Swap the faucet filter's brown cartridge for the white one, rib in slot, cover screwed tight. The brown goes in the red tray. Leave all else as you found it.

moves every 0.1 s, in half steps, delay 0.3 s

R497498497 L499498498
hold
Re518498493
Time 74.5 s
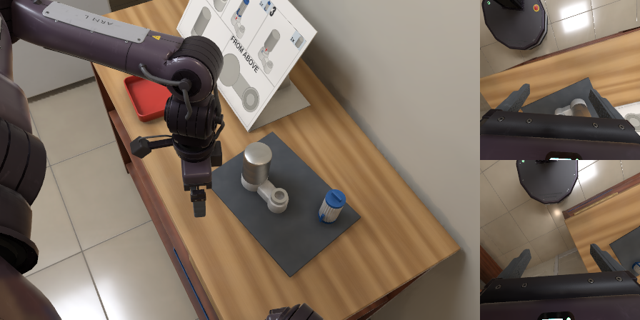C558 R523680269500600500487500599110e472657201 L488684350500600500487500599110e420598368

R499500498e528496487 L497498497
Re528494490
Re523494494
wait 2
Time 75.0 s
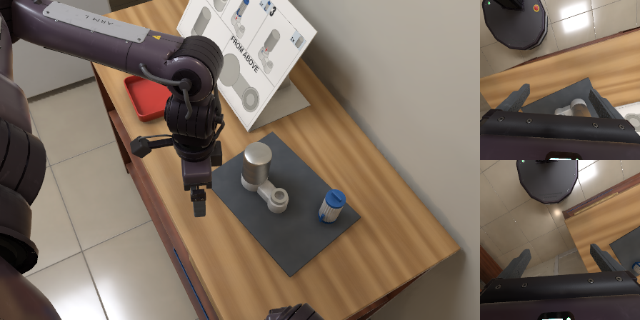C558 R523680269500600500487500599110e475656199 L488684350500600500487500599110e420598368

hold
B500502502
B499508506
B499516511
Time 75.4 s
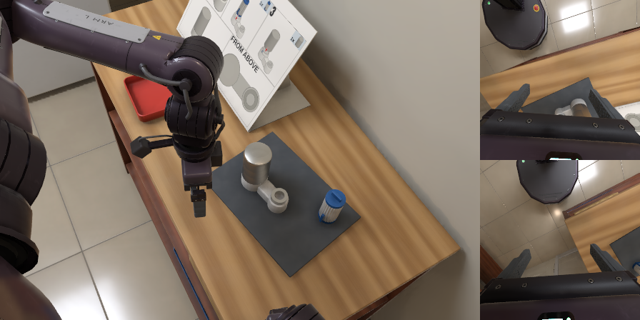C558 R523680269500600500487500599110e478656198 L488684350500600500487500599110e420598368

B498525517
B497532522
B496538527
B496543531
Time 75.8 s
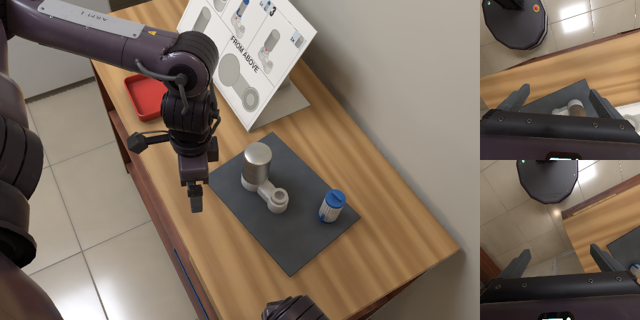C558 R522680273500600500486500599110e478656202 L486684354500600500486500599110e417598371

R498498497 B495547534
B495550535
B495553537
B494553538
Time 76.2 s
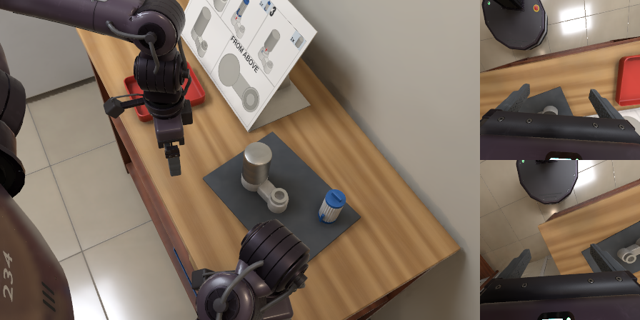C558 R514680298500600500478500597110e477656222 L472684375500600500478500597110e402598385

B494552537
B495551536
B495548534
B495543531
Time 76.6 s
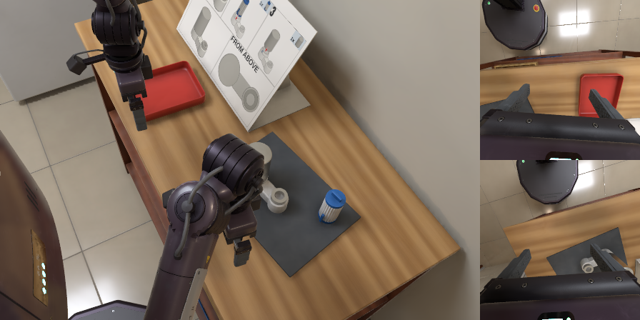C558 R501680329500600500467500594110e473656250 L451684401500600500467500594110e380598403

B496538527
B498532522
B498525518
B499517513
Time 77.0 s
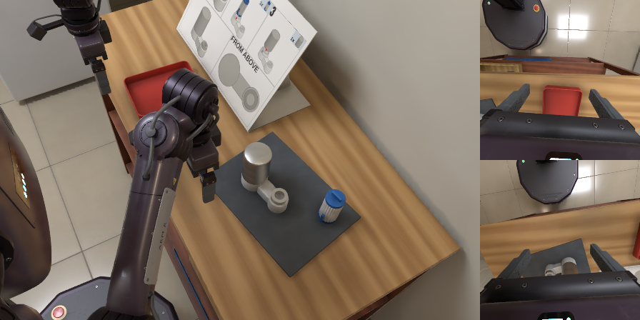C558 R486680357500600500457500590110e466656275 L428684423500600500457500590110e357598418

B499509507
hold
hold
hold
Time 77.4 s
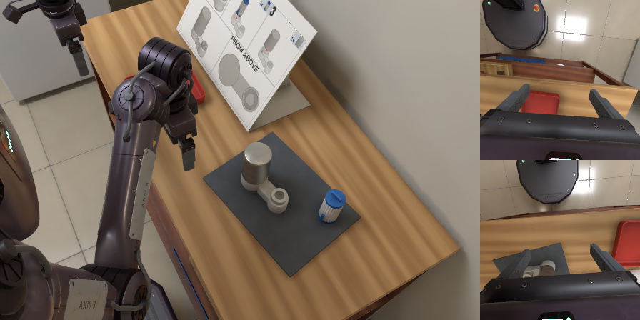C558 R476680371500600499452500587110e462656288 L415684434500600500452501588110e345597425

hold
hold
hold
hold
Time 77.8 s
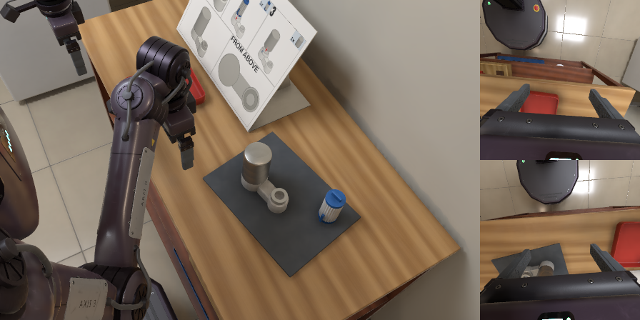C558 R476680371500600500451500587110e462656289 L414684433500600500451500587110e344598425

hold
hold
hold
R495506504504480492460 L513502490498518492474
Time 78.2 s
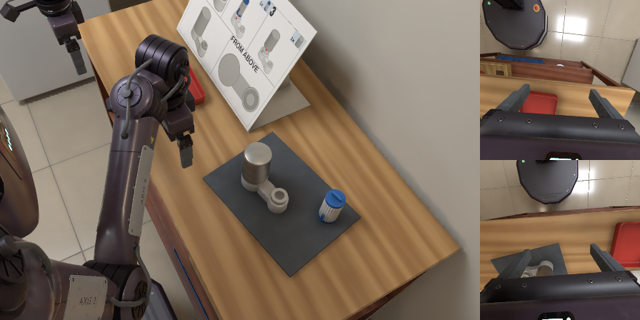C558 R476680372500600500451500587110e462656289 L414684434500600500451500587110e344598425

R490512509509454481460 L533506479497540482500
R488520514511430467460 L554508464497564471500e488528481
R486524517510412459460e524502463 L571510453499584463500e485544473
R493524513505404456466 L581510450505592455500e486546469
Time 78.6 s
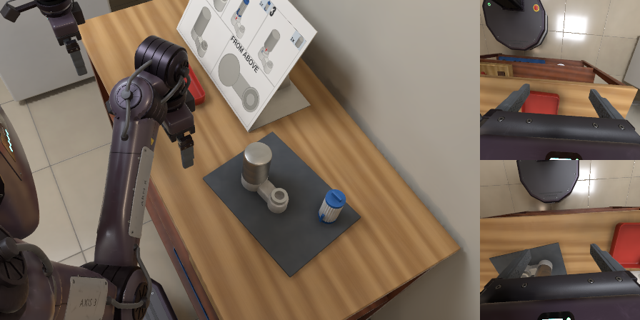C558 R476680372502600501446500584110e461656288 L415684433502600499457502590110e344598425

R504522507501402456500 L584510448511594448500e488530476
R525518494497400457500 L586512448521594445500
R547514481493400458500 L586510448528590441500
R565510467494402460500 L588508447537588436500
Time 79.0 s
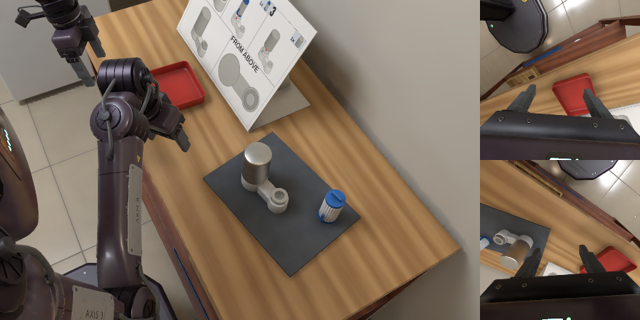C558 R473685376526595516409519536069e468656280 L430687424526596490516506599084e341606420

R577506457494402460500 L586508446544584434500
R581504452494404454500 L584506447551578436500e527514519
R582504453495406449500e602392411 L583504449558574438500e534528516
R582506455495410445500e575390418 L580502454566572444500e538550507
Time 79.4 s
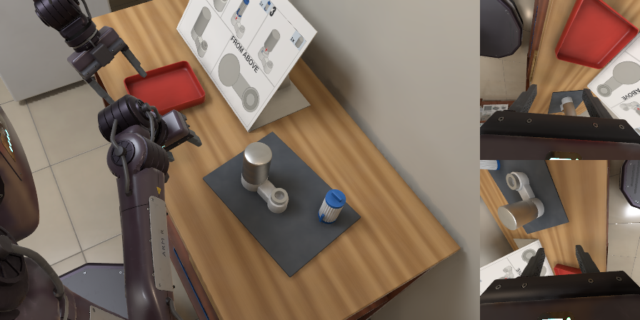C558 R483689373536586537420549464056e481651264 L450690413555581479571468562084e341609418

R580504454498414440500 L576498453575568451500e542556500
R581500452500418433500 L570492455582568462500e547550504
R581502452500422427500 L567490458585568471500
R582504453500426420500 L563488461586570481500
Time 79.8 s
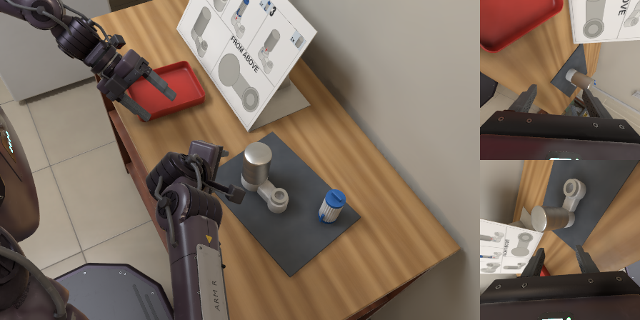C558 R501691362532575558488564424056e500630244 L468691402573562471563422493084e349617421

R579508457502432418500 L561484466587570492500
R559532475504442425500 L556480470584574501500
R534558496504454434500 L552480471580578508500
R513560508503470451500 L551480476575582512500
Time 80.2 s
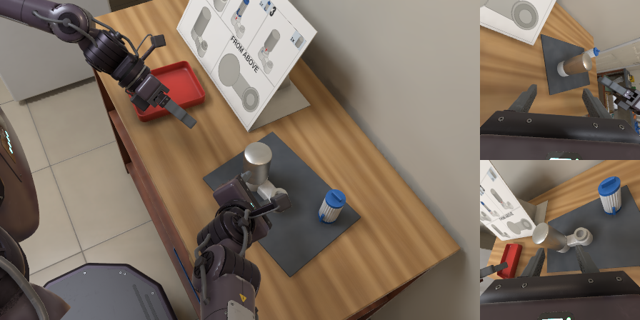C558 R520691352528559576564547440056e503616231 L484690392572563471521441422084e361626423

R503546510501482468500 L549480476569586514500
R498524507502492485500 L549484474564592516500
R496508501501498496500 L549492474558596519500
L546498473549594522500
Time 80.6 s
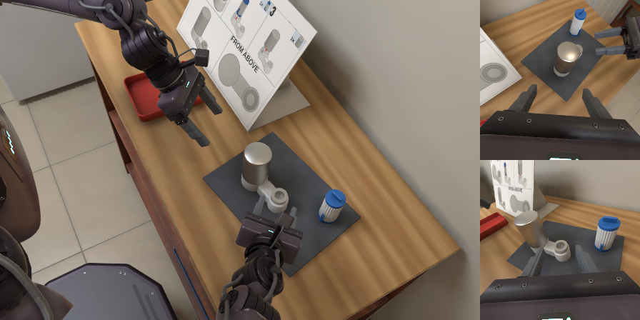C558 R529702349525544586595507469056e502620234 L496686386554582479466498406084e388632427

R497496499 L544504472541592523500e647430467
L542508474533594525500e642398464
L542508479527594527500e637382442
L534504487520576523500e605402434
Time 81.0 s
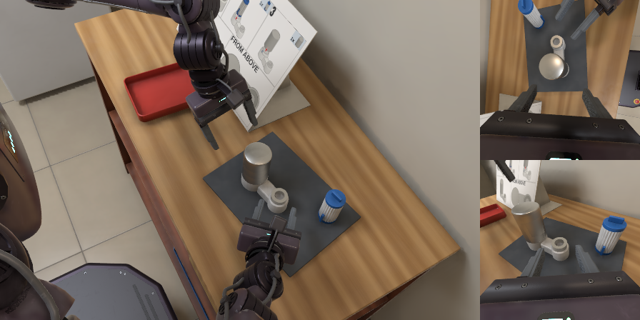C558 R529705350524542587596500473056e502622237 L508685380529595488412522458084e423627423

L522500491511548515500e568418443
L511500495505532509500e549416455
L503496503501516504500e531442471
L497498505501504502500
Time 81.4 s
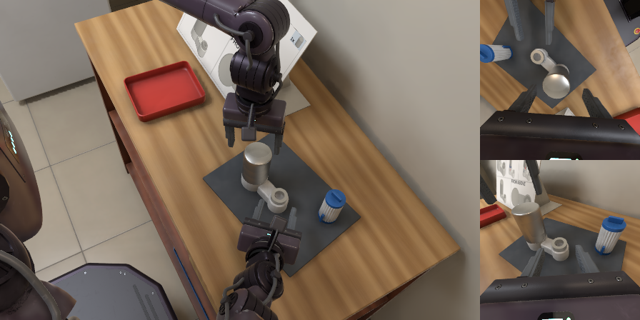C558 R530705350524542587596500473056e502622237 L518687374503600499405503531084e454600409

hold
L496500499
hold
hold
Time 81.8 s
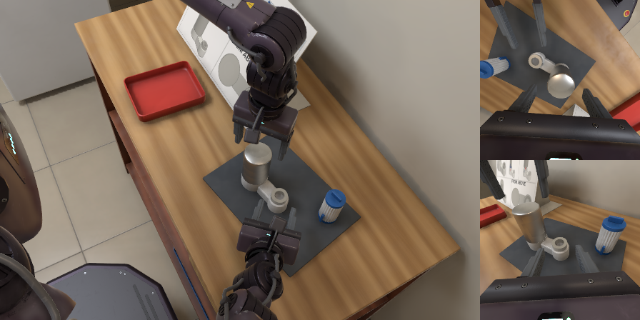C558 R529705350524542587596500473056e502622237 L519687374500600500409500542084e457592405

R496498499 L493498498
L491498499
hold
hold
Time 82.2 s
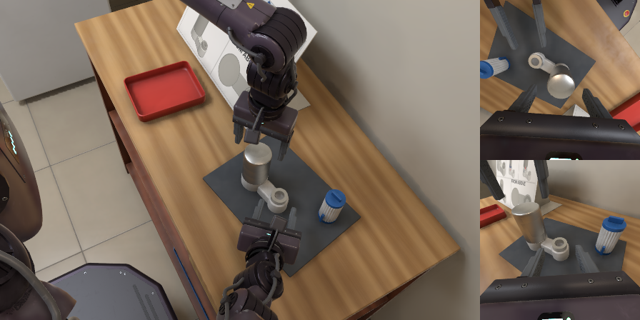C558 R529705350524542587596500473056e502622237 L519687374500600500409500542084e457592405

hold
R501504516 L498512501500508500500e507488487
R506510534 L498526501500516500500e512472477
R506514540 L499536504499522498500e517470474
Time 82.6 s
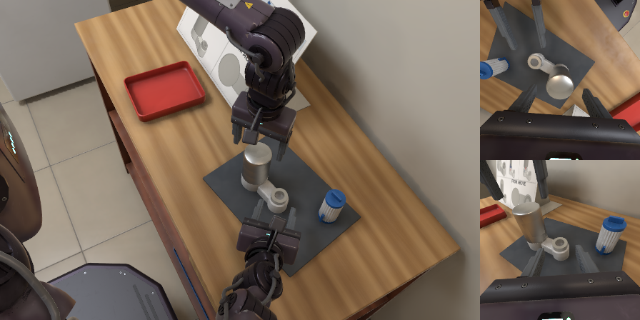C558 R529705350524542587596500473056e502622236 L519687374500600500409500542084e457592406

R508516537 L498540507499526498500e518472469
R506514534 L497536505500524500500e516484466
R505510528 L497524503500518500500e510492472
R500506515 L496512501e505496482
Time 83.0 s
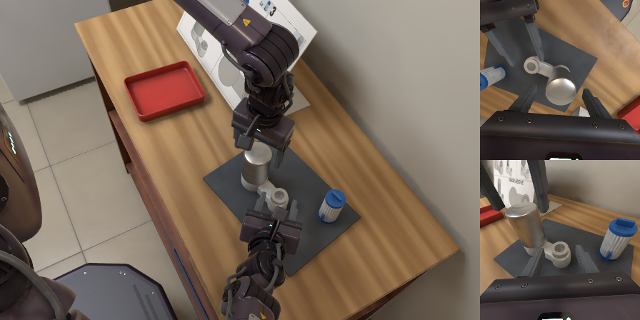C558 R531708357524542587596500473056e503625242 L519694374500600500415500553084e459587402

hold
hold
R496498501500500500460 L497498503500500500460
R496498501500500500460 L497498503500500500460
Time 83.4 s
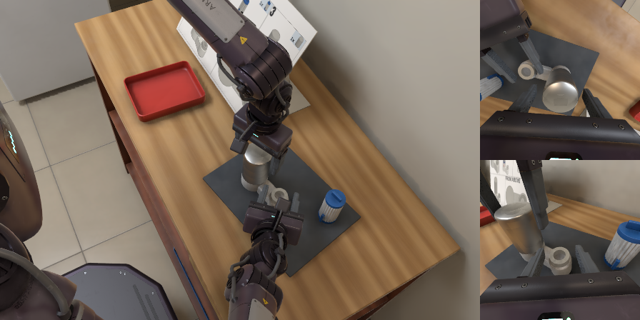C558 R532710362524542587596500473056e503628247 L519699375500600500422500562084e462584397

R496498501500500500460 L498498501500500500460
hold
R498498501500500500460
R498498501500500500463 L496498499499500498460
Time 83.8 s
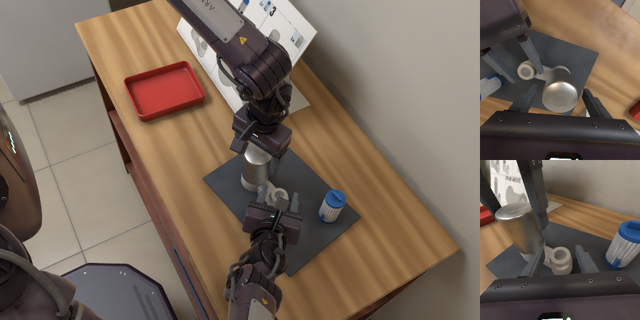C558 R532710362524542587596500473056e503628247 L519699375500600500422500562084e462584397

L496498501499500498460
L496498499500500500490
L496498499500500500490
L496498499497500499490
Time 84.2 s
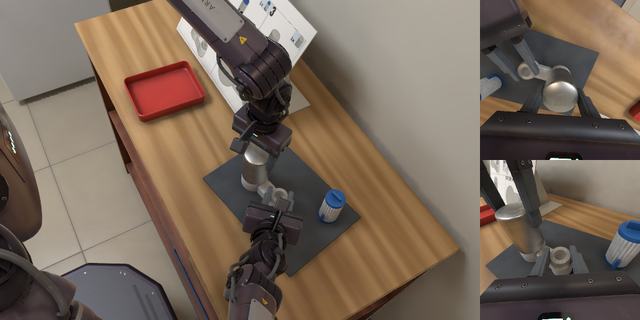C558 R532710362524542587596500473035e503628247 L519699375500600500422500562058e462584397

hold
hold
hold
hold
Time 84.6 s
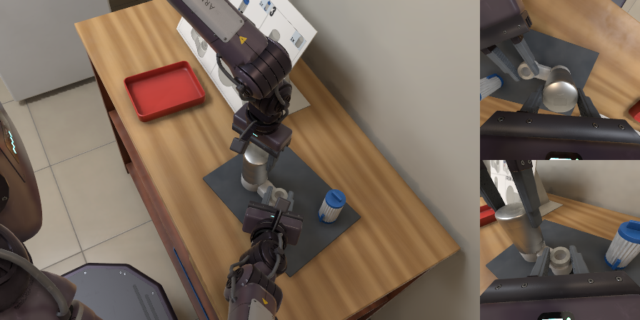C558 R532710362524542587596500473035e503628247 L519699375500600500422500562058e462584397

hold
L498498501500476500500
L498498501500446500500
L499498503499418498500
L499498503499398498500
L499498503499388498500
L499498503499388498500
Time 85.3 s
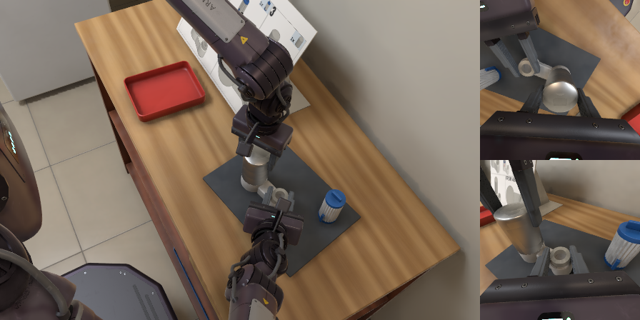C558 R532710362524542588596500473035e503628247 L519699375499600500411499546058e461585398

L498498501501390497500
L498498501502390499500
L498498501500390500500
L499498503499390498500
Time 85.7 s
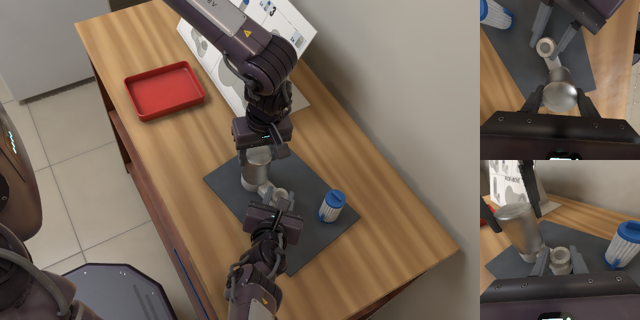C558 R533710362525542587596500473035e503628247 L519698375499600500406499466058e459592401

L499498503502390499500
L498498501502390499500
L498498501502390499500
L499500503502390499500
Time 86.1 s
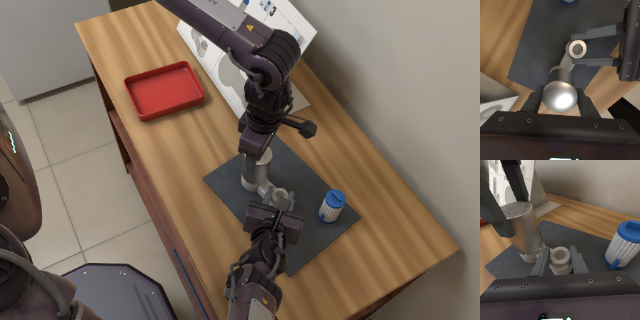C558 R533710362525542587596500472035e503628247 L519698375500600499463499407058e457599403

L499500503502390499500
L497500503502390499500
L497498503502390499500e502508493
L497498503500390500500e505502494
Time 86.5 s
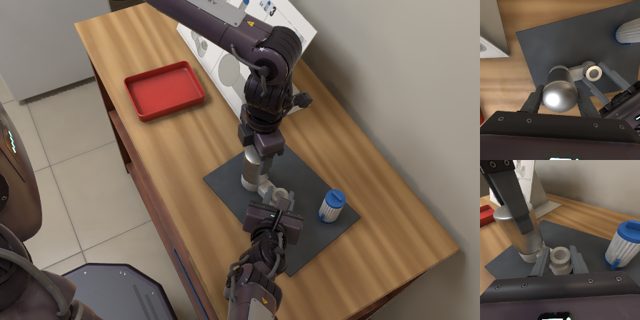C558 R533710362525542587596501472035e503628248 L519698375500600500546500411058e456605404

L497498503501390502500e504498492
L496498501503390501500e507496489
L496498501502390499500e506500492
L496498501500390500500e505498494
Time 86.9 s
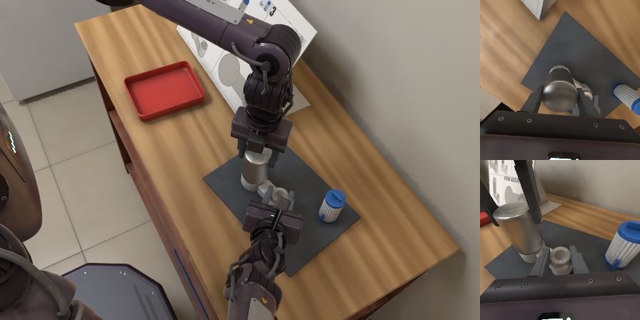C558 R532710362525542587596500472035e503628248 L519698375500600499597500477058e454607404

L497498503500388500500e506496494
L498498501500390500500
L498498501500390500500e504500492
L496498501500390500500e506492494
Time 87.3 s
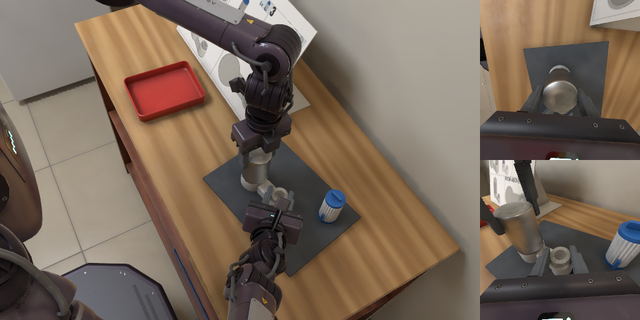C558 R532710362525542587596501472035e503628248 L519698375500600500581500558058e455607404

L496498501500390500500e503500495
L496498501500390500500e503500495
L498498501499390498500
L497498499499394498500
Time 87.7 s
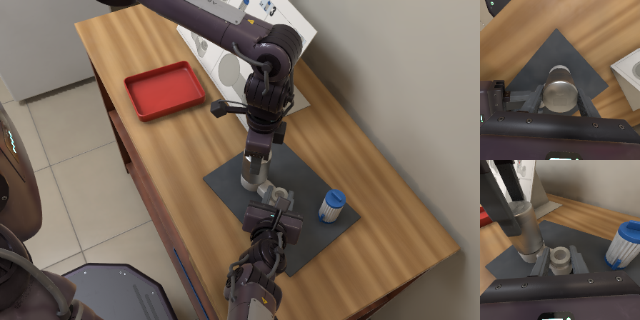C558 R532710362525542587596501473035e503628248 L519698375500600500510500600058e455607404

L498498501499414498500e499512496
L498498501499442498511
L498498501499470498500
L498498501499490498500
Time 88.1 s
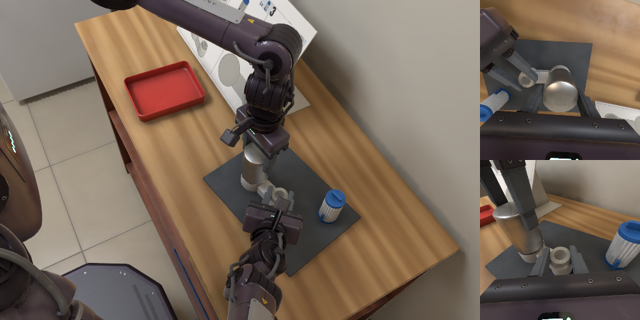C558 R532710362525542587596500473035e503628248 L519698375500600500432500573058e454609403

hold
R496498499498500501500 L496500499500504500500
L496498499500526500500
L498498501499552498500
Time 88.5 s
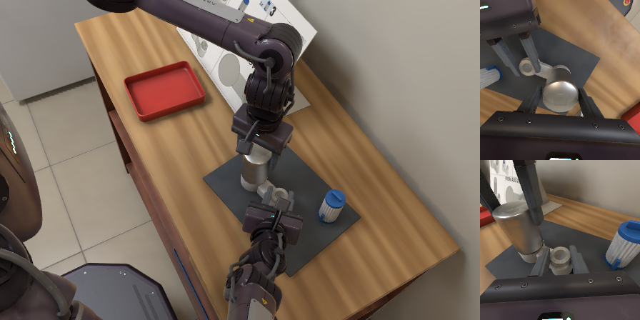C558 R532710362525542587596500473035e503629247 L519698375500600500414500552069e454610403

R498498501 L496498501499580498500
L496498499500600500500
L496498501500608500500e515476493
L496498501500610500500
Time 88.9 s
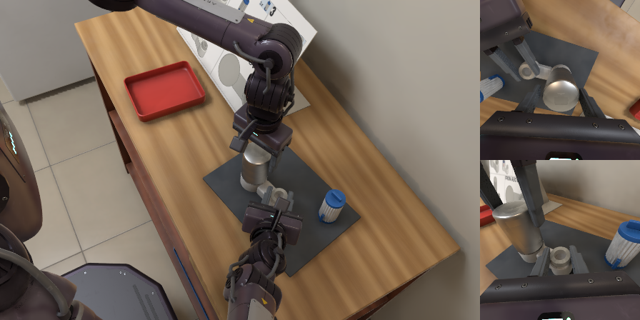C558 R532710362525542587596500473035e503628247 L519698375500600500427500568069e454609404

L498498501500610500500
L496498499500610500500
L496498501500610500500e512472492
L496498501500610500500
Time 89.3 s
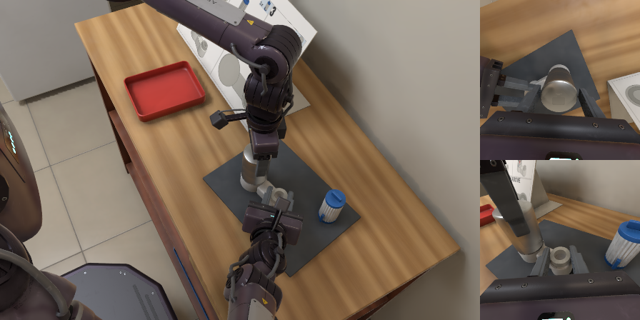C558 R532710362524542587596500473035e503628247 L519698375500600500499500600069e456604404

L496498501500610500500
L496498501500610500500
L498498501499610498500e513468488
L498498501499610498500
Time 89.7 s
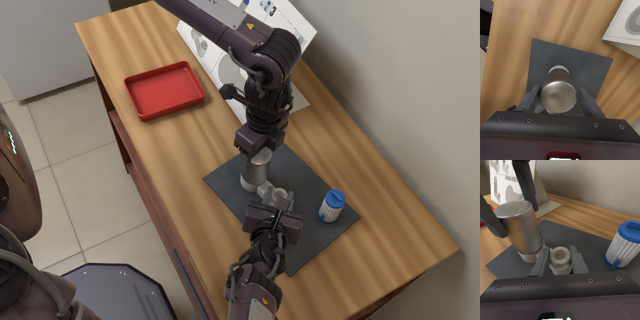C558 R532710362524542587596500473035e503628247 L519698375500600500575500566069e458598403

L496498501500610500500
L496498499500610500500
L496498499500610500500
L496498501500608500500e507488487
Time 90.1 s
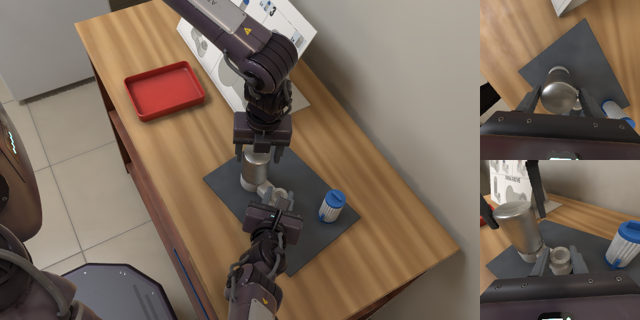C558 R532710362524542587596500473035e503628247 L519698375500600500599500487069e459591402

L496498501500608500500e505502494
L496498501500610500500e501504496
L496498501500610500500e501504496
L496500501500610500500e501506496
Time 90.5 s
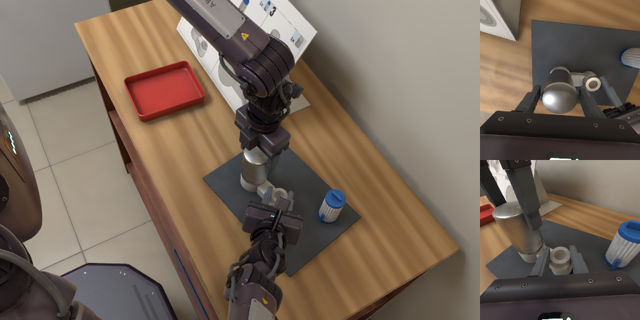C558 R532710362524542587596500473035e503628247 L519698375500600500555500417069e461586399

L496500501498610501500e499508498
L498498501498610501500e499508498
Re502498508 L498498501499610498500e501504497
L496496501499610498500e500502500
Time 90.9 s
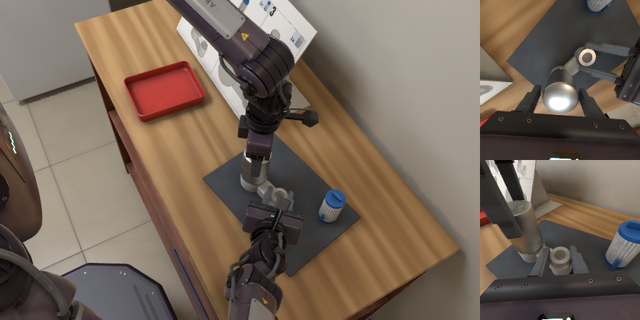C558 R532710362524542587596500473035e503628247 L519698375500600501474500404069e461587399

L496498501500610500500e504502492
L496502499500610500500e505500490
L497498499500610500500
L496498501500604500500
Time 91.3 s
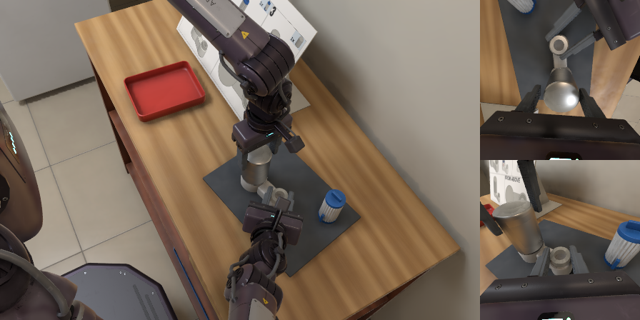C558 R532710362525543587596500473035e504628248 L519697375500600500410500457069e461586400

L496496501500584500500
L496496501500560500500
L496498501500532500500
hold
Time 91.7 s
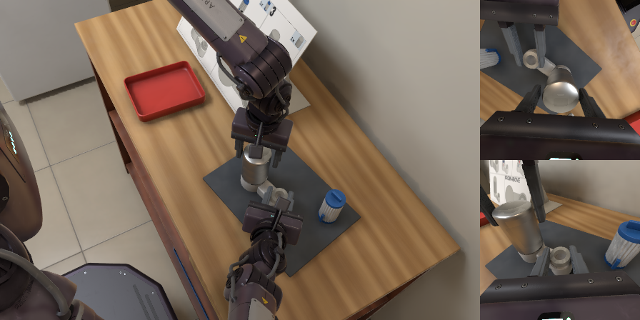C558 R532710362525542587596500473035e504628247 L519698375500600500407500538069e462583397

hold
hold
hold
hold
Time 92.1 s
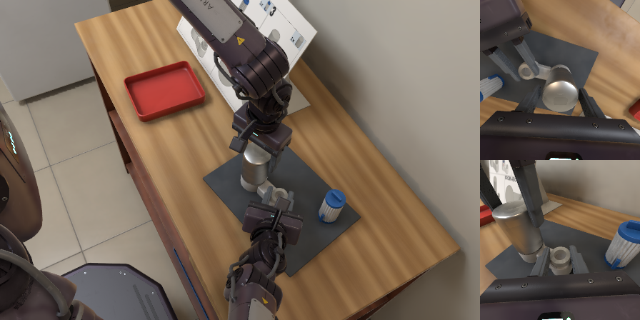C558 R532710362525542587596500473035e504628248 L519698375500600500422500563069e462580395

L497498503
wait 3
L498498501500500500460
L496498501500500500460
L496500499500500500460
hold
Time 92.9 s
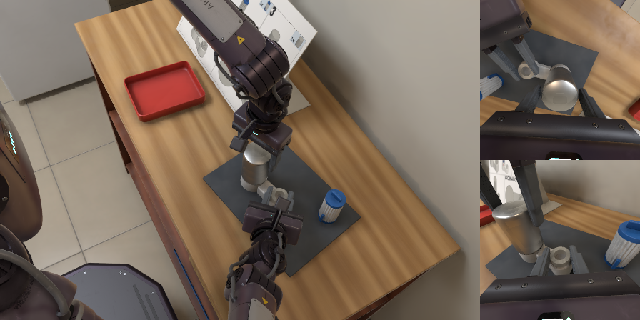C558 R532710362525542587596500473035e504628248 L519698375500600500422500562069e462581396

L496498501500500500460
L496498501500500500490
L496498501500486500490
L496498501500462500490
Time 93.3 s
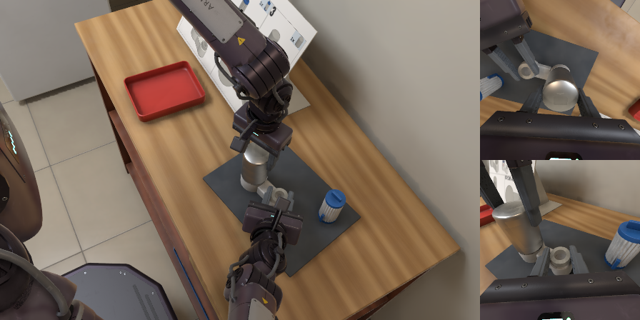C558 R532710362525542587596500473035e504628248 L519698375500600500422500562059e462581395

L496498501499434498500
L498498501499408498500
L498498501500394500500
L498498501499392498500
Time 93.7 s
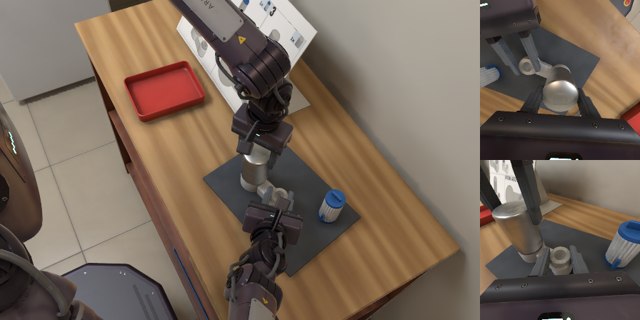C558 R532710362524542587596500473035e504628248 L519698375500600500411500545059e462582396

L498498501499392498500
L500498500499390498500
L500498500499390498500
L500498500501390497500
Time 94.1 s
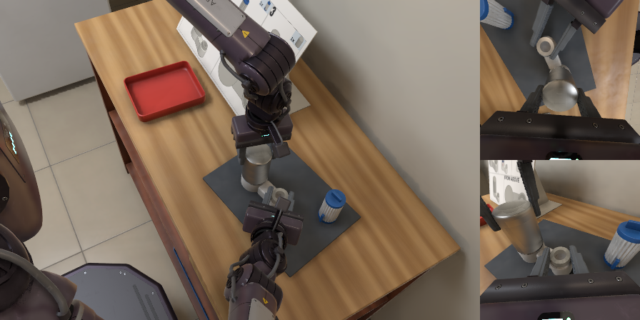C558 R533710362525543587596500472035e504628247 L519698375499600500406499467059e460588400

L501498502501388497500
L501498502501388497500
L499498504502390499500
L499498504502390499500
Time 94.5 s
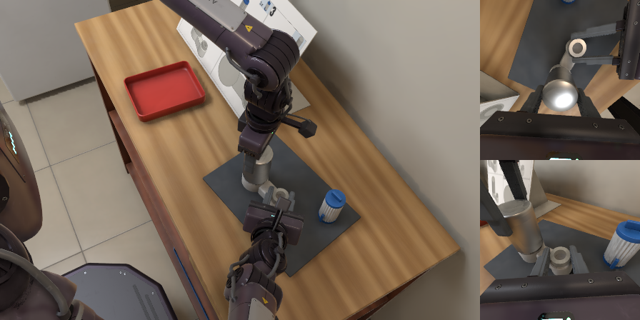C558 R533710362526543587596500472035e504628247 L519698375499600500463499407059e458595403

L499498504502390499500
L499498504502390499500
L499498504504390499500
L497498505504388499500
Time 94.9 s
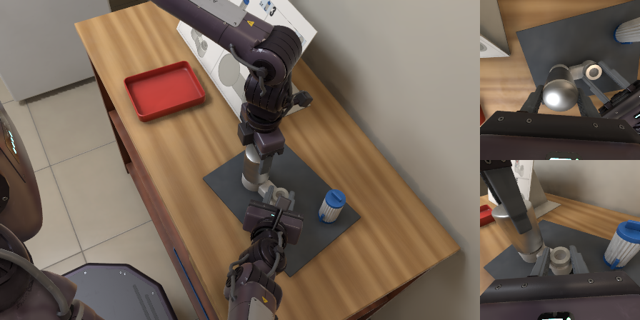C558 R533710362526543587596500471035e504628248 L519698375499600499546499411059e456601404

L497498505502390499500e501506496
L498498507502390499500e505498494
L497498505502390499500e505500494
L497498505503390501500e506496492
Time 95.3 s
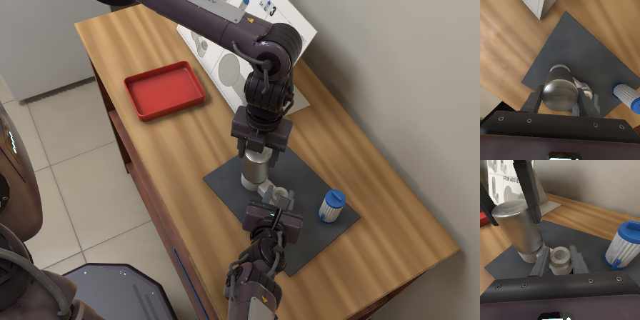C558 R532710362525543587596500472035e504628248 L519697375500600499597500477059e455607404

L497498505503390501500e504496492
L497498505502388499500e505500494
L497498503502390499500e503500495
L497498503502390499500e504500492
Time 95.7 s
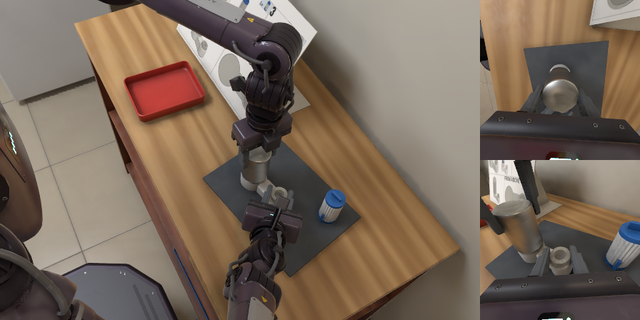C558 R532710362525542587596501472035e504628248 L519697375500600499582501558059e455607404

L497498503502390499500e505496494
L497498503502390499500e505498494
L496498501500390500500e503502495
L496498501500390500500
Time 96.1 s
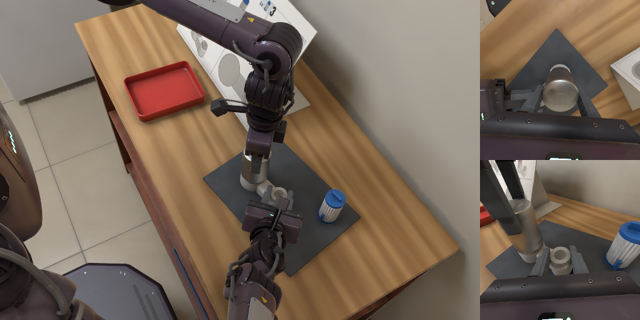C558 R532710362525542587596500473035e504628248 L519697375500600500509500600059e455607404

L496498501500404500500
L496498501502428499500
L498498501499456498510
L497498499499482498500
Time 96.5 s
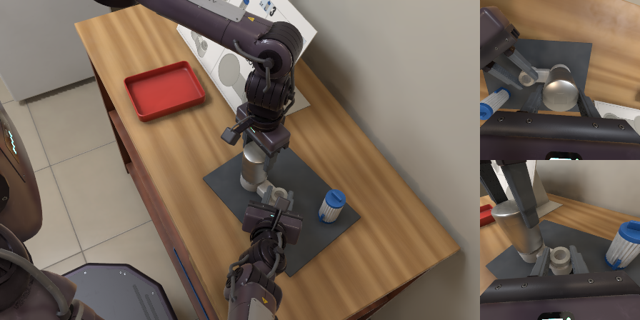C558 R532710362524542587596500473035e504628248 L519697375499600500432500574059e454608404

hold
hold
hold
L496498501
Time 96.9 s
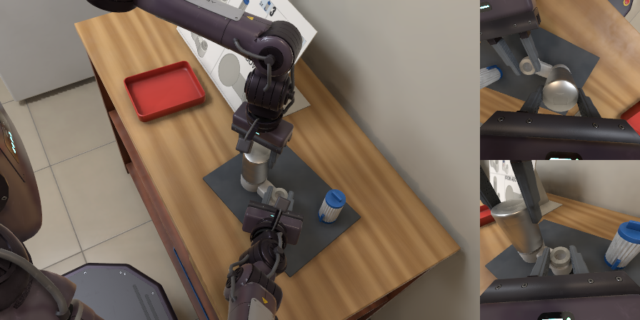C558 R532710362525542587596500473035e504628248 L519697375500600500415500552059e454610404

L496498501500512500500
L496498501500538500500
L496498501500566500500e508482498
L496498501500590500500
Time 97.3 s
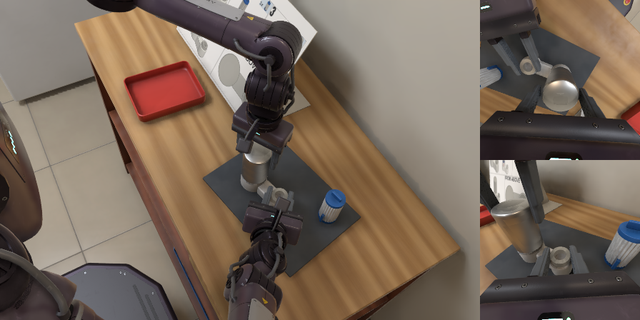C558 R532710362525542587596500473035e504628248 L519697375500600500415500553069e454610404

L497498499500606500500
L496498499500610500500
L496498501499610498500e510474499
L496498501500610500500
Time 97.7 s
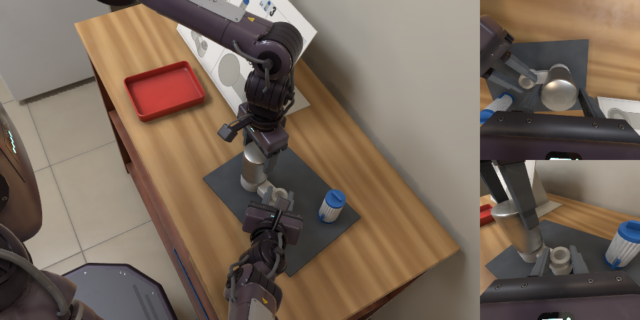C558 R532710362525542587596500473035e504628248 L519697375500600500457500590069e455607404

L496498501500610500500
L496498499500610500500
L496498501500610500500
L498498501500610500500e511470488
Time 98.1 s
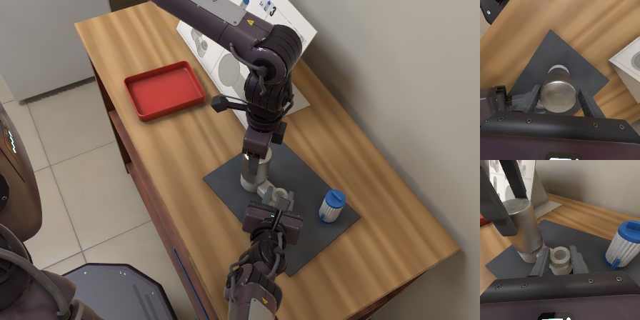C558 R532710362525542587596500473035e504628248 L519697375500600500541500591069e456601404

L498498501500610500500
L496496501500610500500
L496498499500610500500
L496498501500610500500e511468482
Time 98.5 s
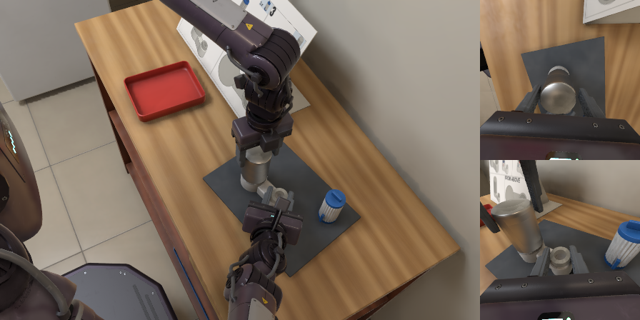C558 R532710362525542587596500473035e504628248 L519697375500600500596500529069e458596403

L496498501498610501500
L496498501500608500500e507486487
L496498499499608498500e503498497
L496498501499610498500e500502500
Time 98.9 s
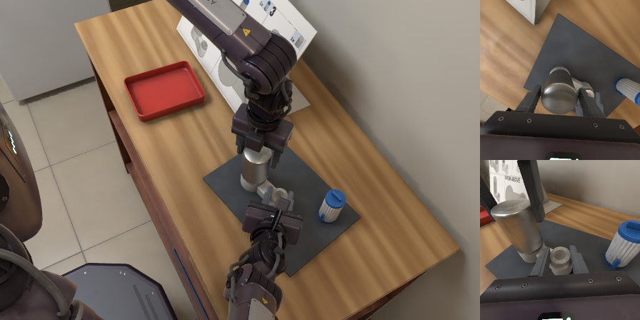C558 R532710362525542587596500473035e504628247 L519697375500600500584500446069e460589401

L499498503500610500500e502504493
L498498501500610500500e504502492
L497498499500610500500e502502493
L496498499500610500500e501504496
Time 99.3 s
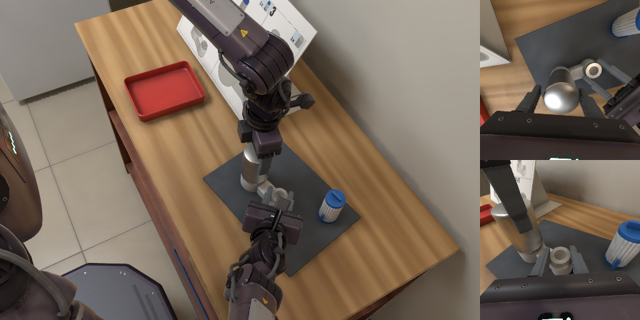C558 R532710362525542587596500473035e504628247 L519697375500600500516500401069e460586400

L496498501500610500500e503506497
L496500501498610501500e501506496
L496498501498610501500e503502495
L496498501500610500500e505504494
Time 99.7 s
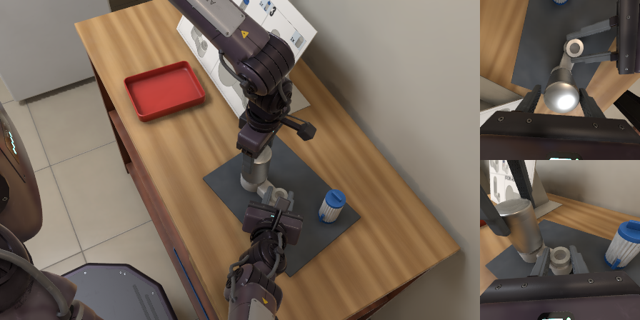C558 R532710362525542587596500473035e504628248 L519697375500600500436500423069e461586400

L496498501500610500500
L496498499500610500500
L498498501499596498500
L498498501500572500500e507492487
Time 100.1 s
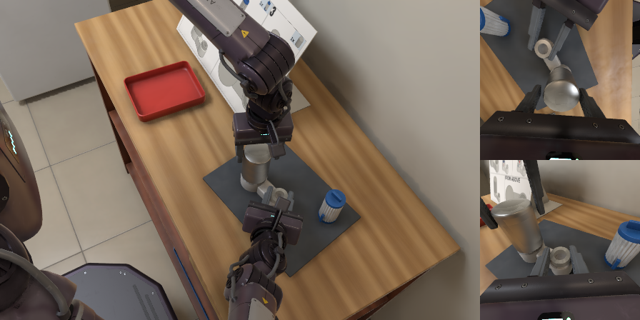C558 R532710362525542587596500473035e504628248 L519697375500600500400500498069e461586399

L496498501500544500500
L496498501500518500500
hold
hold
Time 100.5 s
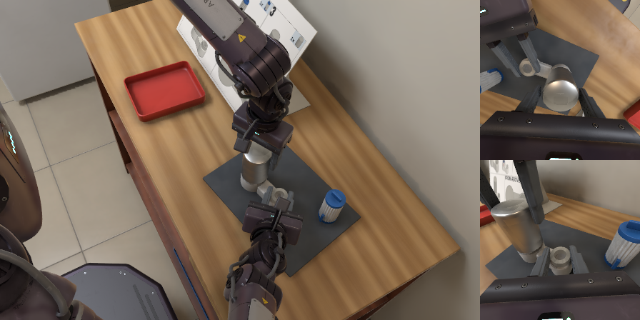C558 R532710362525542587596500473035e504628248 L519697375500600500419500559069e462581396

L496498501500498500460
L496500501500500500460
L496500501500500500460
hold
L497498499499500498460
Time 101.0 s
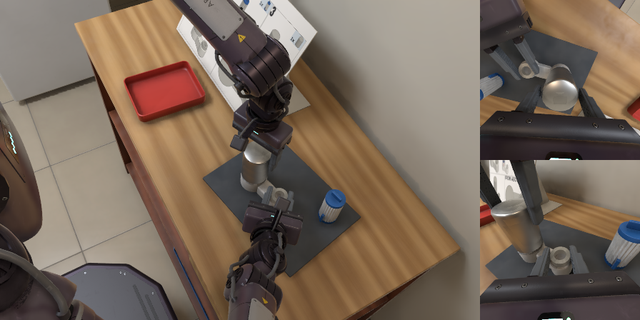C558 R532710362525542587596500473035e504628248 L519697375500600500422500562069e462581396

L496498501499500498490
L496498501500496500490
L498498501500474500490
L498498501499448498500
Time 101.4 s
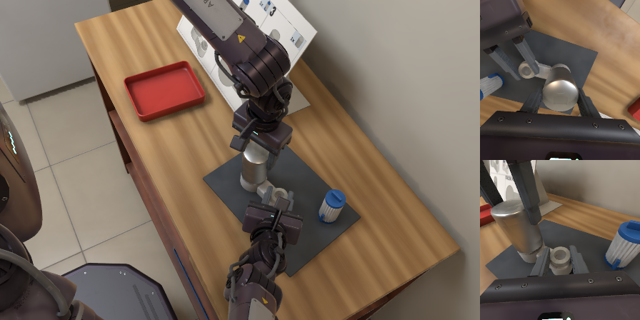C558 R532710362524542587596500473035e504628248 L519697375500600500422500562059e462581396

L498498501499420498500
L496498501499400498500
L498496501499392498500
L498496501499390498500
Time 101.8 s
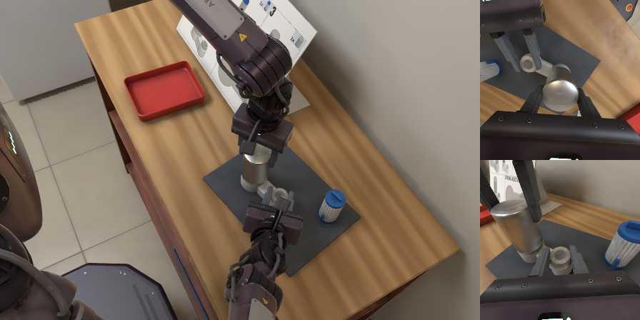C558 R532710362525542587596500473035e504628248 L519697375500600500407499538059e462582397

L499498498499390498500
L500498500499390498500
L500496500499390498500
L501496502501388497500
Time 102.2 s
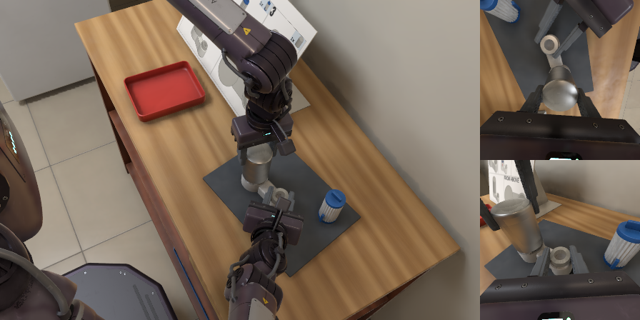C558 R533710362525543587596500472035e504628247 L519697375499600500410499457059e460589401

L501498502501388497500
L499498503501390497500
L499496503501390497500
L499498504502390499500
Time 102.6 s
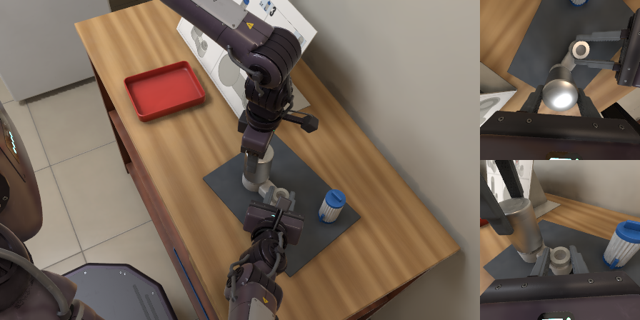C558 R533710362526543587596500471035e504628248 L519697375499600500474499403059e458596403

L501498504502390499500
L499498504504390499500
L499498504504390499500
L498498507504390499500e502508493
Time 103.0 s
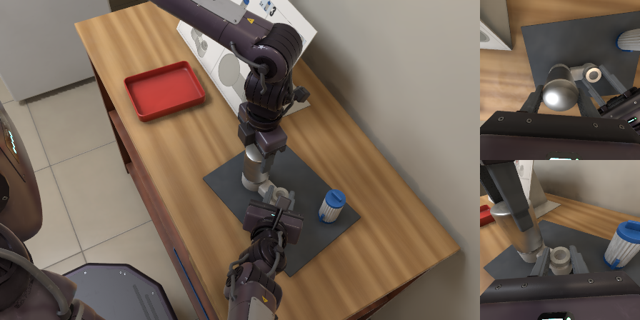C558 R533710362526543587596501471035e504628248 L519697375499600499556499417059e456602404

L498498507502388499500e505498494
L498498507502388499500e506498494
L497498505503390501500e504498492
L497498505503390501500e504498492
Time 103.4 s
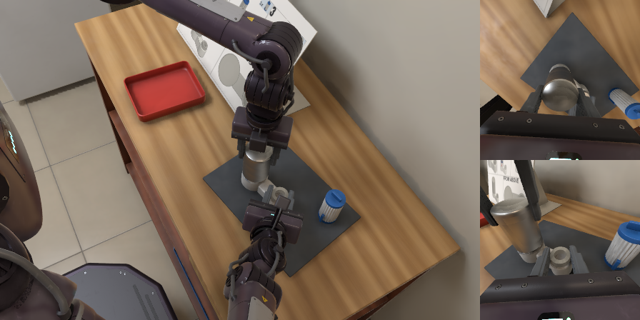C558 R533710362525543587596500472035e504628248 L519697375500600499599500487059e455606404

L497498505502390499500e505498494
L495498504502390499500e503498497
L495498504502390499500e503498497
L495498504502390499500e506500494
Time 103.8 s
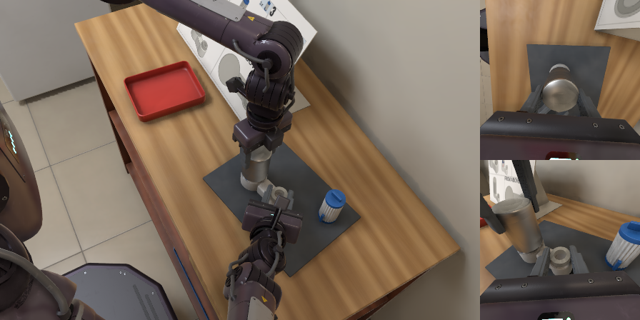C558 R532710362525542587596500472035e504628248 L519697375500600499574501567059e455606404

L497498503502390499500e504504492
L496498501500390500500e503498495
L496496501500390500500
L496496501500394500500
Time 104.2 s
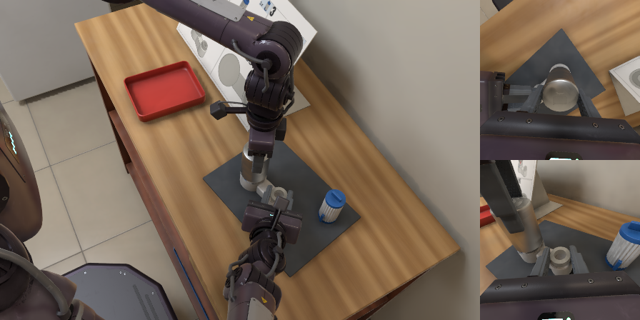C558 R532710362525542587596500473035e504628248 L519697375500600500499500600059e455606404

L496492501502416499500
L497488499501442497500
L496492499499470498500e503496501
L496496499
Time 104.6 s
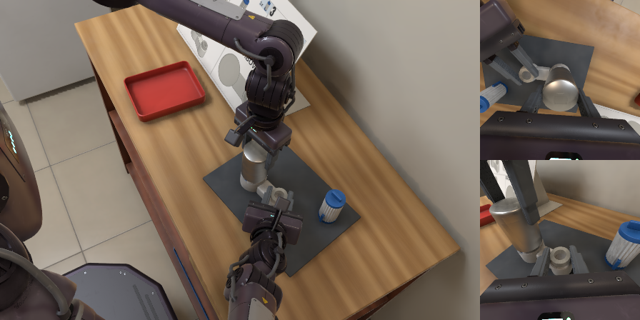C558 R532710362524542587596500473035e504628248 L519696375499600500426500568059e454608404

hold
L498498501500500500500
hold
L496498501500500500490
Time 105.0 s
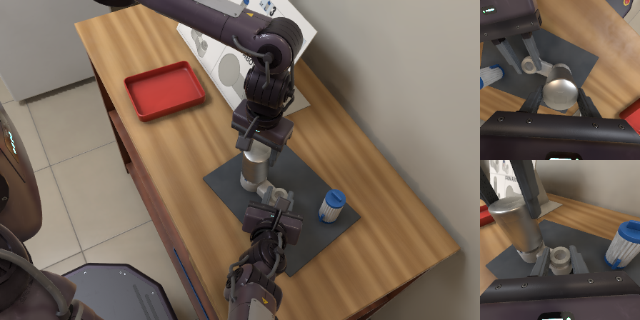C558 R532710362525542587596500473035e504628247 L519695375500600500415500552060e454608405

L496498501500500500510
hold
hold
hold
L496498501500504500500
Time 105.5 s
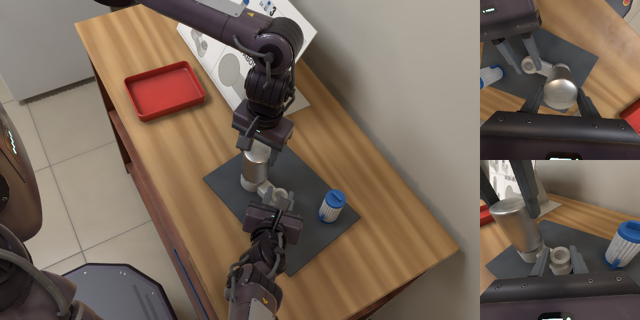C558 R532710362525543587596500473035e504628247 L519695375500600500415500552059e454608404

L496498501500522500500
L496500499500544500500
L496500499500570500500
L496500499500592500500
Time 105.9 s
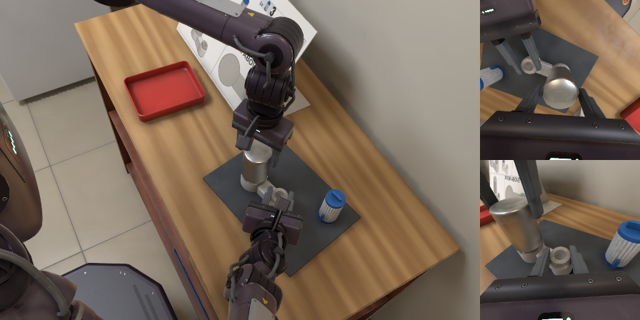C558 R532710362525542587596500473035e504628247 L519695375500600500417500555069e454608404

L496500499500600500500
L496500499500600500500
L495500497500602500500e509476495
L496500499500602500500
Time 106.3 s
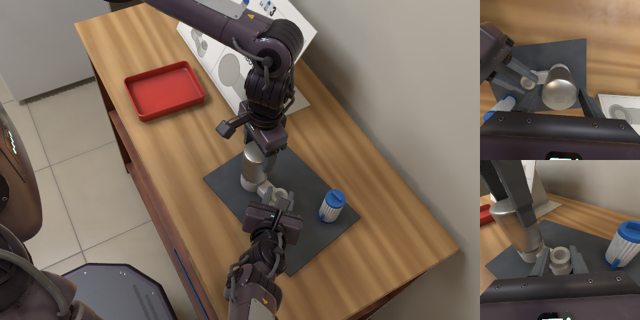C558 R532710362525542587596500473035e504628247 L519695375500600500461500592069e455606404

L497500499498602501500
L496500499498602501500
L496500499500600500500e508476491
L496500499499594498500
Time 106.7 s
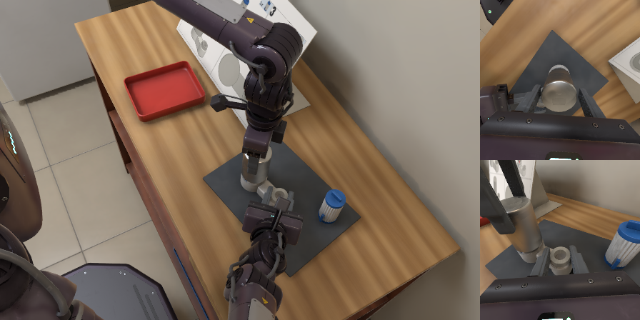C558 R532710362525542587596500473035e504628248 L519696375500600500538500592069e456601404

L496500501499576498500
L496500501500552500460
L498498501500526500460
L496498499500508500460
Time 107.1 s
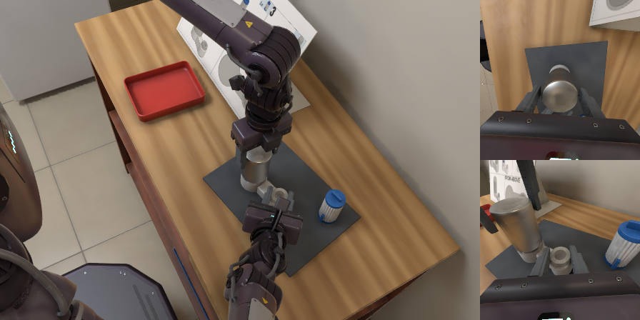C558 R532710362525542587596500473035e504628248 L519696375500600500591500542069e458596404

L496498499500500500460
L496498501500498500490
L496498501500500500490
L496498501500496500490
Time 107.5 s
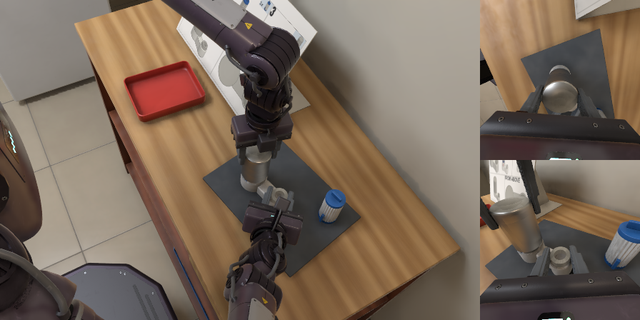C558 R532710362525542587596500473035e504628248 L519696375500600500597500525059e458595403

L496498501500478500500
L496498501500456500500
L499498503502428499500e499514496
L502498506503406497500
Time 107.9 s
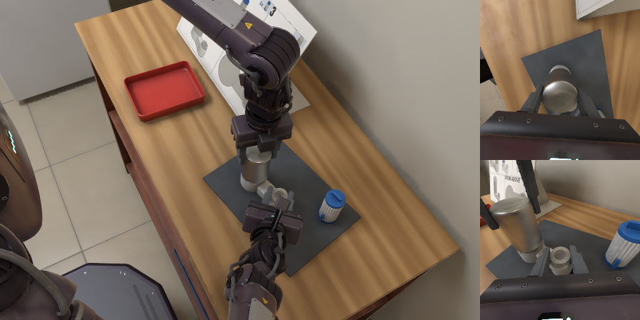C558 R533710362524542587596500473034e504628248 L518696374499600499595501532059e458595403

L504500505505396496500
L506498506503390497500
L507498508503390495500
L507498508503394495500
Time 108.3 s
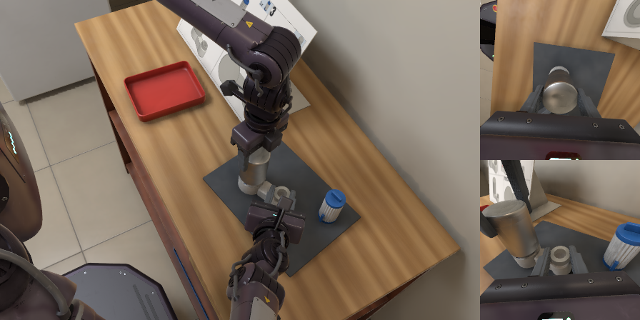C558 R534710362525542587596500473033e504628248 L517696374498600499568502573059e457598404

L504498511505392496500e494514500
L503498510505390496500
L502498508506390498500
L500498506504398499500
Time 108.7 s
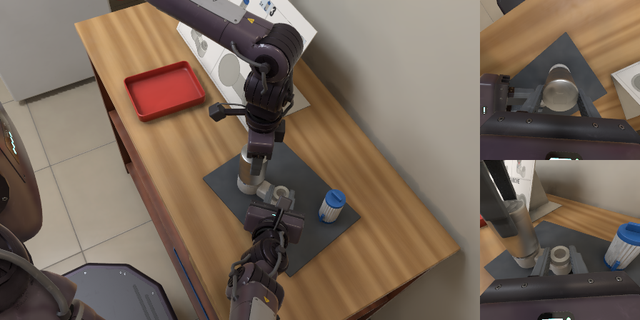C558 R533710363524542588596500474033e504628248 L518696374498600498488502599059e455604404

L500494506504418499500
L499490503501444497500
L498490501499470498490
L497492499500488500460
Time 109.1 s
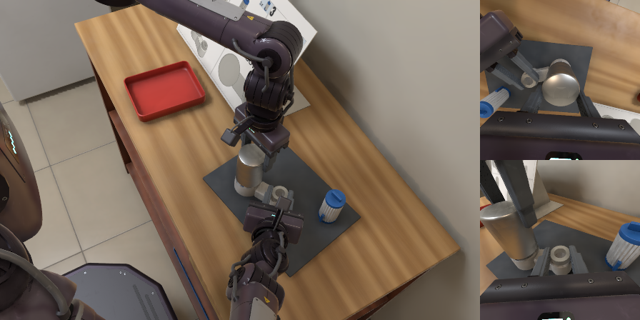C558 R532710362523542588597501474034e504628248 L518696374499600500431500572058e454608404

L497492497500496500490
L497494497498498501490
L497496499498500501490
hold
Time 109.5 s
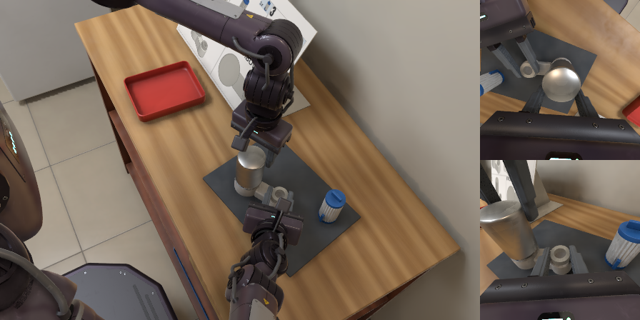C558 R532710362523542588596501474034e504628247 L518695375500600501418499558054e454609404

hold
hold
hold
hold
hold
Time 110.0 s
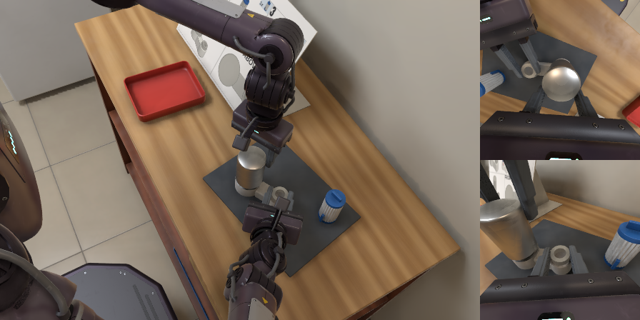C558 R532710362525543587596500473034e504628247 L519695375499600500418499558053e454609404

hold
L496498501499500498523
hold
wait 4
L494498495500502500500
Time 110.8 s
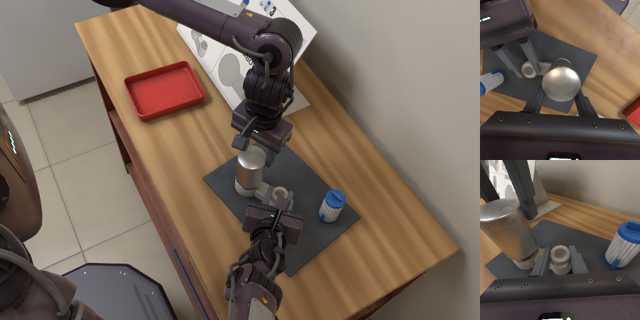C558 R532710362525543587596500473034e504628247 L519695375500600500418500558058e454609405

L486500488500508500500
L482502483500514500500
L482502483500514500500
L486502488500510500500
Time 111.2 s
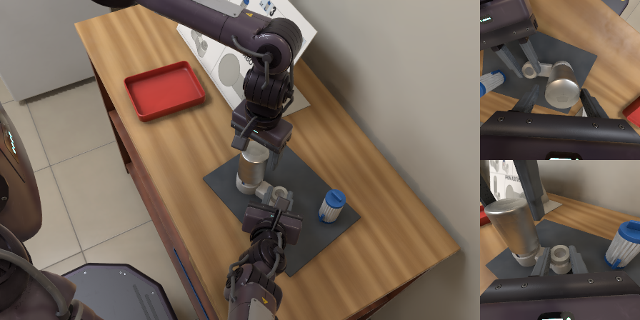C558 R532710362525543587596500473033e504628247 L518695374500600500419500558076e454609405

L492500494
hold
hold
hold
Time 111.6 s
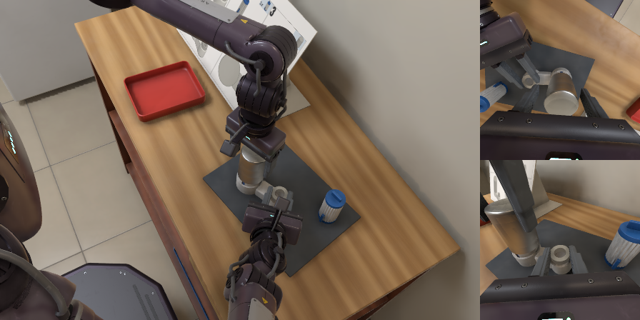C558 R532710362525543587596500473033e504628248 L515695371500600500425500566076e453610405

L500500508496500501500
L505502515495500504500
L505502517495500504500
L504500513495500504500
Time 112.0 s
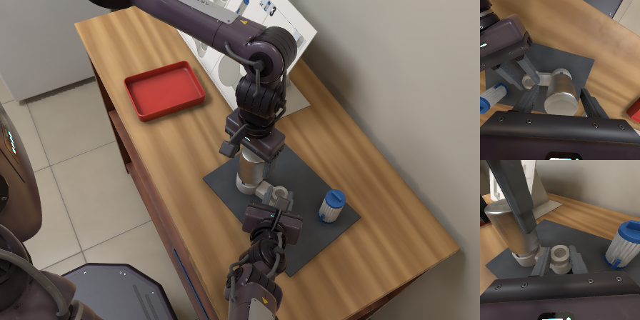C558 R532710362525543587596500473033e504628247 L515695370500600500425500566076e453610405

L501498510496500501500
hold
hold
L496500501500500500460
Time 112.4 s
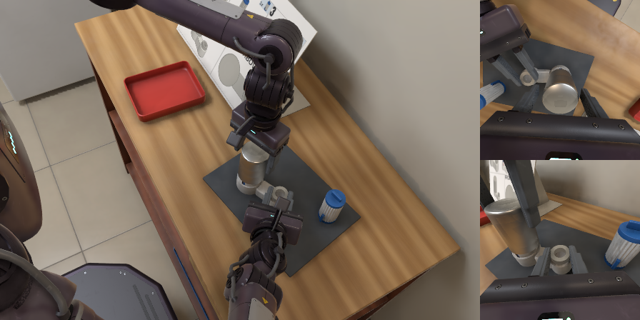C558 R532710362525543587596500473033e504628247 L517696374497600496425500566076e454609404

L496500501500500500460
L496498499500500500460
hold
L496498501500500500460
L496498501500500500490
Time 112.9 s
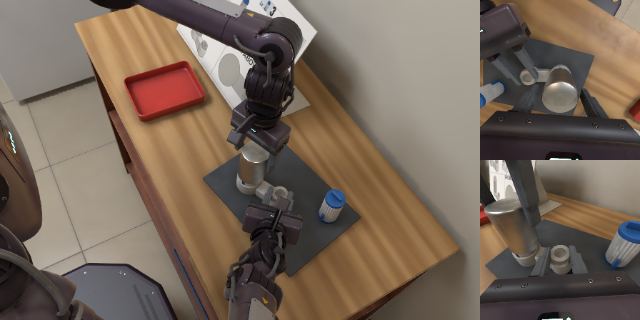C558 R532710362525543587596500473033e504628247 L517696374497600495425501566076e454609404

L496498501500500500490
L496492499503500497490
L492486496505500496500
L492486494505500496500
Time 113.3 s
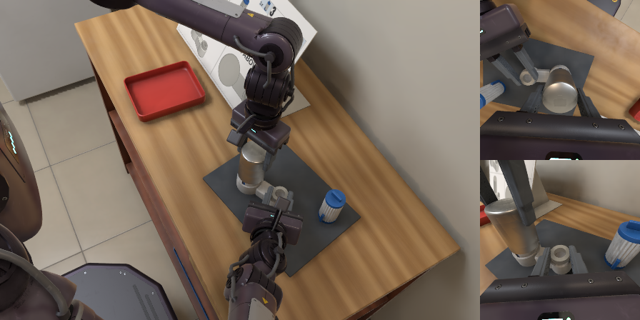C558 R532710362525543587596500473033e504628247 L517696374496600495425500566059e454609404

L492486496505500494500
L495490497503500497500
hold
hold
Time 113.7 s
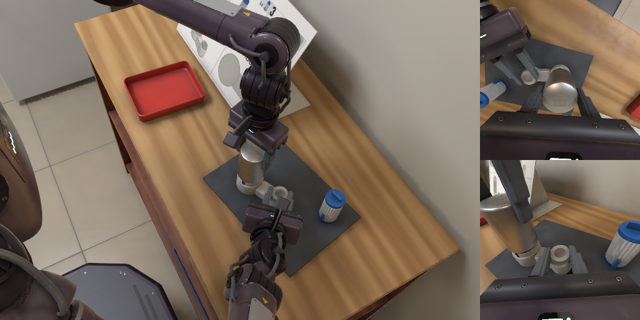C558 R532710362525543587596500473033e504628247 L516694373499600499425500566059e453609406

hold
L496480501500506500500e507478502
L496458501500514500500e507456510
L496446501500520500500e511444509
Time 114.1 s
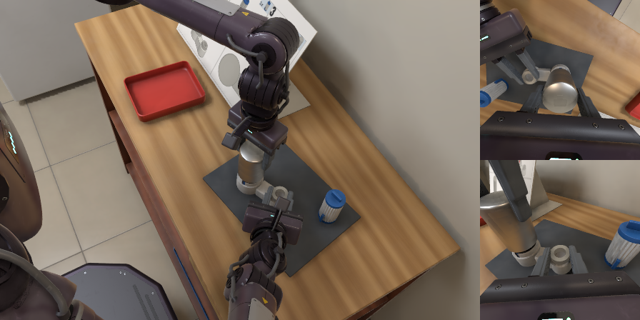C558 R532710362525543587596500473033e504628247 L516693373500600500425500566059e453609406

L494444502500526500500e509436510
L492438507500546500500e504420513
L480440517500566500500e496414520
L453462544500582500500e471438547
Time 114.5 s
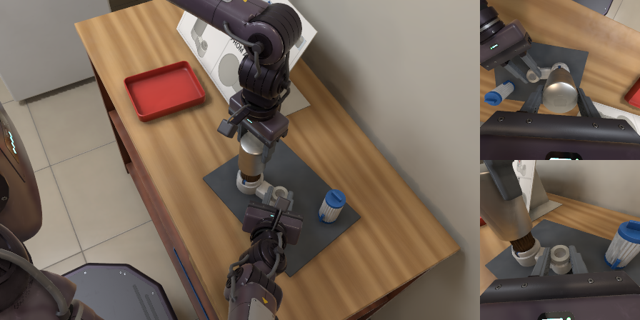C558 R532710362525543587596500473033e504628247 L516684373500600500433500574059e454600408

L430488570500590500500e445466565
L420504579501592502500e434478571
L425516574501586502500e441486554
L452550547500556500500e466510532
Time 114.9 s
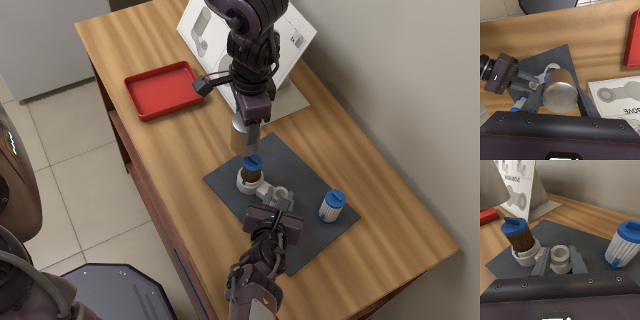C558 R532710362525543587596500473033e504628248 L509674380501600500482500598059e451584415

L477582520500526500500e497536505
L491598505e512552490
L498596501500502500500e519554481
L499582498
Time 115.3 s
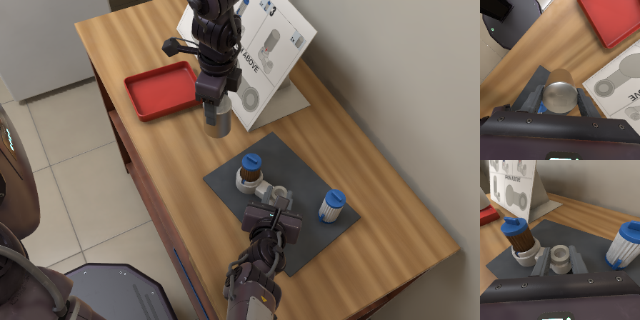C558 R532710362525543587596500473033e504628248 L496683393500600500533500594059e439582428

L498566501
L496546499
L496526501
L497512499
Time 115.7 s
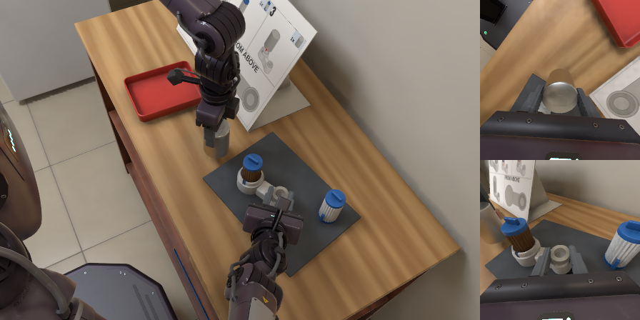C558 R532710362525543587596500473033e504627248 L496703393499600500536501593059e441592425

hold
hold
L497502499502500499515
hold
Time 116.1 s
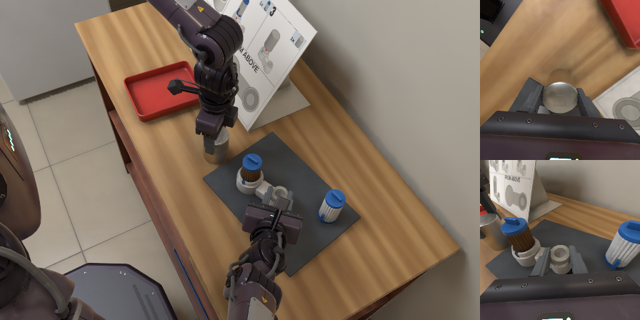C558 R532710362525543587596500473033e504628248 L496708394500600500536500593059e442597423

L498502501500500500500
hold
hold
hold
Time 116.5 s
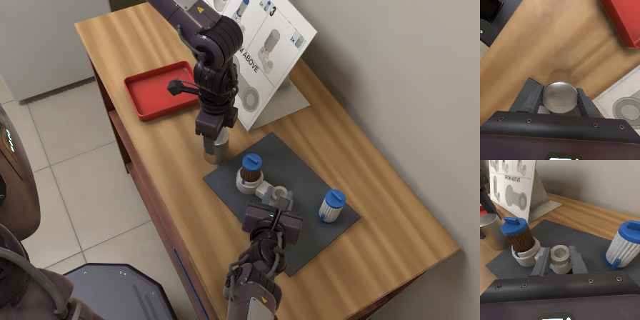C558 R532710362525543587596500473033e503628248 L496708394500600500536500593059e442597423

L496494499
L496474499
L498450501500500500460
L499426498500504500460e495456512
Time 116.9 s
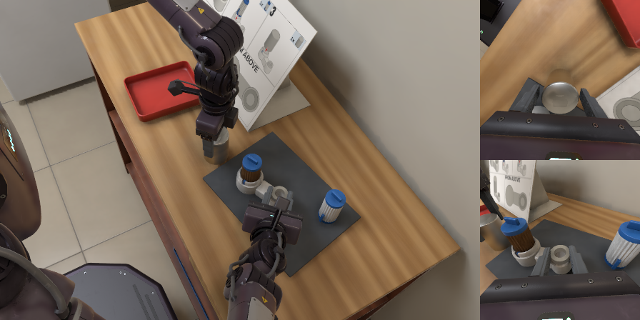C558 R532710362525543587596500473033e504628248 L496709394500600500536500593074e442597423

L505412494500508500460e497450509
L528430468500516500500e524466482
L554458439500526500464e555482449
L568480424501530502500e571496425
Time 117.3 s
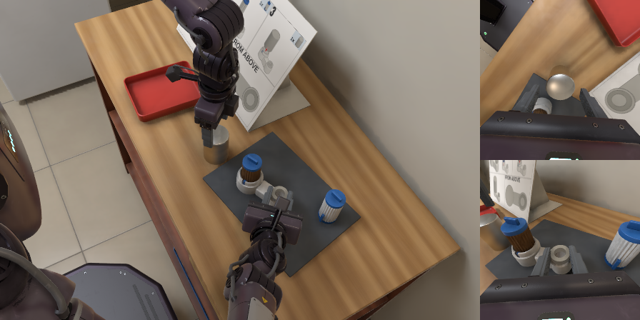C558 R532710362525543587596500473033e504628248 L496696394500600500538499593067e441591426

L568494424501526502500e570506417
L552500440500520500500e547504431
L534500462499514498500
L516498483499508498500
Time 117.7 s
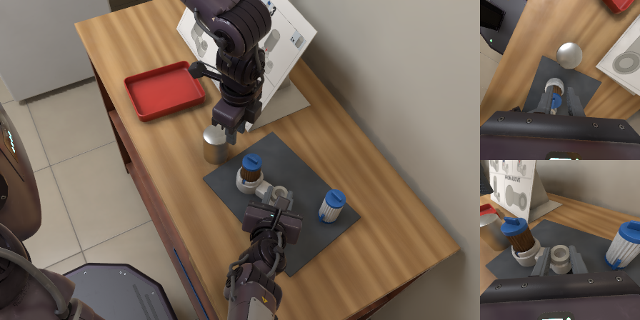C558 R532710362525543587596500473033e504628248 L509688380500600500555500584024e450586417

hold
hold
hold
L501518502500498500500
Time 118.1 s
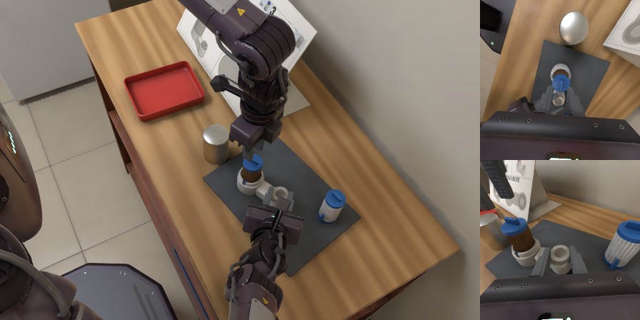C558 R532710362525543587596500473033e504628248 L516688373500600500562500578024e457587406

L501538502500496500476
L498540501
L499532503
L497518503
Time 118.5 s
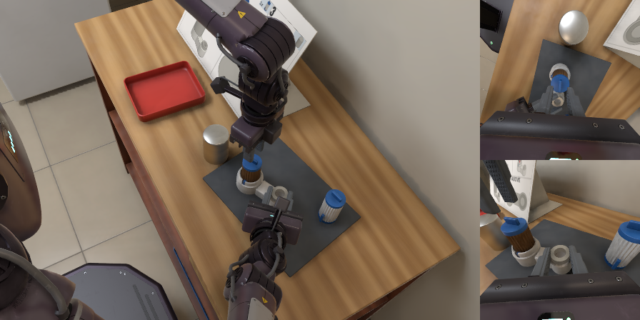C558 R532710362525543587596500473033e504628248 L516691373500600500561500579024e458588405

hold
hold
L496498501500498500500
hold
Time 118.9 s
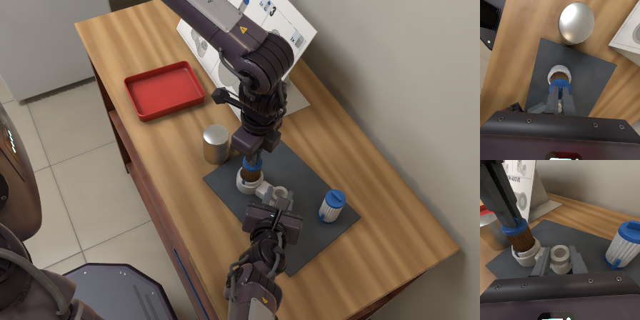C558 R532710362525543587596500473033e504628248 L517697373500600500561500579005e458592403

hold
L497478499
L497456499
L496442501
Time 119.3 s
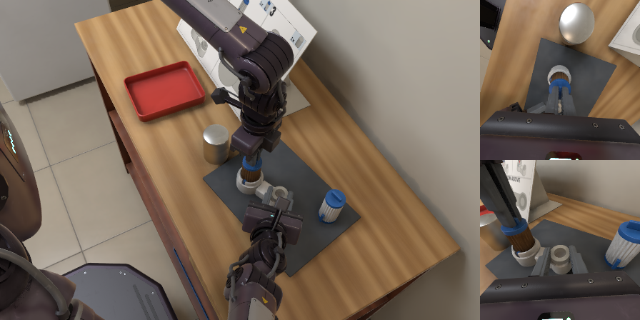C558 R532710362525543587596500473033e504628248 L516697373500600500560500580005e458592404

L496434501
L496420501e497452509
R496498501500500500523 L493412504e492446513
L474426529e477444528
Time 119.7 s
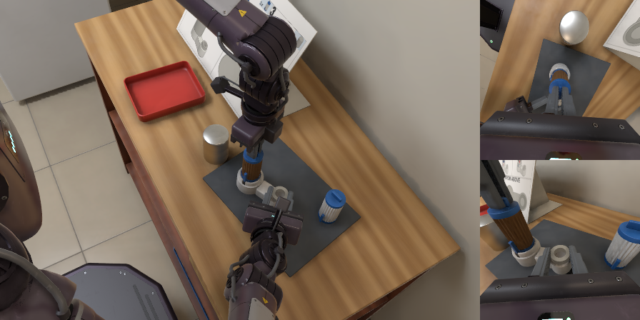C558 R532710362525543587596500473033e504628248 L516687373500600500560500580005e457588406

L450452555500500500500e457450551
L432476578e441470567
L421494590e430488572
R498498501 L418502593e425494568
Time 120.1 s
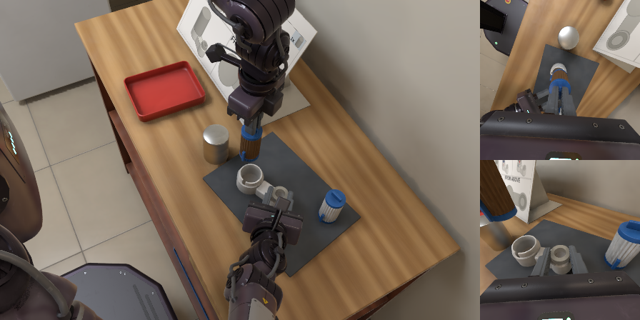C558 R532710362525542587596500473037e504628248 L513671377500600500560500580005e454576411

L420502592e420496561
L421502590e416498553
R497496497 L421502590e414498546
R495480489497498499500 L419500590e408506541
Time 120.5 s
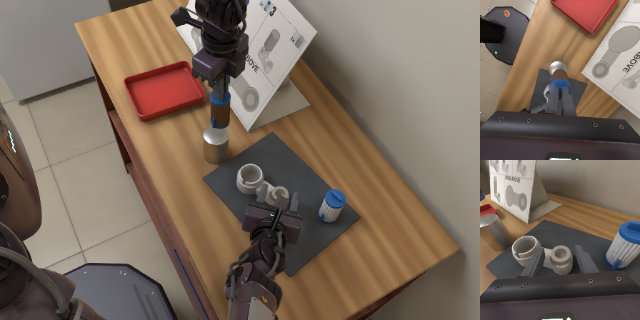C558 R532710362524543587596500473056e504628248 L497670397500600500560500580005e438571427

R495462483490496495500 L419500590
R496452489474490489500 L419502590
R497450497457484484500 L422504587
R500448500450478482500 L434522577
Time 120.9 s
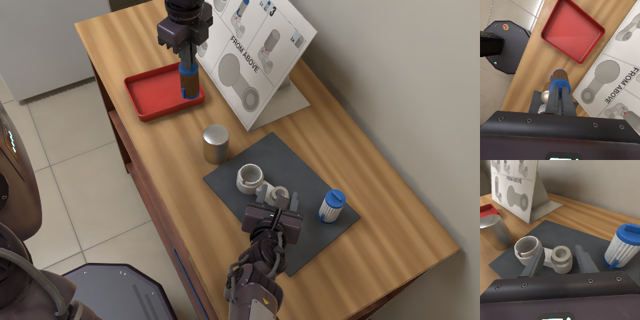C558 R532708360524544586596499474056e504626246 L479670418500600500560500580005e417571439

R499448498448474483500 L450542560
R503450497449470484500 L472562532
R508454493448468489468 L490574509
R524464490449468491500 L499568498
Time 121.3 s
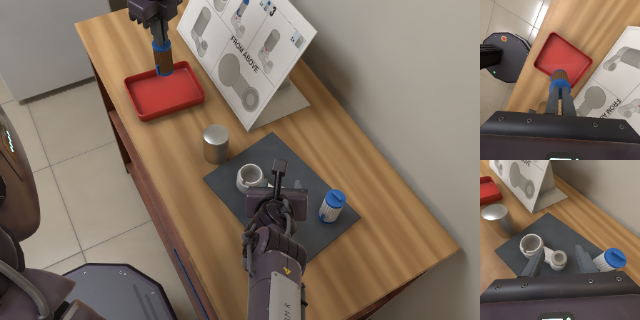C558 R531696360520567572598481490056e511614243 L464674437500600500560500580005e397575443

R545478488450468493500 L501550496e515532502
R562494485451466497500 L499526496
R574504483452464500500
R572508484455466504500
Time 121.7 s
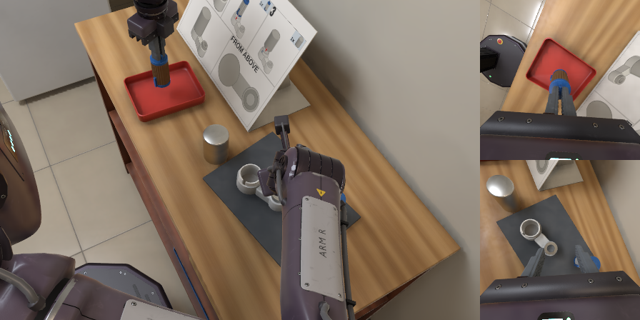C558 R537688358512590542593476527045e520599259 L462691439500600500560500580005e398583444

R568508483459470504500e485468641
R558504484468474504500e474476632
R545498490478482503500
R523498493488490502500
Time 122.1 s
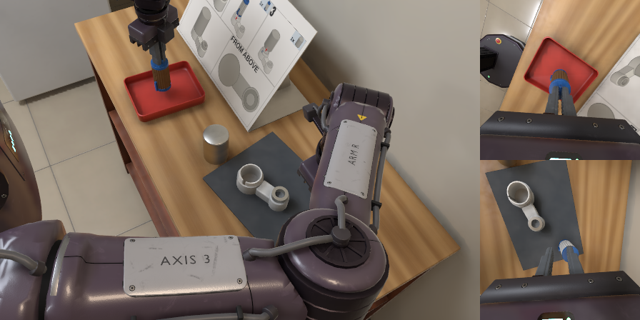C558 R551690355503599515584490553024e521594278 L462692439500600500560500580005e398584444

hold
R498498494
R498498494500500500500
hold
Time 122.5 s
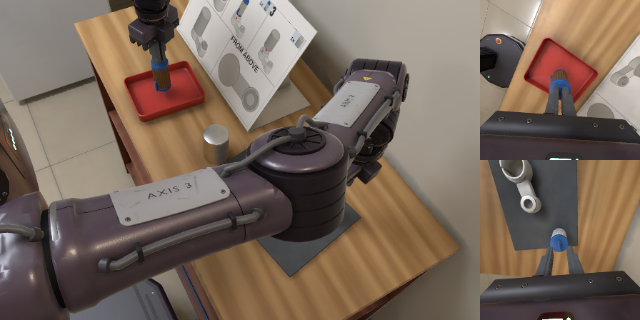C558 R560690354500600500577500564024e516591299 L462692440500600500560500580005e398583444

hold
hold
R496500495
hold
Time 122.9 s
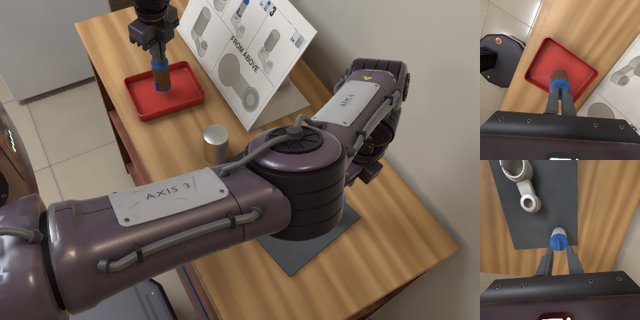C558 R560690354500600500577500564024e516591300 L462692439500600500560500580005e398583444

R495500491 L500496492
L502496493
hold
R496498495
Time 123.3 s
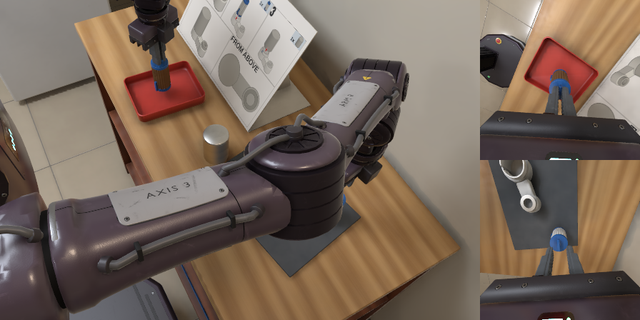C558 R560690354500600500577500564024e516592300 L462692439500600500560500580005e398583444

R496498495
L497498497
L499512496
L499532496
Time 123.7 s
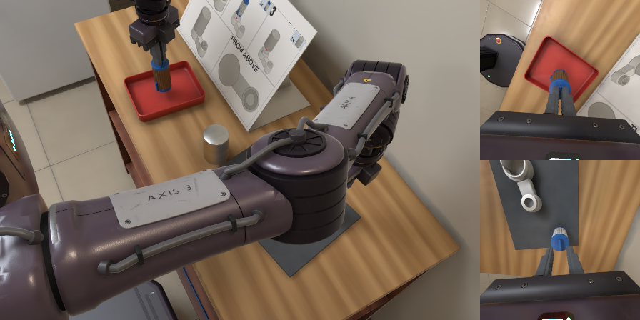C558 R559690353500600500577500564024e516591299 L462692439500600500560500580005e398583444

L499536496
L499528498500500500519
L499516498
hold
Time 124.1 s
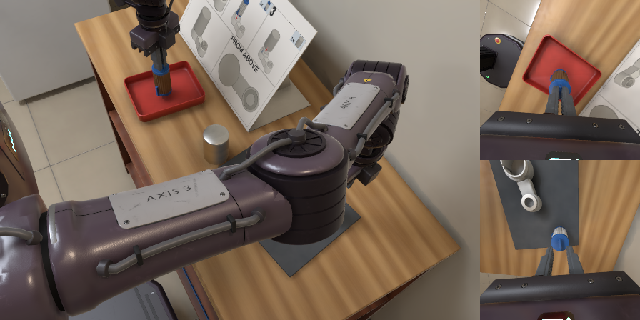C558 R559690353500600500577500564024e516591298 L462697439500600500560500580005e399585444

L497500497
hold
hold
hold
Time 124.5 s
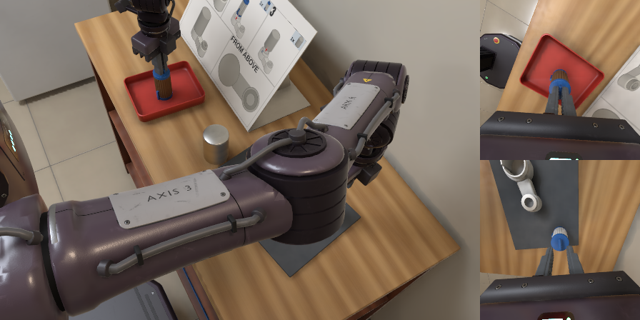C558 R559690353500600500577500564024e516591299 L462700439500600500560500580005e401587443

hold
hold
hold
L499496498
L499480498
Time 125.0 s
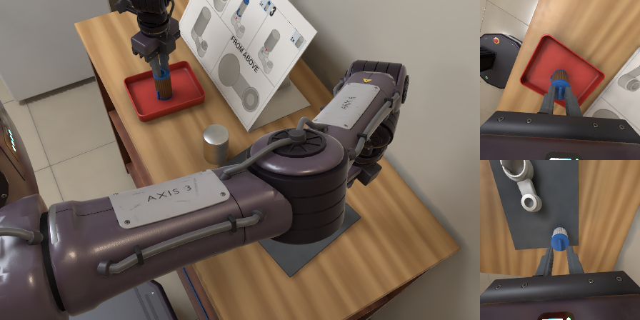C558 R559690353500600500577500564024e516591299 L462700439500600500560500580024e401587443

L501462496
L507446487500498500500
L516436476500492500500
L534450454500484500500
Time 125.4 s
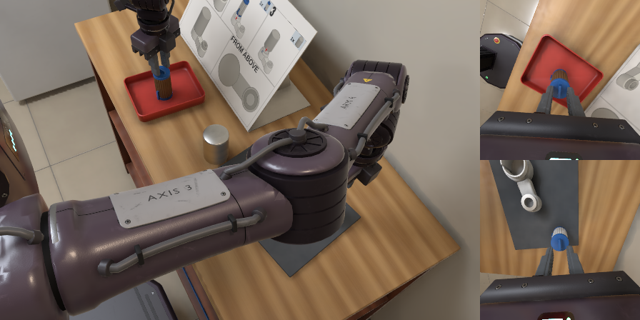C558 R559690353500600500577500564024e516591299 L462697439500600500560500580024e400586444

L554474431500476500500e566492490
L562488422501472502500
L560492425501474502500
L542502445500480500500
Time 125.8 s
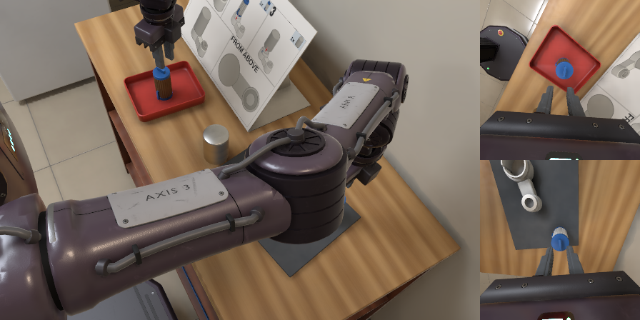C558 R559690353500600500577500564024e516591299 L467686432501600500552500585024e400583444

L522510470500488500500
L506510486
hold
hold
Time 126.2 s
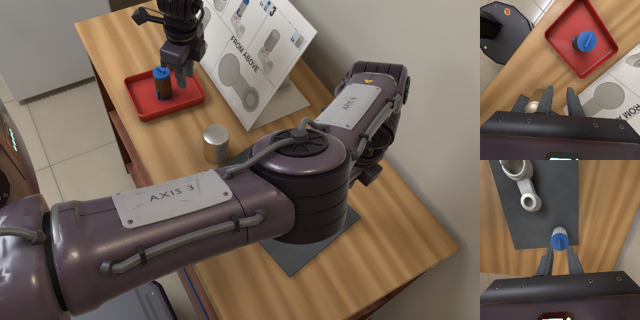C558 R560690353500600500577500564024e516591299 L479686418499600500537500593024e415584440

hold
hold
hold
R496520495
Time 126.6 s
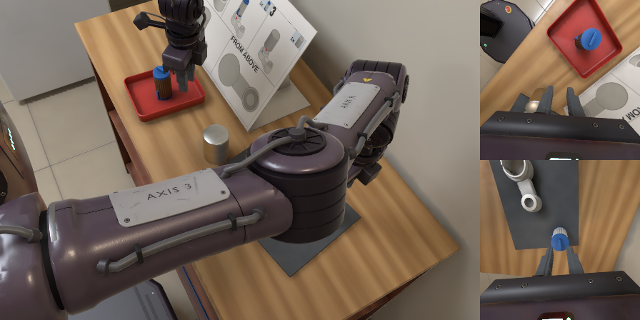C558 R559690353500600500577500564024e516591299 L479687417500600500536500593024e417585440

R496540495500498500476
R496542495
R497532497
R497518497
hold
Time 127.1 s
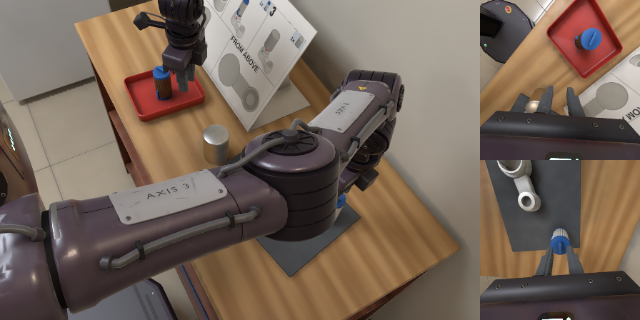C558 R559696353500600500576501564024e515594300 L479687417500600500536500593024e417585440

hold
hold
hold
hold
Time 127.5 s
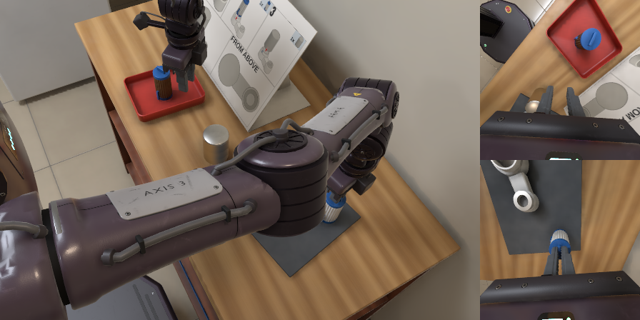C558 R560699353500600500577500564005e513597303 L479687417500600500536500593024e417585440

R496478495
R494454495500498500500
R491432497500496500500
R477424501500494500500
R448440516500492500500
R420466531500490500500
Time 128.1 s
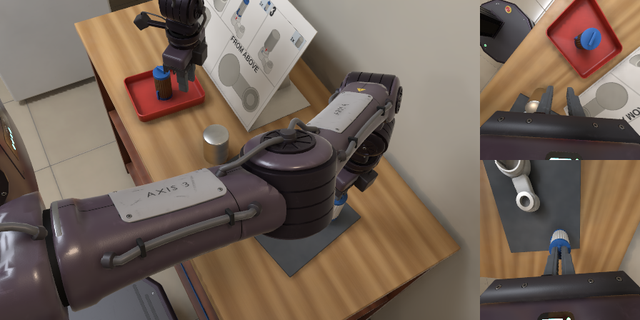C558 R560695353500600500576500565005e515594300 L480687417499600500536500593024e417585440

R406484540500488500500
R400494542500488500500
R398498542501488502500
R400498542501488502500
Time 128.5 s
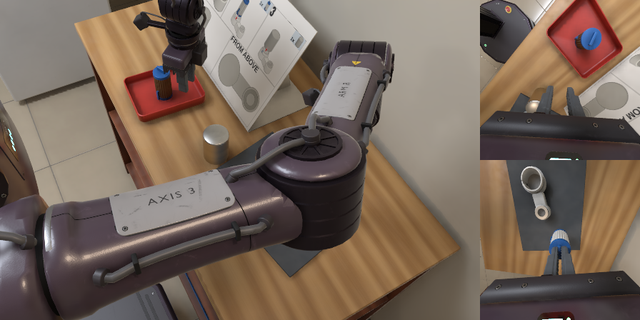C558 R549682357500600500572500570005e518585295 L479687417500600500536500593024e417585440

R409498537500490500500
R424500530500492500500e485496538
R453512517e486498529 Le507498496
R481520506e491510519 L499498498
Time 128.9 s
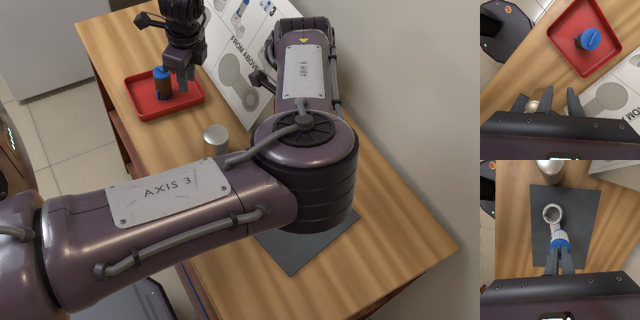C558 R527682368500600500565500576005e516585299 L479687417500600500536500593024e417585440

R497514497e497510509
R501504496
hold
hold
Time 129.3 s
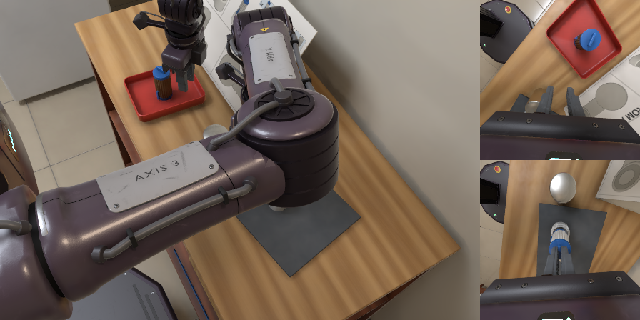C558 R516684373500600500562500578005e514585305 L479687417500600500536500593024e418584440

hold
R497498497500498500500
R499500496
R501504497
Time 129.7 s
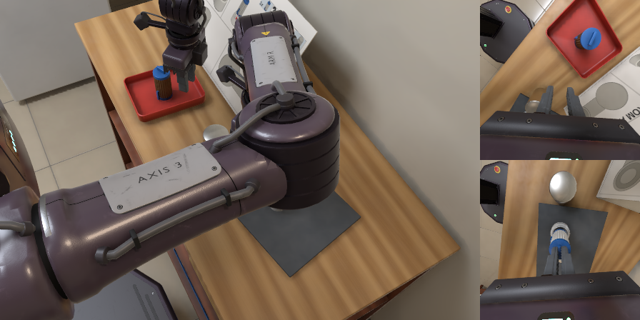C558 R516685373500600500562500578005e514585305 L480687417499600500536500593024e418584440

R501510497
R499516496
R497518497
R497520497
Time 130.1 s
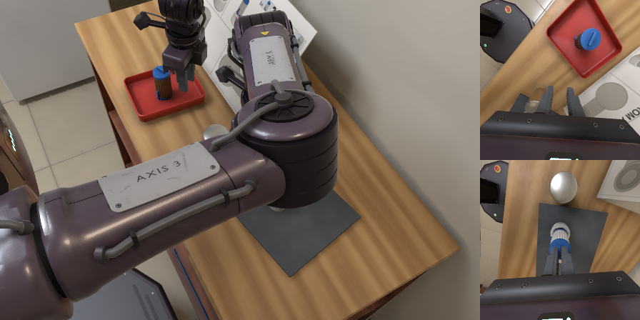C558 R516686373500600500562500579005e514586305 L479687417500600500536500593024e418584440

R499524496
R501530497
R499530496
R499524496
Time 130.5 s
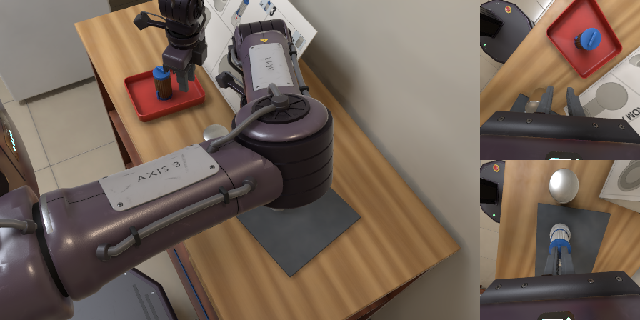C558 R516690373500600500562500579005e513588306 L479687417500600500536500593024e418584440

R499516496
hold
hold
hold
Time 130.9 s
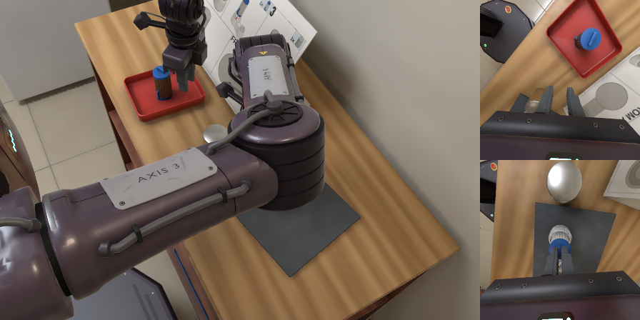C558 R516697373500600500562500579005e512592307 L480687417500600500536500593024e418584440

R499504498500500500519 L499498498500500500540
L499498498500500500540
L499498498500500500540
L499500498500500500540
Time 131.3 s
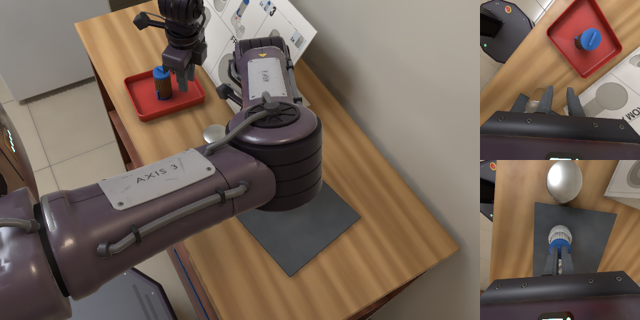C558 R516697373500600500562500579005e512592307 L479687417500600500536500593024e418584439

R499500496 L499498496500500500540
L499498496502500499529
hold
hold
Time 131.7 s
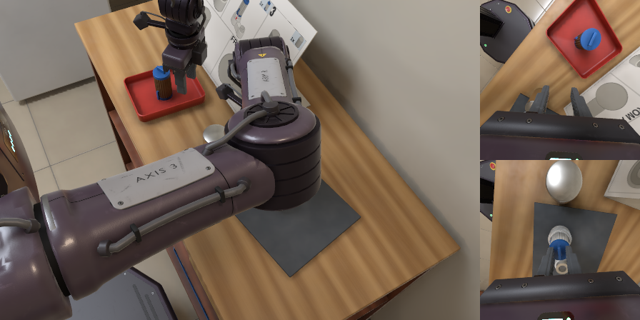C558 R516698373500600500562500579024e512593308 L479687417500600500536500593047e418584440

hold
hold
R499496496
R499474496
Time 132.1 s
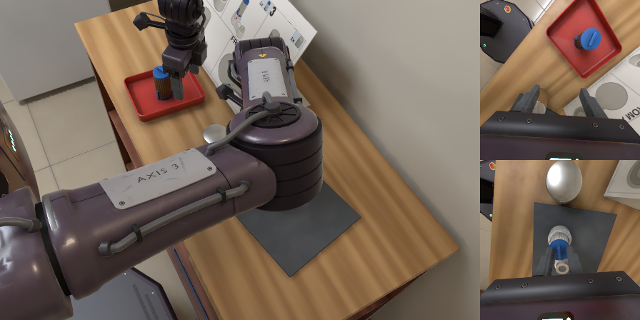C558 R516698373500600500561500579024e512592307 L479687417500600500536500593076e418584440

R503454495503500501540 L501498496500498500500
R514462483516504512500 L509500482500494500500
R526484471528510523500 L522504464500486500500
R536504461534512529500 L540508441500478500500
R538516461537512530500 L550512426500472500500
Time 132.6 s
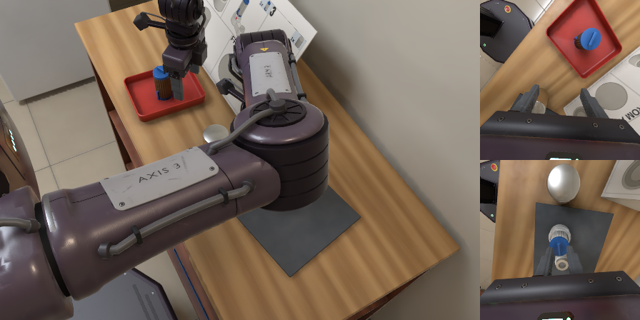C558 R516693373500600501561500579024e513589306 L480687417500600500535500594076e418584440

R538520461537512532500 L551520423500468500500
R535518464535510533500 L547524431500470500500
R535518464535510533500 L534522447499478498500e551520463
R535516464535510533500 L519516467501486497500
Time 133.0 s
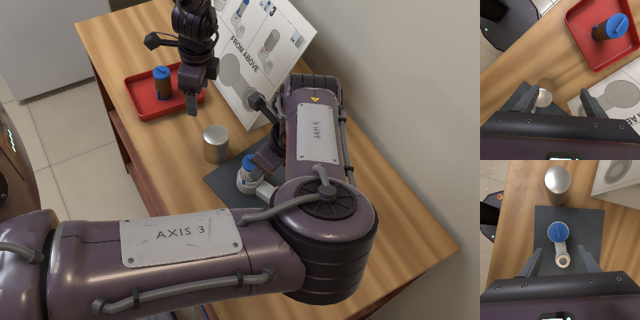C558 R524692366481595525569494573064e521593282 L488690406500600500520500598076e428588435

R535518464534510534500 L508508485
R532524469532508534500 L499502496
R519544481529508531500
R502560499525506526500e466576567
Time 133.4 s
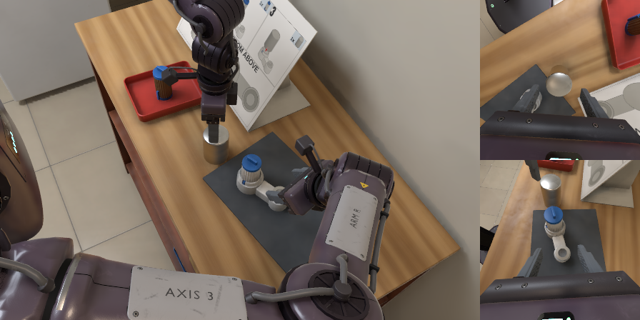C558 R532697358462577551576494565064e520602267 L496694393500600500502500600076e439593427

R492558509517504520500e461572575
R488542510510502512500
R489522505
R492504502
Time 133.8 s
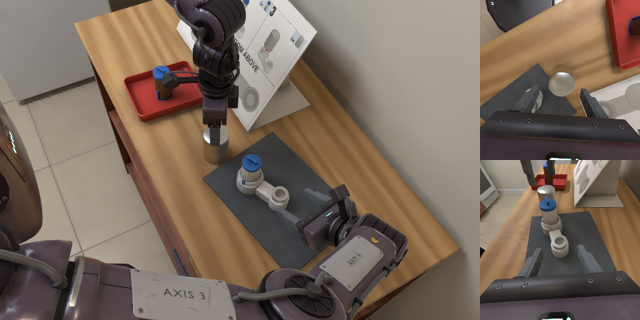C558 R538707353450553569580498560064e515616273 L496695393500600501502499600076e439593427

R496496499500500500500
hold
hold
hold
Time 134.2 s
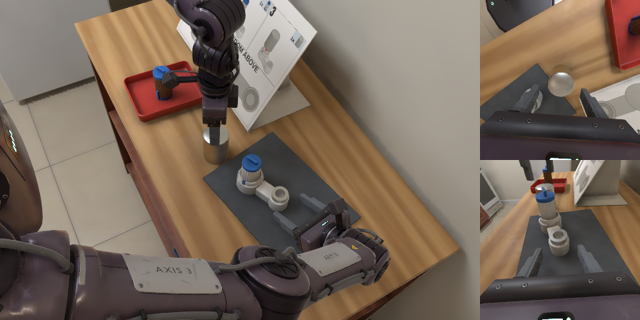C558 R537713355448547571581500559064e510624281 L496695393500600500502500600076e439593427

hold
R494496500
R494494502 L497500503
R494492502
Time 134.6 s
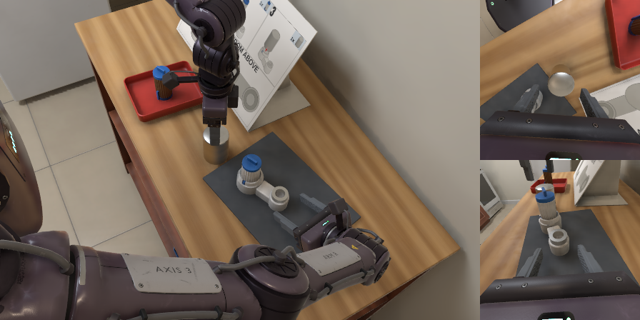C558 R537713355448547571581500559064e510624282 L496695393500600500502500600076e439593427

hold
R496496499
hold
hold
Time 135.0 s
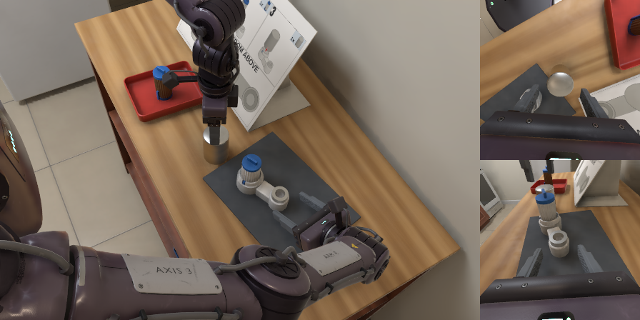C558 R536712355448547571580500559064e510624281 L496695394500600500502500600076e439593427

L497512499
L498530501498500501500
L498540501
L497542499
L497540499
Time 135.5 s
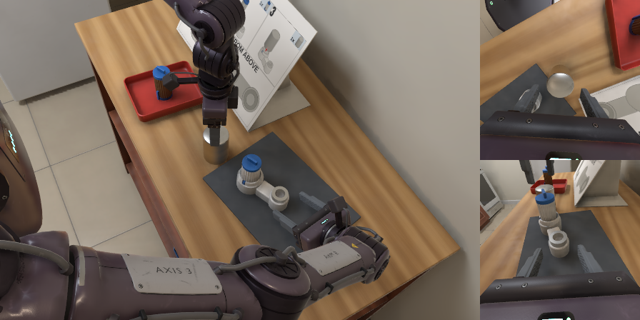C558 R536712355448547571581500559064e510624281 L496697394500600500502500600076e439594427

L497534499
L497520499
hold
hold
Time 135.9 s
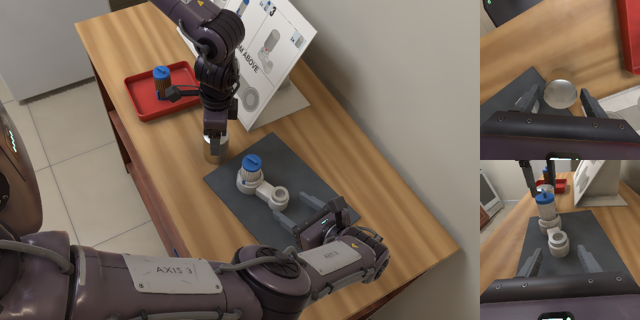C558 R536712356448547571581500559064e510624281 L496707394500600500502500600076e440599425

L496498501500500500460
L498498501500500500460
L498498501500500500460
hold
hold
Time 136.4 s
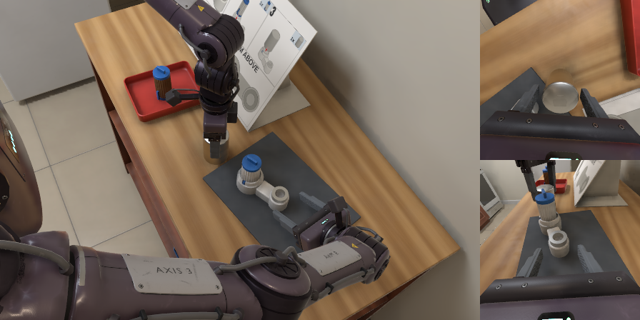C558 R536712355448547571581500559064e510624281 L496708394500600500502500600076e440601424

L497500499500500500460
L497500499500500500490
L497500499500500500490
L497500499500500500490
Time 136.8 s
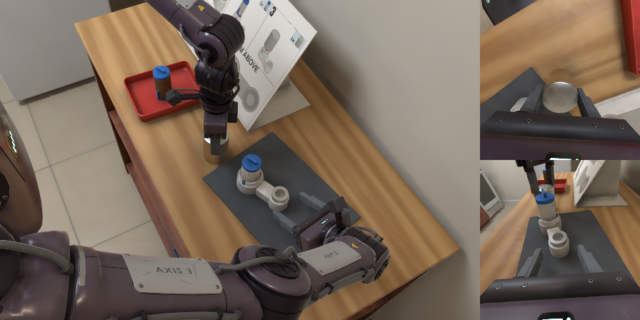C558 R536712355448547571581500559064e510624281 L496708394500600500502500600059e440601424

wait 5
L497478499500496500500
L497454499500490500500
L498428501502484499500e497462511
L498410501500482500500
L498402501500480500500
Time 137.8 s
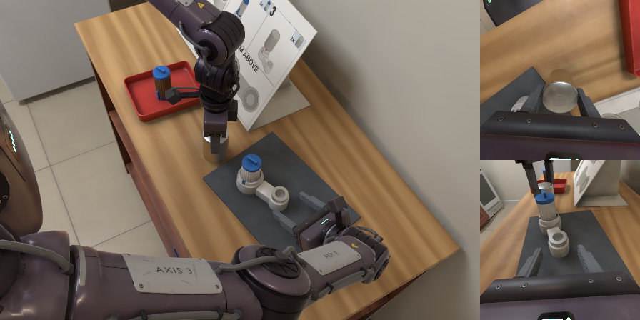C558 R536713355448547571581500559064e510624281 L496705393500600500500500600059e440600425

L501406496500478500500e500450506
L517426480500472500500e523446487
L534450462501462502500e544456465
L547478450501458502500e556484451
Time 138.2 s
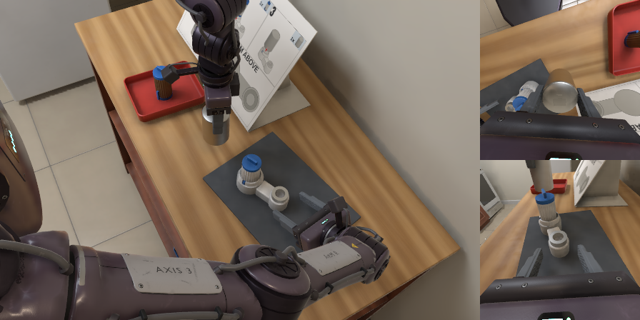C558 R536712355448547571581500559064e510624281 L496686394500600500485500599059e437591429

L552496444500460500500e555508447
L551502442499460498500e550518447
L548504447499460498500e547520443
L537504459500468500500e540518448
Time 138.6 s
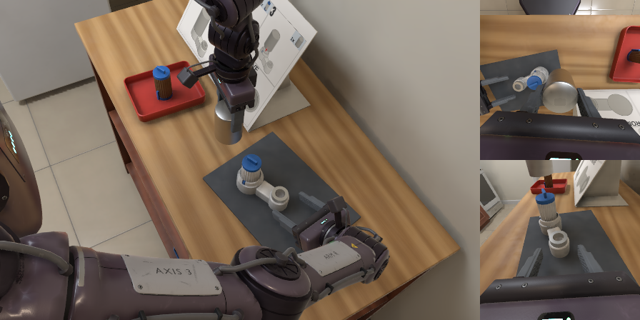C558 R536712355448547571581500559064e510624281 L505677385499600500457500590059e445582423

L526502469500478500500e527510458
L512500484499488498500
hold
hold
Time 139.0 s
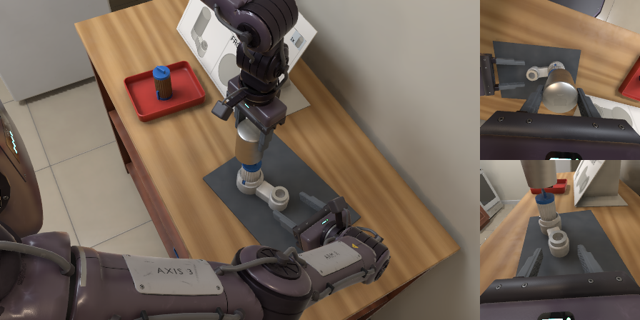C558 R536713355448547571581500559064e510624281 L515678374499600500435499576059e454586411

L496498501
hold
R489502505 L497508499500494500500
R478512517500502500500 L498524501500486500500
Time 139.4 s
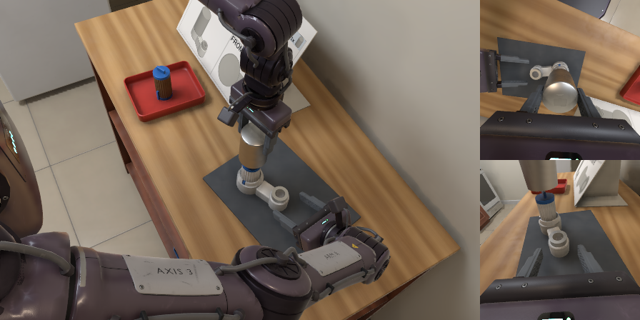C558 R536712355448547571581500559064e510624281 L516678373500600500432500573059e456586409

R470516526 L496544501500482500500e501546491
R471516528 L494560502500482500500e502560487
R477510522 L494558502500488500500e502552485
R486504509 L498542501501494497500e502532487
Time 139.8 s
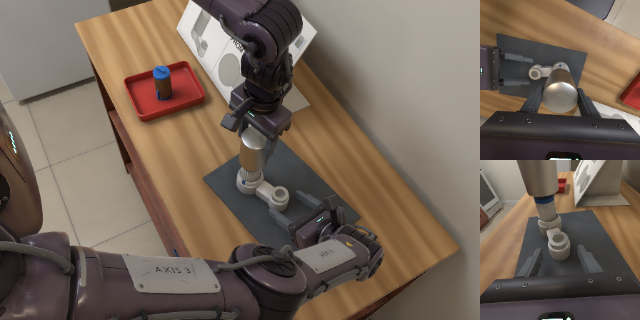C558 R534715358448547572581500559064e509625283 L517682373500600500427500569059e456588408

R494498500 L497528499e503518489
L496520499500498500500e505514488
L496516501e501510491
hold
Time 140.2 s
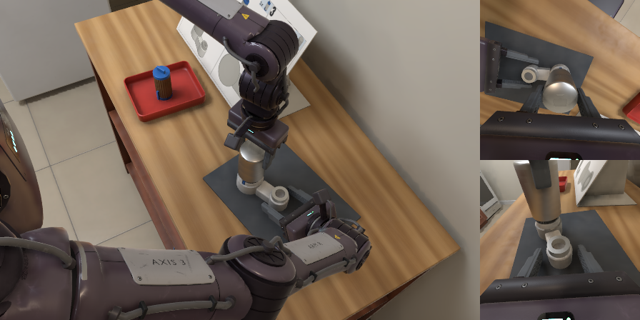C558 R531717362448547572581500559064e507627286 L516694373500600500422500562059e456599406

hold
R496496499500500500460
R494496500500500500460
R494496500500500500460
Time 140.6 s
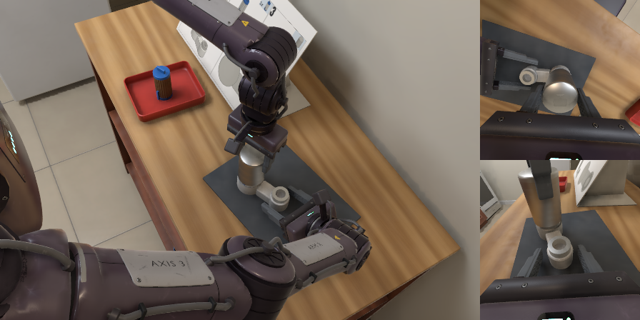C558 R531717362448547572581500559064e507627286 L516696373500600500421500562059e456600406

hold
hold
R495496497500500500460
R495496497500500500460
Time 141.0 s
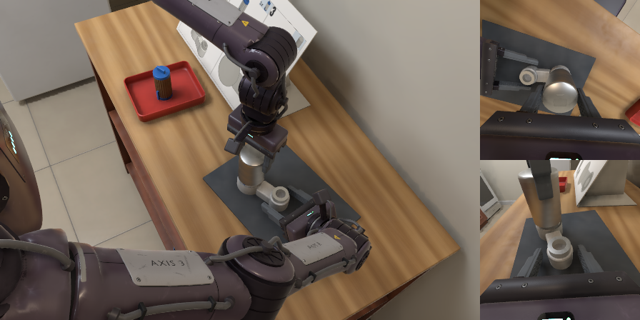C558 R531717362448546572581500559062e506628286 L516696373500600499421500562059e456600406

R495496497500500500490
R495496497500500500490
R495496497500500500490
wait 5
L496500501500526500500
L496500501500554500500
L496500501500578500500
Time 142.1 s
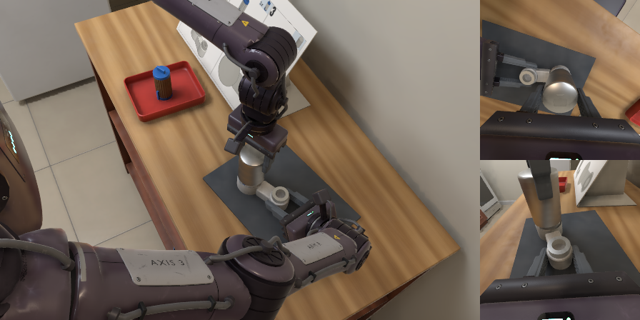C558 R531717362448546572581500559043e506628286 L516696373500600499422500562059e456600406

L496500501500598500500e513474488
L496500501500608500500
L496500501500610500500
L496500501499608498500e513472488
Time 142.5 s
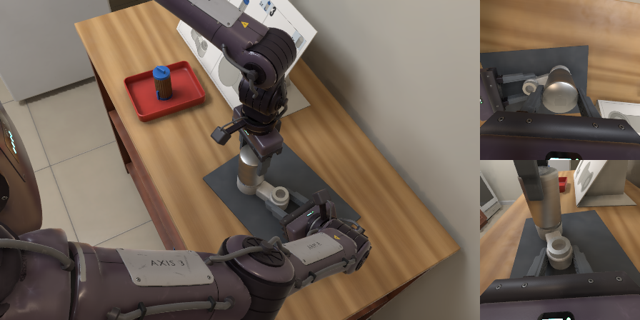C558 R531717362448546572581500559043e506628286 L516696373500600500458500591059e456598405

L496500501499608498500
L496500501500610500500
L496500501500610500500
L496500501500608500500
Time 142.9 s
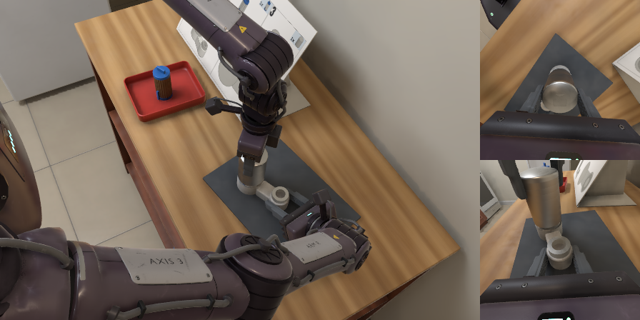C558 R531717362448546572581500559043e506628287 L516697373500600500540500591059e459591403

L496500501500608500500e505494490
L496500501500610500500e501504496
L496500501498610501500e503506497
L496500501498608501500e503506497
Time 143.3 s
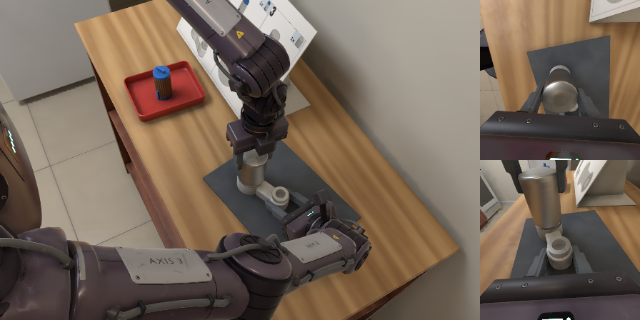C558 R531717362448546572581500558043e506628287 L516697373500600500595500530059e460585400

L496500501500608500500e505504494
L494500502500608500500e503502495
L496500501500610500500e501508497
L496500501500610500500e501508497
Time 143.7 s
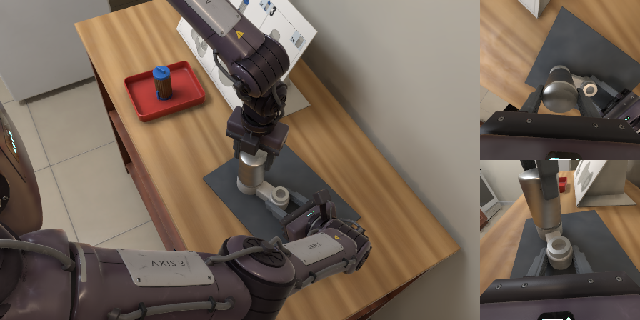C558 R531717362448546572581500558043e507628286 L517697373500600500586500449059e460585400

L496500501498608501500e503506497
L496500501499608503500e502508493
L494500502500610500500e505500494
L494500502500610500500e503500495
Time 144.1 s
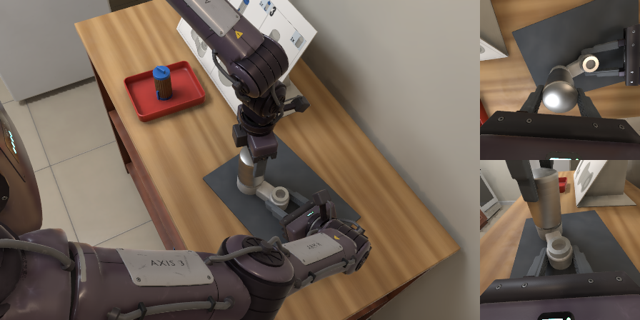C558 R531717362448546572581500558043e506628286 L517697373500600500518500402059e460585401

L496500501501610502500e506508492
L496500501500608500500e503506495
L496500501500608500500e503504495
L496500501500610500500e505504494
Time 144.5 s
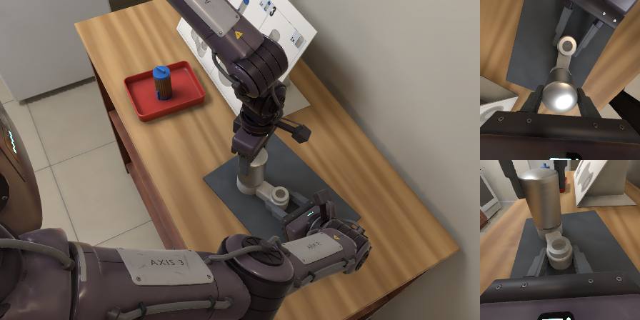C558 R531717362448546572581500559043e506628286 L516697373500600500438500421059e460584401

L496500501500608500500e504500492
L496500501500608500500
L496500501500604500500
L496500501500584500500
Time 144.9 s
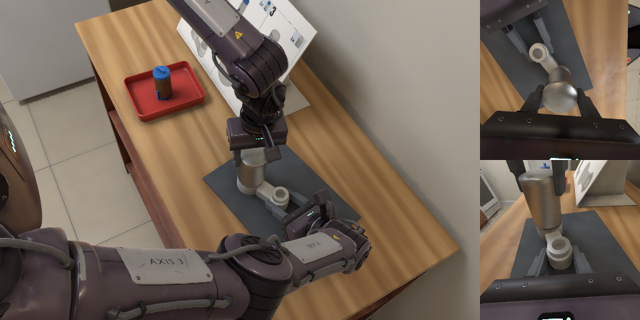C558 R531717362448546572581500559043e506628287 L516697373500600500400500494059e460584400

L496500501500558500510
L496500501500532500500
hold
hold
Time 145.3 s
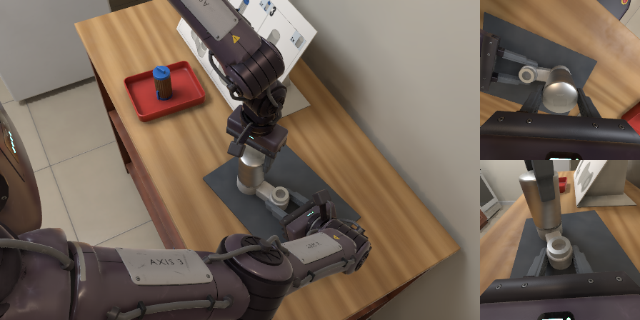C558 R531717362448546572581500558043e506628287 L516697373500600500420500560059e462580397

R494496500 L497498499500496500500
L497498499500474500500
L498498501500448500500
L496498501500422500500
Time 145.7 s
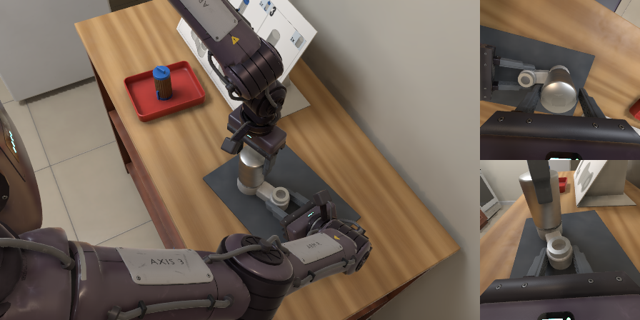C558 R531717362448546572581500559043e506628287 L516697373500600500425500567069e462579396

L496500501500402500500
L496500501500392500500
L496498501500390500500
L496498499500392500500
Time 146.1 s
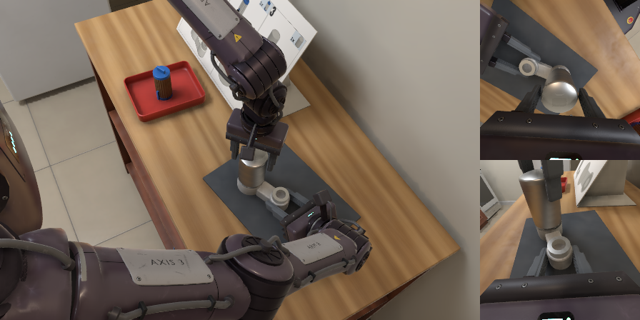C558 R531717362448546572581500559043e506628287 L516697373500600500403500525069e461582399

L496500501502392499500
L496500501501392502500
L496498501500392500500
L498498501502392499500
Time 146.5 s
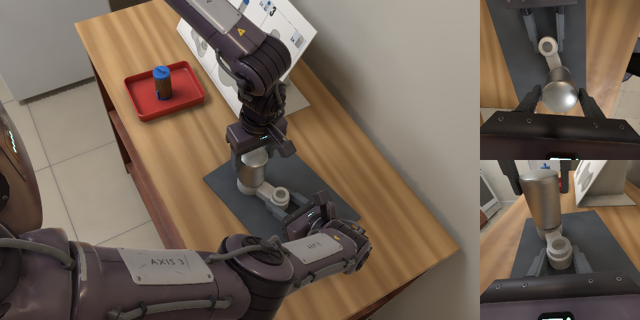C558 R531717362448546572581500559043e506628287 L516697373500600500417500444069e459589403

L496498501500390500500
L496500499500390500500
L496500501500392500500
L496498499500392500500
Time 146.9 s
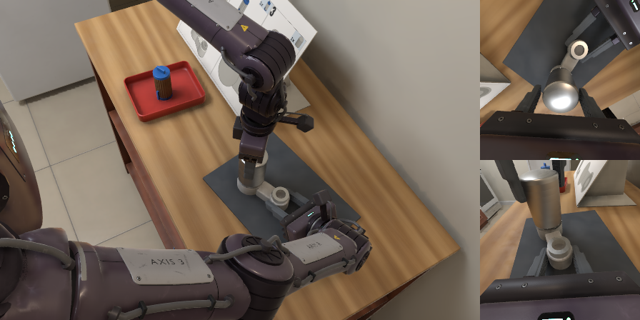C558 R531717362448546572581500559043e506628287 L516697373500600500487500401069e457596404

L496498499500392500500
L498498501500392500500
L496498501501392502500e501512491
L496500499501390502500e502504493
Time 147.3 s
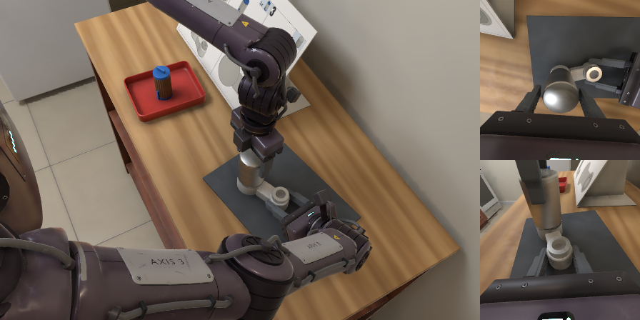C558 R531717362448546572581500559043e506628287 L516697373500600499566500425069e455603406

L497498499502390499500e505498494
L498498501502392499500
L498498501500392500500e504500492
L496500499500390500500e505496494
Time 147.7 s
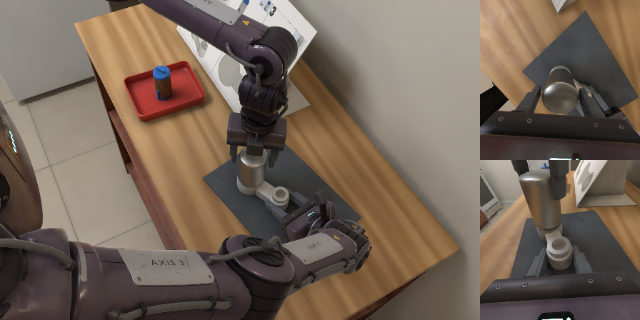C558 R531717362448546572581500559043e506628286 L516698373500600500600500500069e454606405

L496498501500392500500e505500494
L496498501500392500500e503500495
L496498501500390500500e505498494
L496498499500390500500e505500494
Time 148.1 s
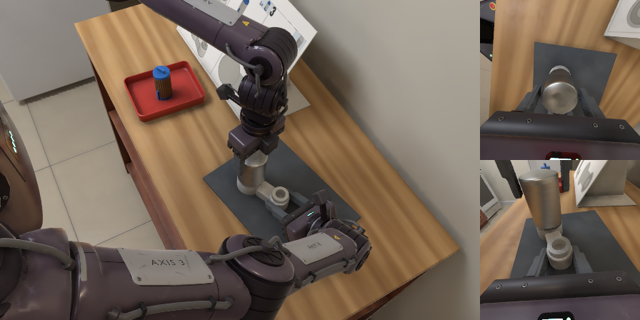C558 R531717362448546572581500559043e506628286 L516698373500600500567500574069e454606405

L497498499500392500500e505500494
L498498501500392500500e501502496
L496498501500396500500
L494498502500416500500
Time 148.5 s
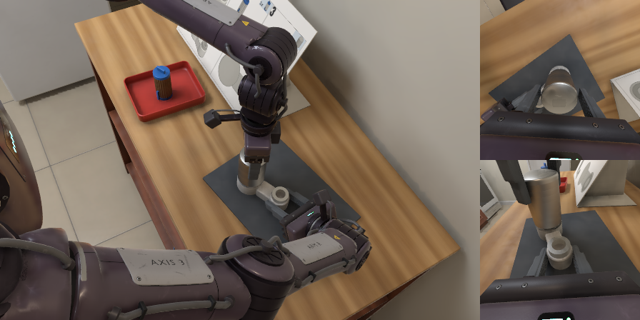C558 R531717362448546572581500559043e506628286 L516697373500600500489500599069e454606405

L496500499500442500500
L496500499500470500500
L497498499
hold
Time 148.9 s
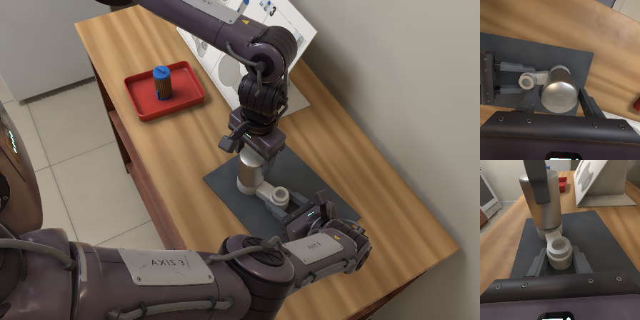C558 R531717362448546572581500559043e506628286 L516697373500600500427500568069e453608405

L498498501500500500500
hold
hold
L496498499500500500460
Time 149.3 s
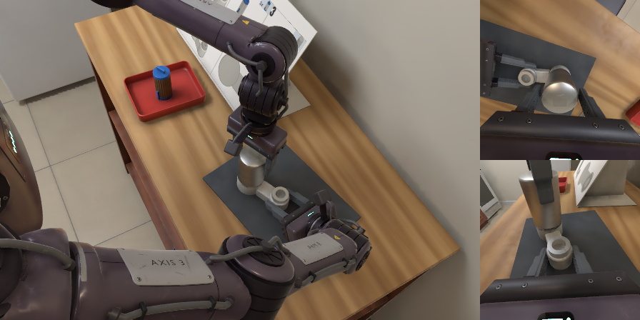C558 R531717362448546572581500559043e506628286 L516697373500600500422500562069e453609405

L496498499500500500460
L496498501500500500460
hold
L496498501500500500460
L496498501500500500490
L496498501499504498490
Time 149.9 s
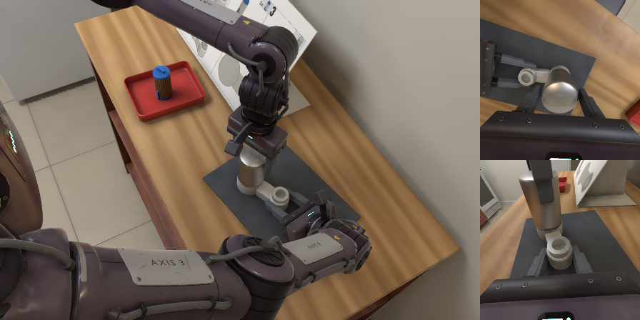C558 R531717362448546572581500559043e506628286 L516697373499600500421499562061e453609405

L496498501499526498490
L496498501500552500500
L496500501500578500500e510480497
L496500501500598500500
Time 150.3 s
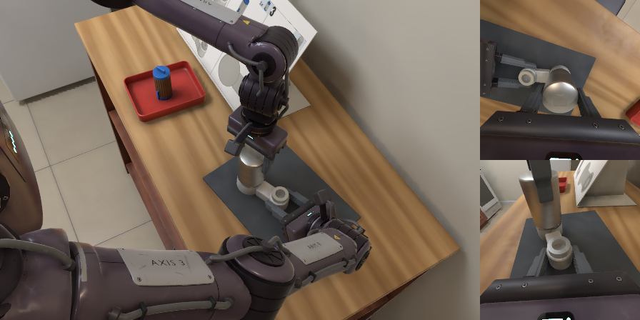C558 R531717362448546572581500559043e506628286 L516697373500600500422500563059e453609405

L496500501500606500500
L496500501500610500500
L496500501498610501500e509470495
L496500501498608501500
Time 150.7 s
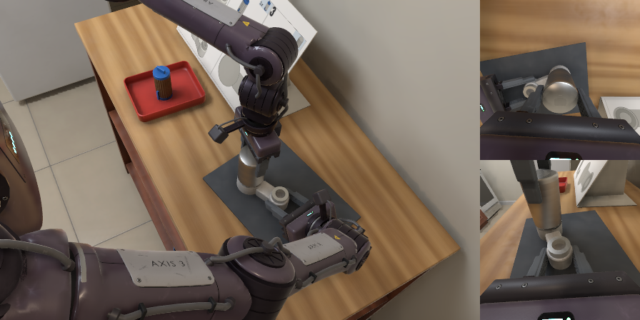C558 R531717362448546572581500559043e507628286 L516697373500600500468500595059e455605405

L496500499500608500500
L496500499500610500500
L496500501498610501500
L496500501498608501500e514468485
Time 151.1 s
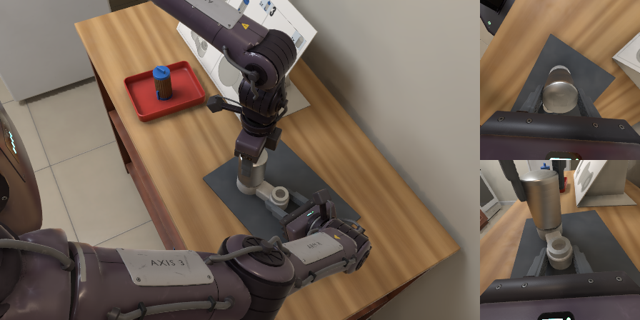C558 R531717362448546572581501558043e506628286 L517697373500600500550500587059e456599405

R496496499499500498500 L496500501500608500500
L496500501500610500500
L496500501500610500500
L496500501500608500500
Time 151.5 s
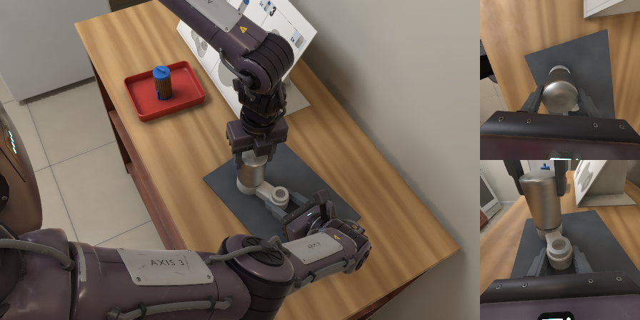C558 R531717362448546572581501558043e506628286 L517698373500600500598500520059e458593404

L496500501501608502500e509486481
Re497502509 L496500501503610501500e507498487
L496500501502610499500e506502492
L497500503501608502500e503508491
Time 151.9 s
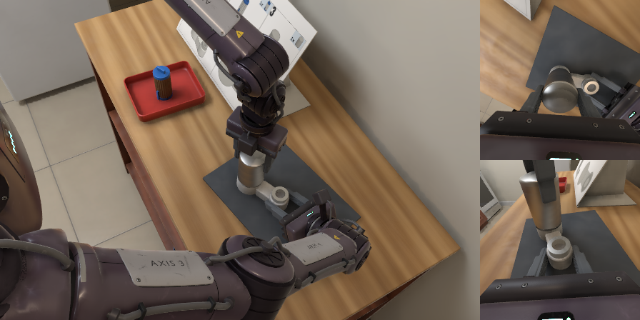C558 R531717362448546572581501558043e506628286 L516698373500600499580499440059e460586401

L494500502501608502500e503508491
L496500501500610500500e506504492
R495496497 L496500499500610500500e504504492
L496500499500608500500e506504492
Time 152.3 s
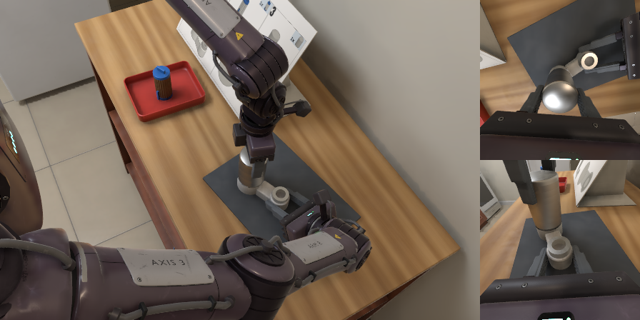C558 R531717362448546572581500558043e506628286 L517698373500600499508499400059e460586401

L496500499500610500500e502506493
L496500501500610500500e503508495
L496500501500608500500e502504493
L496500501500610500500e503500491
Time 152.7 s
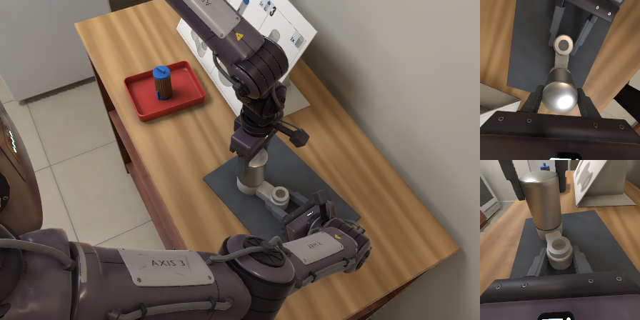C558 R531717362448546572581500558043e506628286 L516698373500600500431500428059e460585400

L496500499500610500500
L496500499500604500500
L496500499500582500500
L496498499500558500510
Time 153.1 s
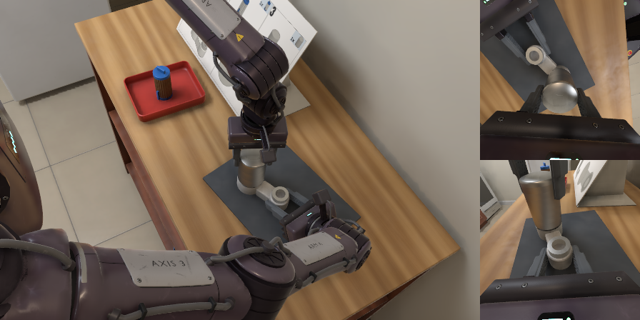C558 R531717362448546572581500558043e507628286 L516698373500600500400500505059e461585400

L496498501500532500500
hold
hold
L496498501
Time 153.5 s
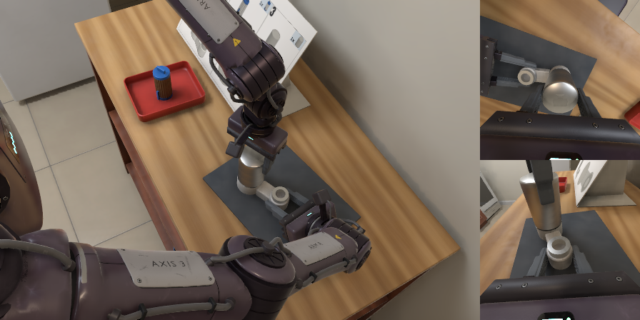C558 R531717362448546572581500558043e507628286 L516698373500600500423500563059e462580396

hold
L498498501500496500500
L498498501500474500500
L497498499500448500500
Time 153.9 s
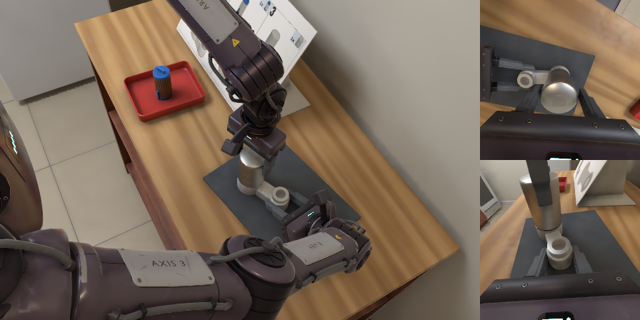C558 R531717362448546572581500558043e507628286 L516698373499600500426499567069e462580396

L496500499499422498500
L496500501499402498500
L496498501500394500500
L498498501500392500500
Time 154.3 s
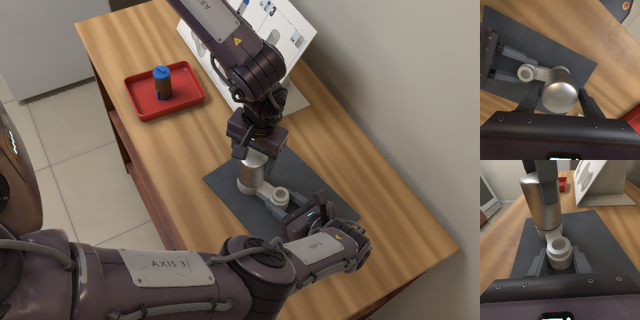C558 R531717362448546572581500558043e507628286 L516698373499600500410499543069e462581397

L498500501500390500500
L496500501500390500500
L496498499500392500500
L496498501500392500500
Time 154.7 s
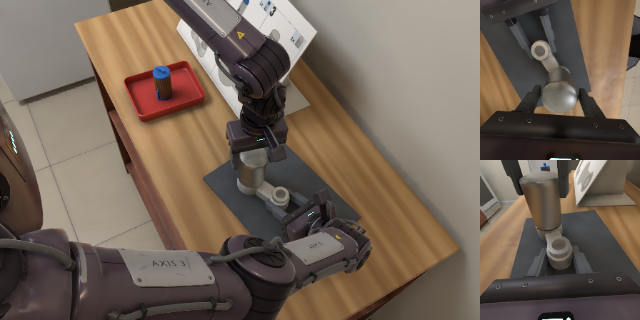C558 R531717362448546572581500558043e507628286 L516698373500600500407500463069e460588402

L496498501500392500500
L496500501503392501500
L497500499501390502500
L497498499500390500500
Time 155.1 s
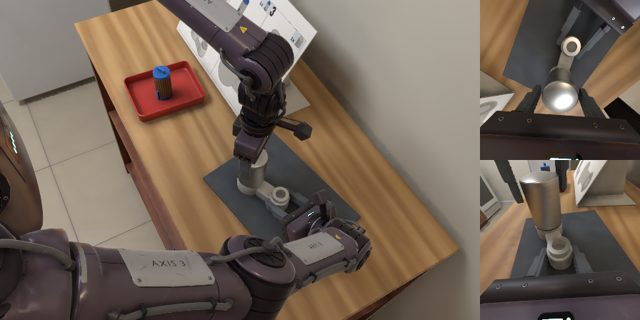C558 R531717362448546572581500558043e507627286 L516698373500600499466499406069e457595404

L496498501502392499500
L496498501502392499500
L496498501500390500500
L496500501500392500500e500510494
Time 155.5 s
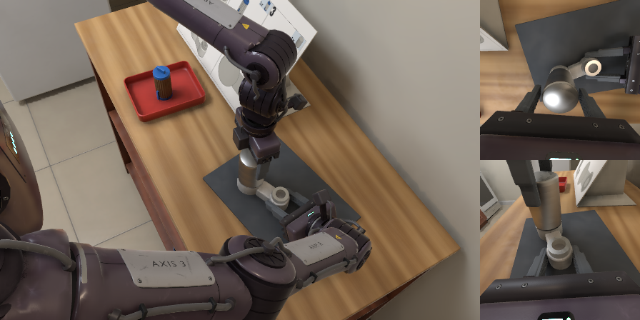C558 R531717362448546572581500558043e507627286 L516698373500600500548500412069e456602405

L496500499500392500500
L497496499500392500500e505498494
L496498501500392500500
L498498501502390499500e504498492
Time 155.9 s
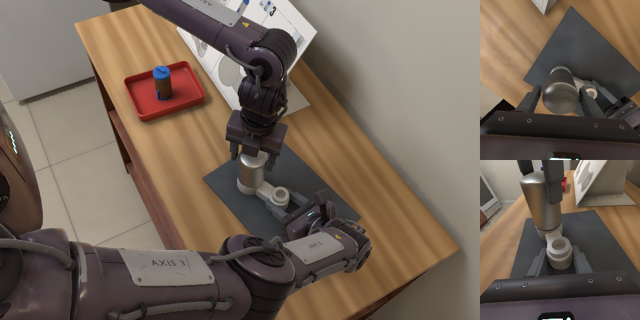C558 R531717362448546572581500559043e507627286 L516698373500600500598500478069e454606405

L496500499501390502500e506490492
L497498499500392500500
L496498501500392500500e503502495
L494498502500390500500e503496497
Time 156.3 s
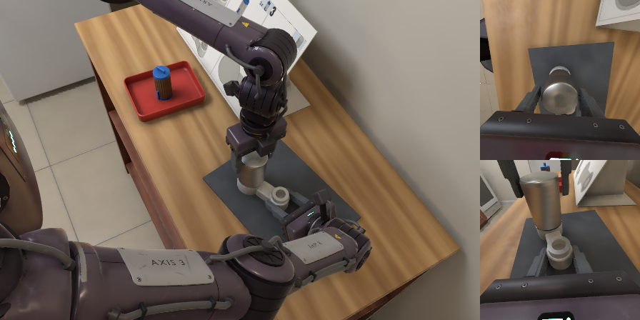C558 R531717362448547572581500558043e506628286 L516698373500600500581500559069e454607405

L496498501500392500500e505500494
L496498501500392500500e505500494
L497498499500392500500e503502495
L498498501500396500500
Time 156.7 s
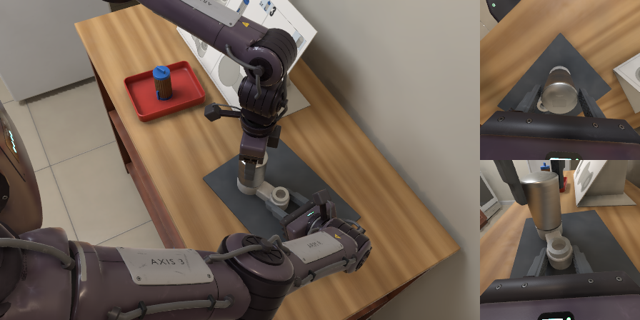C558 R531717362448546572581500558043e506628287 L516698373500600500510500600069e454606405

L496498501500416500500
L496500501500440500500
L496498499500468500500
hold
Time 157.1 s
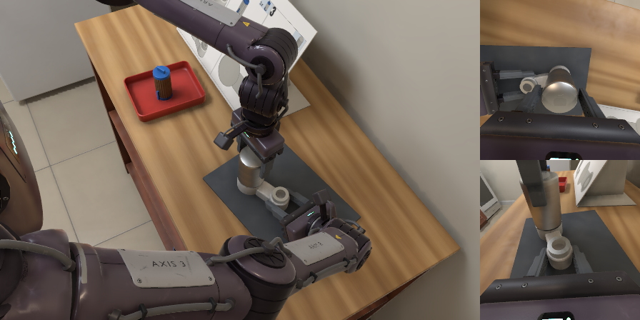C558 R531717362448546572581500558043e507628286 L516698373500600500436500576069e454608405

hold
hold
L498500501500502500460
L498500501500500500460
L496498499500500500460
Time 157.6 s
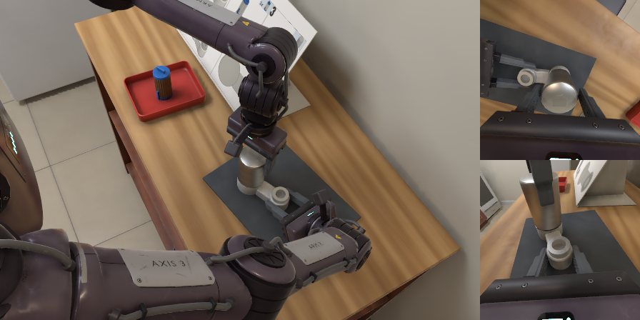C558 R531717362448546572581500558043e507628286 L516698373499600500421500562069e453610405

hold
L496498501500500500460
L496498501500500500490
L496498501499514498490
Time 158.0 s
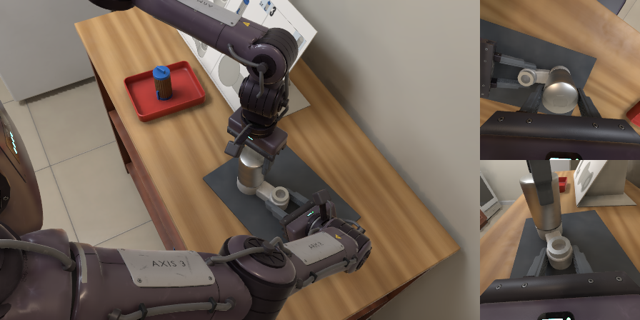C558 R531717362448546572581500559043e507627286 L516698373499600500422500562059e453610405

L496498501499540498490
L496498501500570500500
L496498501500596500500e511474496
L496498501499610498500
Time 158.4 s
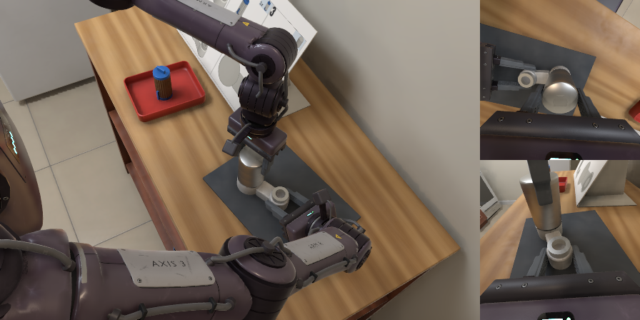C558 R531717362448547572581500559043e507627286 L516698373500600500427500569059e453610405

L496498501499614498500
L496498501500614500500
L496500499498614501500e512472492
L496500499498616501500
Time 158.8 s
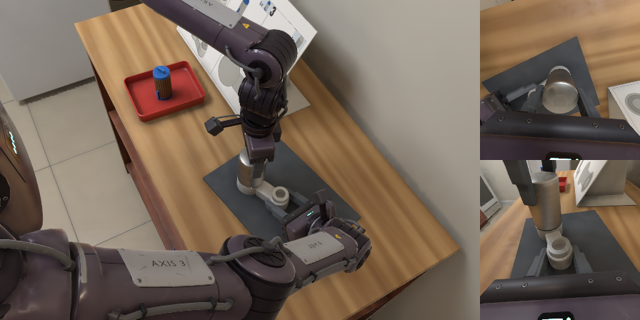C558 R531717362448547572581500559043e507627286 L516698373500600500494500600059e455605405

L496500499500616500500
L496500499500614500500
L496500499498614501500e514468485
L496500499498614501500
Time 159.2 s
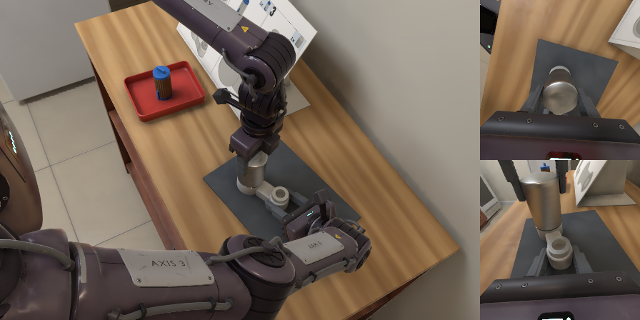C558 R531717362448546572581500558043e507627286 L516698373500600500574500568059e457599405

L496500499500614500500
L496500499501614502500
L496500501501614502500
L496500501501614502500e510484480
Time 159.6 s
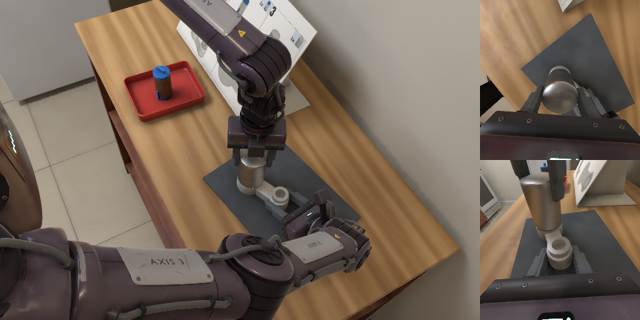C558 R531717362448546572581500558043e506628287 L516698373500600500599500486059e459592403

L496500501501614502500e508496485
L496500501501614502500e501504489
L496500501501614502500e503508491
L496500501500614500500e503508495
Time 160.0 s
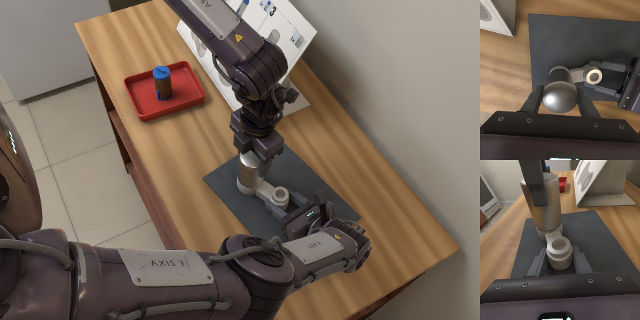C558 R531717362448546572581500558043e506628286 L516699373500600500552499415059e460586400

L496500501500616500500e506506494
L496500501500614500500e504504492
L496500501500614500500e504504492
L496500501500614500500e501502491
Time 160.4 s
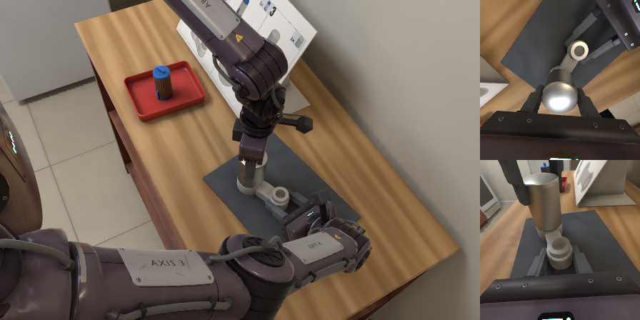C558 R531717362448546572581500558043e506628286 L516699373500600499467499406059e460586400

L496502501500616500500e501504491
L496502501500614500500e506506492
L496502501500612500500
L496504501500598500500
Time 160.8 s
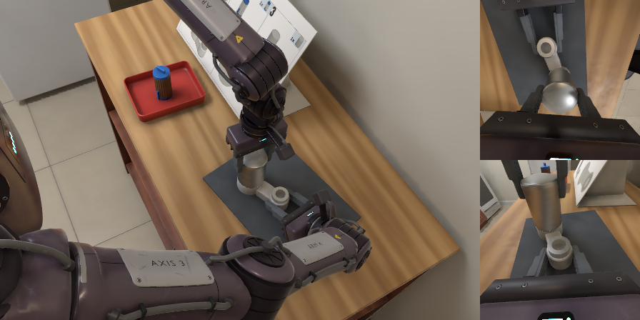C558 R531717362448546572581500558043e506628286 L516699373500600499406500466059e461586400

L496504501500574500500
L496504499500556500500
L496502501500544500500
L496502501500530500500
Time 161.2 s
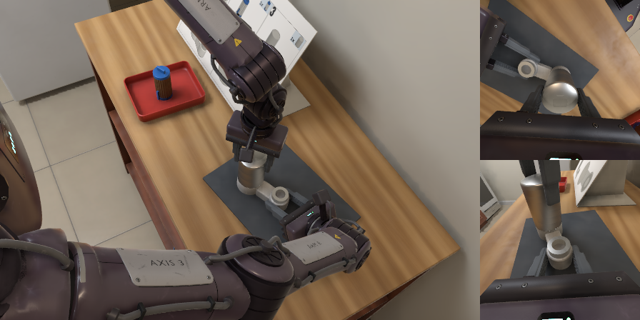C558 R531717362448546572581500558043e506628286 L516699373500600500410500543059e462583397

L495502497498518501500
L492504494498512501500
hold
hold
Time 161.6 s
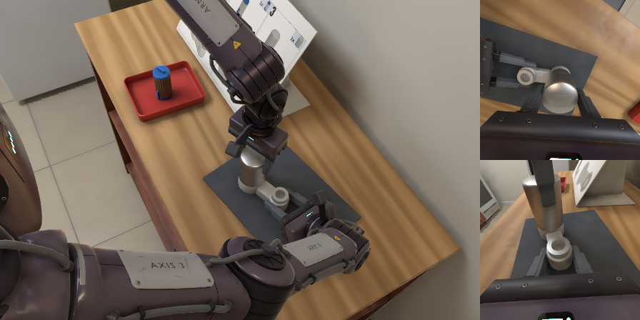C558 R531717362449546572582500557043e507628286 L517699373500600501423500563059e462580395

R497496499499498498521 L492504496498506501525
hold
hold
hold
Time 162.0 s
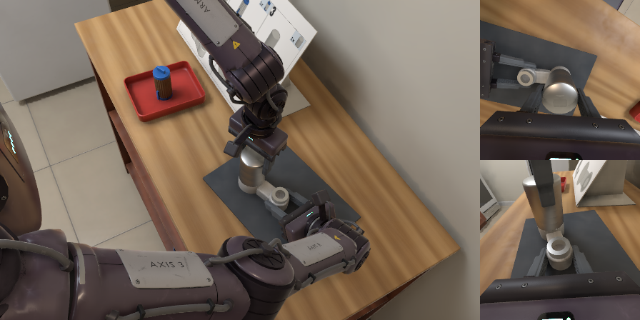C558 R531717362449546572582500558043e506628286 L517699373500600501424500565059e462580395

hold
hold
hold
hold
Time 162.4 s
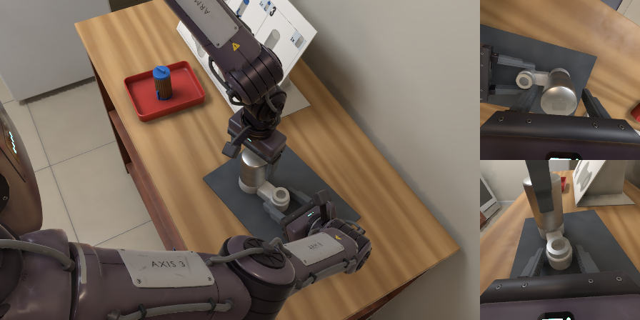C558 R531717362449547572582500558063e507628286 L517700373500600500425500566084e462580395

R499490490 L496484501500496500500
R508478479 L496462501500486500500
R513460469 L493440498500476500500
R506442465 L482422497500468500500
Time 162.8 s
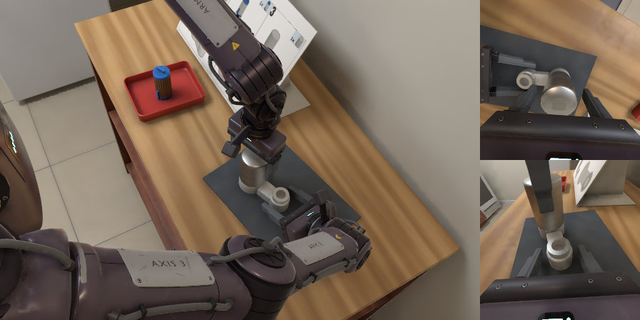C558 R531717361449547572581500558064e507627285 L516698373500600500425500566084e462579395

R495424464 L458418494500464500500
R483406466 L425430488500462500500
R479410473 L417448488500468500500
R482432483 L433466494500478500500
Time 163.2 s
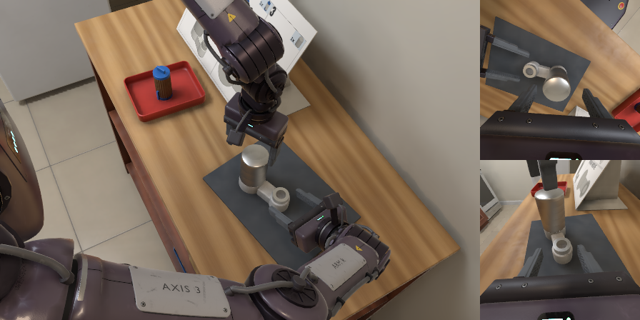C558 R534707355449547572581500558064e513620274 L514685372500600500413500550084e460572400

R489460491 L459482496501486502500
L485494498
R498498501
hold
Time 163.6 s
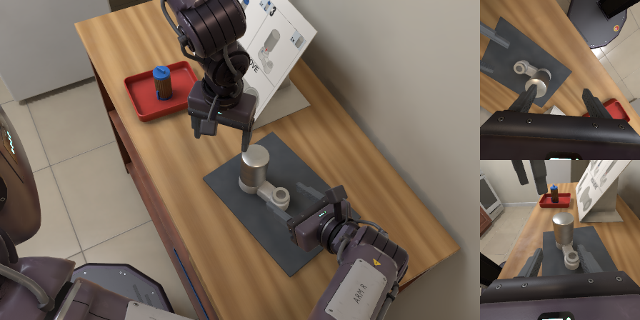C558 R530690349449547572582499558064e517609256 L499675370500600500405500530084e451563410

hold
hold
L494498502
L494498502
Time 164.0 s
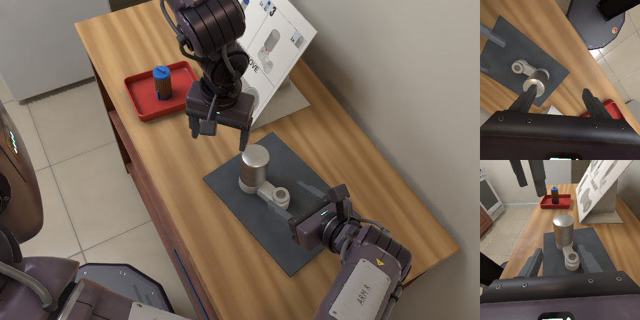C558 R531690349449547572581500558064e517608255 L498675370499600500404499529084e451563410

hold
hold
hold
hold
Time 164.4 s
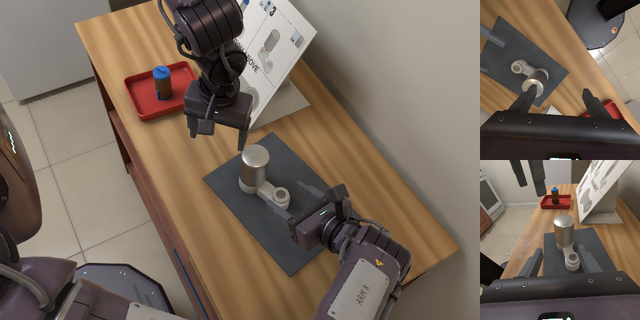C558 R531690349449547572581500558064e517608255 L498674370499600500404499529084e451563411

hold
hold
hold
hold
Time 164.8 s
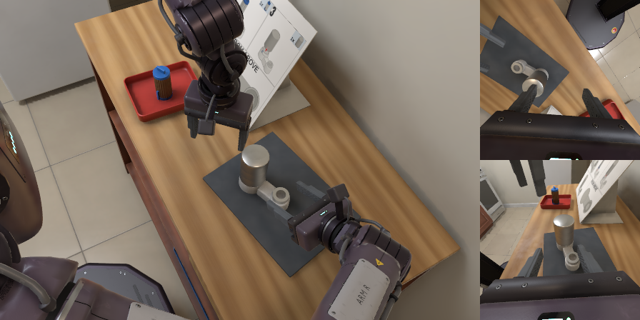C558 R531690349449547572581500558064e517608255 L498674370499600500404499529084e451563411

hold
hold
hold
hold
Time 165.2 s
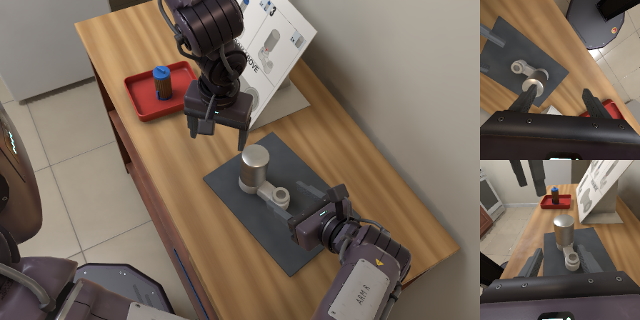C558 R531690349449547572581500558064e517608255 L498674370499600500404499529084e451563411

done
